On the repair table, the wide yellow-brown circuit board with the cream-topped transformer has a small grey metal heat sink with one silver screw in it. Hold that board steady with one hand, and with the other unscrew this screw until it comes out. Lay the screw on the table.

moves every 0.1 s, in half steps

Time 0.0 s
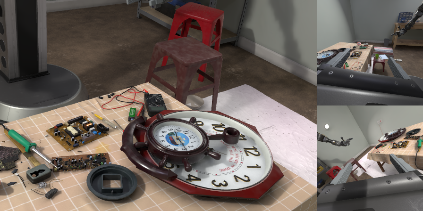C531 R344641583600507502500527404110e272569616 L497626649439507421424524561110e513565742

hold
R500506500 L500506500
R500518500e500518500 L500518500e500518500
R500536500e500536500 L500536500e500536500
R500550500e502550499 L500550500e499550498
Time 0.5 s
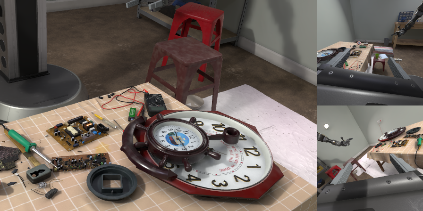C531 R344646583600507502500527404110e272573616 L497631649439507421424524561110e513569741

R500554500e506554499 L500554500e495554496
R500552500e504552500 L500554500e496552497
R500542500e498544501 L500544500e501544502
R500528500e489532501 L500528500e508532507
hold
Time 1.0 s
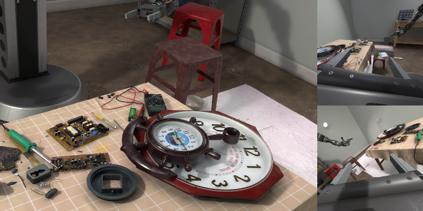C531 R345656583600507502500527404110e272585616 L497641649439507421424524560110e513580741

hold
hold
hold
hold
R521500498499502507495 L501504493507492501495
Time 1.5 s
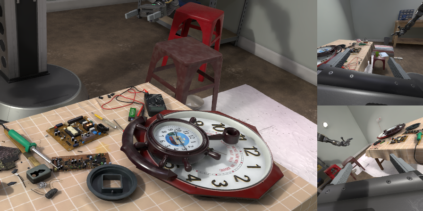C531 R345656583600507502500527404110e272585616 L497641649439507421424524560110e514581742

R545500495498504514487 L502508486516484501487
R568500492499506521500 L502510479522478500500
R580500490499506525483 L503512476527476500492
R586500487499508528500 L502514474528474501500
R586498487499508528492 L501514475528474501492
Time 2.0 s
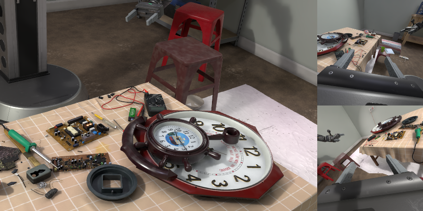C531 R363656581596526496490525404083e271581612 L497644643456524414413512548083e516577745

R585500490499508528500 L503514476528472501500
R587498486499508528493 L503512476530472501493
R586498487499508528500 L501514477530472501500
R584498488499508528492 L502514479527474500492
R587498489499508528500 L502514479527474500500
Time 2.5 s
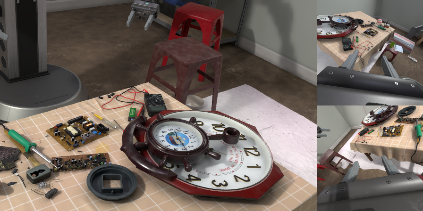C531 R384656578587548490478520405066e277583606 L498648638476545414404503528066e518574745

R586498487499508530492 L504512478528474501492
R584498488499508530500 L501512477528472501500
R583500486499508528492 L502514479530472501493
R586500487499508528500 L501514479530472501500
R584498488499508528492 L503512480528474501492
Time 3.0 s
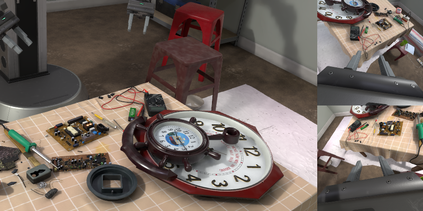C531 R404656575574565484468514406050e293591599 L498650633493563422400498507051e518573738

R584496488499508528500 L502512481528474501500
R584498488499508530493 L502512481530474501492
R584496488499508528500 L502512481529474499500
R579496488499508528495 L500512482527474500495
R570496491499506523500 L501510484525476501500
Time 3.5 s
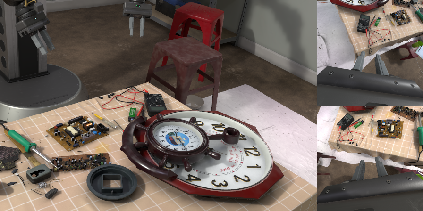C531 R426655572554581478459503409030e320597591 L499654628509580441402498482030e518573725

R554496492500506518500 L500508487521480501500
R532498497501504511500 L500502491513488500500
hold
hold
hold
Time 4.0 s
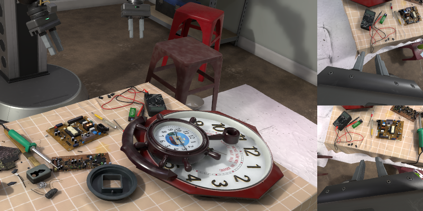C531 R432654571548585478457500410030e333597589 L499654626514585449403500475030e516573717

R500500500
hold
hold
Re502506504
hold
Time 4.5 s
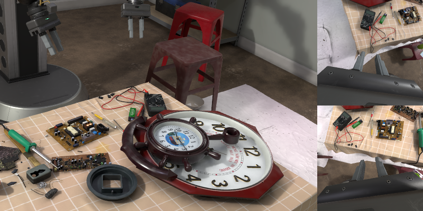C531 R432654571548585478457501410030e333597590 L499654626513585449403500475030e516573717

Re502512499 Le505502497
R500498500
Re503514494 Le506506499
Re505514493 Le504508500
Re505518493 Le507512501
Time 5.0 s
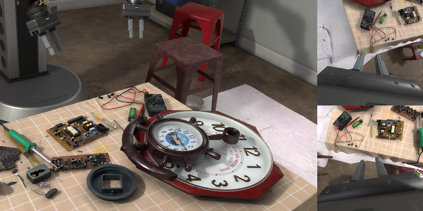C531 R432654571548585478457501410030e333600589 L499655626513585449403500475030e518575717

Re505518493 Le506512499
Re507518492 L501498502e506512499
Re509520491 Le506514499
Re511520490 Le508514498
Re511522490 Le507516496
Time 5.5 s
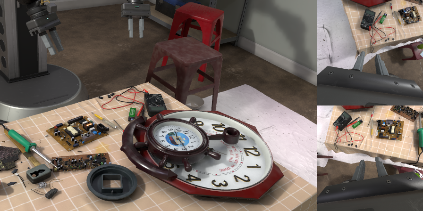C531 R432654571548585478457501410030e335605587 L499654626514585448403500475030e520578717

Re514524488 Le507516496
Re516524487 Le508518494
Re518524486 Le508518494
R500498500e519522484 Le508518494
Re520522483 Le508518494
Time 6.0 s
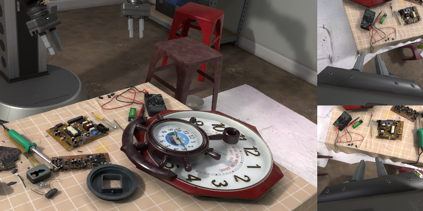C531 R432654571548585478457501410030e338611584 L499654626514585448403500475030e522582716

Re520522483 Le509518491
Re522520482 Le509518491
Re521514476 Le508518489
R502498499e517498462 Le508518489
Re511482452 Le508518489
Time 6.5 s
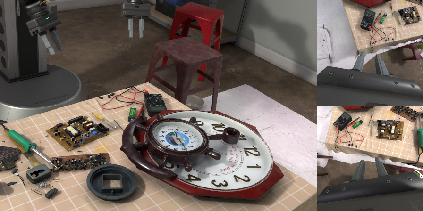C531 R432654571548585477457500410030e342615578 L499654626514585448403500475030e524587714

Re509472448 L499498498e507516487
R498502501e507472453 Le507516487
Re508472458 Le505516488
Re508474464 L500500500e506516490
Re509476470 Le506516490
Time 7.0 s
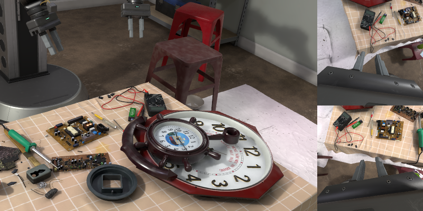C531 R432654571548585477457500410030e344608567 L499654626514585448403500475030e526591712

Re509478473 Le504514491
Re509480478 Le504514491
Re510482479 Le504514491
Re510486484 Le503514489
Re509488486 Le503514489
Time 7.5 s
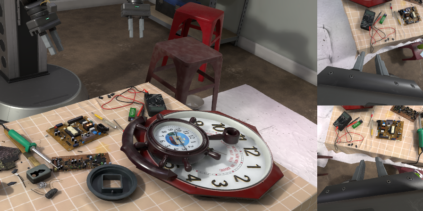C531 R432654571548585477457501410030e346604561 L499654626513585449403500475030e527595709

Re507490487 Le503514492
Re506490490 Le503514492
Re507492492 Le501514493
Re506494495 Le501514493
R500500500e504496495 Le501514493
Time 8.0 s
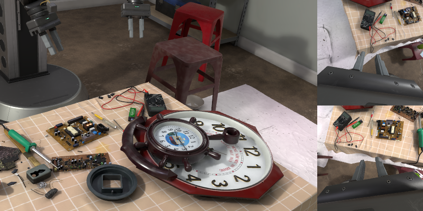C531 R432654571548585477457501410030e347602558 L499654626513585449403500475030e527598708

Re504496498 L500500500e499512494
Re504498498 Le500514496
Re502498499 Le498512496
Re503502501 Le497508499
Re501502502 Le497506499
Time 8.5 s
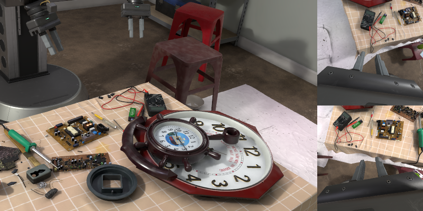C531 R432654571548585478457501410030e347602558 L499654626513585448403500475030e527601707

Re502504504 Le497504499
Re502502504 Le498504501
Re500504504 Le498502501
Re500502504 Le496502502
Re500504504 L500502500e496504502
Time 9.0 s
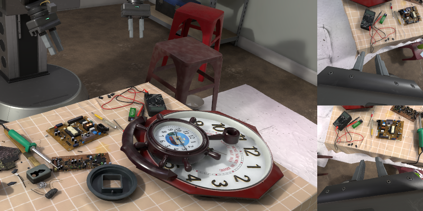C531 R432654571548585478457501410030e347603559 L499654626513585449403500475030e527602707

R500500500e500502504 Le496502502
Re500504504 Le496504502
Re500502504 Le496504502
Re500502504 Le496504502
Re500502504 Le496502502
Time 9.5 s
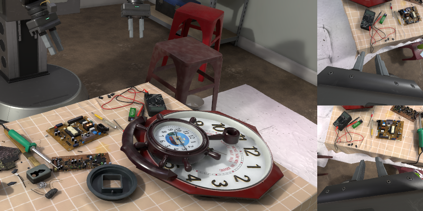C531 R432654571548585478457501410030e347603560 L499654626513585449403500475030e526603708

R500502500e500504504 Le496504502
hold
Re501502502 L500502500e498502501
Re501502502 Le498500501
hold
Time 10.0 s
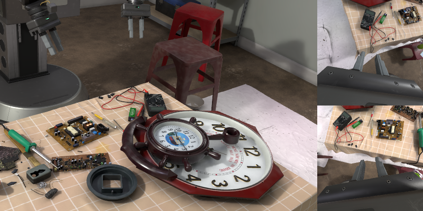C531 R432654571548585478457501410030e346604560 L499655626513585449403500475030e525603708

hold
hold
hold
R517514489499504503500e513490504 L487500497496502509500e503502514
R538526478499508503497e528480510 L475500495490504519500e508502529
R564540467501512502500e549472515 L464498492484506526500e513508543
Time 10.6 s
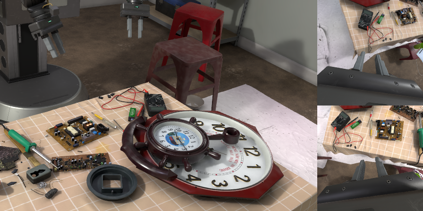C531 R435657569547585476455500411030e349602561 L496654626508584446403494476030e526604711

R576546461501516502500e564474519 L457498491481506532500e515516546
R582552453501518502500e577494519 L452498489480508535500e514532545
R584552454501518502500e582516519 L453498488480508535500
R583554455500516500500 L454496490479508533500
R579556457500516500500 L453494488480508535500
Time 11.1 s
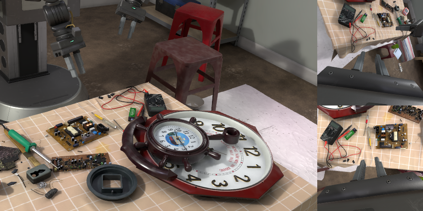C531 R455669558541586471443500418027e368602566 L485654623483573433408464485030e529611721

R567566463498514501500 L452494491480508535500
R554572470500510500500 L454494490480508535500
R533568481500504500500 L455494492479508533500
R517556489500502500500 L455492492479508533500
R507532496 L461492493480508531500
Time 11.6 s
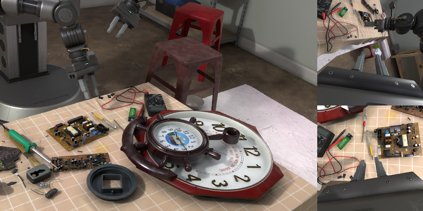C531 R466685551538587469437499422027e380612569 L474652620460552425422438499030e531626727

L470494493484506526500
L482496496490504516500
hold
hold
hold
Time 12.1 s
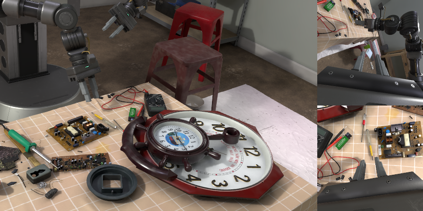C531 R467686551538587468437499422027e381614569 L470651620452541422430429506030e531632729

R505508488
R511518478500502500497
R514534475
R514544479
R511546486
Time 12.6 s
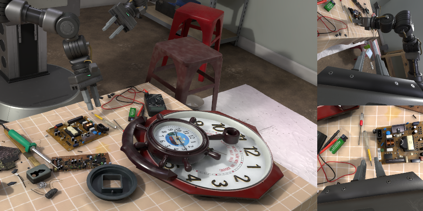C531 R469693547538587468436499423024e383618570 L470651620452541422430429506030e531632729

R509538491
R506528495
R503520496
R501512497
hold
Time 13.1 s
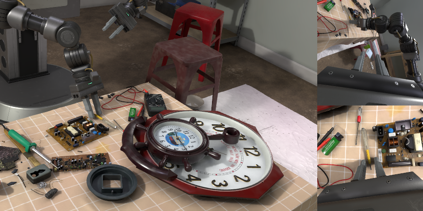C531 R471699546538587468436499423024e385622571 L470651620452541422430429506030e531632729

hold
R500500500500500500476
hold
hold
hold
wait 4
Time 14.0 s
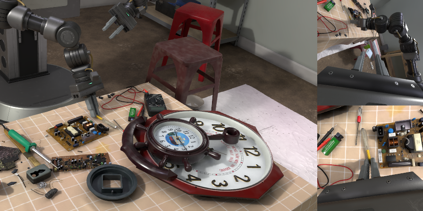C531 R471699546538587468436499423007e385622571 L470651620452541422430429506030e531632729

R492480506 L500488496
R485458515499498498500 L503476492
R479436524495492496500 L501476493
R476432533492482493500
R478438536488474490500
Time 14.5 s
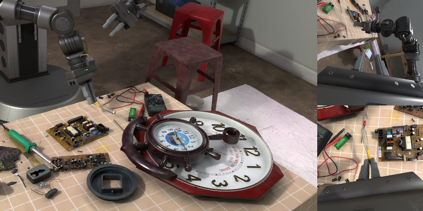C531 R466687551543584468443498418007e378616568 L470648619452541423430429506030e531630728

R483454536487468489500e441472477
R486468534486466487500
R490474532485464488500
R488480533485464488500
R490480532486464487500
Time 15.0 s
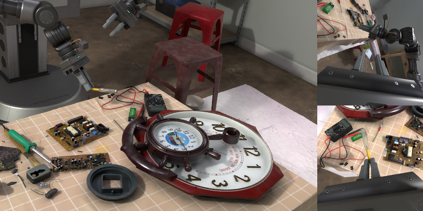C531 R463679559561575473468491406007e364612563 L470648619452541423430429506030e531630728

R491482531486466487500
R491482531486466487500 L500500500
R491482534486466487500
R491480534485466485500
R491480534484466486500
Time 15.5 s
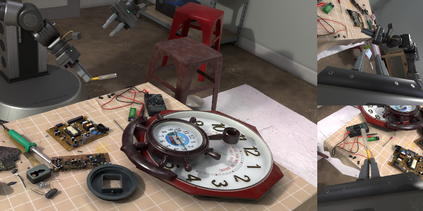C531 R461675568575564484495481402007e352615559 L470648619452541423430429506030e531630728

R490482532484464486500
R490482532486464487500
R488482533486466487500
R489482535486466487500e467510497
R489482535485466488500e470510498
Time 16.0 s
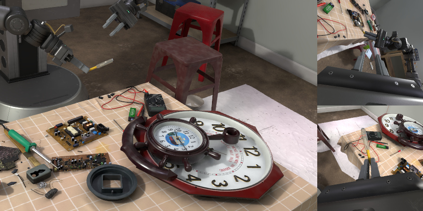C531 R458670576584554500521468408007e342619558 L470648619452541423430429506030e531630728

R489482535485464488500e472508499
R487482536486464487500e475508499
R486482534486466487500
R486482534485466485500
R486482534485466485500
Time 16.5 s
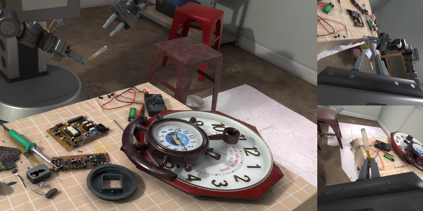C531 R455666584587547517540454421007e335621557 L470648619452541423430429506030e531630728

R486484534486466487500
R489484531487470489500
R490488525489474492500
R493492517493484495500
hold
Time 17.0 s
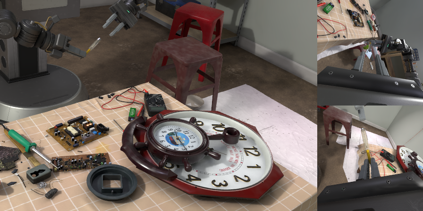C531 R453663591585542533553442437007e333622558 L470648618452541423430429506030e531630728

hold
hold
L488510481
L473520460500500500496e495510455
L461532441498498501500e488516429
L454536433497498499494
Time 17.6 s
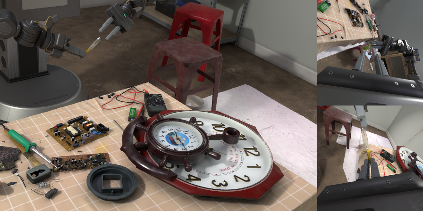C531 R453663591585542533552442437007e333621557 L466651612452540422430429506026e530632720

R500502500 L453540430497498499500
L453534430
L459534438498498501500
L466528448498498501500
L479516468
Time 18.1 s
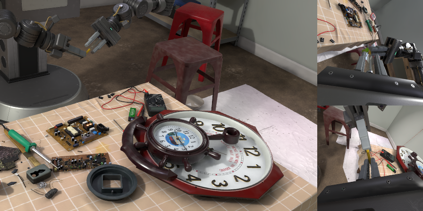C531 R453663590585542533553443437007e333622558 L455660596453539421430429506024e524640702

L492506488500498500497
hold
hold
hold
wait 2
L497500499
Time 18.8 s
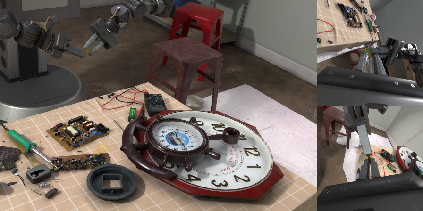C531 R453663591585542533553443437007e332622558 L454661594453539421430429506021e523640700

L496500497
L497502495
L497504495
L497504495
L497502495
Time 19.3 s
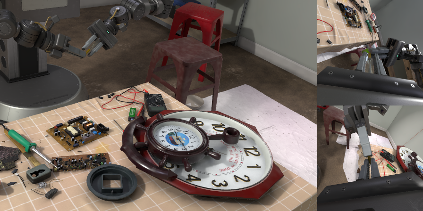C531 R453663590585542533553443437007e332622558 L454661593453539421430429506021e523641699

L500500500
R501500502
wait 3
L500498500
L500498500500500500479
hold
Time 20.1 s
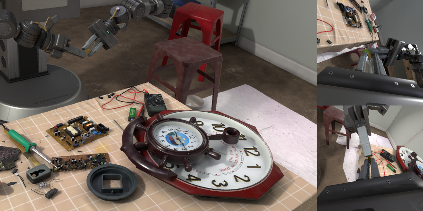C531 R453663590585542533552443437007e332622558 L454661593453539421430429506021e523641699

hold
hold
hold
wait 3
R500500500500500500517
hold
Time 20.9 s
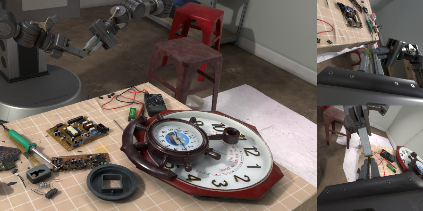C531 R453663590585541533552442437009e332622558 L454661593454540421430429506013e523641699

hold
hold
R497498499500500500503 L505500504
R480490492 L513492520
R464482483500504500504 L524484537501500497500
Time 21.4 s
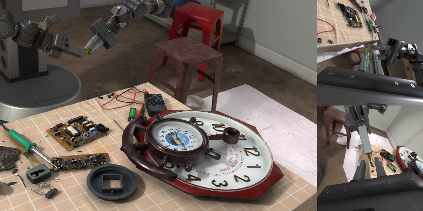C531 R450662589585541533552443437031e331622558 L455660596454539421430429506013e524640700

R459480465506514499500 L538486548509494491500
R467486454512526501500 L549496547520488483500
R487498448515534499500 L550510535527486479500
R503506453517536498500 L543518523531484477500
R513512455517538498500 L540522513531482477500
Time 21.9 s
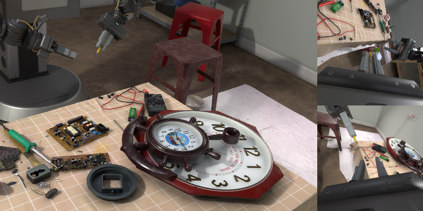C531 R446661578591538516535450420031e321623559 L466661605469559426421441486013e527628705

R515512454518538500503 L539522511530482475500
R513512455515538499500 L540520513530482475500
R513512455515536499500e515506499 L540520516530482475500
R513514455517538498500 L539520514530482475500
R513512455517538498500 L539520514530482475500
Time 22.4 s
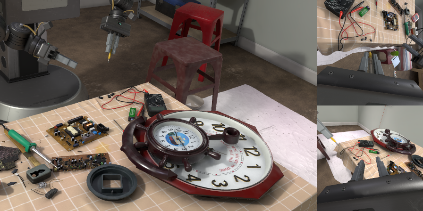C531 R449664567593537491506463407034e324626558 L476667608493580440415464461013e522613695

R511514456518538500500 L539518514531482477500e462434452
R511514456516538501500 L538518517531482477500e456422453
R509514457515538499500 L538518517530482475500e447414453
R509514457515536499503 L538516517528484476500e443422455
R508516455517538498500 L534514514526486480500e445438459
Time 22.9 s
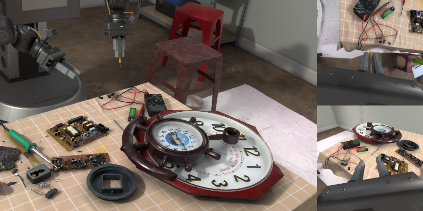C531 R452667557587538470479475406034e330628558 L485671611516591461417491445013e511595684

R509514457517538498504 L526508511521488485500e454454467
R509514457518538500500 L514506509e471476479
R509512457516536501500 Le487488493
R509514457515536499500 L501500502500500500500
R511520456515538499500 L500500500
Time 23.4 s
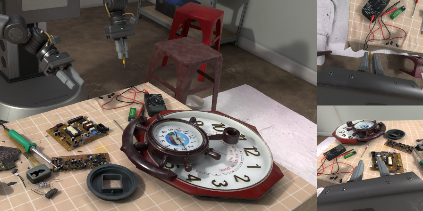C531 R454671546575543450450489414038e341627557 L488672613524592471420502440013e504589680

R513528451518538500500
R518536448516536501500
R526548446513528500500
R532556448509520500500
R530554458
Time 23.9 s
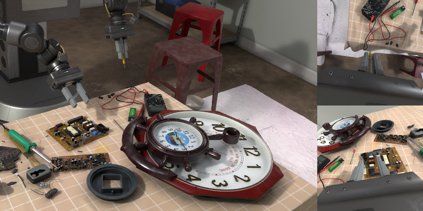C531 R459681533561550438429499430038e355631559 L488672613524593471420502440013e504589680

R526544471500504500500
R515526485
hold
hold
hold
hold
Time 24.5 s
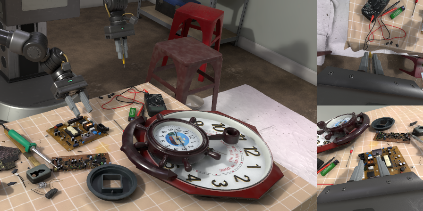C531 R463687529559550437428499431038e358634560 L488672613524593471420502440013e504589680

R504512495
R511524490
R513534486
R512534485
R510528488
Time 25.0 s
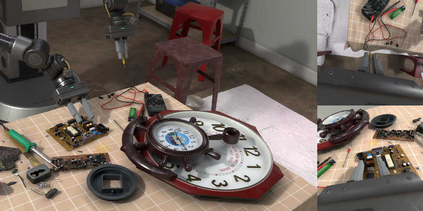C531 R465692527559550437428499431038e361637561 L488672613524593471420502440013e504589680

R508522494
R504512498
hold
hold
R499498498500500500462
hold
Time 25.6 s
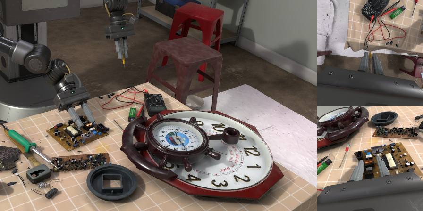C531 R466695526559550437428499431038e362639562 L488672613524593471420502440013e504589680

R500498500
hold
hold
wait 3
R498482510
R497466524500496500500e490476494
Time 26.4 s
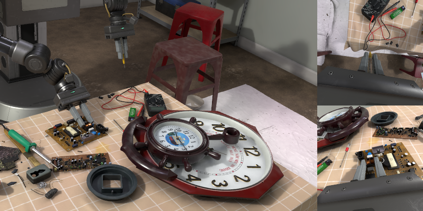C531 R466695527559550437428499431026e362639562 L488672613524593471420502440013e504589680

R503462555499490498500e489472492
R512476584499482498500
R517490604499478498500
R519494607499474498500
R518496610497474499500
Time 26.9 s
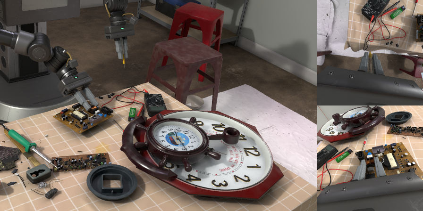C531 R468689546569549446439500421026e361635561 L488672613524593471420502440013e504589680

R518496612497474499500
R512496611496474497500
R504498608493472495500
R481504591484470490500
R460510575479470486500
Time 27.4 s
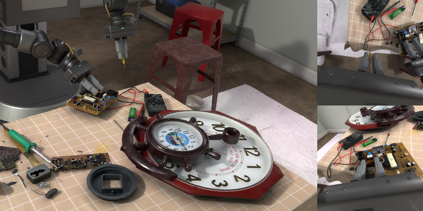C531 R470689573581544461459496409026e361638561 L488672613524593471420502440013e504589680

R445518560476474483500e453552497
R443524552476478483500
R451528541478486484500
R461534534481490485500
R469534527483492489500
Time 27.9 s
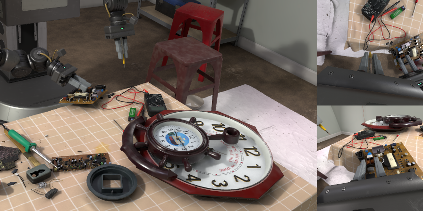C531 R458695585591527469473483405026e351654563 L488672613524593471420502440013e504589680

R476530524486494489500
R485516515
R493508508495500496500
R500498500497500499500
hold
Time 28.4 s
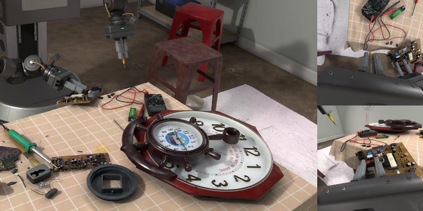C531 R454700589593521470475477406026e349664566 L488672613524593471420502440013e504589680

hold
hold
R496500497 L487502489503508496500e481490485
R493500495 L474504475506518495500e465482471
R489500492 L457506461509528491500e451482458
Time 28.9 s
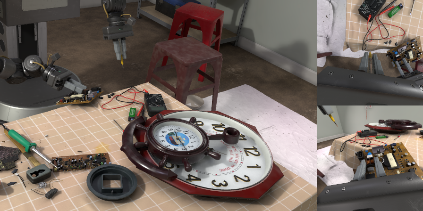C531 R454700588593521470475477406026e348663566 L486673611524593471417504445013e501587677

R488500490 L452508455508532489500e448492452
R489500492 L448510452508536489500
R492500493 L446508451510536488500
R495502496 L446508451511536490500
R498504496 L446508451511536490500
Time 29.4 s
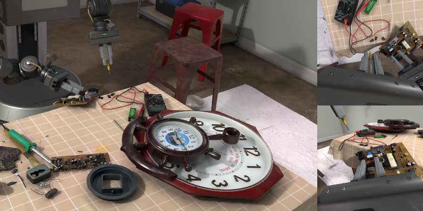C531 R452700586593521470475477406026e345662565 L473675599524593472405516472013e487587665

R499504498 L447510451510536488500
R501502497 L447510451510538488500
L445510450510538488500
L447512451508536489500
L458524454507530492500
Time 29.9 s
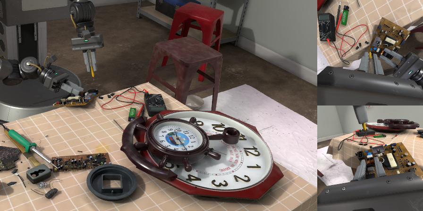C531 R452701586593521470475477406026e345663565 L461677588524593472403526502013e471590655

L473538456505526493500
L489544465504516495500
L501540479
L504522491
hold
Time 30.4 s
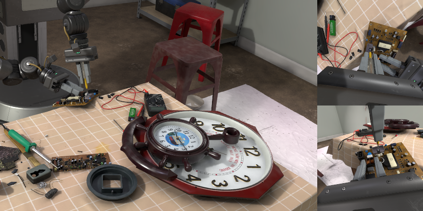C531 R452701586593521470475477406026e345663565 L457686579524593473406530517013e464597649

hold
hold
hold
L502508499
L504514498
R500500500 L505514497
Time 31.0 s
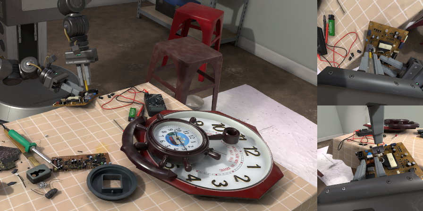C531 R452701586593521470475477406026e345663565 L457688579524593472406530517013e465598649

hold
L504500500
L506498499
hold
L506500499499500498500
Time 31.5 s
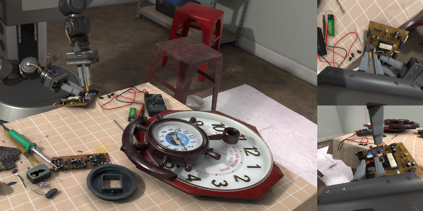C531 R452701586593521470475477406026e345663565 L458688579523593473406529517013e465599649

L504506498
L504514498
L505524497
L507532496498494501500
L507534496490460512500
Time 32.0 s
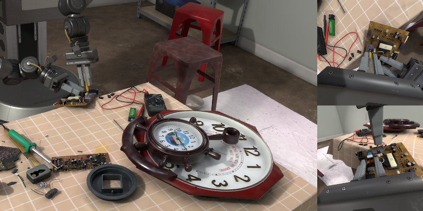C531 R452700586593521470475477406026e345662565 L458688579524593471405529514013e465599649

L508536494482420525500
L508534494474394533500
L508534494471388535500
L508534494471386535500
L508534494471388535500
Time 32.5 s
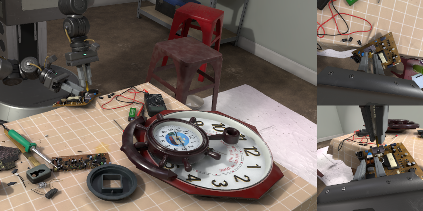C531 R452701586593520470475477406026e345662565 L457688579525593471426499433014e469606648

L508534494472388537500
L508534494472388537500e510536497
L508534494472386537500e503526496
L508534494471386535500e497518495
L508534494471386535500e497518495
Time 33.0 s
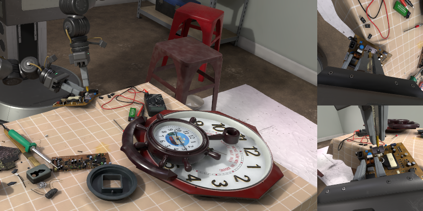C531 R452700586593521470475477406026e345662565 L457688579525593471503470405014e471610648

L508534494471388535500e500520496
L508534494471388535500e501518497
L508534494472386537500e501518497
L508534494472388537500e503524496
L510534493473394534500e500520496
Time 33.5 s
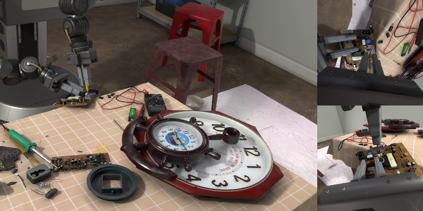C531 R452700586593521470475477406026e345662565 L457688579525592471587466465013e470610648

L510534493483428524500e501518497
Le501518497
hold
hold
L504516498504506498500
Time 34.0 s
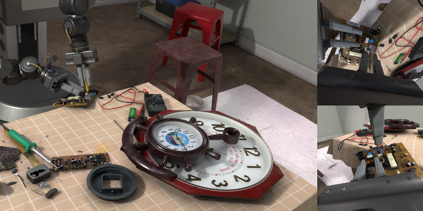C531 R452700586593521470475477406026e345662565 L457688579524593472595471486013e470610648

L500498500504516495500
L499492503506518495500
L497490504506520495500
L496492502512552485500
L498498501523590475500e493472504
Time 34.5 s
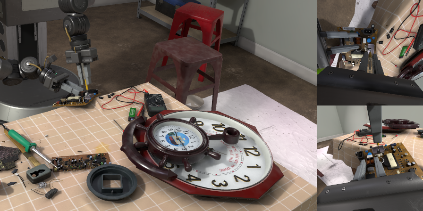C531 R452701586593521470475477406026e345663565 L457687579524593472587467465013e470607648

L500500500530612467500
L500500500531618464500
L498500501531620464500
L500500500531620464500e479464504
L500500500531618464500e481472503
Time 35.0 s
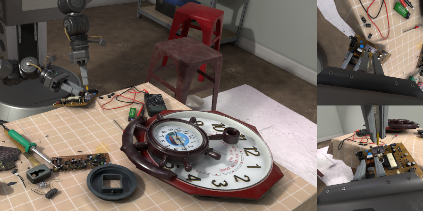C531 R452701586593521470475477406026e345663565 L457687579524593472495472404013e466599649

L500500500531618464500e489486501
L501500502532620466500e498496501
Re506496499 L502498499530618467500e503498501
L500500500531618464500e503502501
L500500500531618464500e500500500
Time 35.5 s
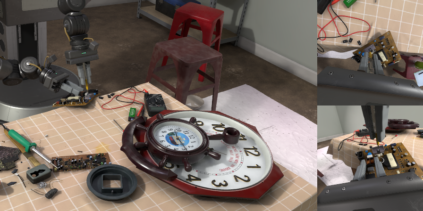C531 R452701586593521470475477406026e346662565 L457687579524593472412509454013e464597649

L500502500531620464500e498498501
L500500500528612467500e503500501
L501500502520574478500
L501500502509532491500
L500500500
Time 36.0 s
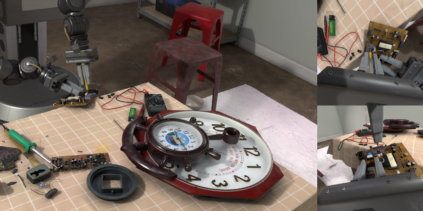C531 R452701586593520470475477406026e346662565 L457687579524593472406530518013e464597649

hold
hold
L500506500
L502510499
L504510498
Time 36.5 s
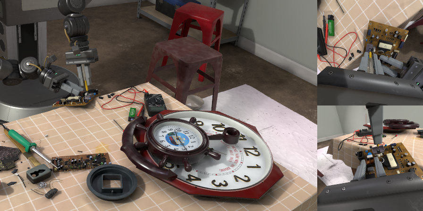C531 R452701586593520470475477406026e346662565 L457688579524593472406530518013e464598649

L503502496
L504502495
L504500495
L503498496
L503500496
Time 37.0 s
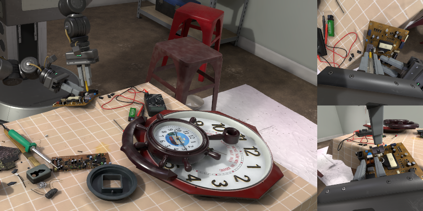C531 R452700586593520470474477406026e346662565 L458688579523593473406529518013e464598649

L504506498
L504514498
L506528499
L509540495496492502500e512540492
L509542495490458512500e524558494
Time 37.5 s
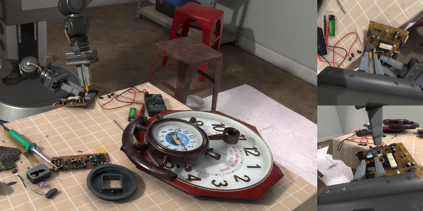C531 R452700586593521470474477406026e346662565 L457688579525592471405529514013e465599649

R499502503 L511542494482420525500e522564491
L511542494474396533500
L511542494474388536500e515552494
L511542494474388536500e511546494
L510542493474386536500
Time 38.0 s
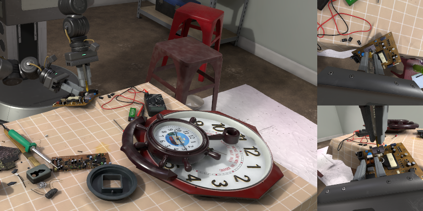C531 R452700586593520469474477406026e346662565 L457688579525592471426499433013e469607648

L510542493474388536500
L511542494472388537500e511548494
L511542494470386538500e507530496
L511542494472386537500e505530497
L512542492472384537500e500526496
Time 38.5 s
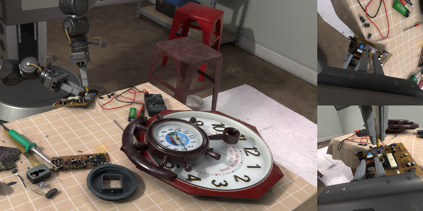C531 R452700586593520469474477406026e346662565 L457688579525592471511467406014e471610648

L512542494474386536500e500528496
L512542494474386536500e500528496
L512542494474386536500e501524497
L512542494472384537500e501520497
L512542494474394533500e501522497
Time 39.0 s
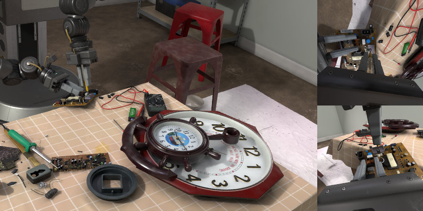C531 R452700586593520470474477406026e346662565 L457688578524593471587466465014e471611648

L512542494482428523500
hold
L512542494500490504500
hold
hold
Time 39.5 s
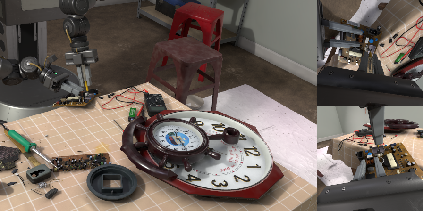C531 R452700586593521470474477406026e346662565 L457688578524593471595471486014e471611648

L505518497504506498500e498496501
L501500502507516496500e492472502
L499492503507516496500
L497490504506520495500
L496492502512552485500
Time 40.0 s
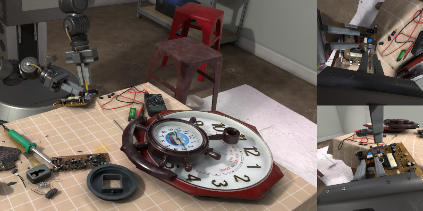C531 R452701586593521470475477406026e346662565 L457687579524593472591468472014e470607648

L498498501524590472500
L500500500529614465500
L498500501531618464500
L501500502531618464500
L499500503531620464500
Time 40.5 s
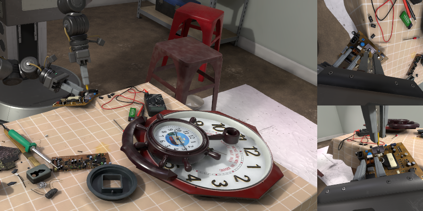C531 R452701586593521470475477406026e346662565 L457687579525593472517468407014e466600649

L501500502532618466500
L501500502532620466500e489484501
L500502500531618464500e498498501
L501502502529618465500e503500501
L501500502531618464500e503500501
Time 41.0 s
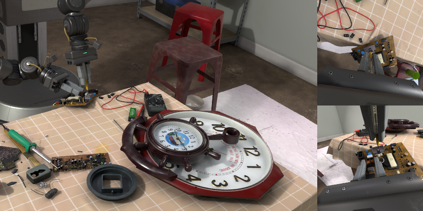C531 R452701586593521470475477406026e346662565 L457687579524593472423501437014e464597649

L503498501531620464500e503500501
L500500500532620466500e502502499
L500502500528612467500e502502499
L500500500519574476500
L500500500508532489500
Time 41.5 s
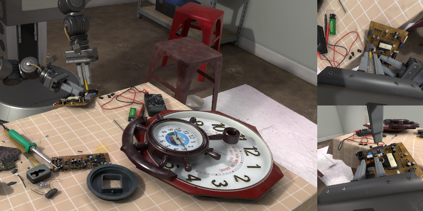C531 R452701586593521470475477406026e346662565 L457687579525593472406530517014e465597649

L500500500502506499500
hold
hold
L501506502
L503510501
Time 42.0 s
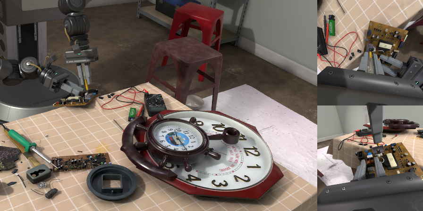C531 R452701586593521470475477406026e346662565 L457688580524593472406529518014e465597649

L504510498
L503502496
L502502495
L503502492
hold
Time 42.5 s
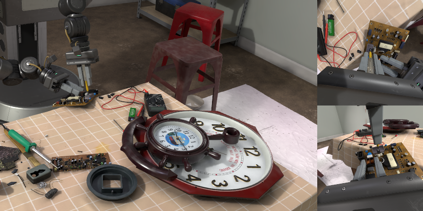C531 R452701586593520469474477406026e346662565 L458688579524593473406529518014e464598649

hold
L502508499
L504516500
L506528499
L509540495498494501500e514544493
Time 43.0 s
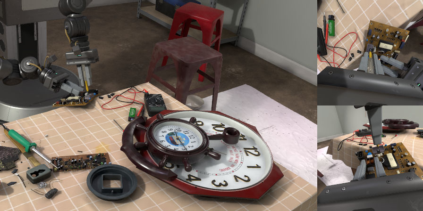C531 R452700586593521470474477406026e346662565 L458688579524593471406530517014e465598649

L509542495490460512500e520556492
L509542495482420525500e523562493
L509542495475396535500e518558491
L511542494475388538500e514554493
L510542493475386538500e511550494
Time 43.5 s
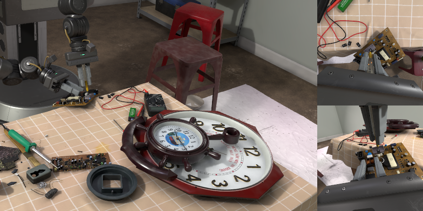C531 R452700586593520469474477406026e346662565 L457688579525592471414507449014e469605648

L510542493473384539500
L509542495472386537500
L508542494472386537500e509550495
L510542493475386538500e500532496
L510542493473386539500e500524496
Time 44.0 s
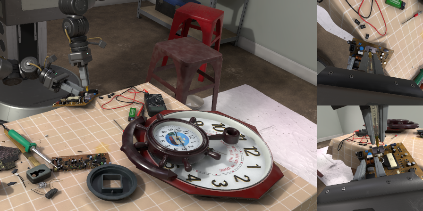C531 R452700586593520469474477406026e346662565 L457688579525592471483475405013e470611648

L510542493472388537500e504522498
L512542492472386537500e504524498
L512542492472386537500e503530496
L512542492472386537500e499526494
L512542492471386535500e500526496
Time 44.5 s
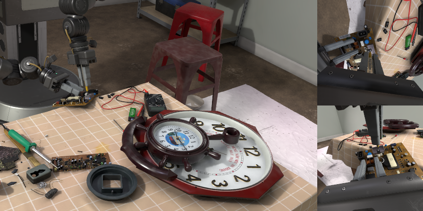C531 R452700586593521469474477406026e346662565 L457688579525593471577463448013e471611648

L513542491474394533500e502520499
L513542491483426524500
hold
L512542494
hold
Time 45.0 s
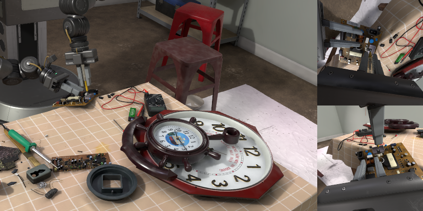C531 R452700586593521470474477406026e346662565 L457688579524593471595471486013e470611648

hold
L507518496504506498500
L502498499506514495500e493476504
L501492502506516495500
L499490503505520493500
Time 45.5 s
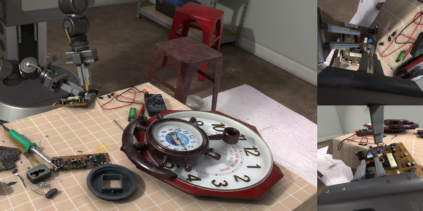C531 R452701586593520470474477406026e346663565 L457687579525593472592469477013e470607648

L497494504513552486500e494478501
L498498501523590475500
L498498501530614467500
L498500501531618464500
L499502503531618464500
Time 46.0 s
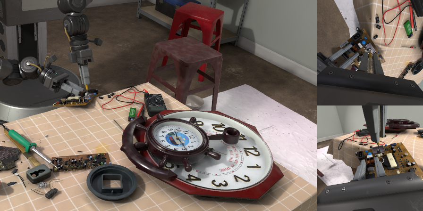C531 R452701586593521470475477406026e346662565 L457687579524593472546464419013e467601649

L499502503531618464500
L499500503531618464500
L499500503529618465500e495486503
L501500502530618467500e505500502
L503502501532618466500e505502502
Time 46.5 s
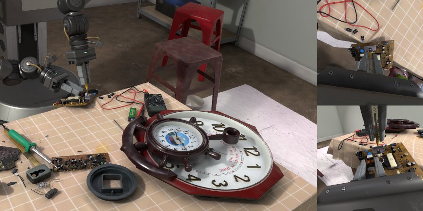C531 R452701586593521470475477406026e346662565 L457687580524593472437493423013e465597649

L503500501531618464500e500500500
L501500502531620464500e502502499
L501500502531620464500e502502499
L503500501528612467500
L500500500519574479500
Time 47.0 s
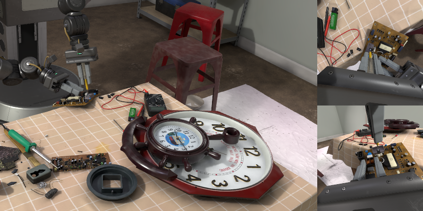C531 R452701586593521470475477406026e346662565 L457687580524593472405528511013e465596649

L500500500509532491500
hold
hold
L501500502500500500500
L502502499e506508499
L504508498e510516497
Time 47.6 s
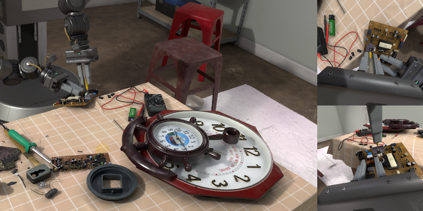C531 R452701586593521470475477406026e346662565 L457687580524593472406529518013e464596649

L503510496e509522495
L501506497e505516497
L500502496e500512496
L499502494
L499502494
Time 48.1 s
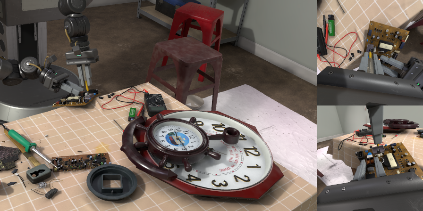C531 R452701586593521470474477406026e346662565 L458688579524593473406529518013e465599649

hold
L499504498
L502510499
L506522499
L510536497
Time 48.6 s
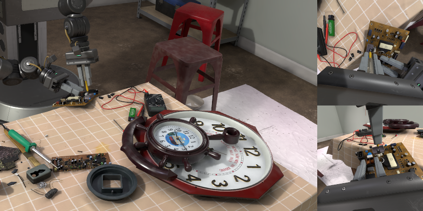C531 R452701586593521470474477406026e346662565 L458688579524593472406530517013e465599649

L510542497495478507500
L509542495487438518500
L509544495479406529500
L511544494475390535500
L511542494472388537500e517552494
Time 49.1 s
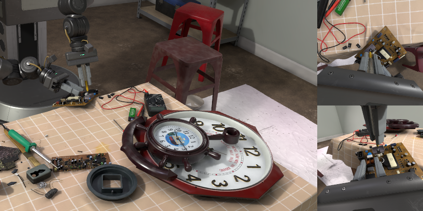C531 R452701586593521469474477406026e346662565 L457688579525592471407514466013e468604648

L510542493472386537500e510548493
L510542493472386537500e510550493
L510542493474388536500e511554494
L512542492472386537500e512548498
L512542492472388537500e504534495
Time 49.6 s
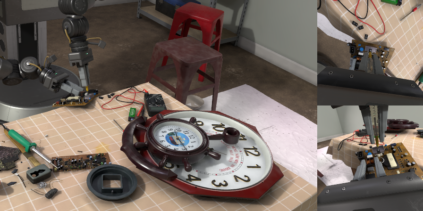C531 R452701586593520469474477406026e346662565 L457688579525592471483475405013e470610648

L512542492472388537500e506528499
L512542492472386537500e504524498
L513542491471386535500e504526498
L513542491471384535500e500526496
L513542491471386535500e504524498
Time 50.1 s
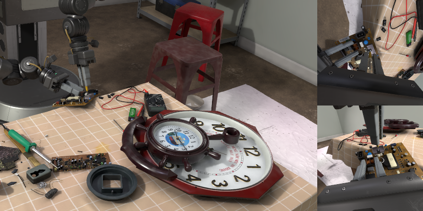C531 R452701586593521469474477406026e346662565 L457688579524593472564463433014e470611648

L513542491471386535500e504524498
L515542490476408528500e504524498
L516542492488446515500
hold
hold
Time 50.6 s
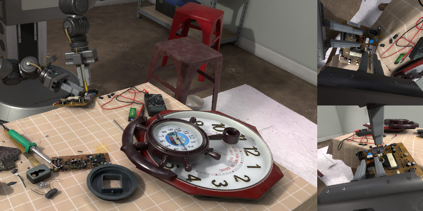C531 R452701586593521470474477406026e346662565 L457688579524593471595471486014e471611648

hold
L509518495504506498500e496494500
L504498500504514495500e495474503
L503492501506516495500
L501488502505520493500
L496492502514552484500
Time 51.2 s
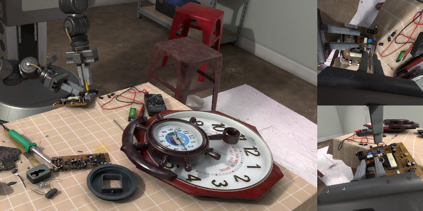C531 R452701586593521470475477406026e346662565 L457687579524593472592469475014e470607648

L498498501522590473500
L498500501528612467500
L498500501530616467500
L498500501531620464500
L501500502531620464500
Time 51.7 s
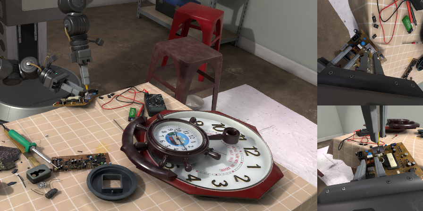C531 R452701586593521470475477406026e346662565 L457687579524593472526466410014e467600649

L501500502531618464500
L501500502531618464500e489484501
L498502501531618464500e496496500
L503500501530618467500e503498501
L501500502532618466500e500500500
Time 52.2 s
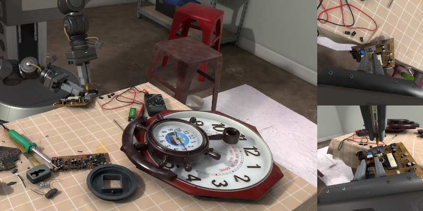C531 R452701586593521470475477406026e346662565 L457687579524593472429497429014e465597649

L503498501531620464500e499500498
L500502500531618464500e500502500
L502500499528612467500
L500500500519574479500e498496501
hold
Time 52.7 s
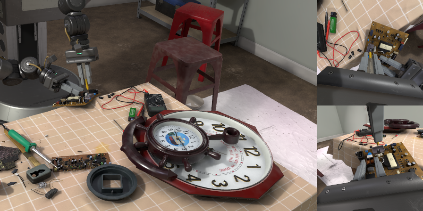C531 R452701586593521470475477406026e346662565 L457687579524593472405528511014e464596649

L501502502502506499500
hold
L498500501
L500504500
L502508499
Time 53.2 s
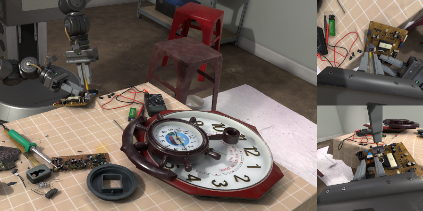C531 R452701586593521470475477406026e346662565 L457687579524593472406529518014e464596650

L502510499e507516496
L501506497e507518496
L498502496e504516495
L497502495
hold
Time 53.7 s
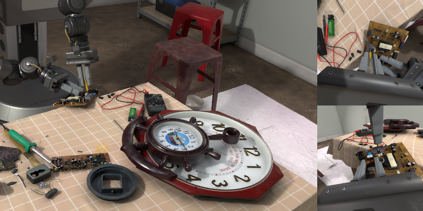C531 R452701586593521470474477406026e346662565 L457688579524593473406529518014e465599649

L498502496
L501504497
L504510500
L506522499
L510534497
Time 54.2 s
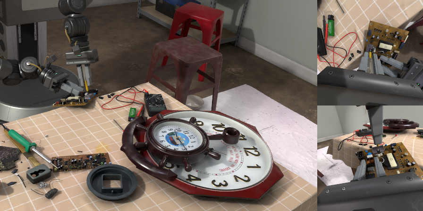C531 R452701586593521470474477406026e346662565 L457688579524593471406529517014e466600649

L512542496496478505500
L512542496487438518500
L511542494477406530500
L511542494474390536500
L511542494474386536500e512550494
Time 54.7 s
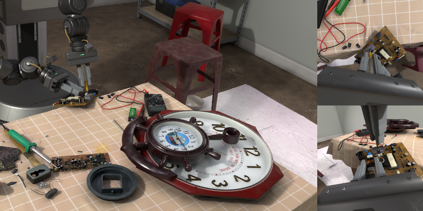C531 R452701586593521470474477406026e346662565 L457688579525592471410510457014e469604649

L511542494474386536500e508546494
L510542493474386536500
L510542493472386537500
L512542492472386537500e509546495
L512542492472386537500e505532497
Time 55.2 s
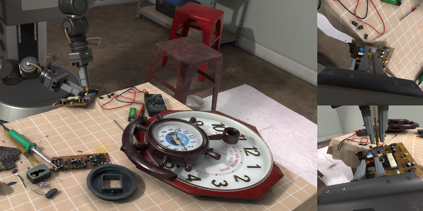C531 R452701586593521470474477406026e346662565 L457688579525592471473478406014e470610648

L512542492472386537500e503530496
L512542492472386537500e504526498
L512542492470386538500e503522496
L513542491472388537500e506524499
L513542491471386535500e504524498
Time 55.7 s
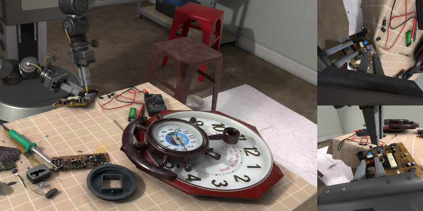C531 R452701586593521470474477406026e346662565 L457688579525593472571463440014e470610648

L513542491471386535500e504524498
L512542489476410528500e504520500
L513542491486448516500
L513542491495480507500
hold
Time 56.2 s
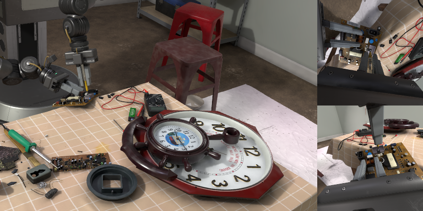C531 R452701586593521470474477406026e346662565 L457688579524593472595471487013e470610648

hold
L506518495504506498500
L502498499506516495500e495480503
L500492500506518495500
L500488500503520494500e493470504
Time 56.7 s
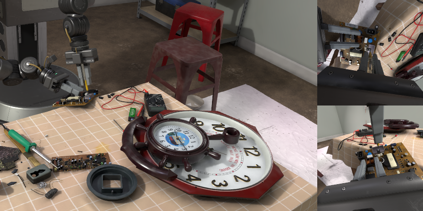C531 R452701586593521470474477406026e346663565 L457687579524593472592469477013e470607648

L498494501512552485500e490470503
L498496501524590472500
L499500503530612467500
L499500503532616466500
L499500503532618466500
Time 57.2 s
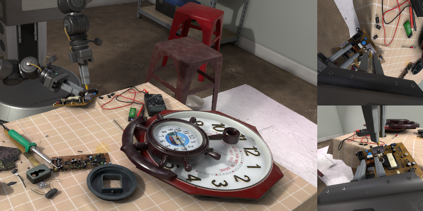C531 R452701586593521470475477406026e346662565 L457687579524593472537465414013e466600649

L498500501531618464500
L501502502529620465500e492484502
L501502502529620465500e504496503
L503500501532620466500e505502502
L501500502531620464500e502502499
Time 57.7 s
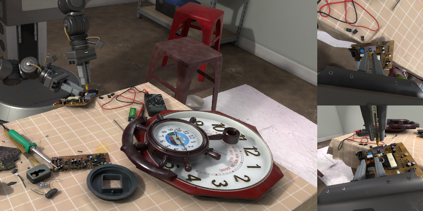C531 R452701586593521470475477406026e346662565 L457687579524593472437493423013e465597649

L501500502531620464500e500500500
L501500502531618464500e500500500
L503500501531618464500e497498499
L500500500530612467500e502504499
L500500500519574479500
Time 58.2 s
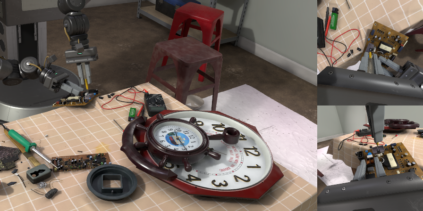C531 R452701586593521470475477406026e346662565 L457687580524593472405528511013e464597649

L500500500509532491500
hold
hold
hold
L502506499
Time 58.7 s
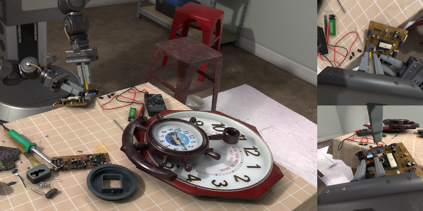C531 R452701586593521470475477406026e346662565 L457687580524593472406530517013e465597649

L503510496
L503510496500502500500
L498504496
L497504495
L495504496
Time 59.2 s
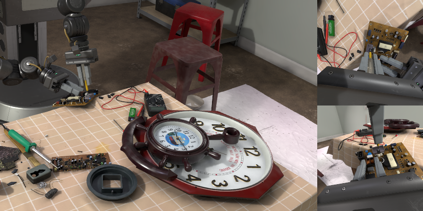C531 R452701586593521470475477406026e346662565 L457688579524593473406530518013e464598649

hold
L497502499498500501500
L502508499
L504516500
L508528498
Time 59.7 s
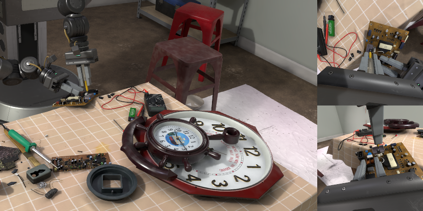C531 R452701586593521470474477406026e346662565 L457688579524593472406530518013e464598649

L511540494499494503500e515540494
L511542494491458514500e521554493
L511542494482420525500e527562495
L511542494474396533500e524562494
L511542494474390536500e514552493
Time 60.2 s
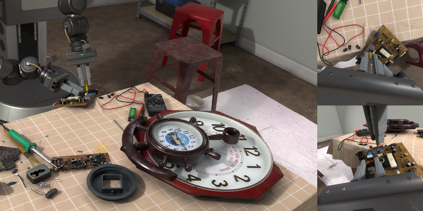C531 R452701586593521470474477406026e346662565 L457688579525592471407514465013e468605648

L511542494474386536500e511550494
L511542494474386536500e512550496
L511542494472386537500e513554495
L511542494472386537500e510540497
L511542494472386537500e505530497
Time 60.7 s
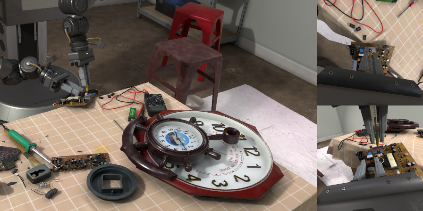C531 R451701586593521470474477406026e346662565 L457688579525592471473478406013e470610648

L511542494473386539500e503524496
L512542494472386537500e506528499
L512542494472386537500e504524498
L512542494472386537500e506526499
L512542494472386537500e506526499
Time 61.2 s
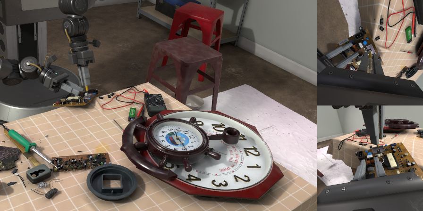C531 R451701586593521470474477406026e346662565 L457688579525592471564462433013e470610648

L512542494472386537500e503524496
L512542494474392533500e501524497
L512542494482428523500
hold
L512542494500490504500
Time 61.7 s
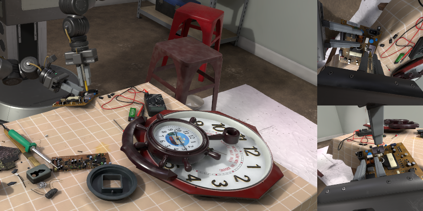C531 R451701586593521470474477406026e346662565 L457688579525592471595470486013e471611648

hold
hold
hold
L508518498504506498500e498494501
L503498501505514497500e495472503
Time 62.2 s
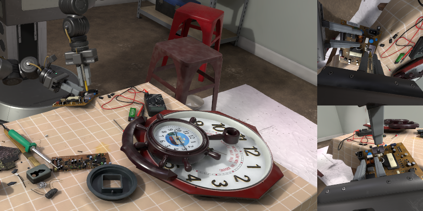C531 R451701586593521470474477406026e346662565 L457688579524593471594470483013e471610648

L501492502507516496500
L500490504505520493500
L497494504514552484500
L498498501524590472500
L500498500530614467500
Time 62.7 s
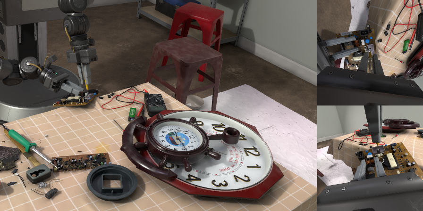C531 R452701586593521470475477406026e346662565 L457687579524593472578464449013e469604649

L500500500529618465500
L500500500531620464500
L500500500531618464500
L500500500532618466500
L501500502532618466500e490484503
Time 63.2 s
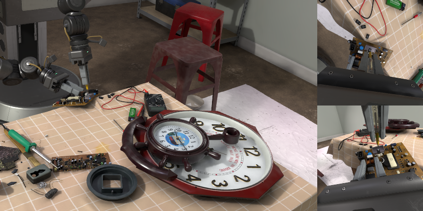C531 R452701586593521470475477406026e346662565 L457687579524593472474479406013e465598649

L499500503531620464500e496494500
L500500500529618465500e503500501
L500500500529618465500e500498500
L500502500531618464500e500502500
L500500500531620464500e502504499
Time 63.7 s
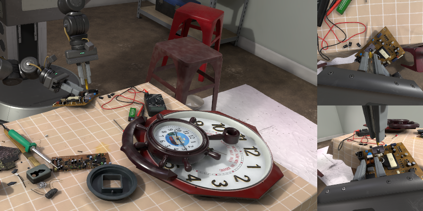C531 R452701586593521470475477406026e346662565 L457687579524593472408513463013e464597649

L500500500530612467500
L502500499520574478500
L500500500509532491500
hold
hold
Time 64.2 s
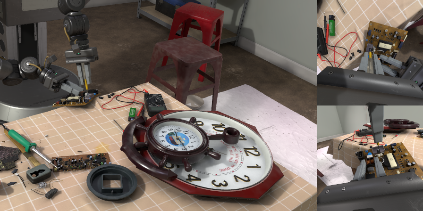C531 R452701586593521470475477406026e346662565 L457687579524593472406529518013e463596649

hold
L503504501
L505510502
L504510500e510516497
L499504498e508514498
L496504497e505516497
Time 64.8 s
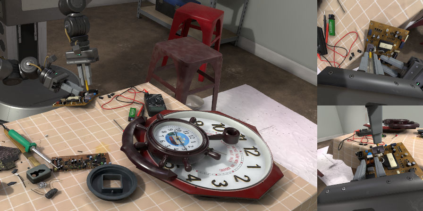C531 R452701586593521470475477406026e346662565 L458688579524593472406529517013e465597649

L495504498e503514496
Le503512496
L499506498
L502508499
L505514497
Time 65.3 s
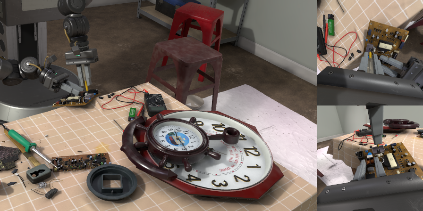C531 R452701586593521470475477406026e346662565 L457688579524593472406530517013e465599649

L510528497
L511540494498494501500
L512542494490460512500
L511542494481420524500
L511542494474394533500
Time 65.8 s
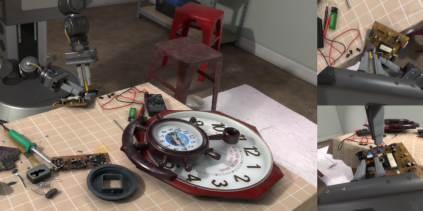C531 R452701586593521470475477406026e346662565 L457688579525592471403524493013e467602649

L511542494474386536500
L512542492474388536500e511546494
L512542492474386536500
L512542492474386536500
L512542492474386536500
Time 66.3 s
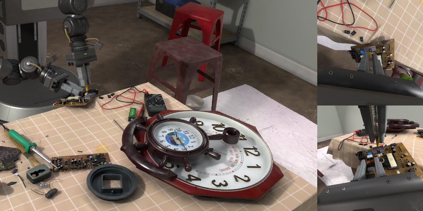C531 R452701586593521470475477406026e346662565 L457688579525593471447488416014e470609648

L512542492472386537500e507538496
L512542492472386537500e504524498
L512542492472386537500e501518497
L512542492472386537500e503526496
L514542493472386537500e502526495
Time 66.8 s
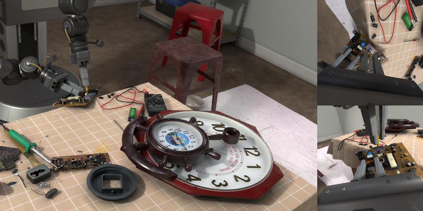C531 R452701586593521470475477406026e346662565 L457688579525593471540463416014e470610648

L514542493472386537500e503524496
L514542493472386537500e505528497
L514542493474392533500e504526498
L514542493482426523500e501522497
hold
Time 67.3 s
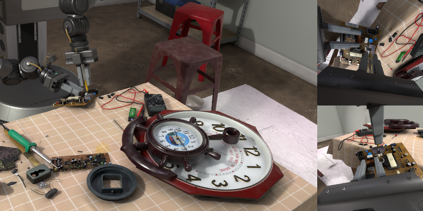C531 R452701586593521470475477406026e346662565 L457688579524593471594470484014e470610648

hold
hold
L507520496504506498500
L503498501505514497500e496482500
L501492502506516495500
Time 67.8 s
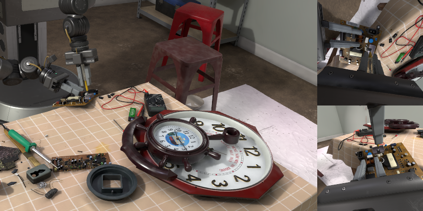C531 R452701586593521470475477406026e346662565 L457688579524593472594470484014e470608648

L499490503505520493500e493472504
L497494504514552484500e488470502
L496496502525590474500
L498500501530614467500
L498500501529618465500
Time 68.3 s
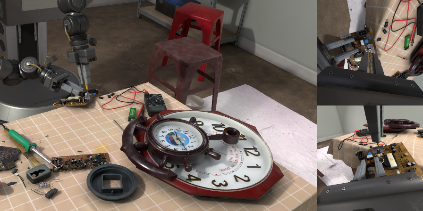C531 R452701586593521470475477406026e346662565 L457687579524593472564463433014e467602649

L501500502531618464500
L499500503531618464500
L498500501532618466500e489486501
L501502502532620466500e496492502
L503502501530618467500e503500501
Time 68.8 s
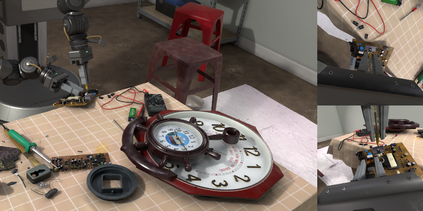C531 R452701586593521470475477406026e346662565 L457687579524593472474479406014e464597649

L501500502529618465500e504502500
L501500502529618465500e504502500
L501500502531618464500e500500500
L503500501531618464500e500500500
L500500500530612467500e502504499
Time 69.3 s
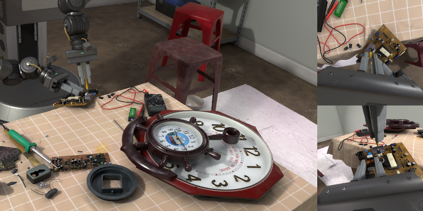C531 R452701586593521470475477406026e346662565 L457687580524593472403520483014e465597649

L500500500519574479500
L500500500509532491500
L500500500501506497500
L500500500
hold
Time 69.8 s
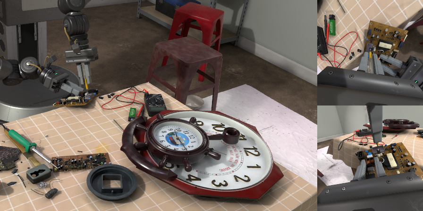C531 R452701586593520470475477406026e346662565 L457687580524593472406530517014e465597649

L502502499
L504508498
L503510496
L499506498
L496504497
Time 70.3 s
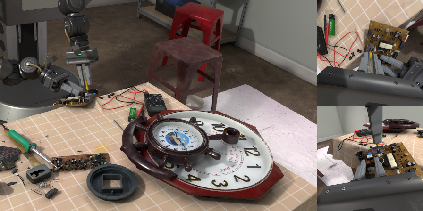C531 R452701586593521470475477406026e346662565 L457688579525593472406530517014e465598649

L494504497
hold
hold
L499506498
L504510498
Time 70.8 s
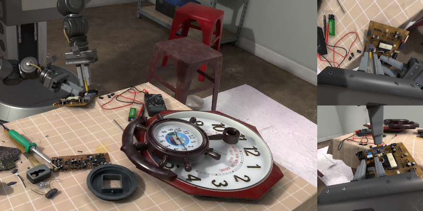C531 R451701586593521470474477406026e346662565 L457688579525593472406530517014e464598649

L506520499
L510534497
L511542494495480507500
L511542494485440519500
L511542494477406530500
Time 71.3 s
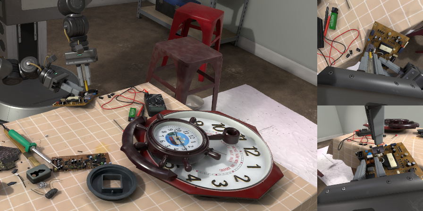C531 R451701586593521470474477406026e346662565 L457688579525592471403524493014e466600649

L511542494474390536500
L510542493474386536500
L511542494475386538500
L511544494475388538500
L511544494473388539500
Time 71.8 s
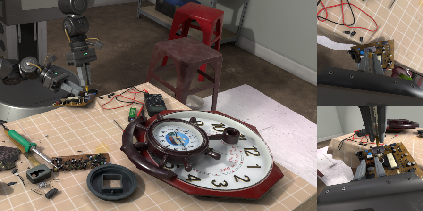C531 R451701586593521470474477406026e346662565 L457688579525592471440491421013e470608648

L511544494474388536500e507542496
L510544493475388538500e500528496
L510542493473386539500e500524496
L512542492472386537500e501522497
L512542492472386537500e503528496
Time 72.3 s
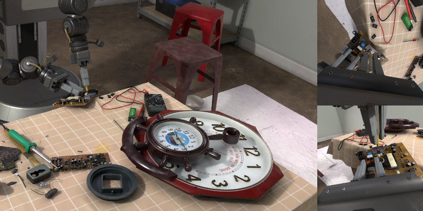C531 R451701586593521470474477406026e346662565 L457688579525592471540463416013e470610648

L512542492472386537500e503528496
L512542492472386537500e504524498
L512542492470386538500e505524497
L514542493477410530500
L514542493487448518500
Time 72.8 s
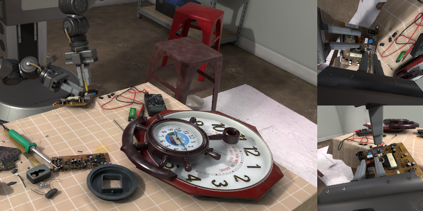C531 R451701586593521470474477406026e346662565 L457688579525593471594470483013e470611648

hold
L512542494499492503500
hold
hold
L507518496504506500500e496492500
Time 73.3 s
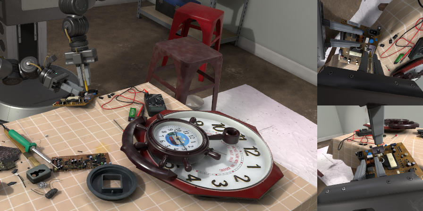C531 R451701586593521470475477406026e346662565 L457688579525592471595471487013e471611648

L503498501507516496500e496472505
L501492502507518496500
L499490503505520493500
L499494503512552485500
L498498501522590473500
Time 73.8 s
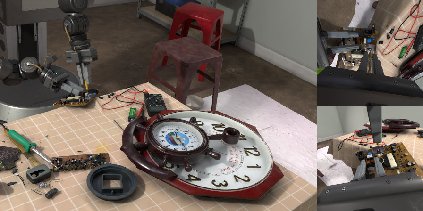C531 R452701586593521470475477406026e346662565 L457687579524593472583466457013e470606648

L498498501530614467500
L498500501531616464500
L498500501531618464500
L501502502531618464500
L501500502532618466500
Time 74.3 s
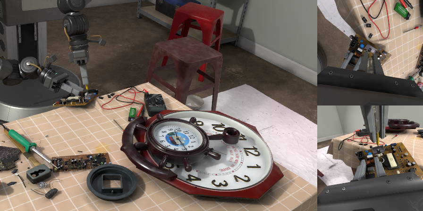C531 R452701586593521470475477406026e346662565 L457687580524593472496472404013e466599649

L501500502532618466500e488480502
L500500500531620464500e492486502
L500500500531622464500e498496501
L501500502531620464500e503502501
L501500502532618466500e505502502
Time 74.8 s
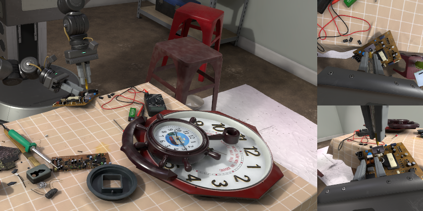C531 R452701586593520470475477406026e346662565 L457687580524593472412509454013e464597649

L503500501532618466500e501498502
L500500500528612467500e500498500
L500500500518574477500
L500500500508534489500
hold
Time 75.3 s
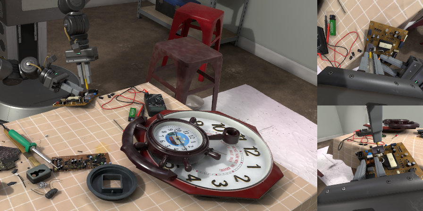C531 R452701586593521470475477406026e346662565 L457687580524593472406530518013e464596649

hold
hold
L502504499
L504510495
L503510496
L497504499
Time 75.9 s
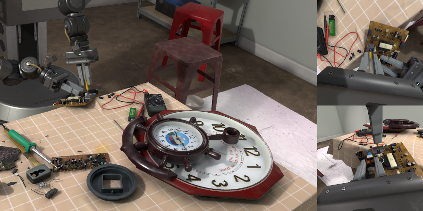C531 R452701586593521470475477406026e346662565 L457688579525593472406530517013e464597649

L496504500
L496506500
hold
L498504501
L502508499
L505514497
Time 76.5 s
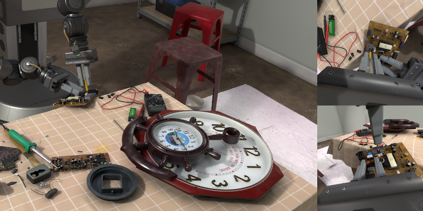C531 R452701586593521470475477406026e346662565 L457688579525593472406531517013e464597649

L509528495e513530495
L512540494499494503500e519548493
L512542494489458514500
L512544494480420526500
L512544492474396533500
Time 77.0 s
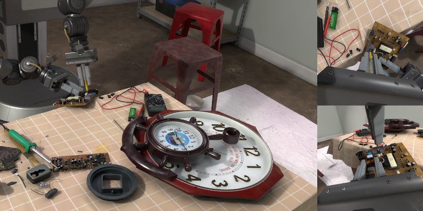C531 R451701586593521470475477406026e346662565 L457688579525592471403524493013e467602649

L512544492474388536500e514554493
L512544492472386537500e512550494
L512544494472386537500
L512544494472386537500
L512544492472386537500e508550494
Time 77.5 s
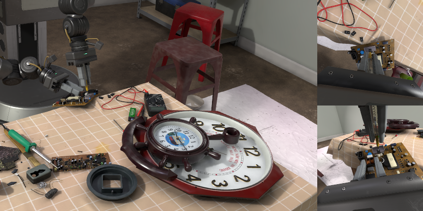C531 R451701586593521470475477406026e346662565 L457688579525592471439491421014e470609648

L512544492472384537500e505536497
L512544492472386537500e500524496
L512544492472386537500e500524496
L512544492474388536500e501524497
L512544492474388536500e503532496
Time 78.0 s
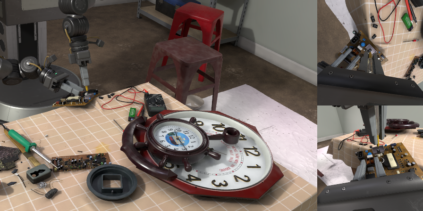C531 R451701586593521470475477406026e346662565 L457688579525592471540463416014e470610648

L513544491472386537500e503526496
L513544491472386537500e503526496
L513544491474394533500e501524497
L514544493483426524500e503528496
Le504522498
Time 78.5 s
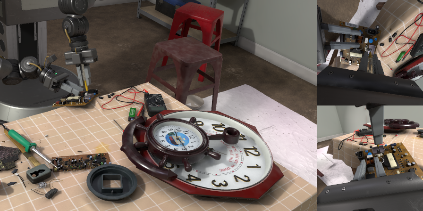C531 R451701586593521470475477406026e346662565 L457688579525593471594470484014e470610648

hold
hold
L512544494501496502500
hold
hold
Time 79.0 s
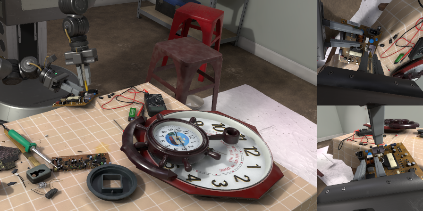C531 R451701586593521470475477406026e346662565 L457688579525592471595471487014e470610648

L507520496504506500500
L503498501507516496500e495478503
L501492502507516496500
L499490503505520493500
L498492501512552485500
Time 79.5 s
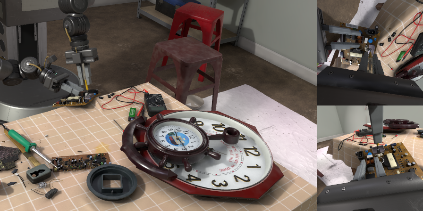C531 R452701586593521470475477406026e346662565 L457687579524593472592469476014e470606648

L498496501522590473500e488468502
L501500502530612467500
L499500503531618464500
L500500500531618464500
L500500500531618464500
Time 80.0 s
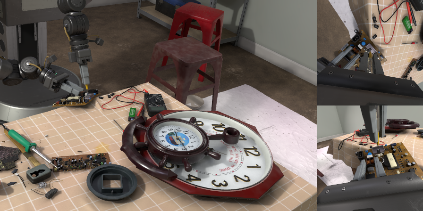C531 R452701586593521470475477406026e346662565 L457687579524593472527466410014e466599649

L500500500532618466500e488482502
L498500501532620466500e496492502
L501500502531620464500e503500501
L501500502529618465500e504502500
L500502500531618464500e500500500
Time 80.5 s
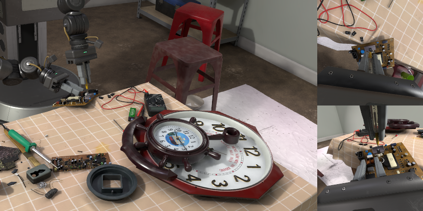C531 R452701586593521470475477406026e346662565 L457687580524593472430497429014e465597649

L500502500531620464500e500500500
L500500500531618464500e500502500
L503500501530612467500e503502501
L500500500519574479500
L500500500
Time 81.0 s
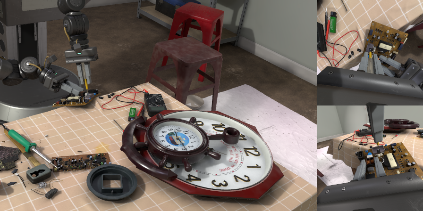C531 R452701586593521470475477406026e346662565 L457687580524593472405529515014e464597649

L500500500502506499500
hold
hold
L504504498
L505508497
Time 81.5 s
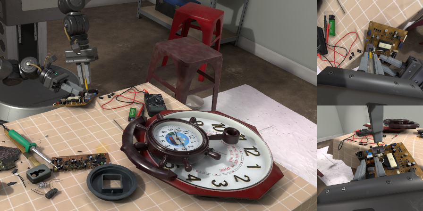C531 R452701586593521470475477406026e346662565 L457687579524593472406529517014e464597649

L504508498
L498504501
L496506502
hold
L496506502
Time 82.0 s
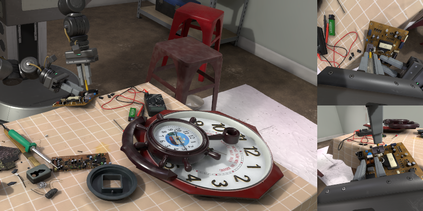C531 R452701586593521470475477406026e346662565 L457688579524593472406530517014e464597649

hold
L502508499
L505514497
L509526495e508528494
L512538494499494503500e513544491
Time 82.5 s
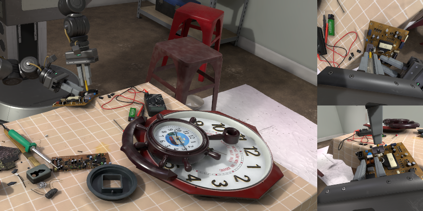C531 R451701586593521470475477406026e346662565 L457688579524593472406529517014e465598649

L512542492490460512500e519552493
L512542492481420524500
L510542493474396532500
L512542492471388535500e518552495
L512542492472386537500e516550496
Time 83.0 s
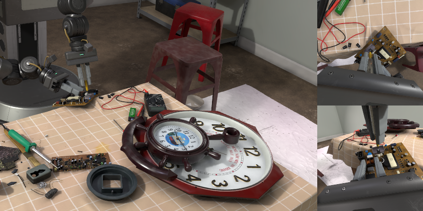C531 R451701586593521470475477406026e346662565 L457688579525592471410511457014e469605648

L511544494473386539500e512550494
L510544493474386536500
L510544493474386536500
L510544493472386537500e504536495
L510544493472388537500e504524498
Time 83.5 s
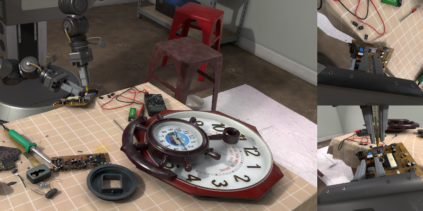C531 R451701586593521470475477406026e346662565 L457688579526592471474478406013e470610648

L509544491472388537500e501522497
L511542490472386537500e501524497
L511542490472386537500e503530496
L511542490470386538500e502526495
L512542489469386536500e505528497
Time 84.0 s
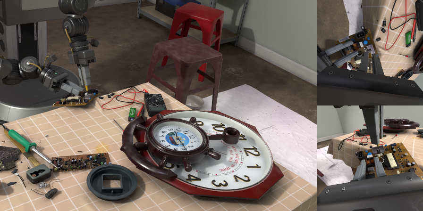C531 R451701586593521470475477406026e346662565 L457688579525593472572463441013e470610648

L512542489473394534500e503524496
L512542489481428524500e503524496
L512542489490466512500
hold
hold
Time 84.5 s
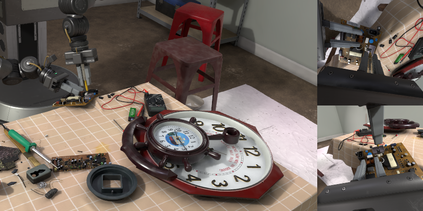C531 R451700586593521470475477406026e346662565 L457688579525593472595471487013e470610648

L508518494503506501500
L503498496505514497500e496474505
L499490498504516495500
L498488501505520493500
L498492501512552485500
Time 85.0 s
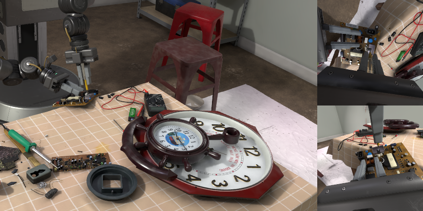C531 R452701586593520470475477406026e346662565 L457687579524593472592469476013e469606648

L500498500522590473500
L498500501529614465500
L498500501531620464500
L499500503532618466500
L501500502532616466500
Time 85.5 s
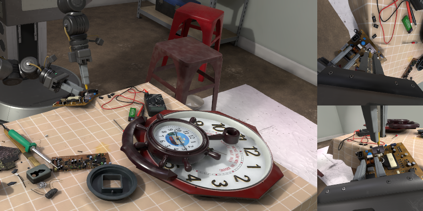C531 R452701586593521470475477406026e346662565 L457686579524593472527466410013e466600649

L501500502531618464500
L499502503531620464500e490484503
L501500502529618465500e501496502
L501502502532618466500e508504503
L503500501531620464500e503500501
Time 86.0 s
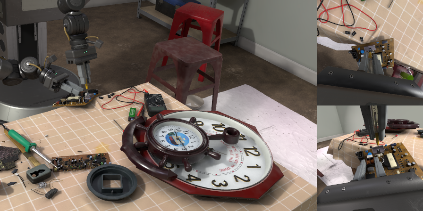C531 R452701586593521470475477406026e346662565 L457686580524593472430497429013e464597649

L500500500531620464500e500498500
L500500500531618464500e498498501
L500500500530612467500e500500500
L503502501520574478500
L502500499509532491500
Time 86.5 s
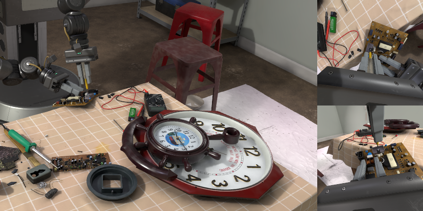C531 R452701586593520470475477406026e346662565 L457687580524593472405529515013e464596649

hold
hold
hold
L501504497
L502508495
L500510496
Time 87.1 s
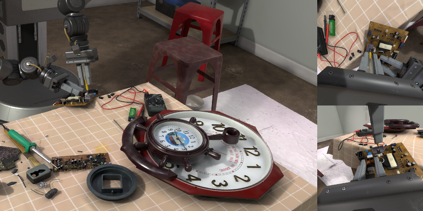C531 R452701586593520470475477406026e346662565 L457687579524593473406530517013e464597649

L498506501
hold
L498506505
hold
hold
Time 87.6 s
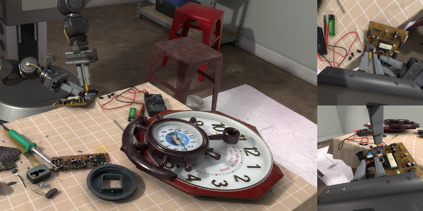C531 R452701586593520470475477406026e346662565 L457688579525593472406530517013e464597649

L502508499
L504514495
L508526494e508530494
L511538490499494503500e517546494
L512542492489460513500
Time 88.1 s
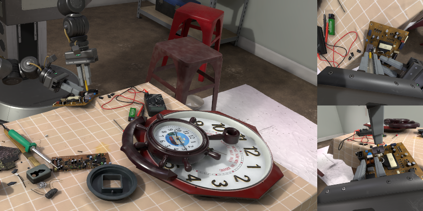C531 R451701586593521470475477406026e346662565 L457688579525593472405529514013e465600648

L512542492479420524500
L512542492472394533500
L512542492472390537500e517550494
L512542492472388537500
L512542492472388537500
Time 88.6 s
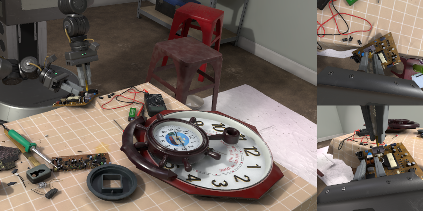C531 R451701586593521470475477406026e346662565 L457688579525593471426499433014e469606648

L512542492472386537500
L512542492472388537500e512546496
L512542492472386537500e505530497
L510542493471388535500e503526496
L510542493471386535500e503528496
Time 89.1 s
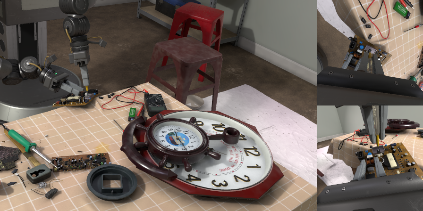C531 R451701586593521470475477406026e346662565 L457688579525593472503470405014e471610648

L509542491471388535500e504526498
L511542490472388537500e503526496
L511542490472386537500e501520497
L511542490471386535500e501520497
L511542490472394533500e503524496
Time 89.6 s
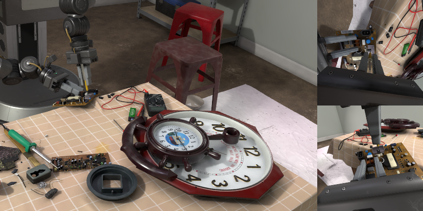C531 R451701586593521470475477406026e346662565 L457688580524593472583465456014e471610648

L511542490481426524500e503526496
Le503528496
hold
hold
L506518495504506498500
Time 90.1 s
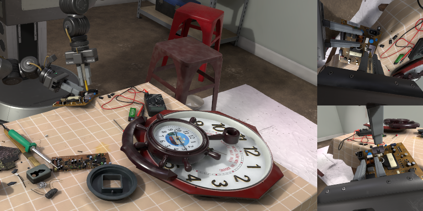C531 R451701586593521470475477406026e346662565 L457688579524593471595471487014e471610648

L502498499506516495500e492476502
L500492500506516495500
L498488501503520494500
L498492501512552485500e495478503
L500496500523590475500e488468502
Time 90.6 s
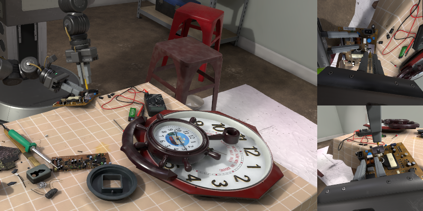C531 R452701586593521470475477406026e346662565 L457686579524593472584465458014e470605649

L500500500530612467500
L501500502531618464500
L500500500531618464500
L500500500531618464500
L500500500531620464500e486478503
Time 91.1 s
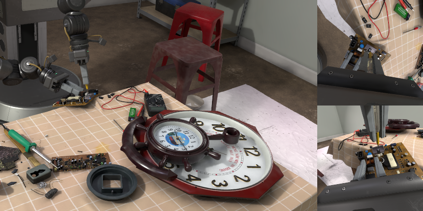C531 R452701586593521470475477406026e346662565 L457687579524593472496472404014e465598649

L500500500531620464500e496492502
L500500500532620466500e500500500
L500500500532618466500e500500500
L500500500531620464500e497498499
L500500500531620464500e500500500
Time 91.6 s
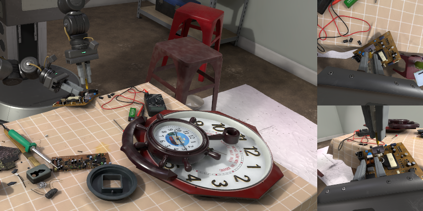C531 R452701586593521470475477406026e346662565 L457686579524593472412509454014e464596649

L500502500531618464500e500502500
L500500500528612467500e502502499
L500500500519574479500
L500500500509534491500
hold
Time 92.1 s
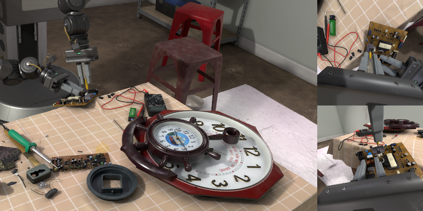C531 R452701586593520470475477406026e346662565 L457686579524593472406529517014e464596649

hold
hold
L501504497
L503508496
L502510499
hold
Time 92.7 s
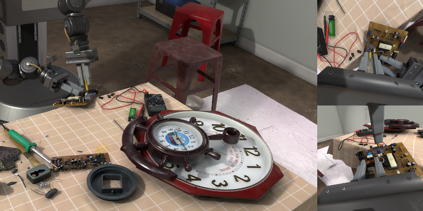C531 R452701586593520470475477406026e346662565 L457687579524593472406530517014e464597649

L500504504
L501504506
hold
L501504502
L502508499
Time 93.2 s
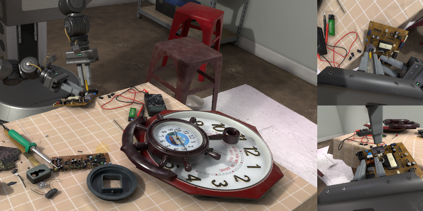C531 R452701586593521470475477406026e346662565 L457688579524593472406529517014e465597649

L503514496
L505526493e504532491
L509538491499494503500e512548489
L511542490489460513500e520554492
L512542492479420524500
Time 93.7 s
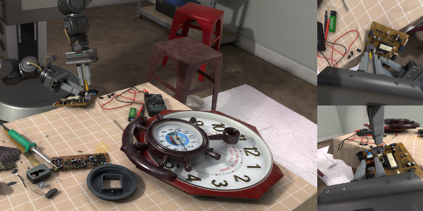C531 R452701586593521470475477406026e346662565 L457688579525592471403526501014e466601649

L512542492474394533500
L512542494474388536500
L510542493472386537500e512550494
L510542493472388537500e513548495
L510542493472386537500e511550494
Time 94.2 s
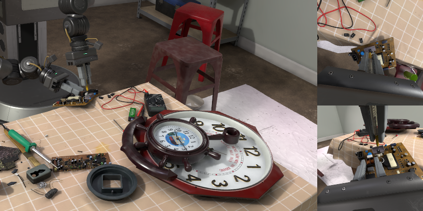C531 R452701586593521470475477406026e346662565 L457688579525592471440492421013e470607648

L510542493472388537500e508546494
L510542493472386537500e505532497
L509542491472388537500e506530499
L509542491472388537500e506528499
L511542490470386538500e505526497
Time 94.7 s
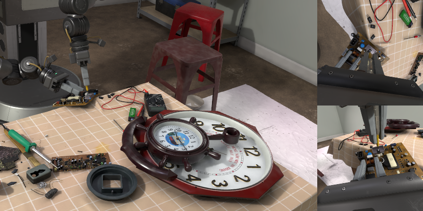C531 R452701586593521470475477406026e346662565 L457688580525593472531465412013e470610648

L511542490469388536500e503520496
L511542490469386536500e504518498
L511542490469386536500e503522496
L511542490472394533500e503528496
L511542490482426523500e500528496
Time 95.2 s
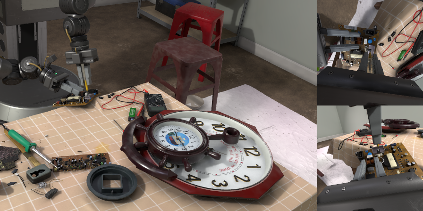C531 R452701586593521470475477406026e346662565 L457688580525593471593469480013e471610648

L512542489492466511500e503528496
hold
hold
hold
L506518495504506498500
L501498497504516495500e492474502
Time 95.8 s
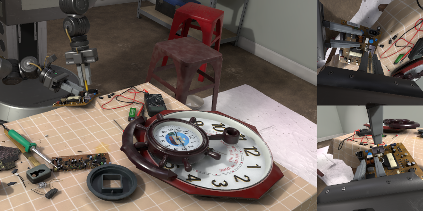C531 R452701586593521470475477406026e346662565 L457688580524593472595471485013e471610648

L499490498504516495500
L498488501503520494500
L498492501515552485500
L500498500525590474500e488470504
L500500500530612467500
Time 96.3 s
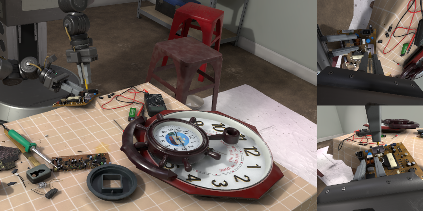C531 R452701586593521470475477406026e346662565 L457686579524593472584466457013e469604649

L501498502529616465500
L500500500529618465500
L500500500531620464500
L500500500531620464500
L500500500531618464500e494492501
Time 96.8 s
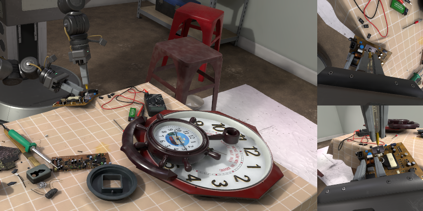C531 R452701586593521470475477406026e346662565 L457686579524593472486475404013e464596649

L500500500531620464500e503502501
L500502500532620466500e503502501
L500500500532618466500e500500500
L500500500531618464500e500502500
L500500500531618464500e500502500
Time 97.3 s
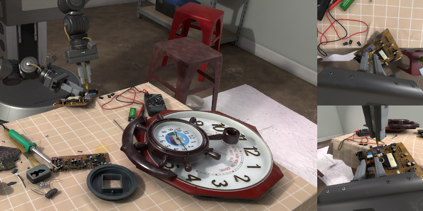C531 R452701586593521470475477406026e346662565 L457686579524593472412509454013e464596649

L500500500528610467500e500500500
L500500500519574479500
L500500500509532491500
hold
L500500500500500500500
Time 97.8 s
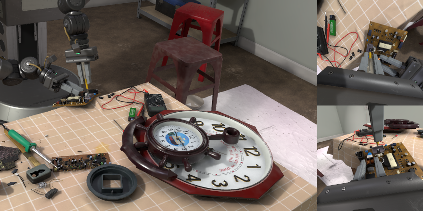C531 R452701586593520470475477406026e346662565 L457686579524593473406529517013e464596649

hold
L500504500
L500508496
L500510496
L502506499
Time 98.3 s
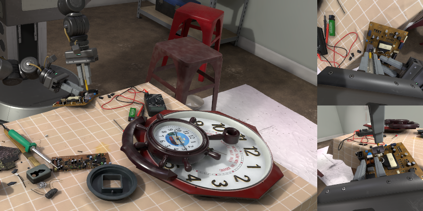C531 R452701586593520470475477406026e346662565 L457687579524593472406529517013e464597649

L502504504
L503504505
hold
hold
L503504501
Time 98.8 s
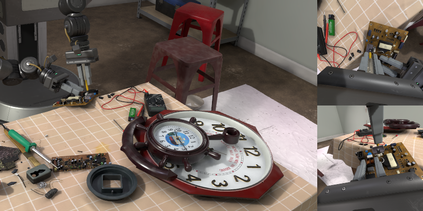C531 R452701586593521470475477406026e346662565 L457688579524593472406529517013e465597649

L503510496
L504520495e503524494
L507534492e509540491
L509540491495480507500e515550490
L510542493485440519500
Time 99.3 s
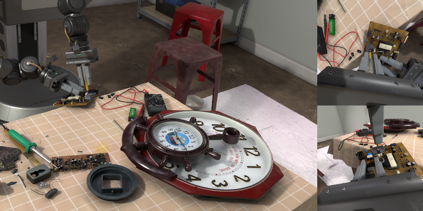C531 R452701586593521470475477406026e346662565 L457688579525593472405529513013e466600649

L512542492476406528500
L512542492471388535500
L512542492472388537500e518550495
L512542492472388537500e512548494
L510542493472386537500
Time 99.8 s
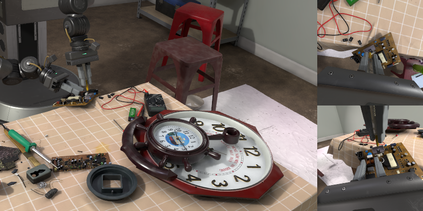C531 R452701586593521470475477406026e346662565 L457688579525593471426499433014e469607648

L510542493471386535500
L510542493472388537500e510538497
L510542493472388537500e505528497
L510542493470388538500e509522500
L510542493471388535500e504522498
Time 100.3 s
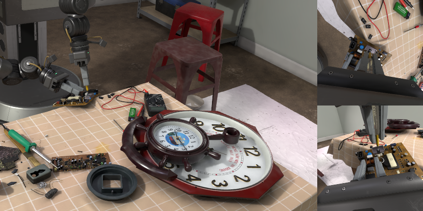C531 R452701586593521470475477406026e346662565 L458688579525593472503470405014e471610648

L510542493471386535500e504524498
L509542491471386535500e501522497
L511542490469386536500e503524496
L512542492471386535500e504522500
L512542492477408530500e506526499
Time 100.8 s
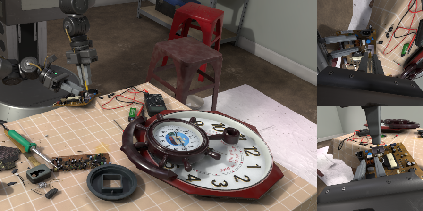C531 R452701586593521470475477406026e346662565 L457688580525593471588466466014e471610648

L512542492489448517500
hold
L512542492499492503500
hold
hold
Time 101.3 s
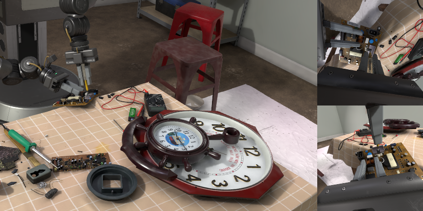C531 R452701586593521470475477406026e346662565 L457688580524593471595471488014e471610648

L506518495504508498500e492492497
L502498499506516495500e489472501
L500492500506518495500
L498488501505520493500
L499492503514552484500
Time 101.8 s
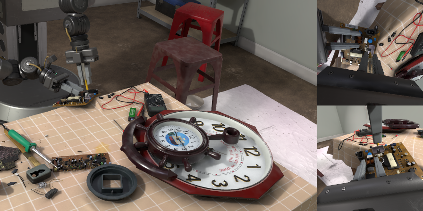C531 R452701586593521470475477406026e346662565 L457687580524593472592469476014e470606649

L498496501525590474500
L500500500530612467500
L500498500529616465500
L500500500529618465500
L502500499531618464500
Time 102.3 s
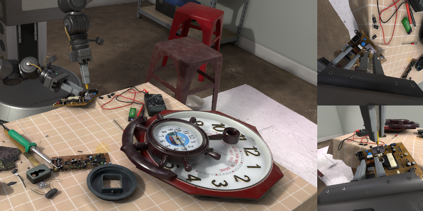C531 R452701586593521470475477406026e346662565 L457686580524593472538464415014e467599649

L502500499531620464500
L499500498531618464500e487486500
L499500498532618466500e496498500
L499502498532618466500e497502499
L500500500531618464500e500500500
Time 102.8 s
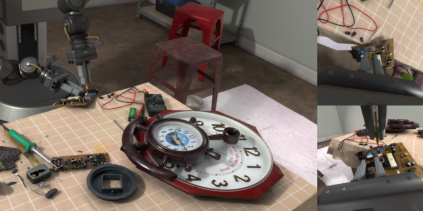C531 R452701586593520470475477406026e346662565 L457686579524593472430497428014e464596649

L498500501531620464500e500500500
L498500501531620464500e502502499
L500500500528612467500e502502499
L500500500520576478500
hold
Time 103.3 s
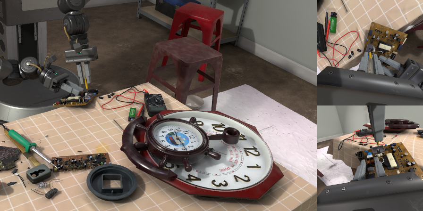C531 R452701586593520470475477406026e346662565 L457686579524593472405528510014e464596649

hold
hold
L501506497
L503510496
hold
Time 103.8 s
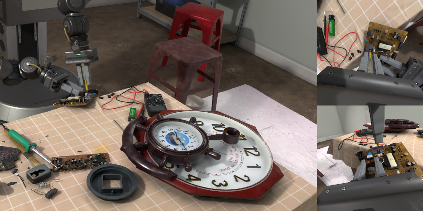C531 R452701586593521470475477406026e346662565 L457687579524593473406529517014e464597649

L504504503
hold
L505504504
hold
L504504503
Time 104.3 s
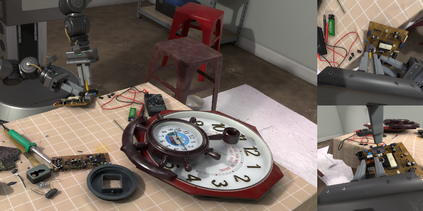C531 R452701586593521470475477406026e346662565 L457688579524593472406529517014e465597649

L502506499
L503514496
L505528493e505532493
L509540491498494501500e513548491
L510542493489460513500
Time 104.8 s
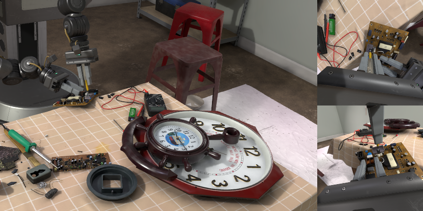C531 R452701586593521470475477406026e346662565 L457688579525593472405529513014e465600649

L512542492479422524500
L512542492474396533500
L512542492474388536500
L510544493472386537500e512550494
L510544493472386537500
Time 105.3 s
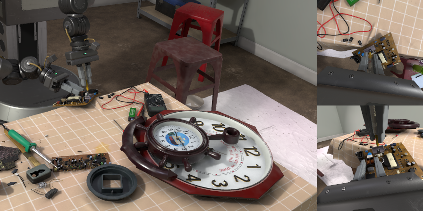C531 R452701586593521470475477406026e346662565 L458688579525592471426499433014e469606648

L510544493472386537500
L509544491472388537500e509544495
L509544491472388537500e504534495
L509544491472386537500e503530496
L509544491472386537500e500526496
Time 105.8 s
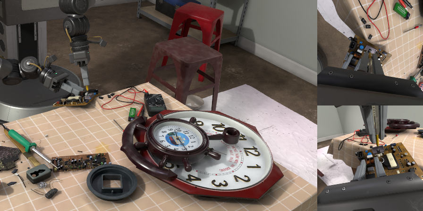C531 R452701586593521470475477406026e346662565 L458688579525593472513468406013e471610648

L509544491472388537500e501518497
L509544491469388536500e505526497
L509544491469386536500e505526497
L511542490469388536500e505526497
L511542490473394534500e506528499
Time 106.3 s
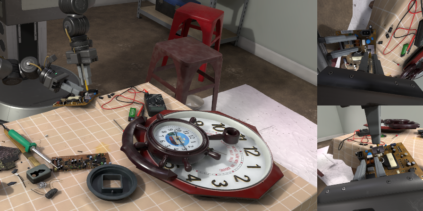C531 R452701586593521470475477406026e346662565 L457688580525593472588466466013e470610648

L511542490481428524500e505530497
Le503526496
L511542490498490505500
hold
hold
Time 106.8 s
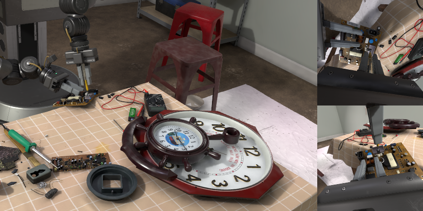C531 R452701586593521470475477406026e346662565 L457688580524593472595471487013e471610648

L506518495502506499500e497494499
L501498497504516495500e492472502
L499490498504518495500
L498488501505520493500
L499492503514552484500
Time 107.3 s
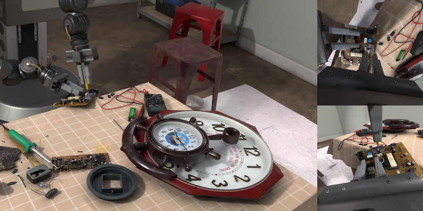C531 R452701586593521470475477406026e346662565 L457686579524593472591468473013e470606649

L498498501525590474500
L500500500530614467500
L500500500529618465500
L500500500531618464500
L500500500531618464500
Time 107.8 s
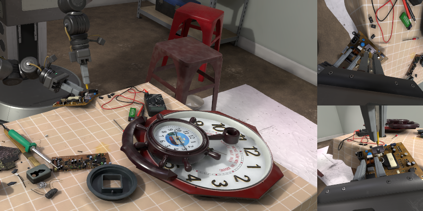C531 R452701586593521470475477406026e346662565 L457686579524593472517468407013e467600649

L500500500531620464500
L500500500532620466500e492486502
L500500500532618466500e498498501
L500502500531618464500e500502500
L500500500529618465500e500500500
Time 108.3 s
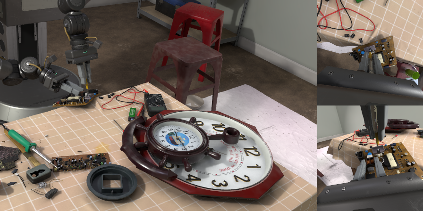C531 R452701586593520470475477406026e346662565 L457686579524593472423501436013e464597649

L500498500529618465500e502500499
L500500500531620464500e502502499
L500502500530612467500
L500502500520574478500
L500500500509532491500
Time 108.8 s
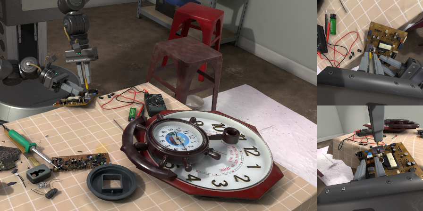C531 R452701586593521470475477406026e346662565 L457686579524593472406529516013e463595649

L500500500
hold
hold
L499504498e505512497
L501510497e509520495
L504510498e510518497
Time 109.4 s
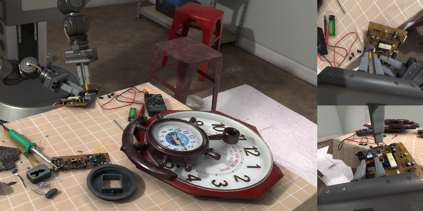C531 R452701586593521470475477406026e346662565 L457687579524593472406529517013e464597649

Le509512500
L505502502
L506502503
hold
L503504501
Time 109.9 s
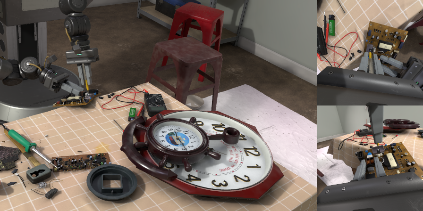C531 R452701586593521470475477406026e346662565 L458687579523593472406529517013e466598649

L502508499
L503516496
L504528495
L508540494498494501500
L508542494490460512500
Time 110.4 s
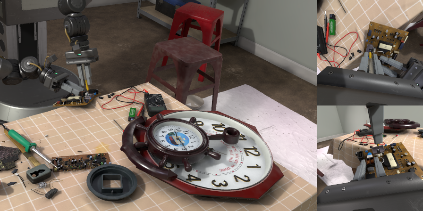C531 R452700586593521470475477406026e346662565 L457688579525592471405529513013e465599649

L510544493482420525500
L510544493474394533500
L510544493472388537500
L510544493472388537500e515548494
L510544493472386537500
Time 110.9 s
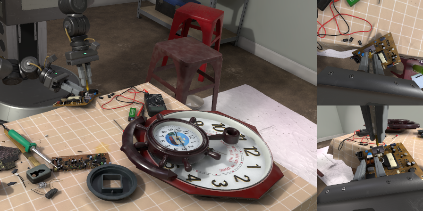C531 R452700586593521470475477406026e346662565 L458688579525592471426499433013e469605648

L509544491472386537500
L509544491472386537500
L507544492470386538500e509544495
L507544492470386538500e509530500
L509544491470388538500e506522499
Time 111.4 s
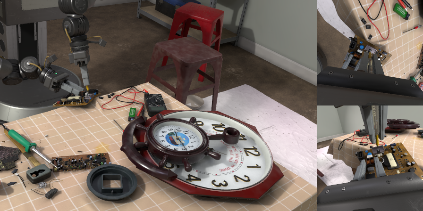C531 R452700586593521470475477406026e346662565 L458688580526592472504470405014e470610648

L508544489470388538500e504522498
L508544489470388538500e506524499
L508544489470388538500e506524499
L511544490470388538500e508528498
L511544490471394535500e505522497
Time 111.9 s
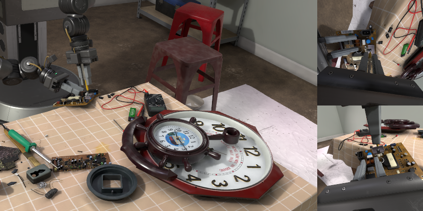C531 R452700586593520470475477406026e346662565 L457688580525593472588466465014e470610648

L511544490481428524500e503522496
L511544490490466512500
hold
hold
L506518495503506501500
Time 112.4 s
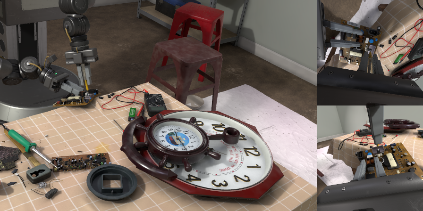C531 R452700586593521470475477406026e346662565 L457688580525593471595471487014e471609648

L501498497505516497500e496482502
L499492498506518495500
L498488501505520493500e488468502
L498492501512552485500
L498496501522590473500
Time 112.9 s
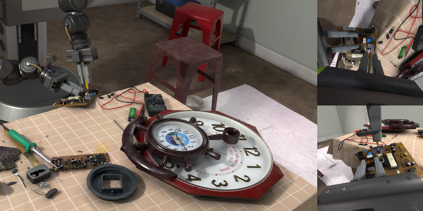C531 R452701586593521470475477406026e346662565 L457686579524593472584466458014e469603649

L498500501530614467500
L498500501531618464500
L500500500531618464500
L501502502531620464500
L502500499531618464500e488484502
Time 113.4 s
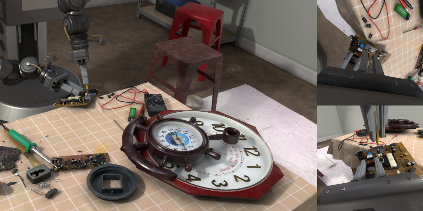C531 R452701586593521470475477406026e346662565 L457686580524593472496472404014e465597649

L500500500531620464500e496496500
L500500500531618464500e500502500
L501500502532618466500e502502499
L500500500531620464500e502502499
L500502500531620464500e500500500
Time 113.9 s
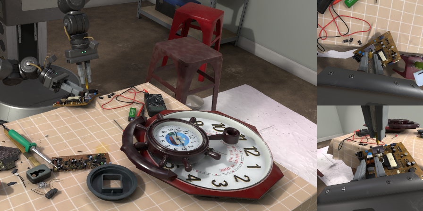C531 R452701586593521470475477406026e346662565 L457686579524593472417505444014e464596649

L500502500531620464500e497498499
L500500500528610467500e500500500
L500500500519572479500
L500500500509532491500
hold
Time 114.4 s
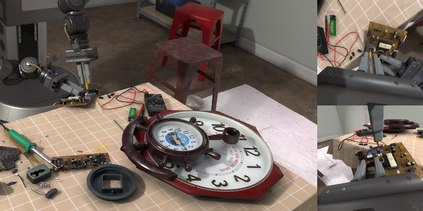C531 R452701586593520470475477406026e346662565 L457686579524593472406529517014e464596650

hold
hold
L502506499
L502512499
L502510499
L503504501
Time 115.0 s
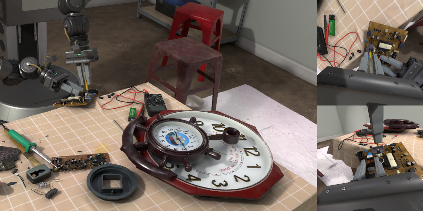C531 R452701586593520470475477406026e346662565 L457687579524593472406530517014e464597649

L505502502
L507502501
hold
L504502500
L502506499
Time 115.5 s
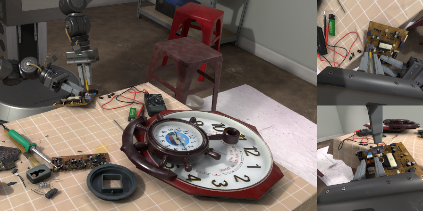C531 R452701586593521470475477406026e346662565 L458688579523593472406529517014e465597649

L504514498
L504528495e503526492
L508540494498494501500e513544491
L508542494490460512500e520556492
L510542493482422525500
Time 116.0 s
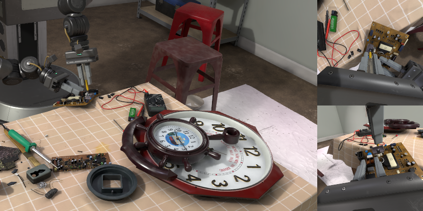C531 R452700586593521470475477406026e346662565 L457688579525592471404526500014e466600649

L510542493475396535500
L510542493474388536500e515554494
L509544495473386539500e512548494
L509544495475386538500e511550494
L507544496475388538500
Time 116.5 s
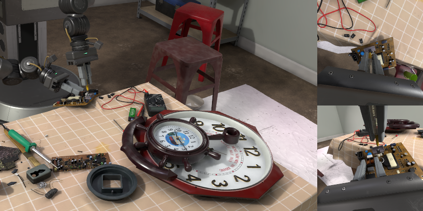C531 R452700586593521470475477406026e346662565 L458687579525592470433495426013e470607648

L506544495475386538500e506546495
L508544494473386539500e504534495
L507544492473388539500e504524498
L507544492472388537500e504526498
L507542492472388537500e504524498
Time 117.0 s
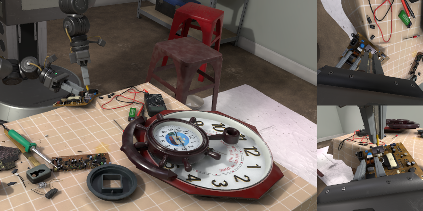C531 R452700586593521470475477406026e346662565 L458688580526592471531464412013e471609648

L509542491470386538500e502526495
L509542491470386538500e505528497
L509542491470388538500e505524497
L511542490472392537500e505524497
L511542490482428525500
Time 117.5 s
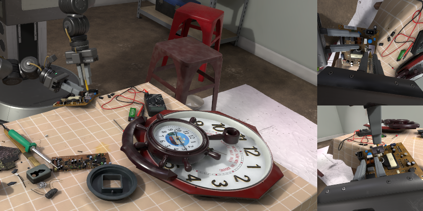C531 R452700586593521470475477406026e346662565 L457688580525593472593469481013e471609648

hold
hold
hold
L506518495503506501500e497494499
L501498497505516497500e495476503
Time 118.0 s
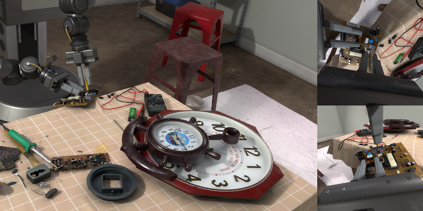C531 R452700586593521470475477406026e346662565 L457688579525593472595471486013e471609648

L497492499504518495500
L496488502505520493500
L499492503512552485500
L500496500525590474500e488472502
L500500500530612467500
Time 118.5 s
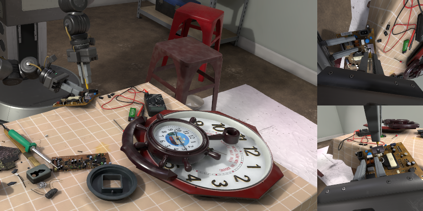C531 R452701586593521470475477406026e346662565 L457686579524593472572464440013e469604649

L498500501531618464500
L498502501529618465500
L500500500529618465500
L501500502531618464500
L501500502531618464500e491488500
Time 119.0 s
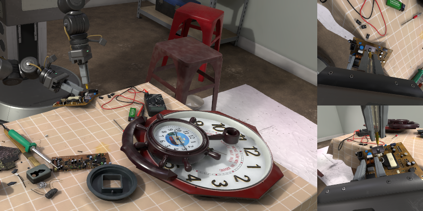C531 R452701586593521470475477406026e346662565 L457686580525593472475478406013e465596649

L500500500532620466500e498496501
L500502500532618466500e503502501
L501502502531618464500e500500500
L501500502529618465500e502502499
L501500502531620464500e504504500
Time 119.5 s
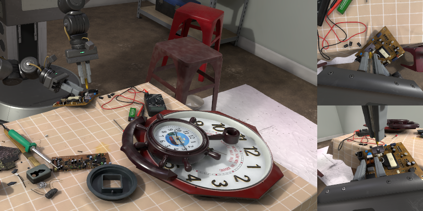C531 R452701586593520470475477406026e346662565 L457686580524593472405516473013e465596650

L500500500528612467500
L500500500519574479500
L500500500509532491500
hold
hold
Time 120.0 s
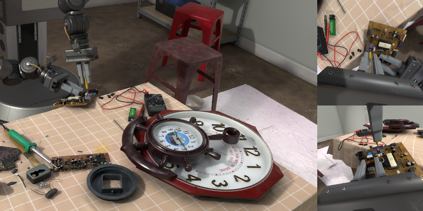C531 R452701586593520470475477406026e346662565 L457686580524593472406529517013e464595650

hold
L501506497e506512499
L503510496e506520495
L503508496e506520495
L504502498e508514498
L505502497
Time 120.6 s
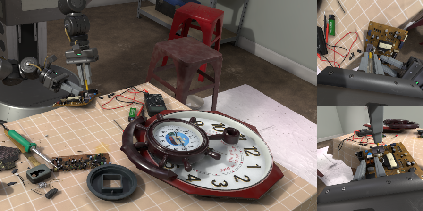C531 R452701586593520470475477406026e346662565 L457687579524593472406529517013e465598649

L506500499
L506498499499500498500
L504500500
L504506498
L504514498
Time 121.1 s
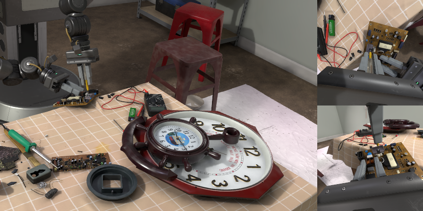C531 R452700586593520470475477406026e346662565 L458687579523593472406529517013e466599649

L505528497
L509540495498492501500
L509542495490458512500
L511544494482420525500
L511544494474396533500
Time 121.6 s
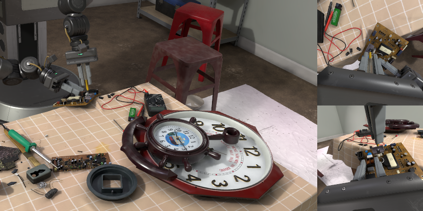C531 R452700586593520470475477406026e346662565 L457688579525592471404520482014e467601649

L511544494474390536500
L511544494474388536500e512548494
L511544494474386536500e508546494
L511544494474386536500
L511544494474386536500
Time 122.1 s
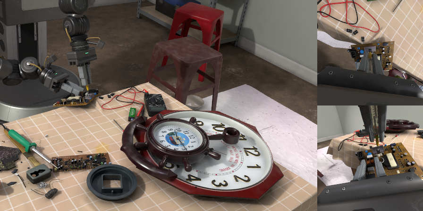C531 R452700586593520470475477406026e346662565 L458687579525592471456484412014e470608648

L510544493472386537500e504534495
L510544493472386537500e503528496
L510544493472386537500e501520497
L508544494472386537500e503528496
L509544491472388537500e503528496
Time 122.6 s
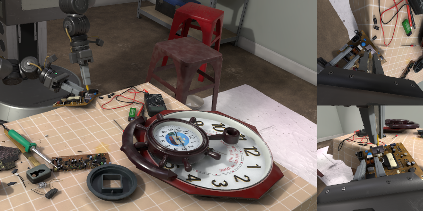C531 R452700586593521470475477406026e346662565 L458688580526592471549462422014e471609648

L509544491472386537500e501524497
L509544491472388537500e503530496
L509544491473394534500e504524498
L509544491483430524500e501520497
L512542492493468513500
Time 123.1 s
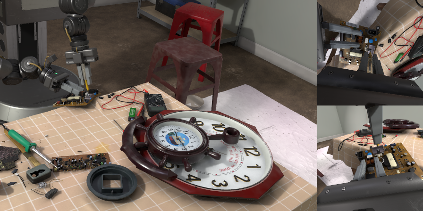C531 R452700586593521470475477406026e346662565 L457688579525592471594470486013e471609648

hold
hold
L504520495504506500500
L500498500507514496500e495482503
L498492501507516496500
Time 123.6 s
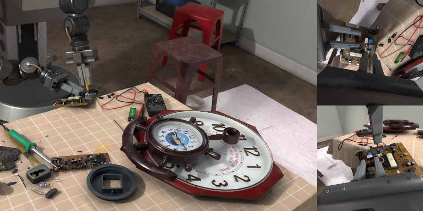C531 R452701586593520470475477406026e346662565 L457687579524593472593470481013e471608648

L496490502506520495500e490472503
L498492501512552485500e490470503
L498496501522590473500e488470502
L498500501530612467500
L498502501532618466500
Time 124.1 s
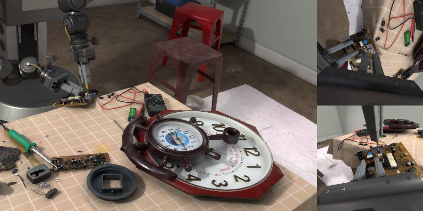C531 R452701586593521470475477406026e346662565 L457686580524593472564463433013e468601649

L500500500532618466500
L501500502529618465500
L500500500529618465500e487482500
L500500500531618464500e494492501
L500500500531618464500e497500499
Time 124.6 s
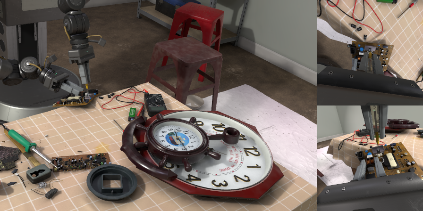C531 R452701586593521470475477406026e346662565 L457686580524593472465481408013e464596650

L500500500531618464500e502504499
L500500500532618466500e503502501
L500502500531620464500e500500500
L500502500531620464500e500500500
L500500500530614467500e502502499
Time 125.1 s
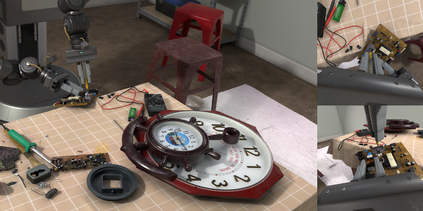C531 R452701586593521470475477406026e346662565 L457686580524593472403523492013e464596650

L500500500520576478500
hold
L500500500501506497500
hold
hold
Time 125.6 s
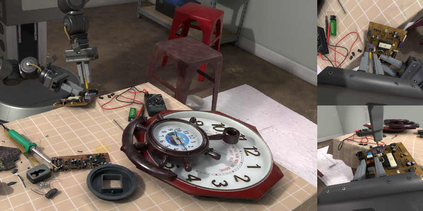C531 R452701586593520470475477406026e346662565 L457686580524593472406530517013e464596649

L503506501
L504512498
hold
L503502496
L503500494
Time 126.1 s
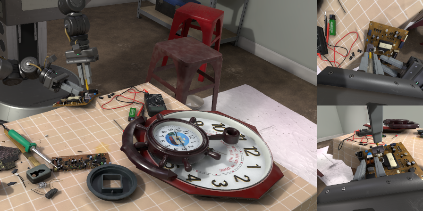C531 R452701586593521470475477406026e346662565 L458687579524593472406530517013e464597649

hold
hold
L502502499
L500508500
L503516501
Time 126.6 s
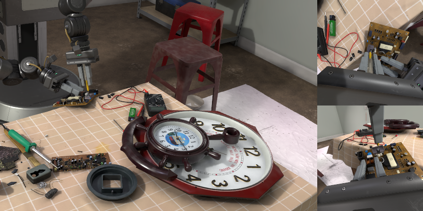C531 R452701586593520470475477406026e346662565 L458688578525593472406530517013e464597649

L504526500
L506534499499494503500e515538494
L506536499491460514500e523556493
L508536498482422527500
L508536498478398536500
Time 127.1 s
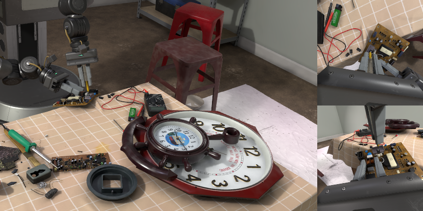C531 R452700586593521470475477406026e346662565 L458688579526592470403524491013e468603649

L508536498476390537500e513546495
L508536498476390537500e508542494
L506536499475392535500
L505536497474392536500
L505536497475392535500e508540498
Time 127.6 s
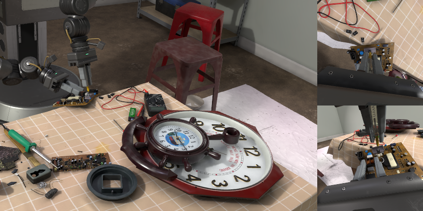C531 R452701586593521470475477406026e346662565 L458688579526592470455484412013e471609648

L505536497475390538500e504526498
L505536497475390538500e498516496
L505536497475392538500e504520498
L504536495475392538500e501520497
L504536495475392538500e500522496
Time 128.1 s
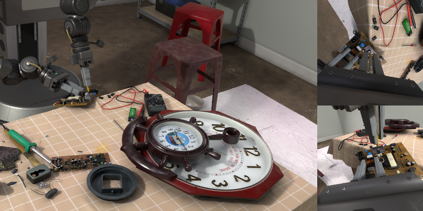C531 R452700586593521470475477406026e346662565 L458688579525592471539463416013e471610648

L504536495474392536500e501520497
L504536495474392536500e501518497
L506536495474392536500e504524498
L506536495473390539500e503522496
L506536495475396535500e504524498
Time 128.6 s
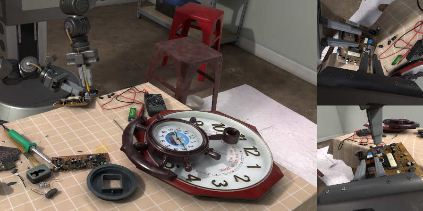C531 R452700586593521470475477406026e346662565 L458688579525592471597474501013e471610648

L504536495483430524500
hold
hold
L504536495503498505500
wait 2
L503518496505502504500
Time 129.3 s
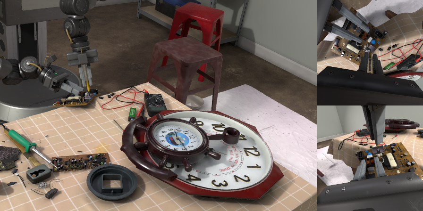C531 R452700586593521470475477406026e346662565 L458688579526592471595481523013e471611648

L500500500e502490504
L499490503504502503500e497476504
L496484505502508499500e495470503
L493484504511546486500
L494494501522588473500
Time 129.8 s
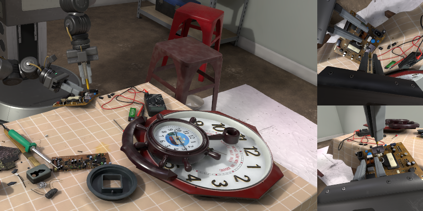C531 R452701586593521470475477406026e346662565 L458686580524593472596480518013e471606649

L496498500530614467500
L500500500532620466500
L500500500531620464500
L500500500531620464500
L500500500531618464500
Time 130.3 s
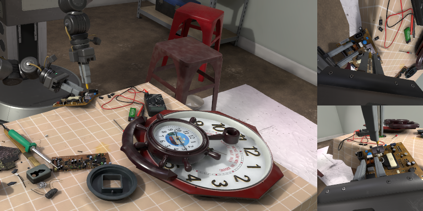C531 R452701586593521470475477406026e346662565 L457686580524593472549464421013e467599649

L503500501531618464500
L501502502531620464500e489486501
L500500500531622464500e500498500
L498500501531620464500e502502499
L500500500531620464500e500500500
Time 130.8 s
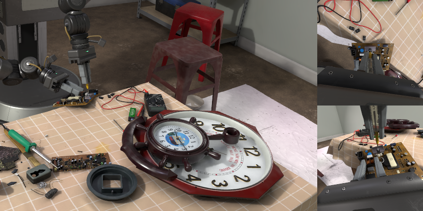C531 R452701586593521470475477406026e346662565 L457686580524593472447488416013e465596650

L500500500531620464500e498498501
L500500500531620464500e499502498
L500500500531622464500e502502499
L500500500530614467500e496500497
L500500500520574478500
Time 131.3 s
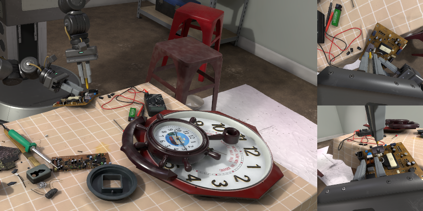C531 R452701586593520470475477406026e346662565 L457686580524593472403526502013e465596650

L500500500509532491500
hold
hold
L500500500
L500502500
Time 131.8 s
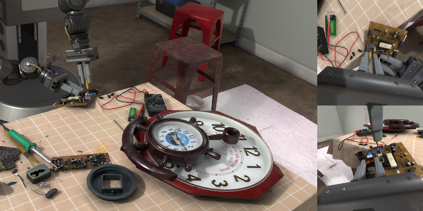C531 R452701586593520470475477406026e346662565 L457686580524593472406529517013e464595650

L500508500e505514497
L502510499e507518496
L501506497e507518496
L503500496e503510496
L502498495e501506497
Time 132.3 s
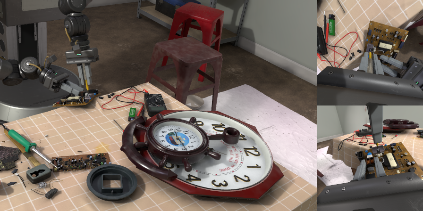C531 R452701586593520470474477406026e346662565 L458687579524593473406529517013e465598649

hold
L503500496
L503504496
L504510498
L504514498
hold
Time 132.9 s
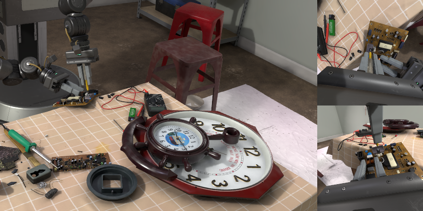C531 R452700586593520470474477406026e346662565 L458687579524593473406529517013e466599649

L504514498
hold
hold
L507528496
L509540495498494501500
L508542494490460512500
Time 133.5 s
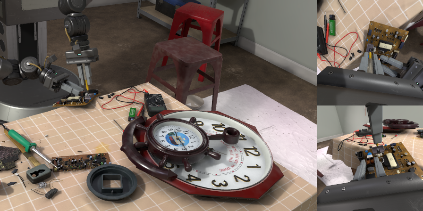C531 R452700586593521470474477406026e346662565 L458687579524593471406530515013e466599649

L510542493482420525500
L510542493474394533500
L511542494472386537500
L511542494472388537500
L511542494472388537500
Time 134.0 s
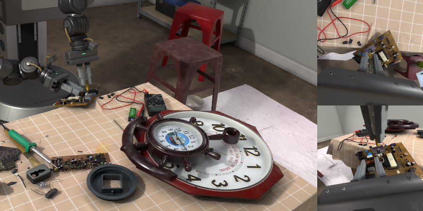C531 R452700586593520469474477406026e346662565 L457687579525592471420502440014e470606648

L511544494474388536500
L509544495472386537500e507538496
L509544495473386539500e505530497
L508544494473386539500e501520497
L508544494472388537500e501520497
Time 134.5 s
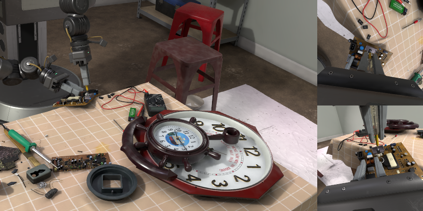C531 R452700586593520470474477406026e346662565 L458687579525592471503470405014e471610648

L508544494472386537500e500524496
L507542492472388537500e503528496
L509542491472388537500e503526496
L511542490472386537500e504526498
L512542492473392534500e500522496
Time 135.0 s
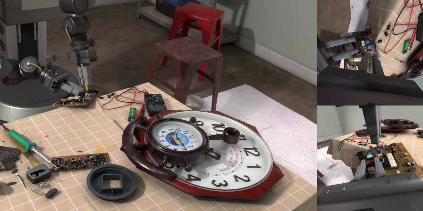C531 R452700586593521470474477406026e346662565 L457688580525593471578463449013e471610648

L512542492482426523500e502520499
L512542492492466511500e501520497
hold
hold
hold
L507518496504506500500
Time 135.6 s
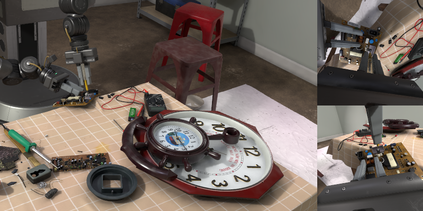C531 R452700586593521470474477406026e346662565 L457688580525592471595471487013e471609648

L502498499507514496500e492478502
L500490500506516495500
L499488503505520493500e489472501
L499492503512552485500e492474502
L501498502525590474500e488470504
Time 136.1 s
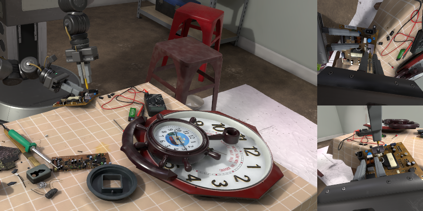C531 R452701586593521470475477406026e346662565 L457686580524593472591468473013e469603649

L500500500530614467500
L500500500532618466500
L500500500529618465500
L500500500529618465500
L500500500531620464500e489486501
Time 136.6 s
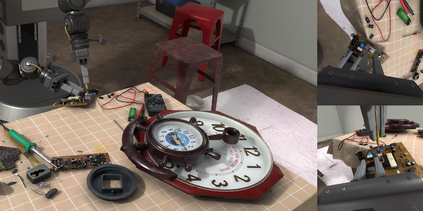C531 R452701586593521470475477406026e346662565 L457686580524593472506470405013e465596650

L500500500531618464500e495498498
L500502500531616464500e500502500
L498502501531620464500e503502501
L498500501532618466500e502504499
L500500500532618466500e500500500
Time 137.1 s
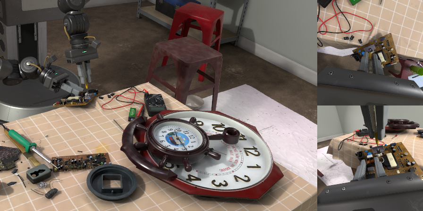C531 R452701586593521470475477406026e346662565 L457686580524593472417505444013e465596650

L502500499531618464500e498498501
L500500500527614466500e503500501
L500500500520576478500
hold
hold
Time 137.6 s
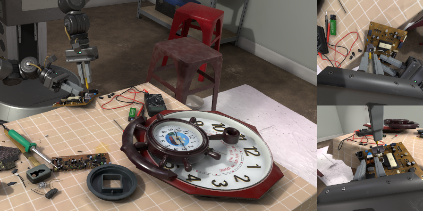C531 R452701586593521470475477406026e346662565 L457686579524593472406529517013e464596649

hold
hold
L500506500
L502512499
L501510497
L500504496499502498500
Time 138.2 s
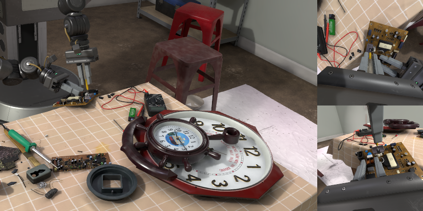C531 R452701586593521470475477406026e346662565 L457687579524593473406529516013e464597649

L499502494
L499502494
L499502494
L499502498
L502506499498500501500
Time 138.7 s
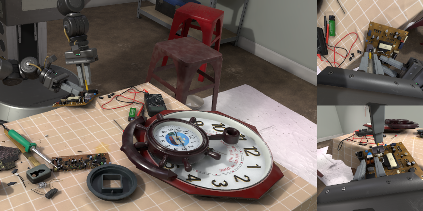C531 R452701586593521469474477406026e346662565 L457687579525593473406530517013e463597649

L503512501
L504514500
hold
hold
L506528499
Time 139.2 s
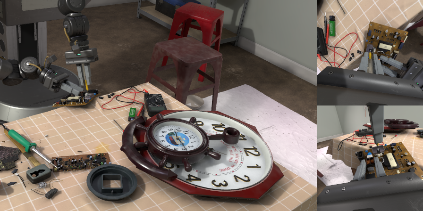C531 R452701586593520469474477406026e346662565 L457687579524593471406530517013e464597649

L509540495499492503500e514542493
L512542496491458514500e522558491
L512542496482420527500
L512542496475396535500
L512542496474388536500e517554494
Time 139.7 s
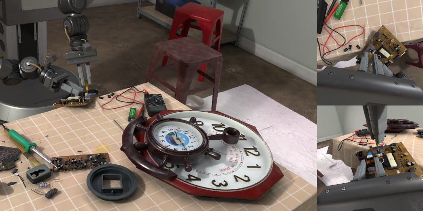C531 R452701586593521469474477406026e346662565 L457687579525592470408513464013e468604649

L512542496475386538500e512550494
L512542496474388536500e513550495
L512542496472386537500e516552496
L512542496472386537500e512542496
L512542496473386539500e504528495
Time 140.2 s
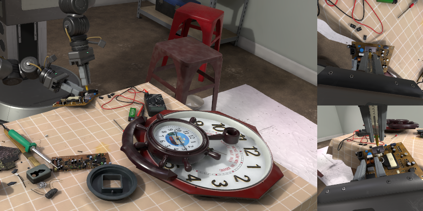C531 R452701586593521469474477406026e346662565 L457687579525592471474477406013e471609648

L511542494472386537500e501520497
L511542494472386537500e502528495
L511538494474386536500e500524496
L511534494472388537500e505522497
L512534496473390534500e504518498
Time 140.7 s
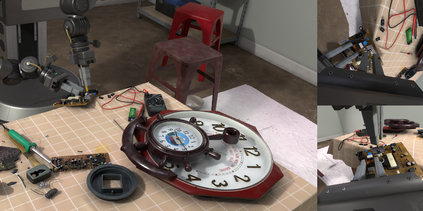C531 R452701586593521470475477406025e346662565 L457689579524593471559463428013e471610648

L510534497473390534500e501514497
L509534495476396533500e498518496
L509534495484430522500e500524496
Le500524496
hold
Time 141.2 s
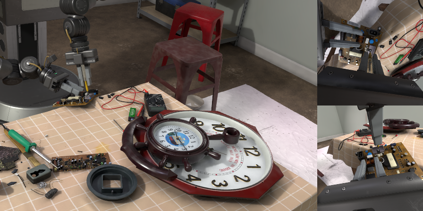C531 R452700586593521470475477406026e346662565 L457689579524592471595471489013e471610648

hold
L511534494503498501500
hold
hold
L507524496503502501500
L505514497504504498500
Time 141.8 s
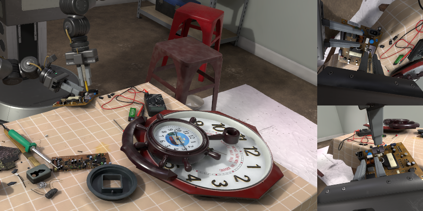C531 R452700586593521470475477406026e346662565 L457689579524593471595472489013e471610648

L504506498504504498500e493488499
L503498501502502499500e494480501
L499492503
L497488504
L496484505
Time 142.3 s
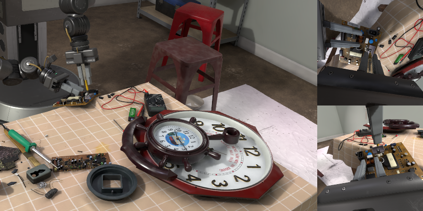C531 R452701586593520470475477406026e346662565 L457687580524593472595471487013e470607649

L497484504e497480504
L497490504e497482504
hold
hold
hold
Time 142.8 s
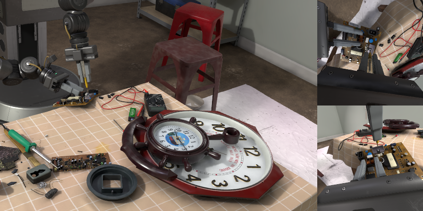C531 R452701586593520470475477406026e346662565 L457685580524593472595471486013e470604649

L498490501502508499500e495480503
L496480505504516495500e489466506
L492468511507526492500e488456508
L492464515511532490500
L501464520511536490500
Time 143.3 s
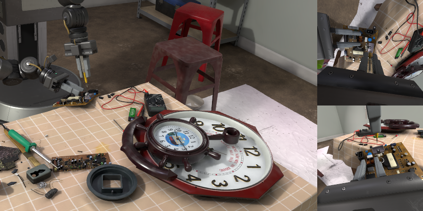C531 R452701586593520470475477406026e346662565 L455680582524593472590468471013e468596651

R500498500 L514468527510538488500
R504486495504502503500 L531478538510538488500
R512470489507502505500 L546484546510538488500
R531458473514506511500 L556490552511538490500
R548454457523512515500 L562492556510538488500
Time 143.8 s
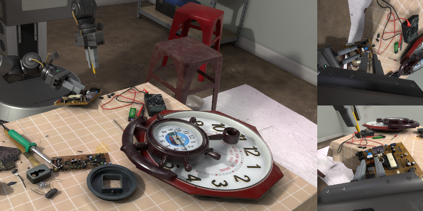C531 R454696584592526470474481405026e347655563 L464674591524593472572463441013e478589658

R558460447524518517500e550378479 L565494556510538488500e558472551
R555472445524522517500 L562494556508538489500
R552480439524526517500 L558490556507538492500
R543486431522528516500 L552488552503536496500e575496567
R524492416514530511500 L532484540493530508500
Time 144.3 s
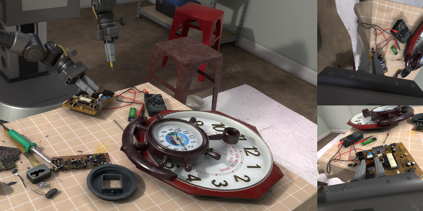C531 R468689569581544461458497409026e360633560 L478672605522593470546463419013e494584673

R503500402508530507500 L509482527481522521500
R492502396505528504500 L492478515476514528500
R489502395503526501500 L484478508475510531500
R489502395501526502500e504500503 L477478503474508532500
R487504396501526502500e507496501 L475478499474506532500
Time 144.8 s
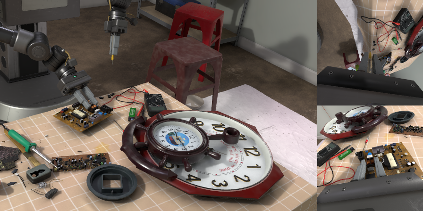C531 R467690544568549445438499422026e361631561 L477667609497587451543457421013e513590692

R492506405500524500500 L472476499474504532500
R495518420500518500500 L471476497474502533500
R501526450500510500500 L471478497474502533500
R503528476 L474478498475502531500e535550550
R504518495 L482484500483502520500e518528531
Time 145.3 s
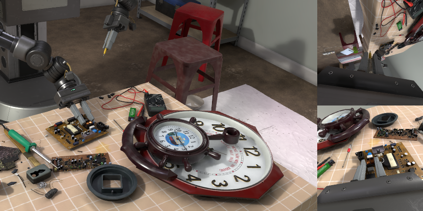C531 R466694527560550437428500431026e364634562 L471662608474571434554454430013e523601705

Le506510512
R500500500
hold
hold
R498500501500502500514 L491490500491502514500
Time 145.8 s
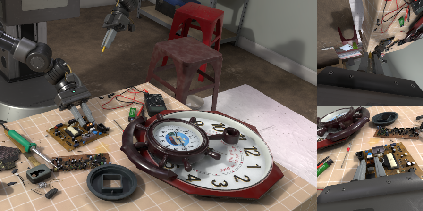C531 R467695527560550437428500431026e364635562 L469661608471567432556454431013e524603706

R498498501 L479480499482502525500
R495480507 L475476499474502533500
R491460514498498501507 L475474499474502532500
R484446526494488501500 L478476500476502528500
R480448540489476501500 L480482497482502523500
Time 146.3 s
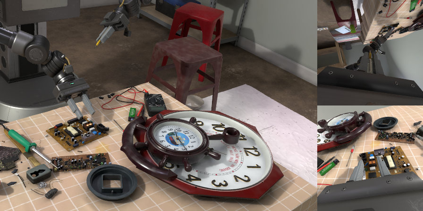C531 R464687530562548439431497428039e361631561 L464655608456544422566456439013e529616714

R479456547485466501500 L477498482489502513500
R482468548485464501497 L474512464
R482474548485464501500 L470524450e487514444
R483474549485464501500 L469528444e480512431
R483472549484464499500 L469526449e480510440
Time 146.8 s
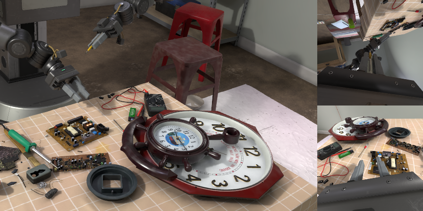C531 R460679542578542454455486412036e348625558 L457659598454540421567457439013e527622705

R483474549482462500497e455488496 L473524456e481512447
R483476549483462502500 L484516472e487514466
R485470549485462501500
R482474552485464501500
R481474550484464499497
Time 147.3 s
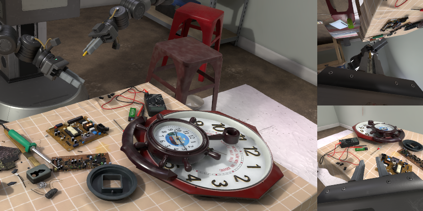C531 R455673555589538475485472405030e337622557 L454662593454540421567457440013e524624698

R481476550484464499500
R480476549485462501500
R481476550483462502500e472478503
R479474551483462502500e475476504
R479474551485464501500e475476504
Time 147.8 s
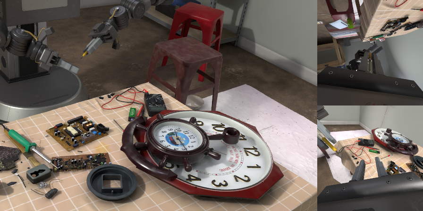C531 R451667566593536496512460409030e329618558 L454662593454540421567457440013e524624698

R478476549485464501496
R478478549485464501500
R478476549483464502495
R476476550483464502500
R478474549485464501500
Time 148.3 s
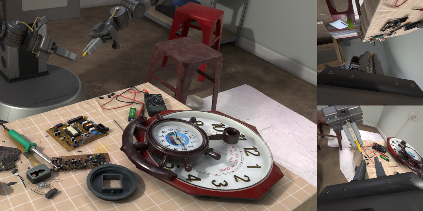C531 R445661579590539519539448424025e324612559 L454662593454540421567457440013e524624698

R478478545487466500500
R484484540488472499500
R503498528492482502500e521484501
R524510521e537492497
R540518517e549500495
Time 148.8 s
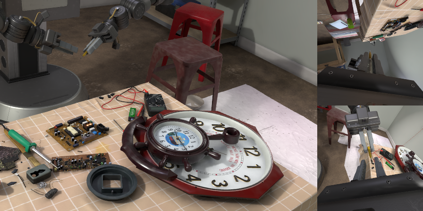C531 R445659587584542533553443438025e326608560 L454661593454540421567457440013e524624698

R545522517e551512494
R537518515e543508496
R526512511
R514506506
hold
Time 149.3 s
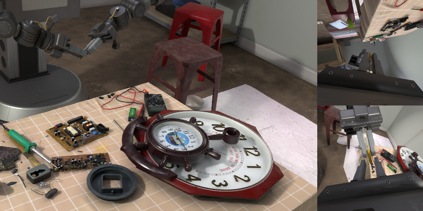C531 R453663591584542534553443437025e335610559 L454662593454540421567457440013e524624698

hold
hold
R498500501500500500475
hold
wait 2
R500500500
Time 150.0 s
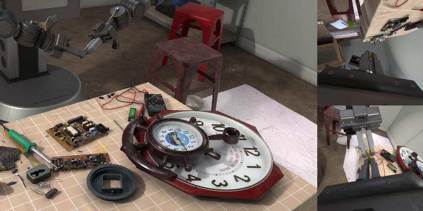C531 R453663590584542533553443437007e335610559 L454662593454540421567457439013e524624698

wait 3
L500498500500500500511
hold
hold
L500500500
hold
hold
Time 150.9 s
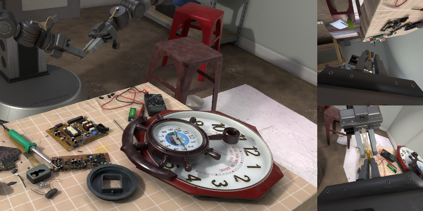C531 R453663590584542533553443437007e335610559 L454661593454540421567457439024e524624698

L506494511
L517486529
L531472556
L544462576
L549460583503502496500e525466597
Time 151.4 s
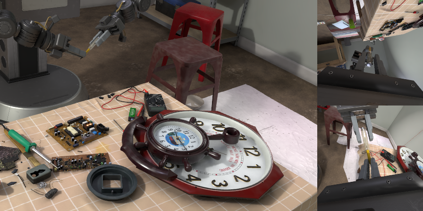C531 R453663590584542534553443437007e335610559 L461656605454540421567457440024e528622709

L548468576506504490500e514452583
R495506491500502500500 L542486555510508479500
R489514474503506501500 L530506527512510471500
R491518460506514503500 L522516507515512468497
R499522454511524508500 L517522498517514464500
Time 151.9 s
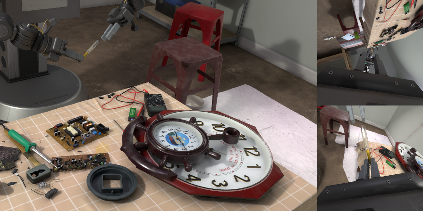C531 R451666585586542529550446433007e333612558 L469655614458556428552451431022e529611719

R508520460513530511500 L516524496517514464500
R513516464515534512500 L516522496516512465500
R515514468515536512500e523488501 L516524496516512465500
R516516469516536514500e528486501 L518522495517512464500
R516514469514534513500e530486502 L518522495517512464497
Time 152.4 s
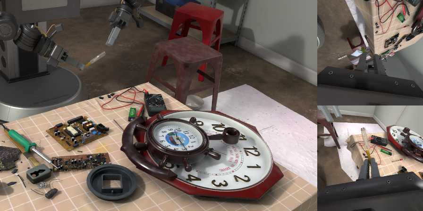C531 R455670576586549510533461414007e337611559 L474661613471576442528449419018e524599709

R516516469514534513500 L520522494517512462500
R516516469514534513500 L518522495515514463500
R514516470516534514500 L518520495516514465500
R514514470516536514500 L519520497516512465500
R514514470514536513500 L519518497516512465500e455462447
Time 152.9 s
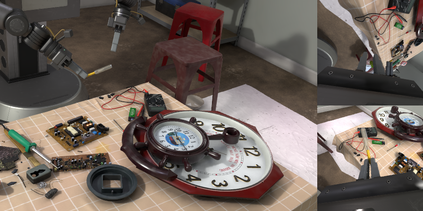C531 R458674569581559492509475404007e345608559 L478666612490589455504455411018e515590696

R512514471514534513500 L521520496516512465497e449462445
R512516471514534513500 L520518494516512465500e449466445
R512516471515534512500 L520518494516512465500
R512516471515536512500 L520516494515514463500
R510516472516536514500 L519516497516512465500
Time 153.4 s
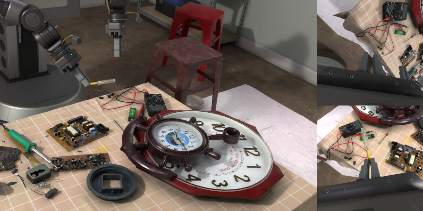C531 R461677562570568480485487402007e356605562 L483670611512593466483468407015e503582683

R511516474515534515500 L516514496512510471500
R513516473514534513500e558484522 L512510496510506479500
R511516474514534513500e557488523 L506504499
R512518471514536513500
R512520471516534514500
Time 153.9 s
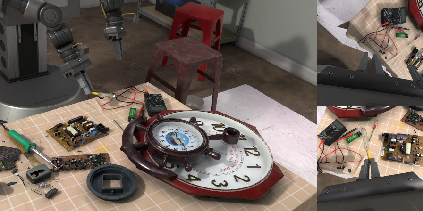C531 R464682554553580470455496411007e370602567 L485672610524593472475478406015e497581677

R517526471516534514500
R517534468514534513500
R522546468510528511500
R526558471505518506500
R522560477
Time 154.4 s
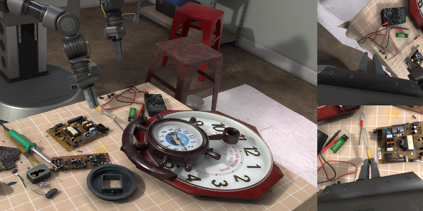C531 R469693547538587468436500423007e385609572 L485672610524593471475478406015e497581677

R514550488500502500500
R506528495
R502512499
hold
R500500500
hold
R500500500500500500513
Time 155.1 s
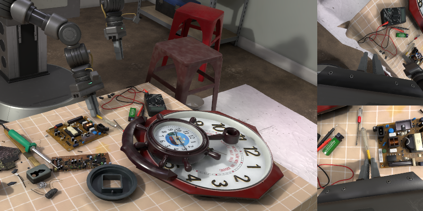C531 R471699546538587468436500423007e387615573 L485672610524593471475477406015e497581677

hold
hold
hold
R500496500
R498478501
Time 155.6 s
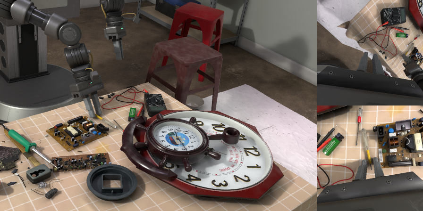C531 R471698546538587468436500423020e387615573 L485672610524593471475477406015e497581677

R496458502500500500506
R495440498497500495500
R490440489493502490504
R486458473485506483500
R483480464476508476504e454494476
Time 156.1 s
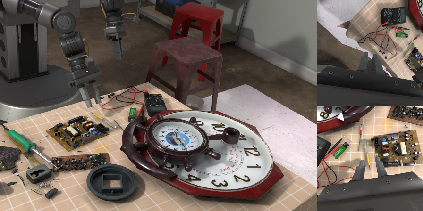C531 R469686543544581461434499425034e381608571 L485672610524593471475477406015e497581677

R483498459475508473500
R482500457474508471504
R482502457474508471500
R483500459475508473500
R484500465479506477500
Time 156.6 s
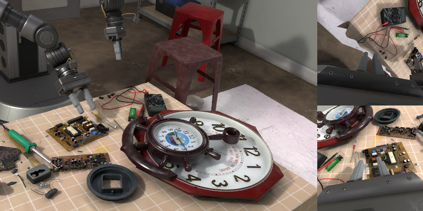C531 R465686533557558442429499429038e370613565 L485672610524593471475477406015e497581677

R486500473484506481500 L500500500
R492500484490504489500
R497500495495500496503
hold
R500500500500500500500
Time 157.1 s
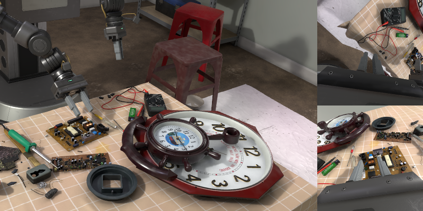C531 R463687530560550438428500431041e367616563 L485672610524593471475477406015e497581677

hold
hold
hold
R504512495
R511524490500500500497
R513534486
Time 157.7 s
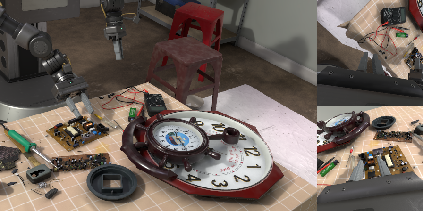C531 R464689529560550438428500431038e368618563 L485672610524593471475477406015e497581677

R512534485
R510530488e505532502
R505522493e500532496
R503512496
R502504499
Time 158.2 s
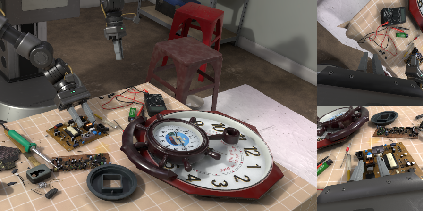C531 R466695526560550438428500431038e370624563 L485672610524593471475478406015e497581677

hold
R501500502500500500462
hold
hold
hold
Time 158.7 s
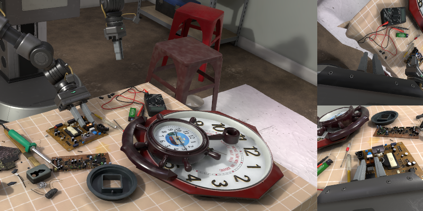C531 R466695526560550438428500431026e370625563 L485672610524593471475478406015e497581677

hold
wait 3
R495482507
R492466520500496500500
R497462551497488499500
R505476580497482499500
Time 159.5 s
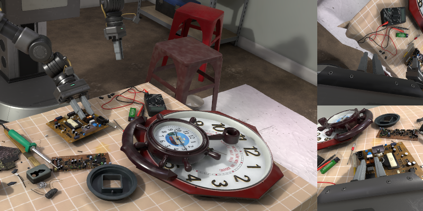C531 R466690533563550440431500427026e367621563 L485672610524593471475477406015e497581677

R509488601497476499500
R512492606499474498500
R511494609499474498500
R510496607496474497500e506492503
R503498606494472497500e503500501
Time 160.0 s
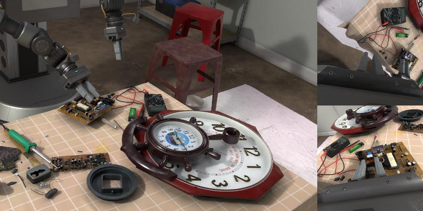C531 R468689559575548454448499414026e367619563 L485672610524593471475478406015e497581677

R492502603490470494500e480528492
R472506586486470489500e450568481
R456512568479472486500e429600480 L496500497500502500497
R446518553476476483500e420624489 L482506482
R446524548476480483500e425638503 L463512463
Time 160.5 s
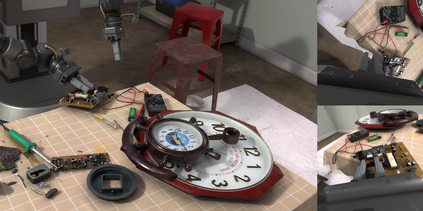C531 R460692579588535467469488406026e356635560 L483673608523593471474477406012e496581676

R454530537478486484500e444626513 L443522442
R463532528481490485500 L429524428
R471532526483492489500 L424526422
R475528522486496489500 L424526422499498498497
R485518515 L426530421e411538433
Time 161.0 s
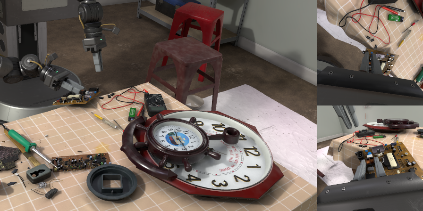C531 R452699586593521470474478406026e346659564 L465679590524593472475478406008e479589659

L433536427e417540444
L458546441e439548455
L482556456e463554467
L502556470e485548481
L509548482e498544488
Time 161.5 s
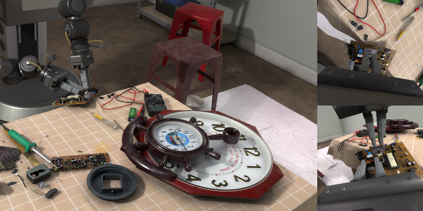C531 R451700586593521470474478406026e346661565 L458691578524593472475478406008e465601648

L509528491e507528496
hold
hold
hold
hold
L500502500
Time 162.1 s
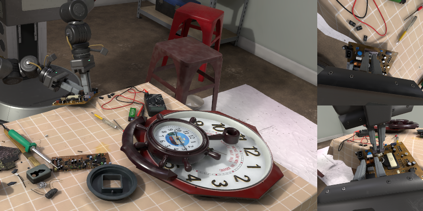C531 R451700586593521470474478406026e346661565 L459694577524593471475477406008e466604648

L502504499502500499500
L504506498
L504508498
L502506499
L502504499
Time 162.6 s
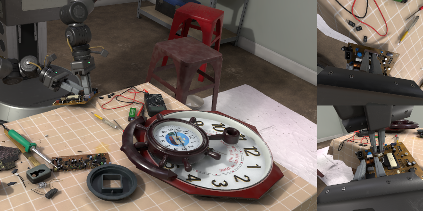C531 R451700586593521470474478406026e346661565 L460696576525593472475478406008e465606647

L502502499
L502504499
hold
L500502500
R498498501497498499500 L500502500
hold
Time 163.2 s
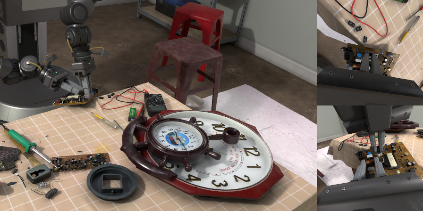C531 R451700586593521470474478406026e346661565 L460696576525593472475478406008e465606647

R500498500500500500500 L500500500
hold
L500498500
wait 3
L500500500
L500500500500500500492
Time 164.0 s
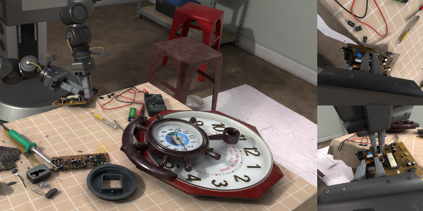C531 R451700586593521470475478406026e346661565 L460696576525593472475478406008e465606647

hold
hold
hold
hold
L500500500
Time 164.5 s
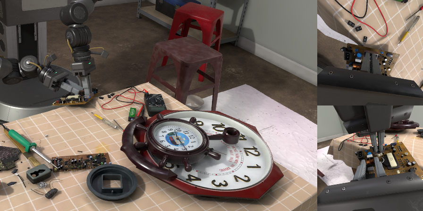C531 R451700586593521470475478406026e346661565 L460696576525593472475478406005e465606647

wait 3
L498498501
L499496503
L499494503
L499494503
L496492502
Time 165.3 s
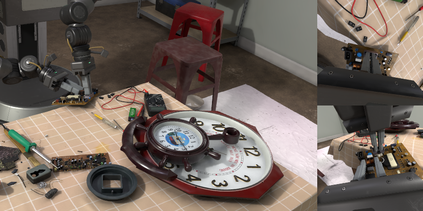C531 R451699586593521470475478406026e346661565 L460696576525593472475478406005e465606647

L496490502
L496488505
L496486505
L497488504
L499492503
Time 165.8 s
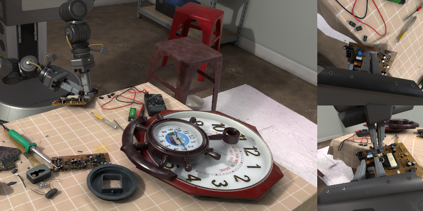C531 R451700586593521470474478406026e346661565 L459693577525593472475478406005e465604647

L499496503
hold
hold
hold
L499478507500504500500
L501460515502510499500
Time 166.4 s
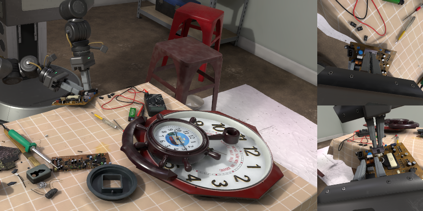C531 R451700586593521470475478406026e346661565 L459690578524593472473478406005e466603648

L515454519503522496500
L529466521503534494500
L540476517503540492500
L544484516503540492500
L544488516502542490500
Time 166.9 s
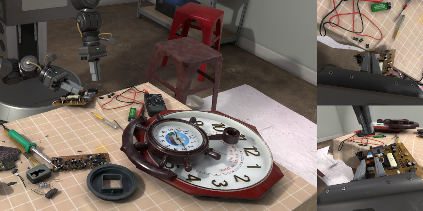C531 R451700586593521470475478406026e346661565 L466684582521592468449483416005e475594655

R502496499 L545488517502542490500
R504486495504502503500 L545488517503542492500e541474535
R511472487508504507500 L544488516503540492500
R530460471517508511500 L544490516503540492500
R549456455522512516500 L544490516503540492500
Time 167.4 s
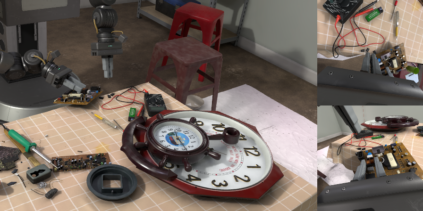C531 R455694582591529469472485405026e348653562 L478681586515591463419490442005e485588663

R557462446525518518500 L545490517503542492500
R556472442524524519500 L544488516503542492500
R550482436523528518500 L544488516503542492500e543500536
R541488427521528514500 L542488516503540492500e543504536
R521498415514528511500 L537492515501536493500
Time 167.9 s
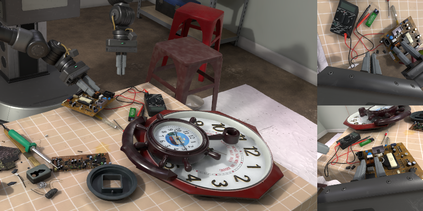C531 R468689566578547459454498411026e360631561 L489678590508592460404497474005e496587672

R501502402508528507500e513486503 L531492511501530493500
R492504396504528503500e502496499 L517494507
R489504395501526502500e500498500 L508498503501506497500
R488506398501526502500e502504499 L500500500
R488506398501526502500e506504499
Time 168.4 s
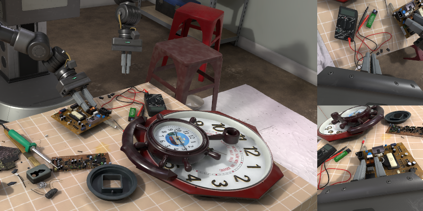C531 R466690540566550444435499424026e362629561 L492677591506591460401500484005e498587675

R493514407500522500500e511510503
R495520421500518500500
R499526451500512500500
R502528479
R503518496
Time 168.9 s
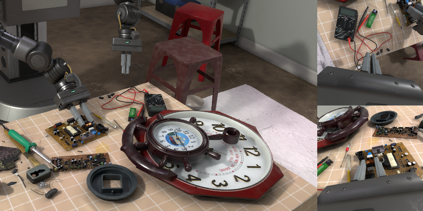C531 R466695526559550437427500432026e365633562 L492677591506591460401500484005e498587675

R500508500
hold
hold
R500500500500500500500
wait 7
R500500500500500500514
hold
hold
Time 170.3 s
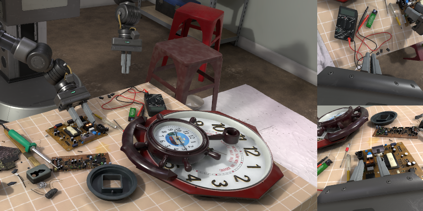C531 R466695526559550437427500432039e365634562 L492677591506591460401500484005e498587675

hold
hold
R496486505501500502500 L490504489
R490468512501498502506 L476508472
R472448524501492502500 L461514455
R447440536502484504507 L452516442
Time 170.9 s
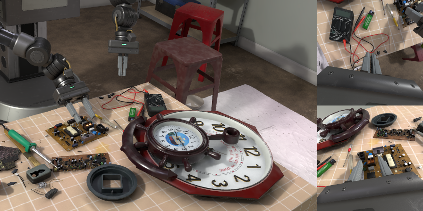C531 R465692528559551438428499431045e362630561 L489679588506592460401500484005e495589670

R425436547503476505500 L444520435
R415440553505472504506 L443520433
R409444558505468504500 L443522433
R407448559505468506507e378456500 L445520432
R407448559505466506500e380460508 L445522436e439550451
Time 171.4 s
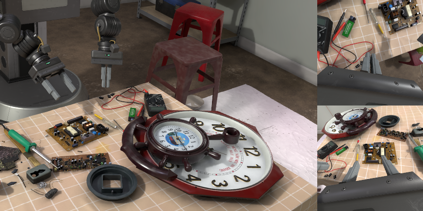C531 R443676542570555455447499415065e334619558 L474684570506592460401500484005e480598655

R409448558505468506504e381466514 L450526442e443560455
R416450555505470504500e391476520 L461536455e453562461
R429458546505474504500e412482521 L473548469
R453474531502482504500 L487548484
R479488515 L496544493e496540493
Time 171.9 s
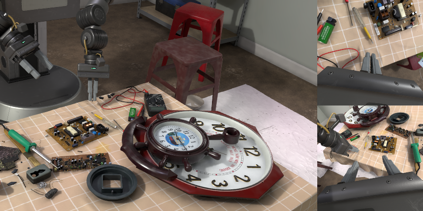C531 R425665553576559473466500406069e310614562 L465693560506592460401500484005e469611647

L502532499e505534497
hold
hold
hold
L500500500
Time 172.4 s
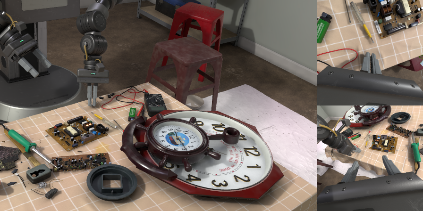C531 R424665554576559474468500405069e309613562 L465698560506591460401500484005e469616647

hold
L500502500
L500502500
L500504500
L500504500
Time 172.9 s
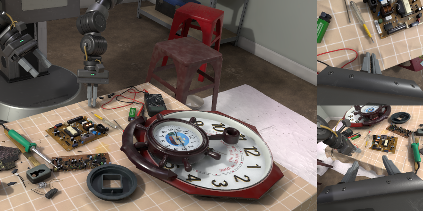C531 R424665554576559474468500405069e310613562 L465698560506591460401500484005e469616647

L500506500
hold
L500500500
hold
hold
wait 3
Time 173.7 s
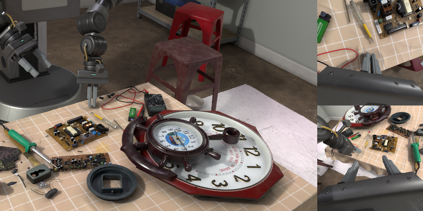C531 R424665554576559474468500405069e310613562 L465699560506591460401500484005e469616646

L501500502500500500513
hold
hold
hold
L500492500
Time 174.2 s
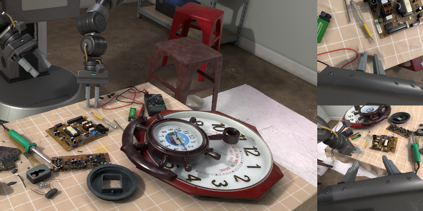C531 R424665554576559474468500405069e310613562 L465699560506591460401500484018e469616647

L499474503
L500452509500500500504
L510436524498500501500
L522434543498500501508
L540444569497500499500
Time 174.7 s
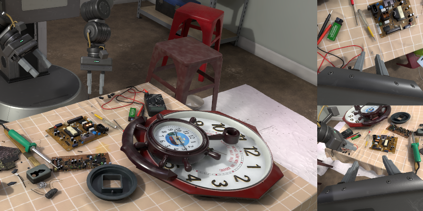C531 R424665554576559474468500405069e309613562 L468686566507591459401500484030e476607651

L550458589496502500509
L559466600496502500500
L561468601496502500509
L558466599496502500500e583460592
L560468599496502500508
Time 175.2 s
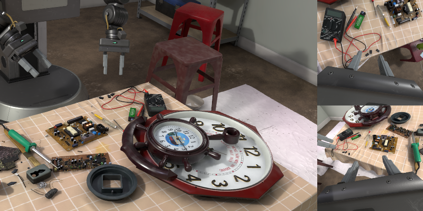C531 R424665554576559474468500405069e309613562 L482677590506589455401500485054e500596671

L561466601
L560468599497502499509
L559466600496502500500
L556470595496502500505
L550472584e538484600
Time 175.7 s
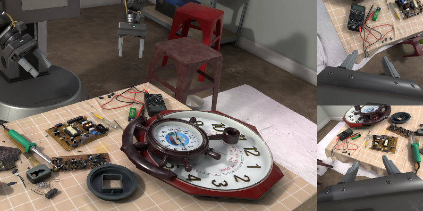C531 R424665554576559474468500405069e309613562 L496669614506587451401499487070e517590698

L538480566500500500500
L521488536500500500500
hold
L502500499
hold
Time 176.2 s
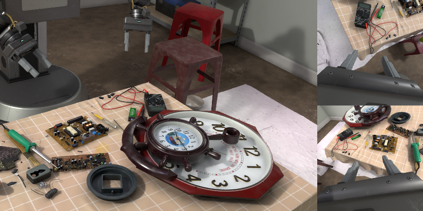C531 R424665554576559474468500405069e309613562 L500667620506587451401499487070e520589708

hold
hold
hold
hold
hold
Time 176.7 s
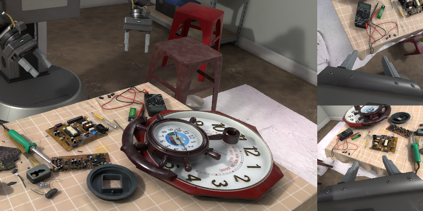C531 R424665554576559474468500405069e310613562 L500667620506587451401499487070e520589708

hold
hold
hold
hold
hold
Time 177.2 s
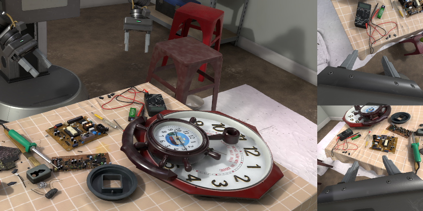C531 R424665554576559474468500405069e310613562 L500667620506587451401499487070e520589708

done
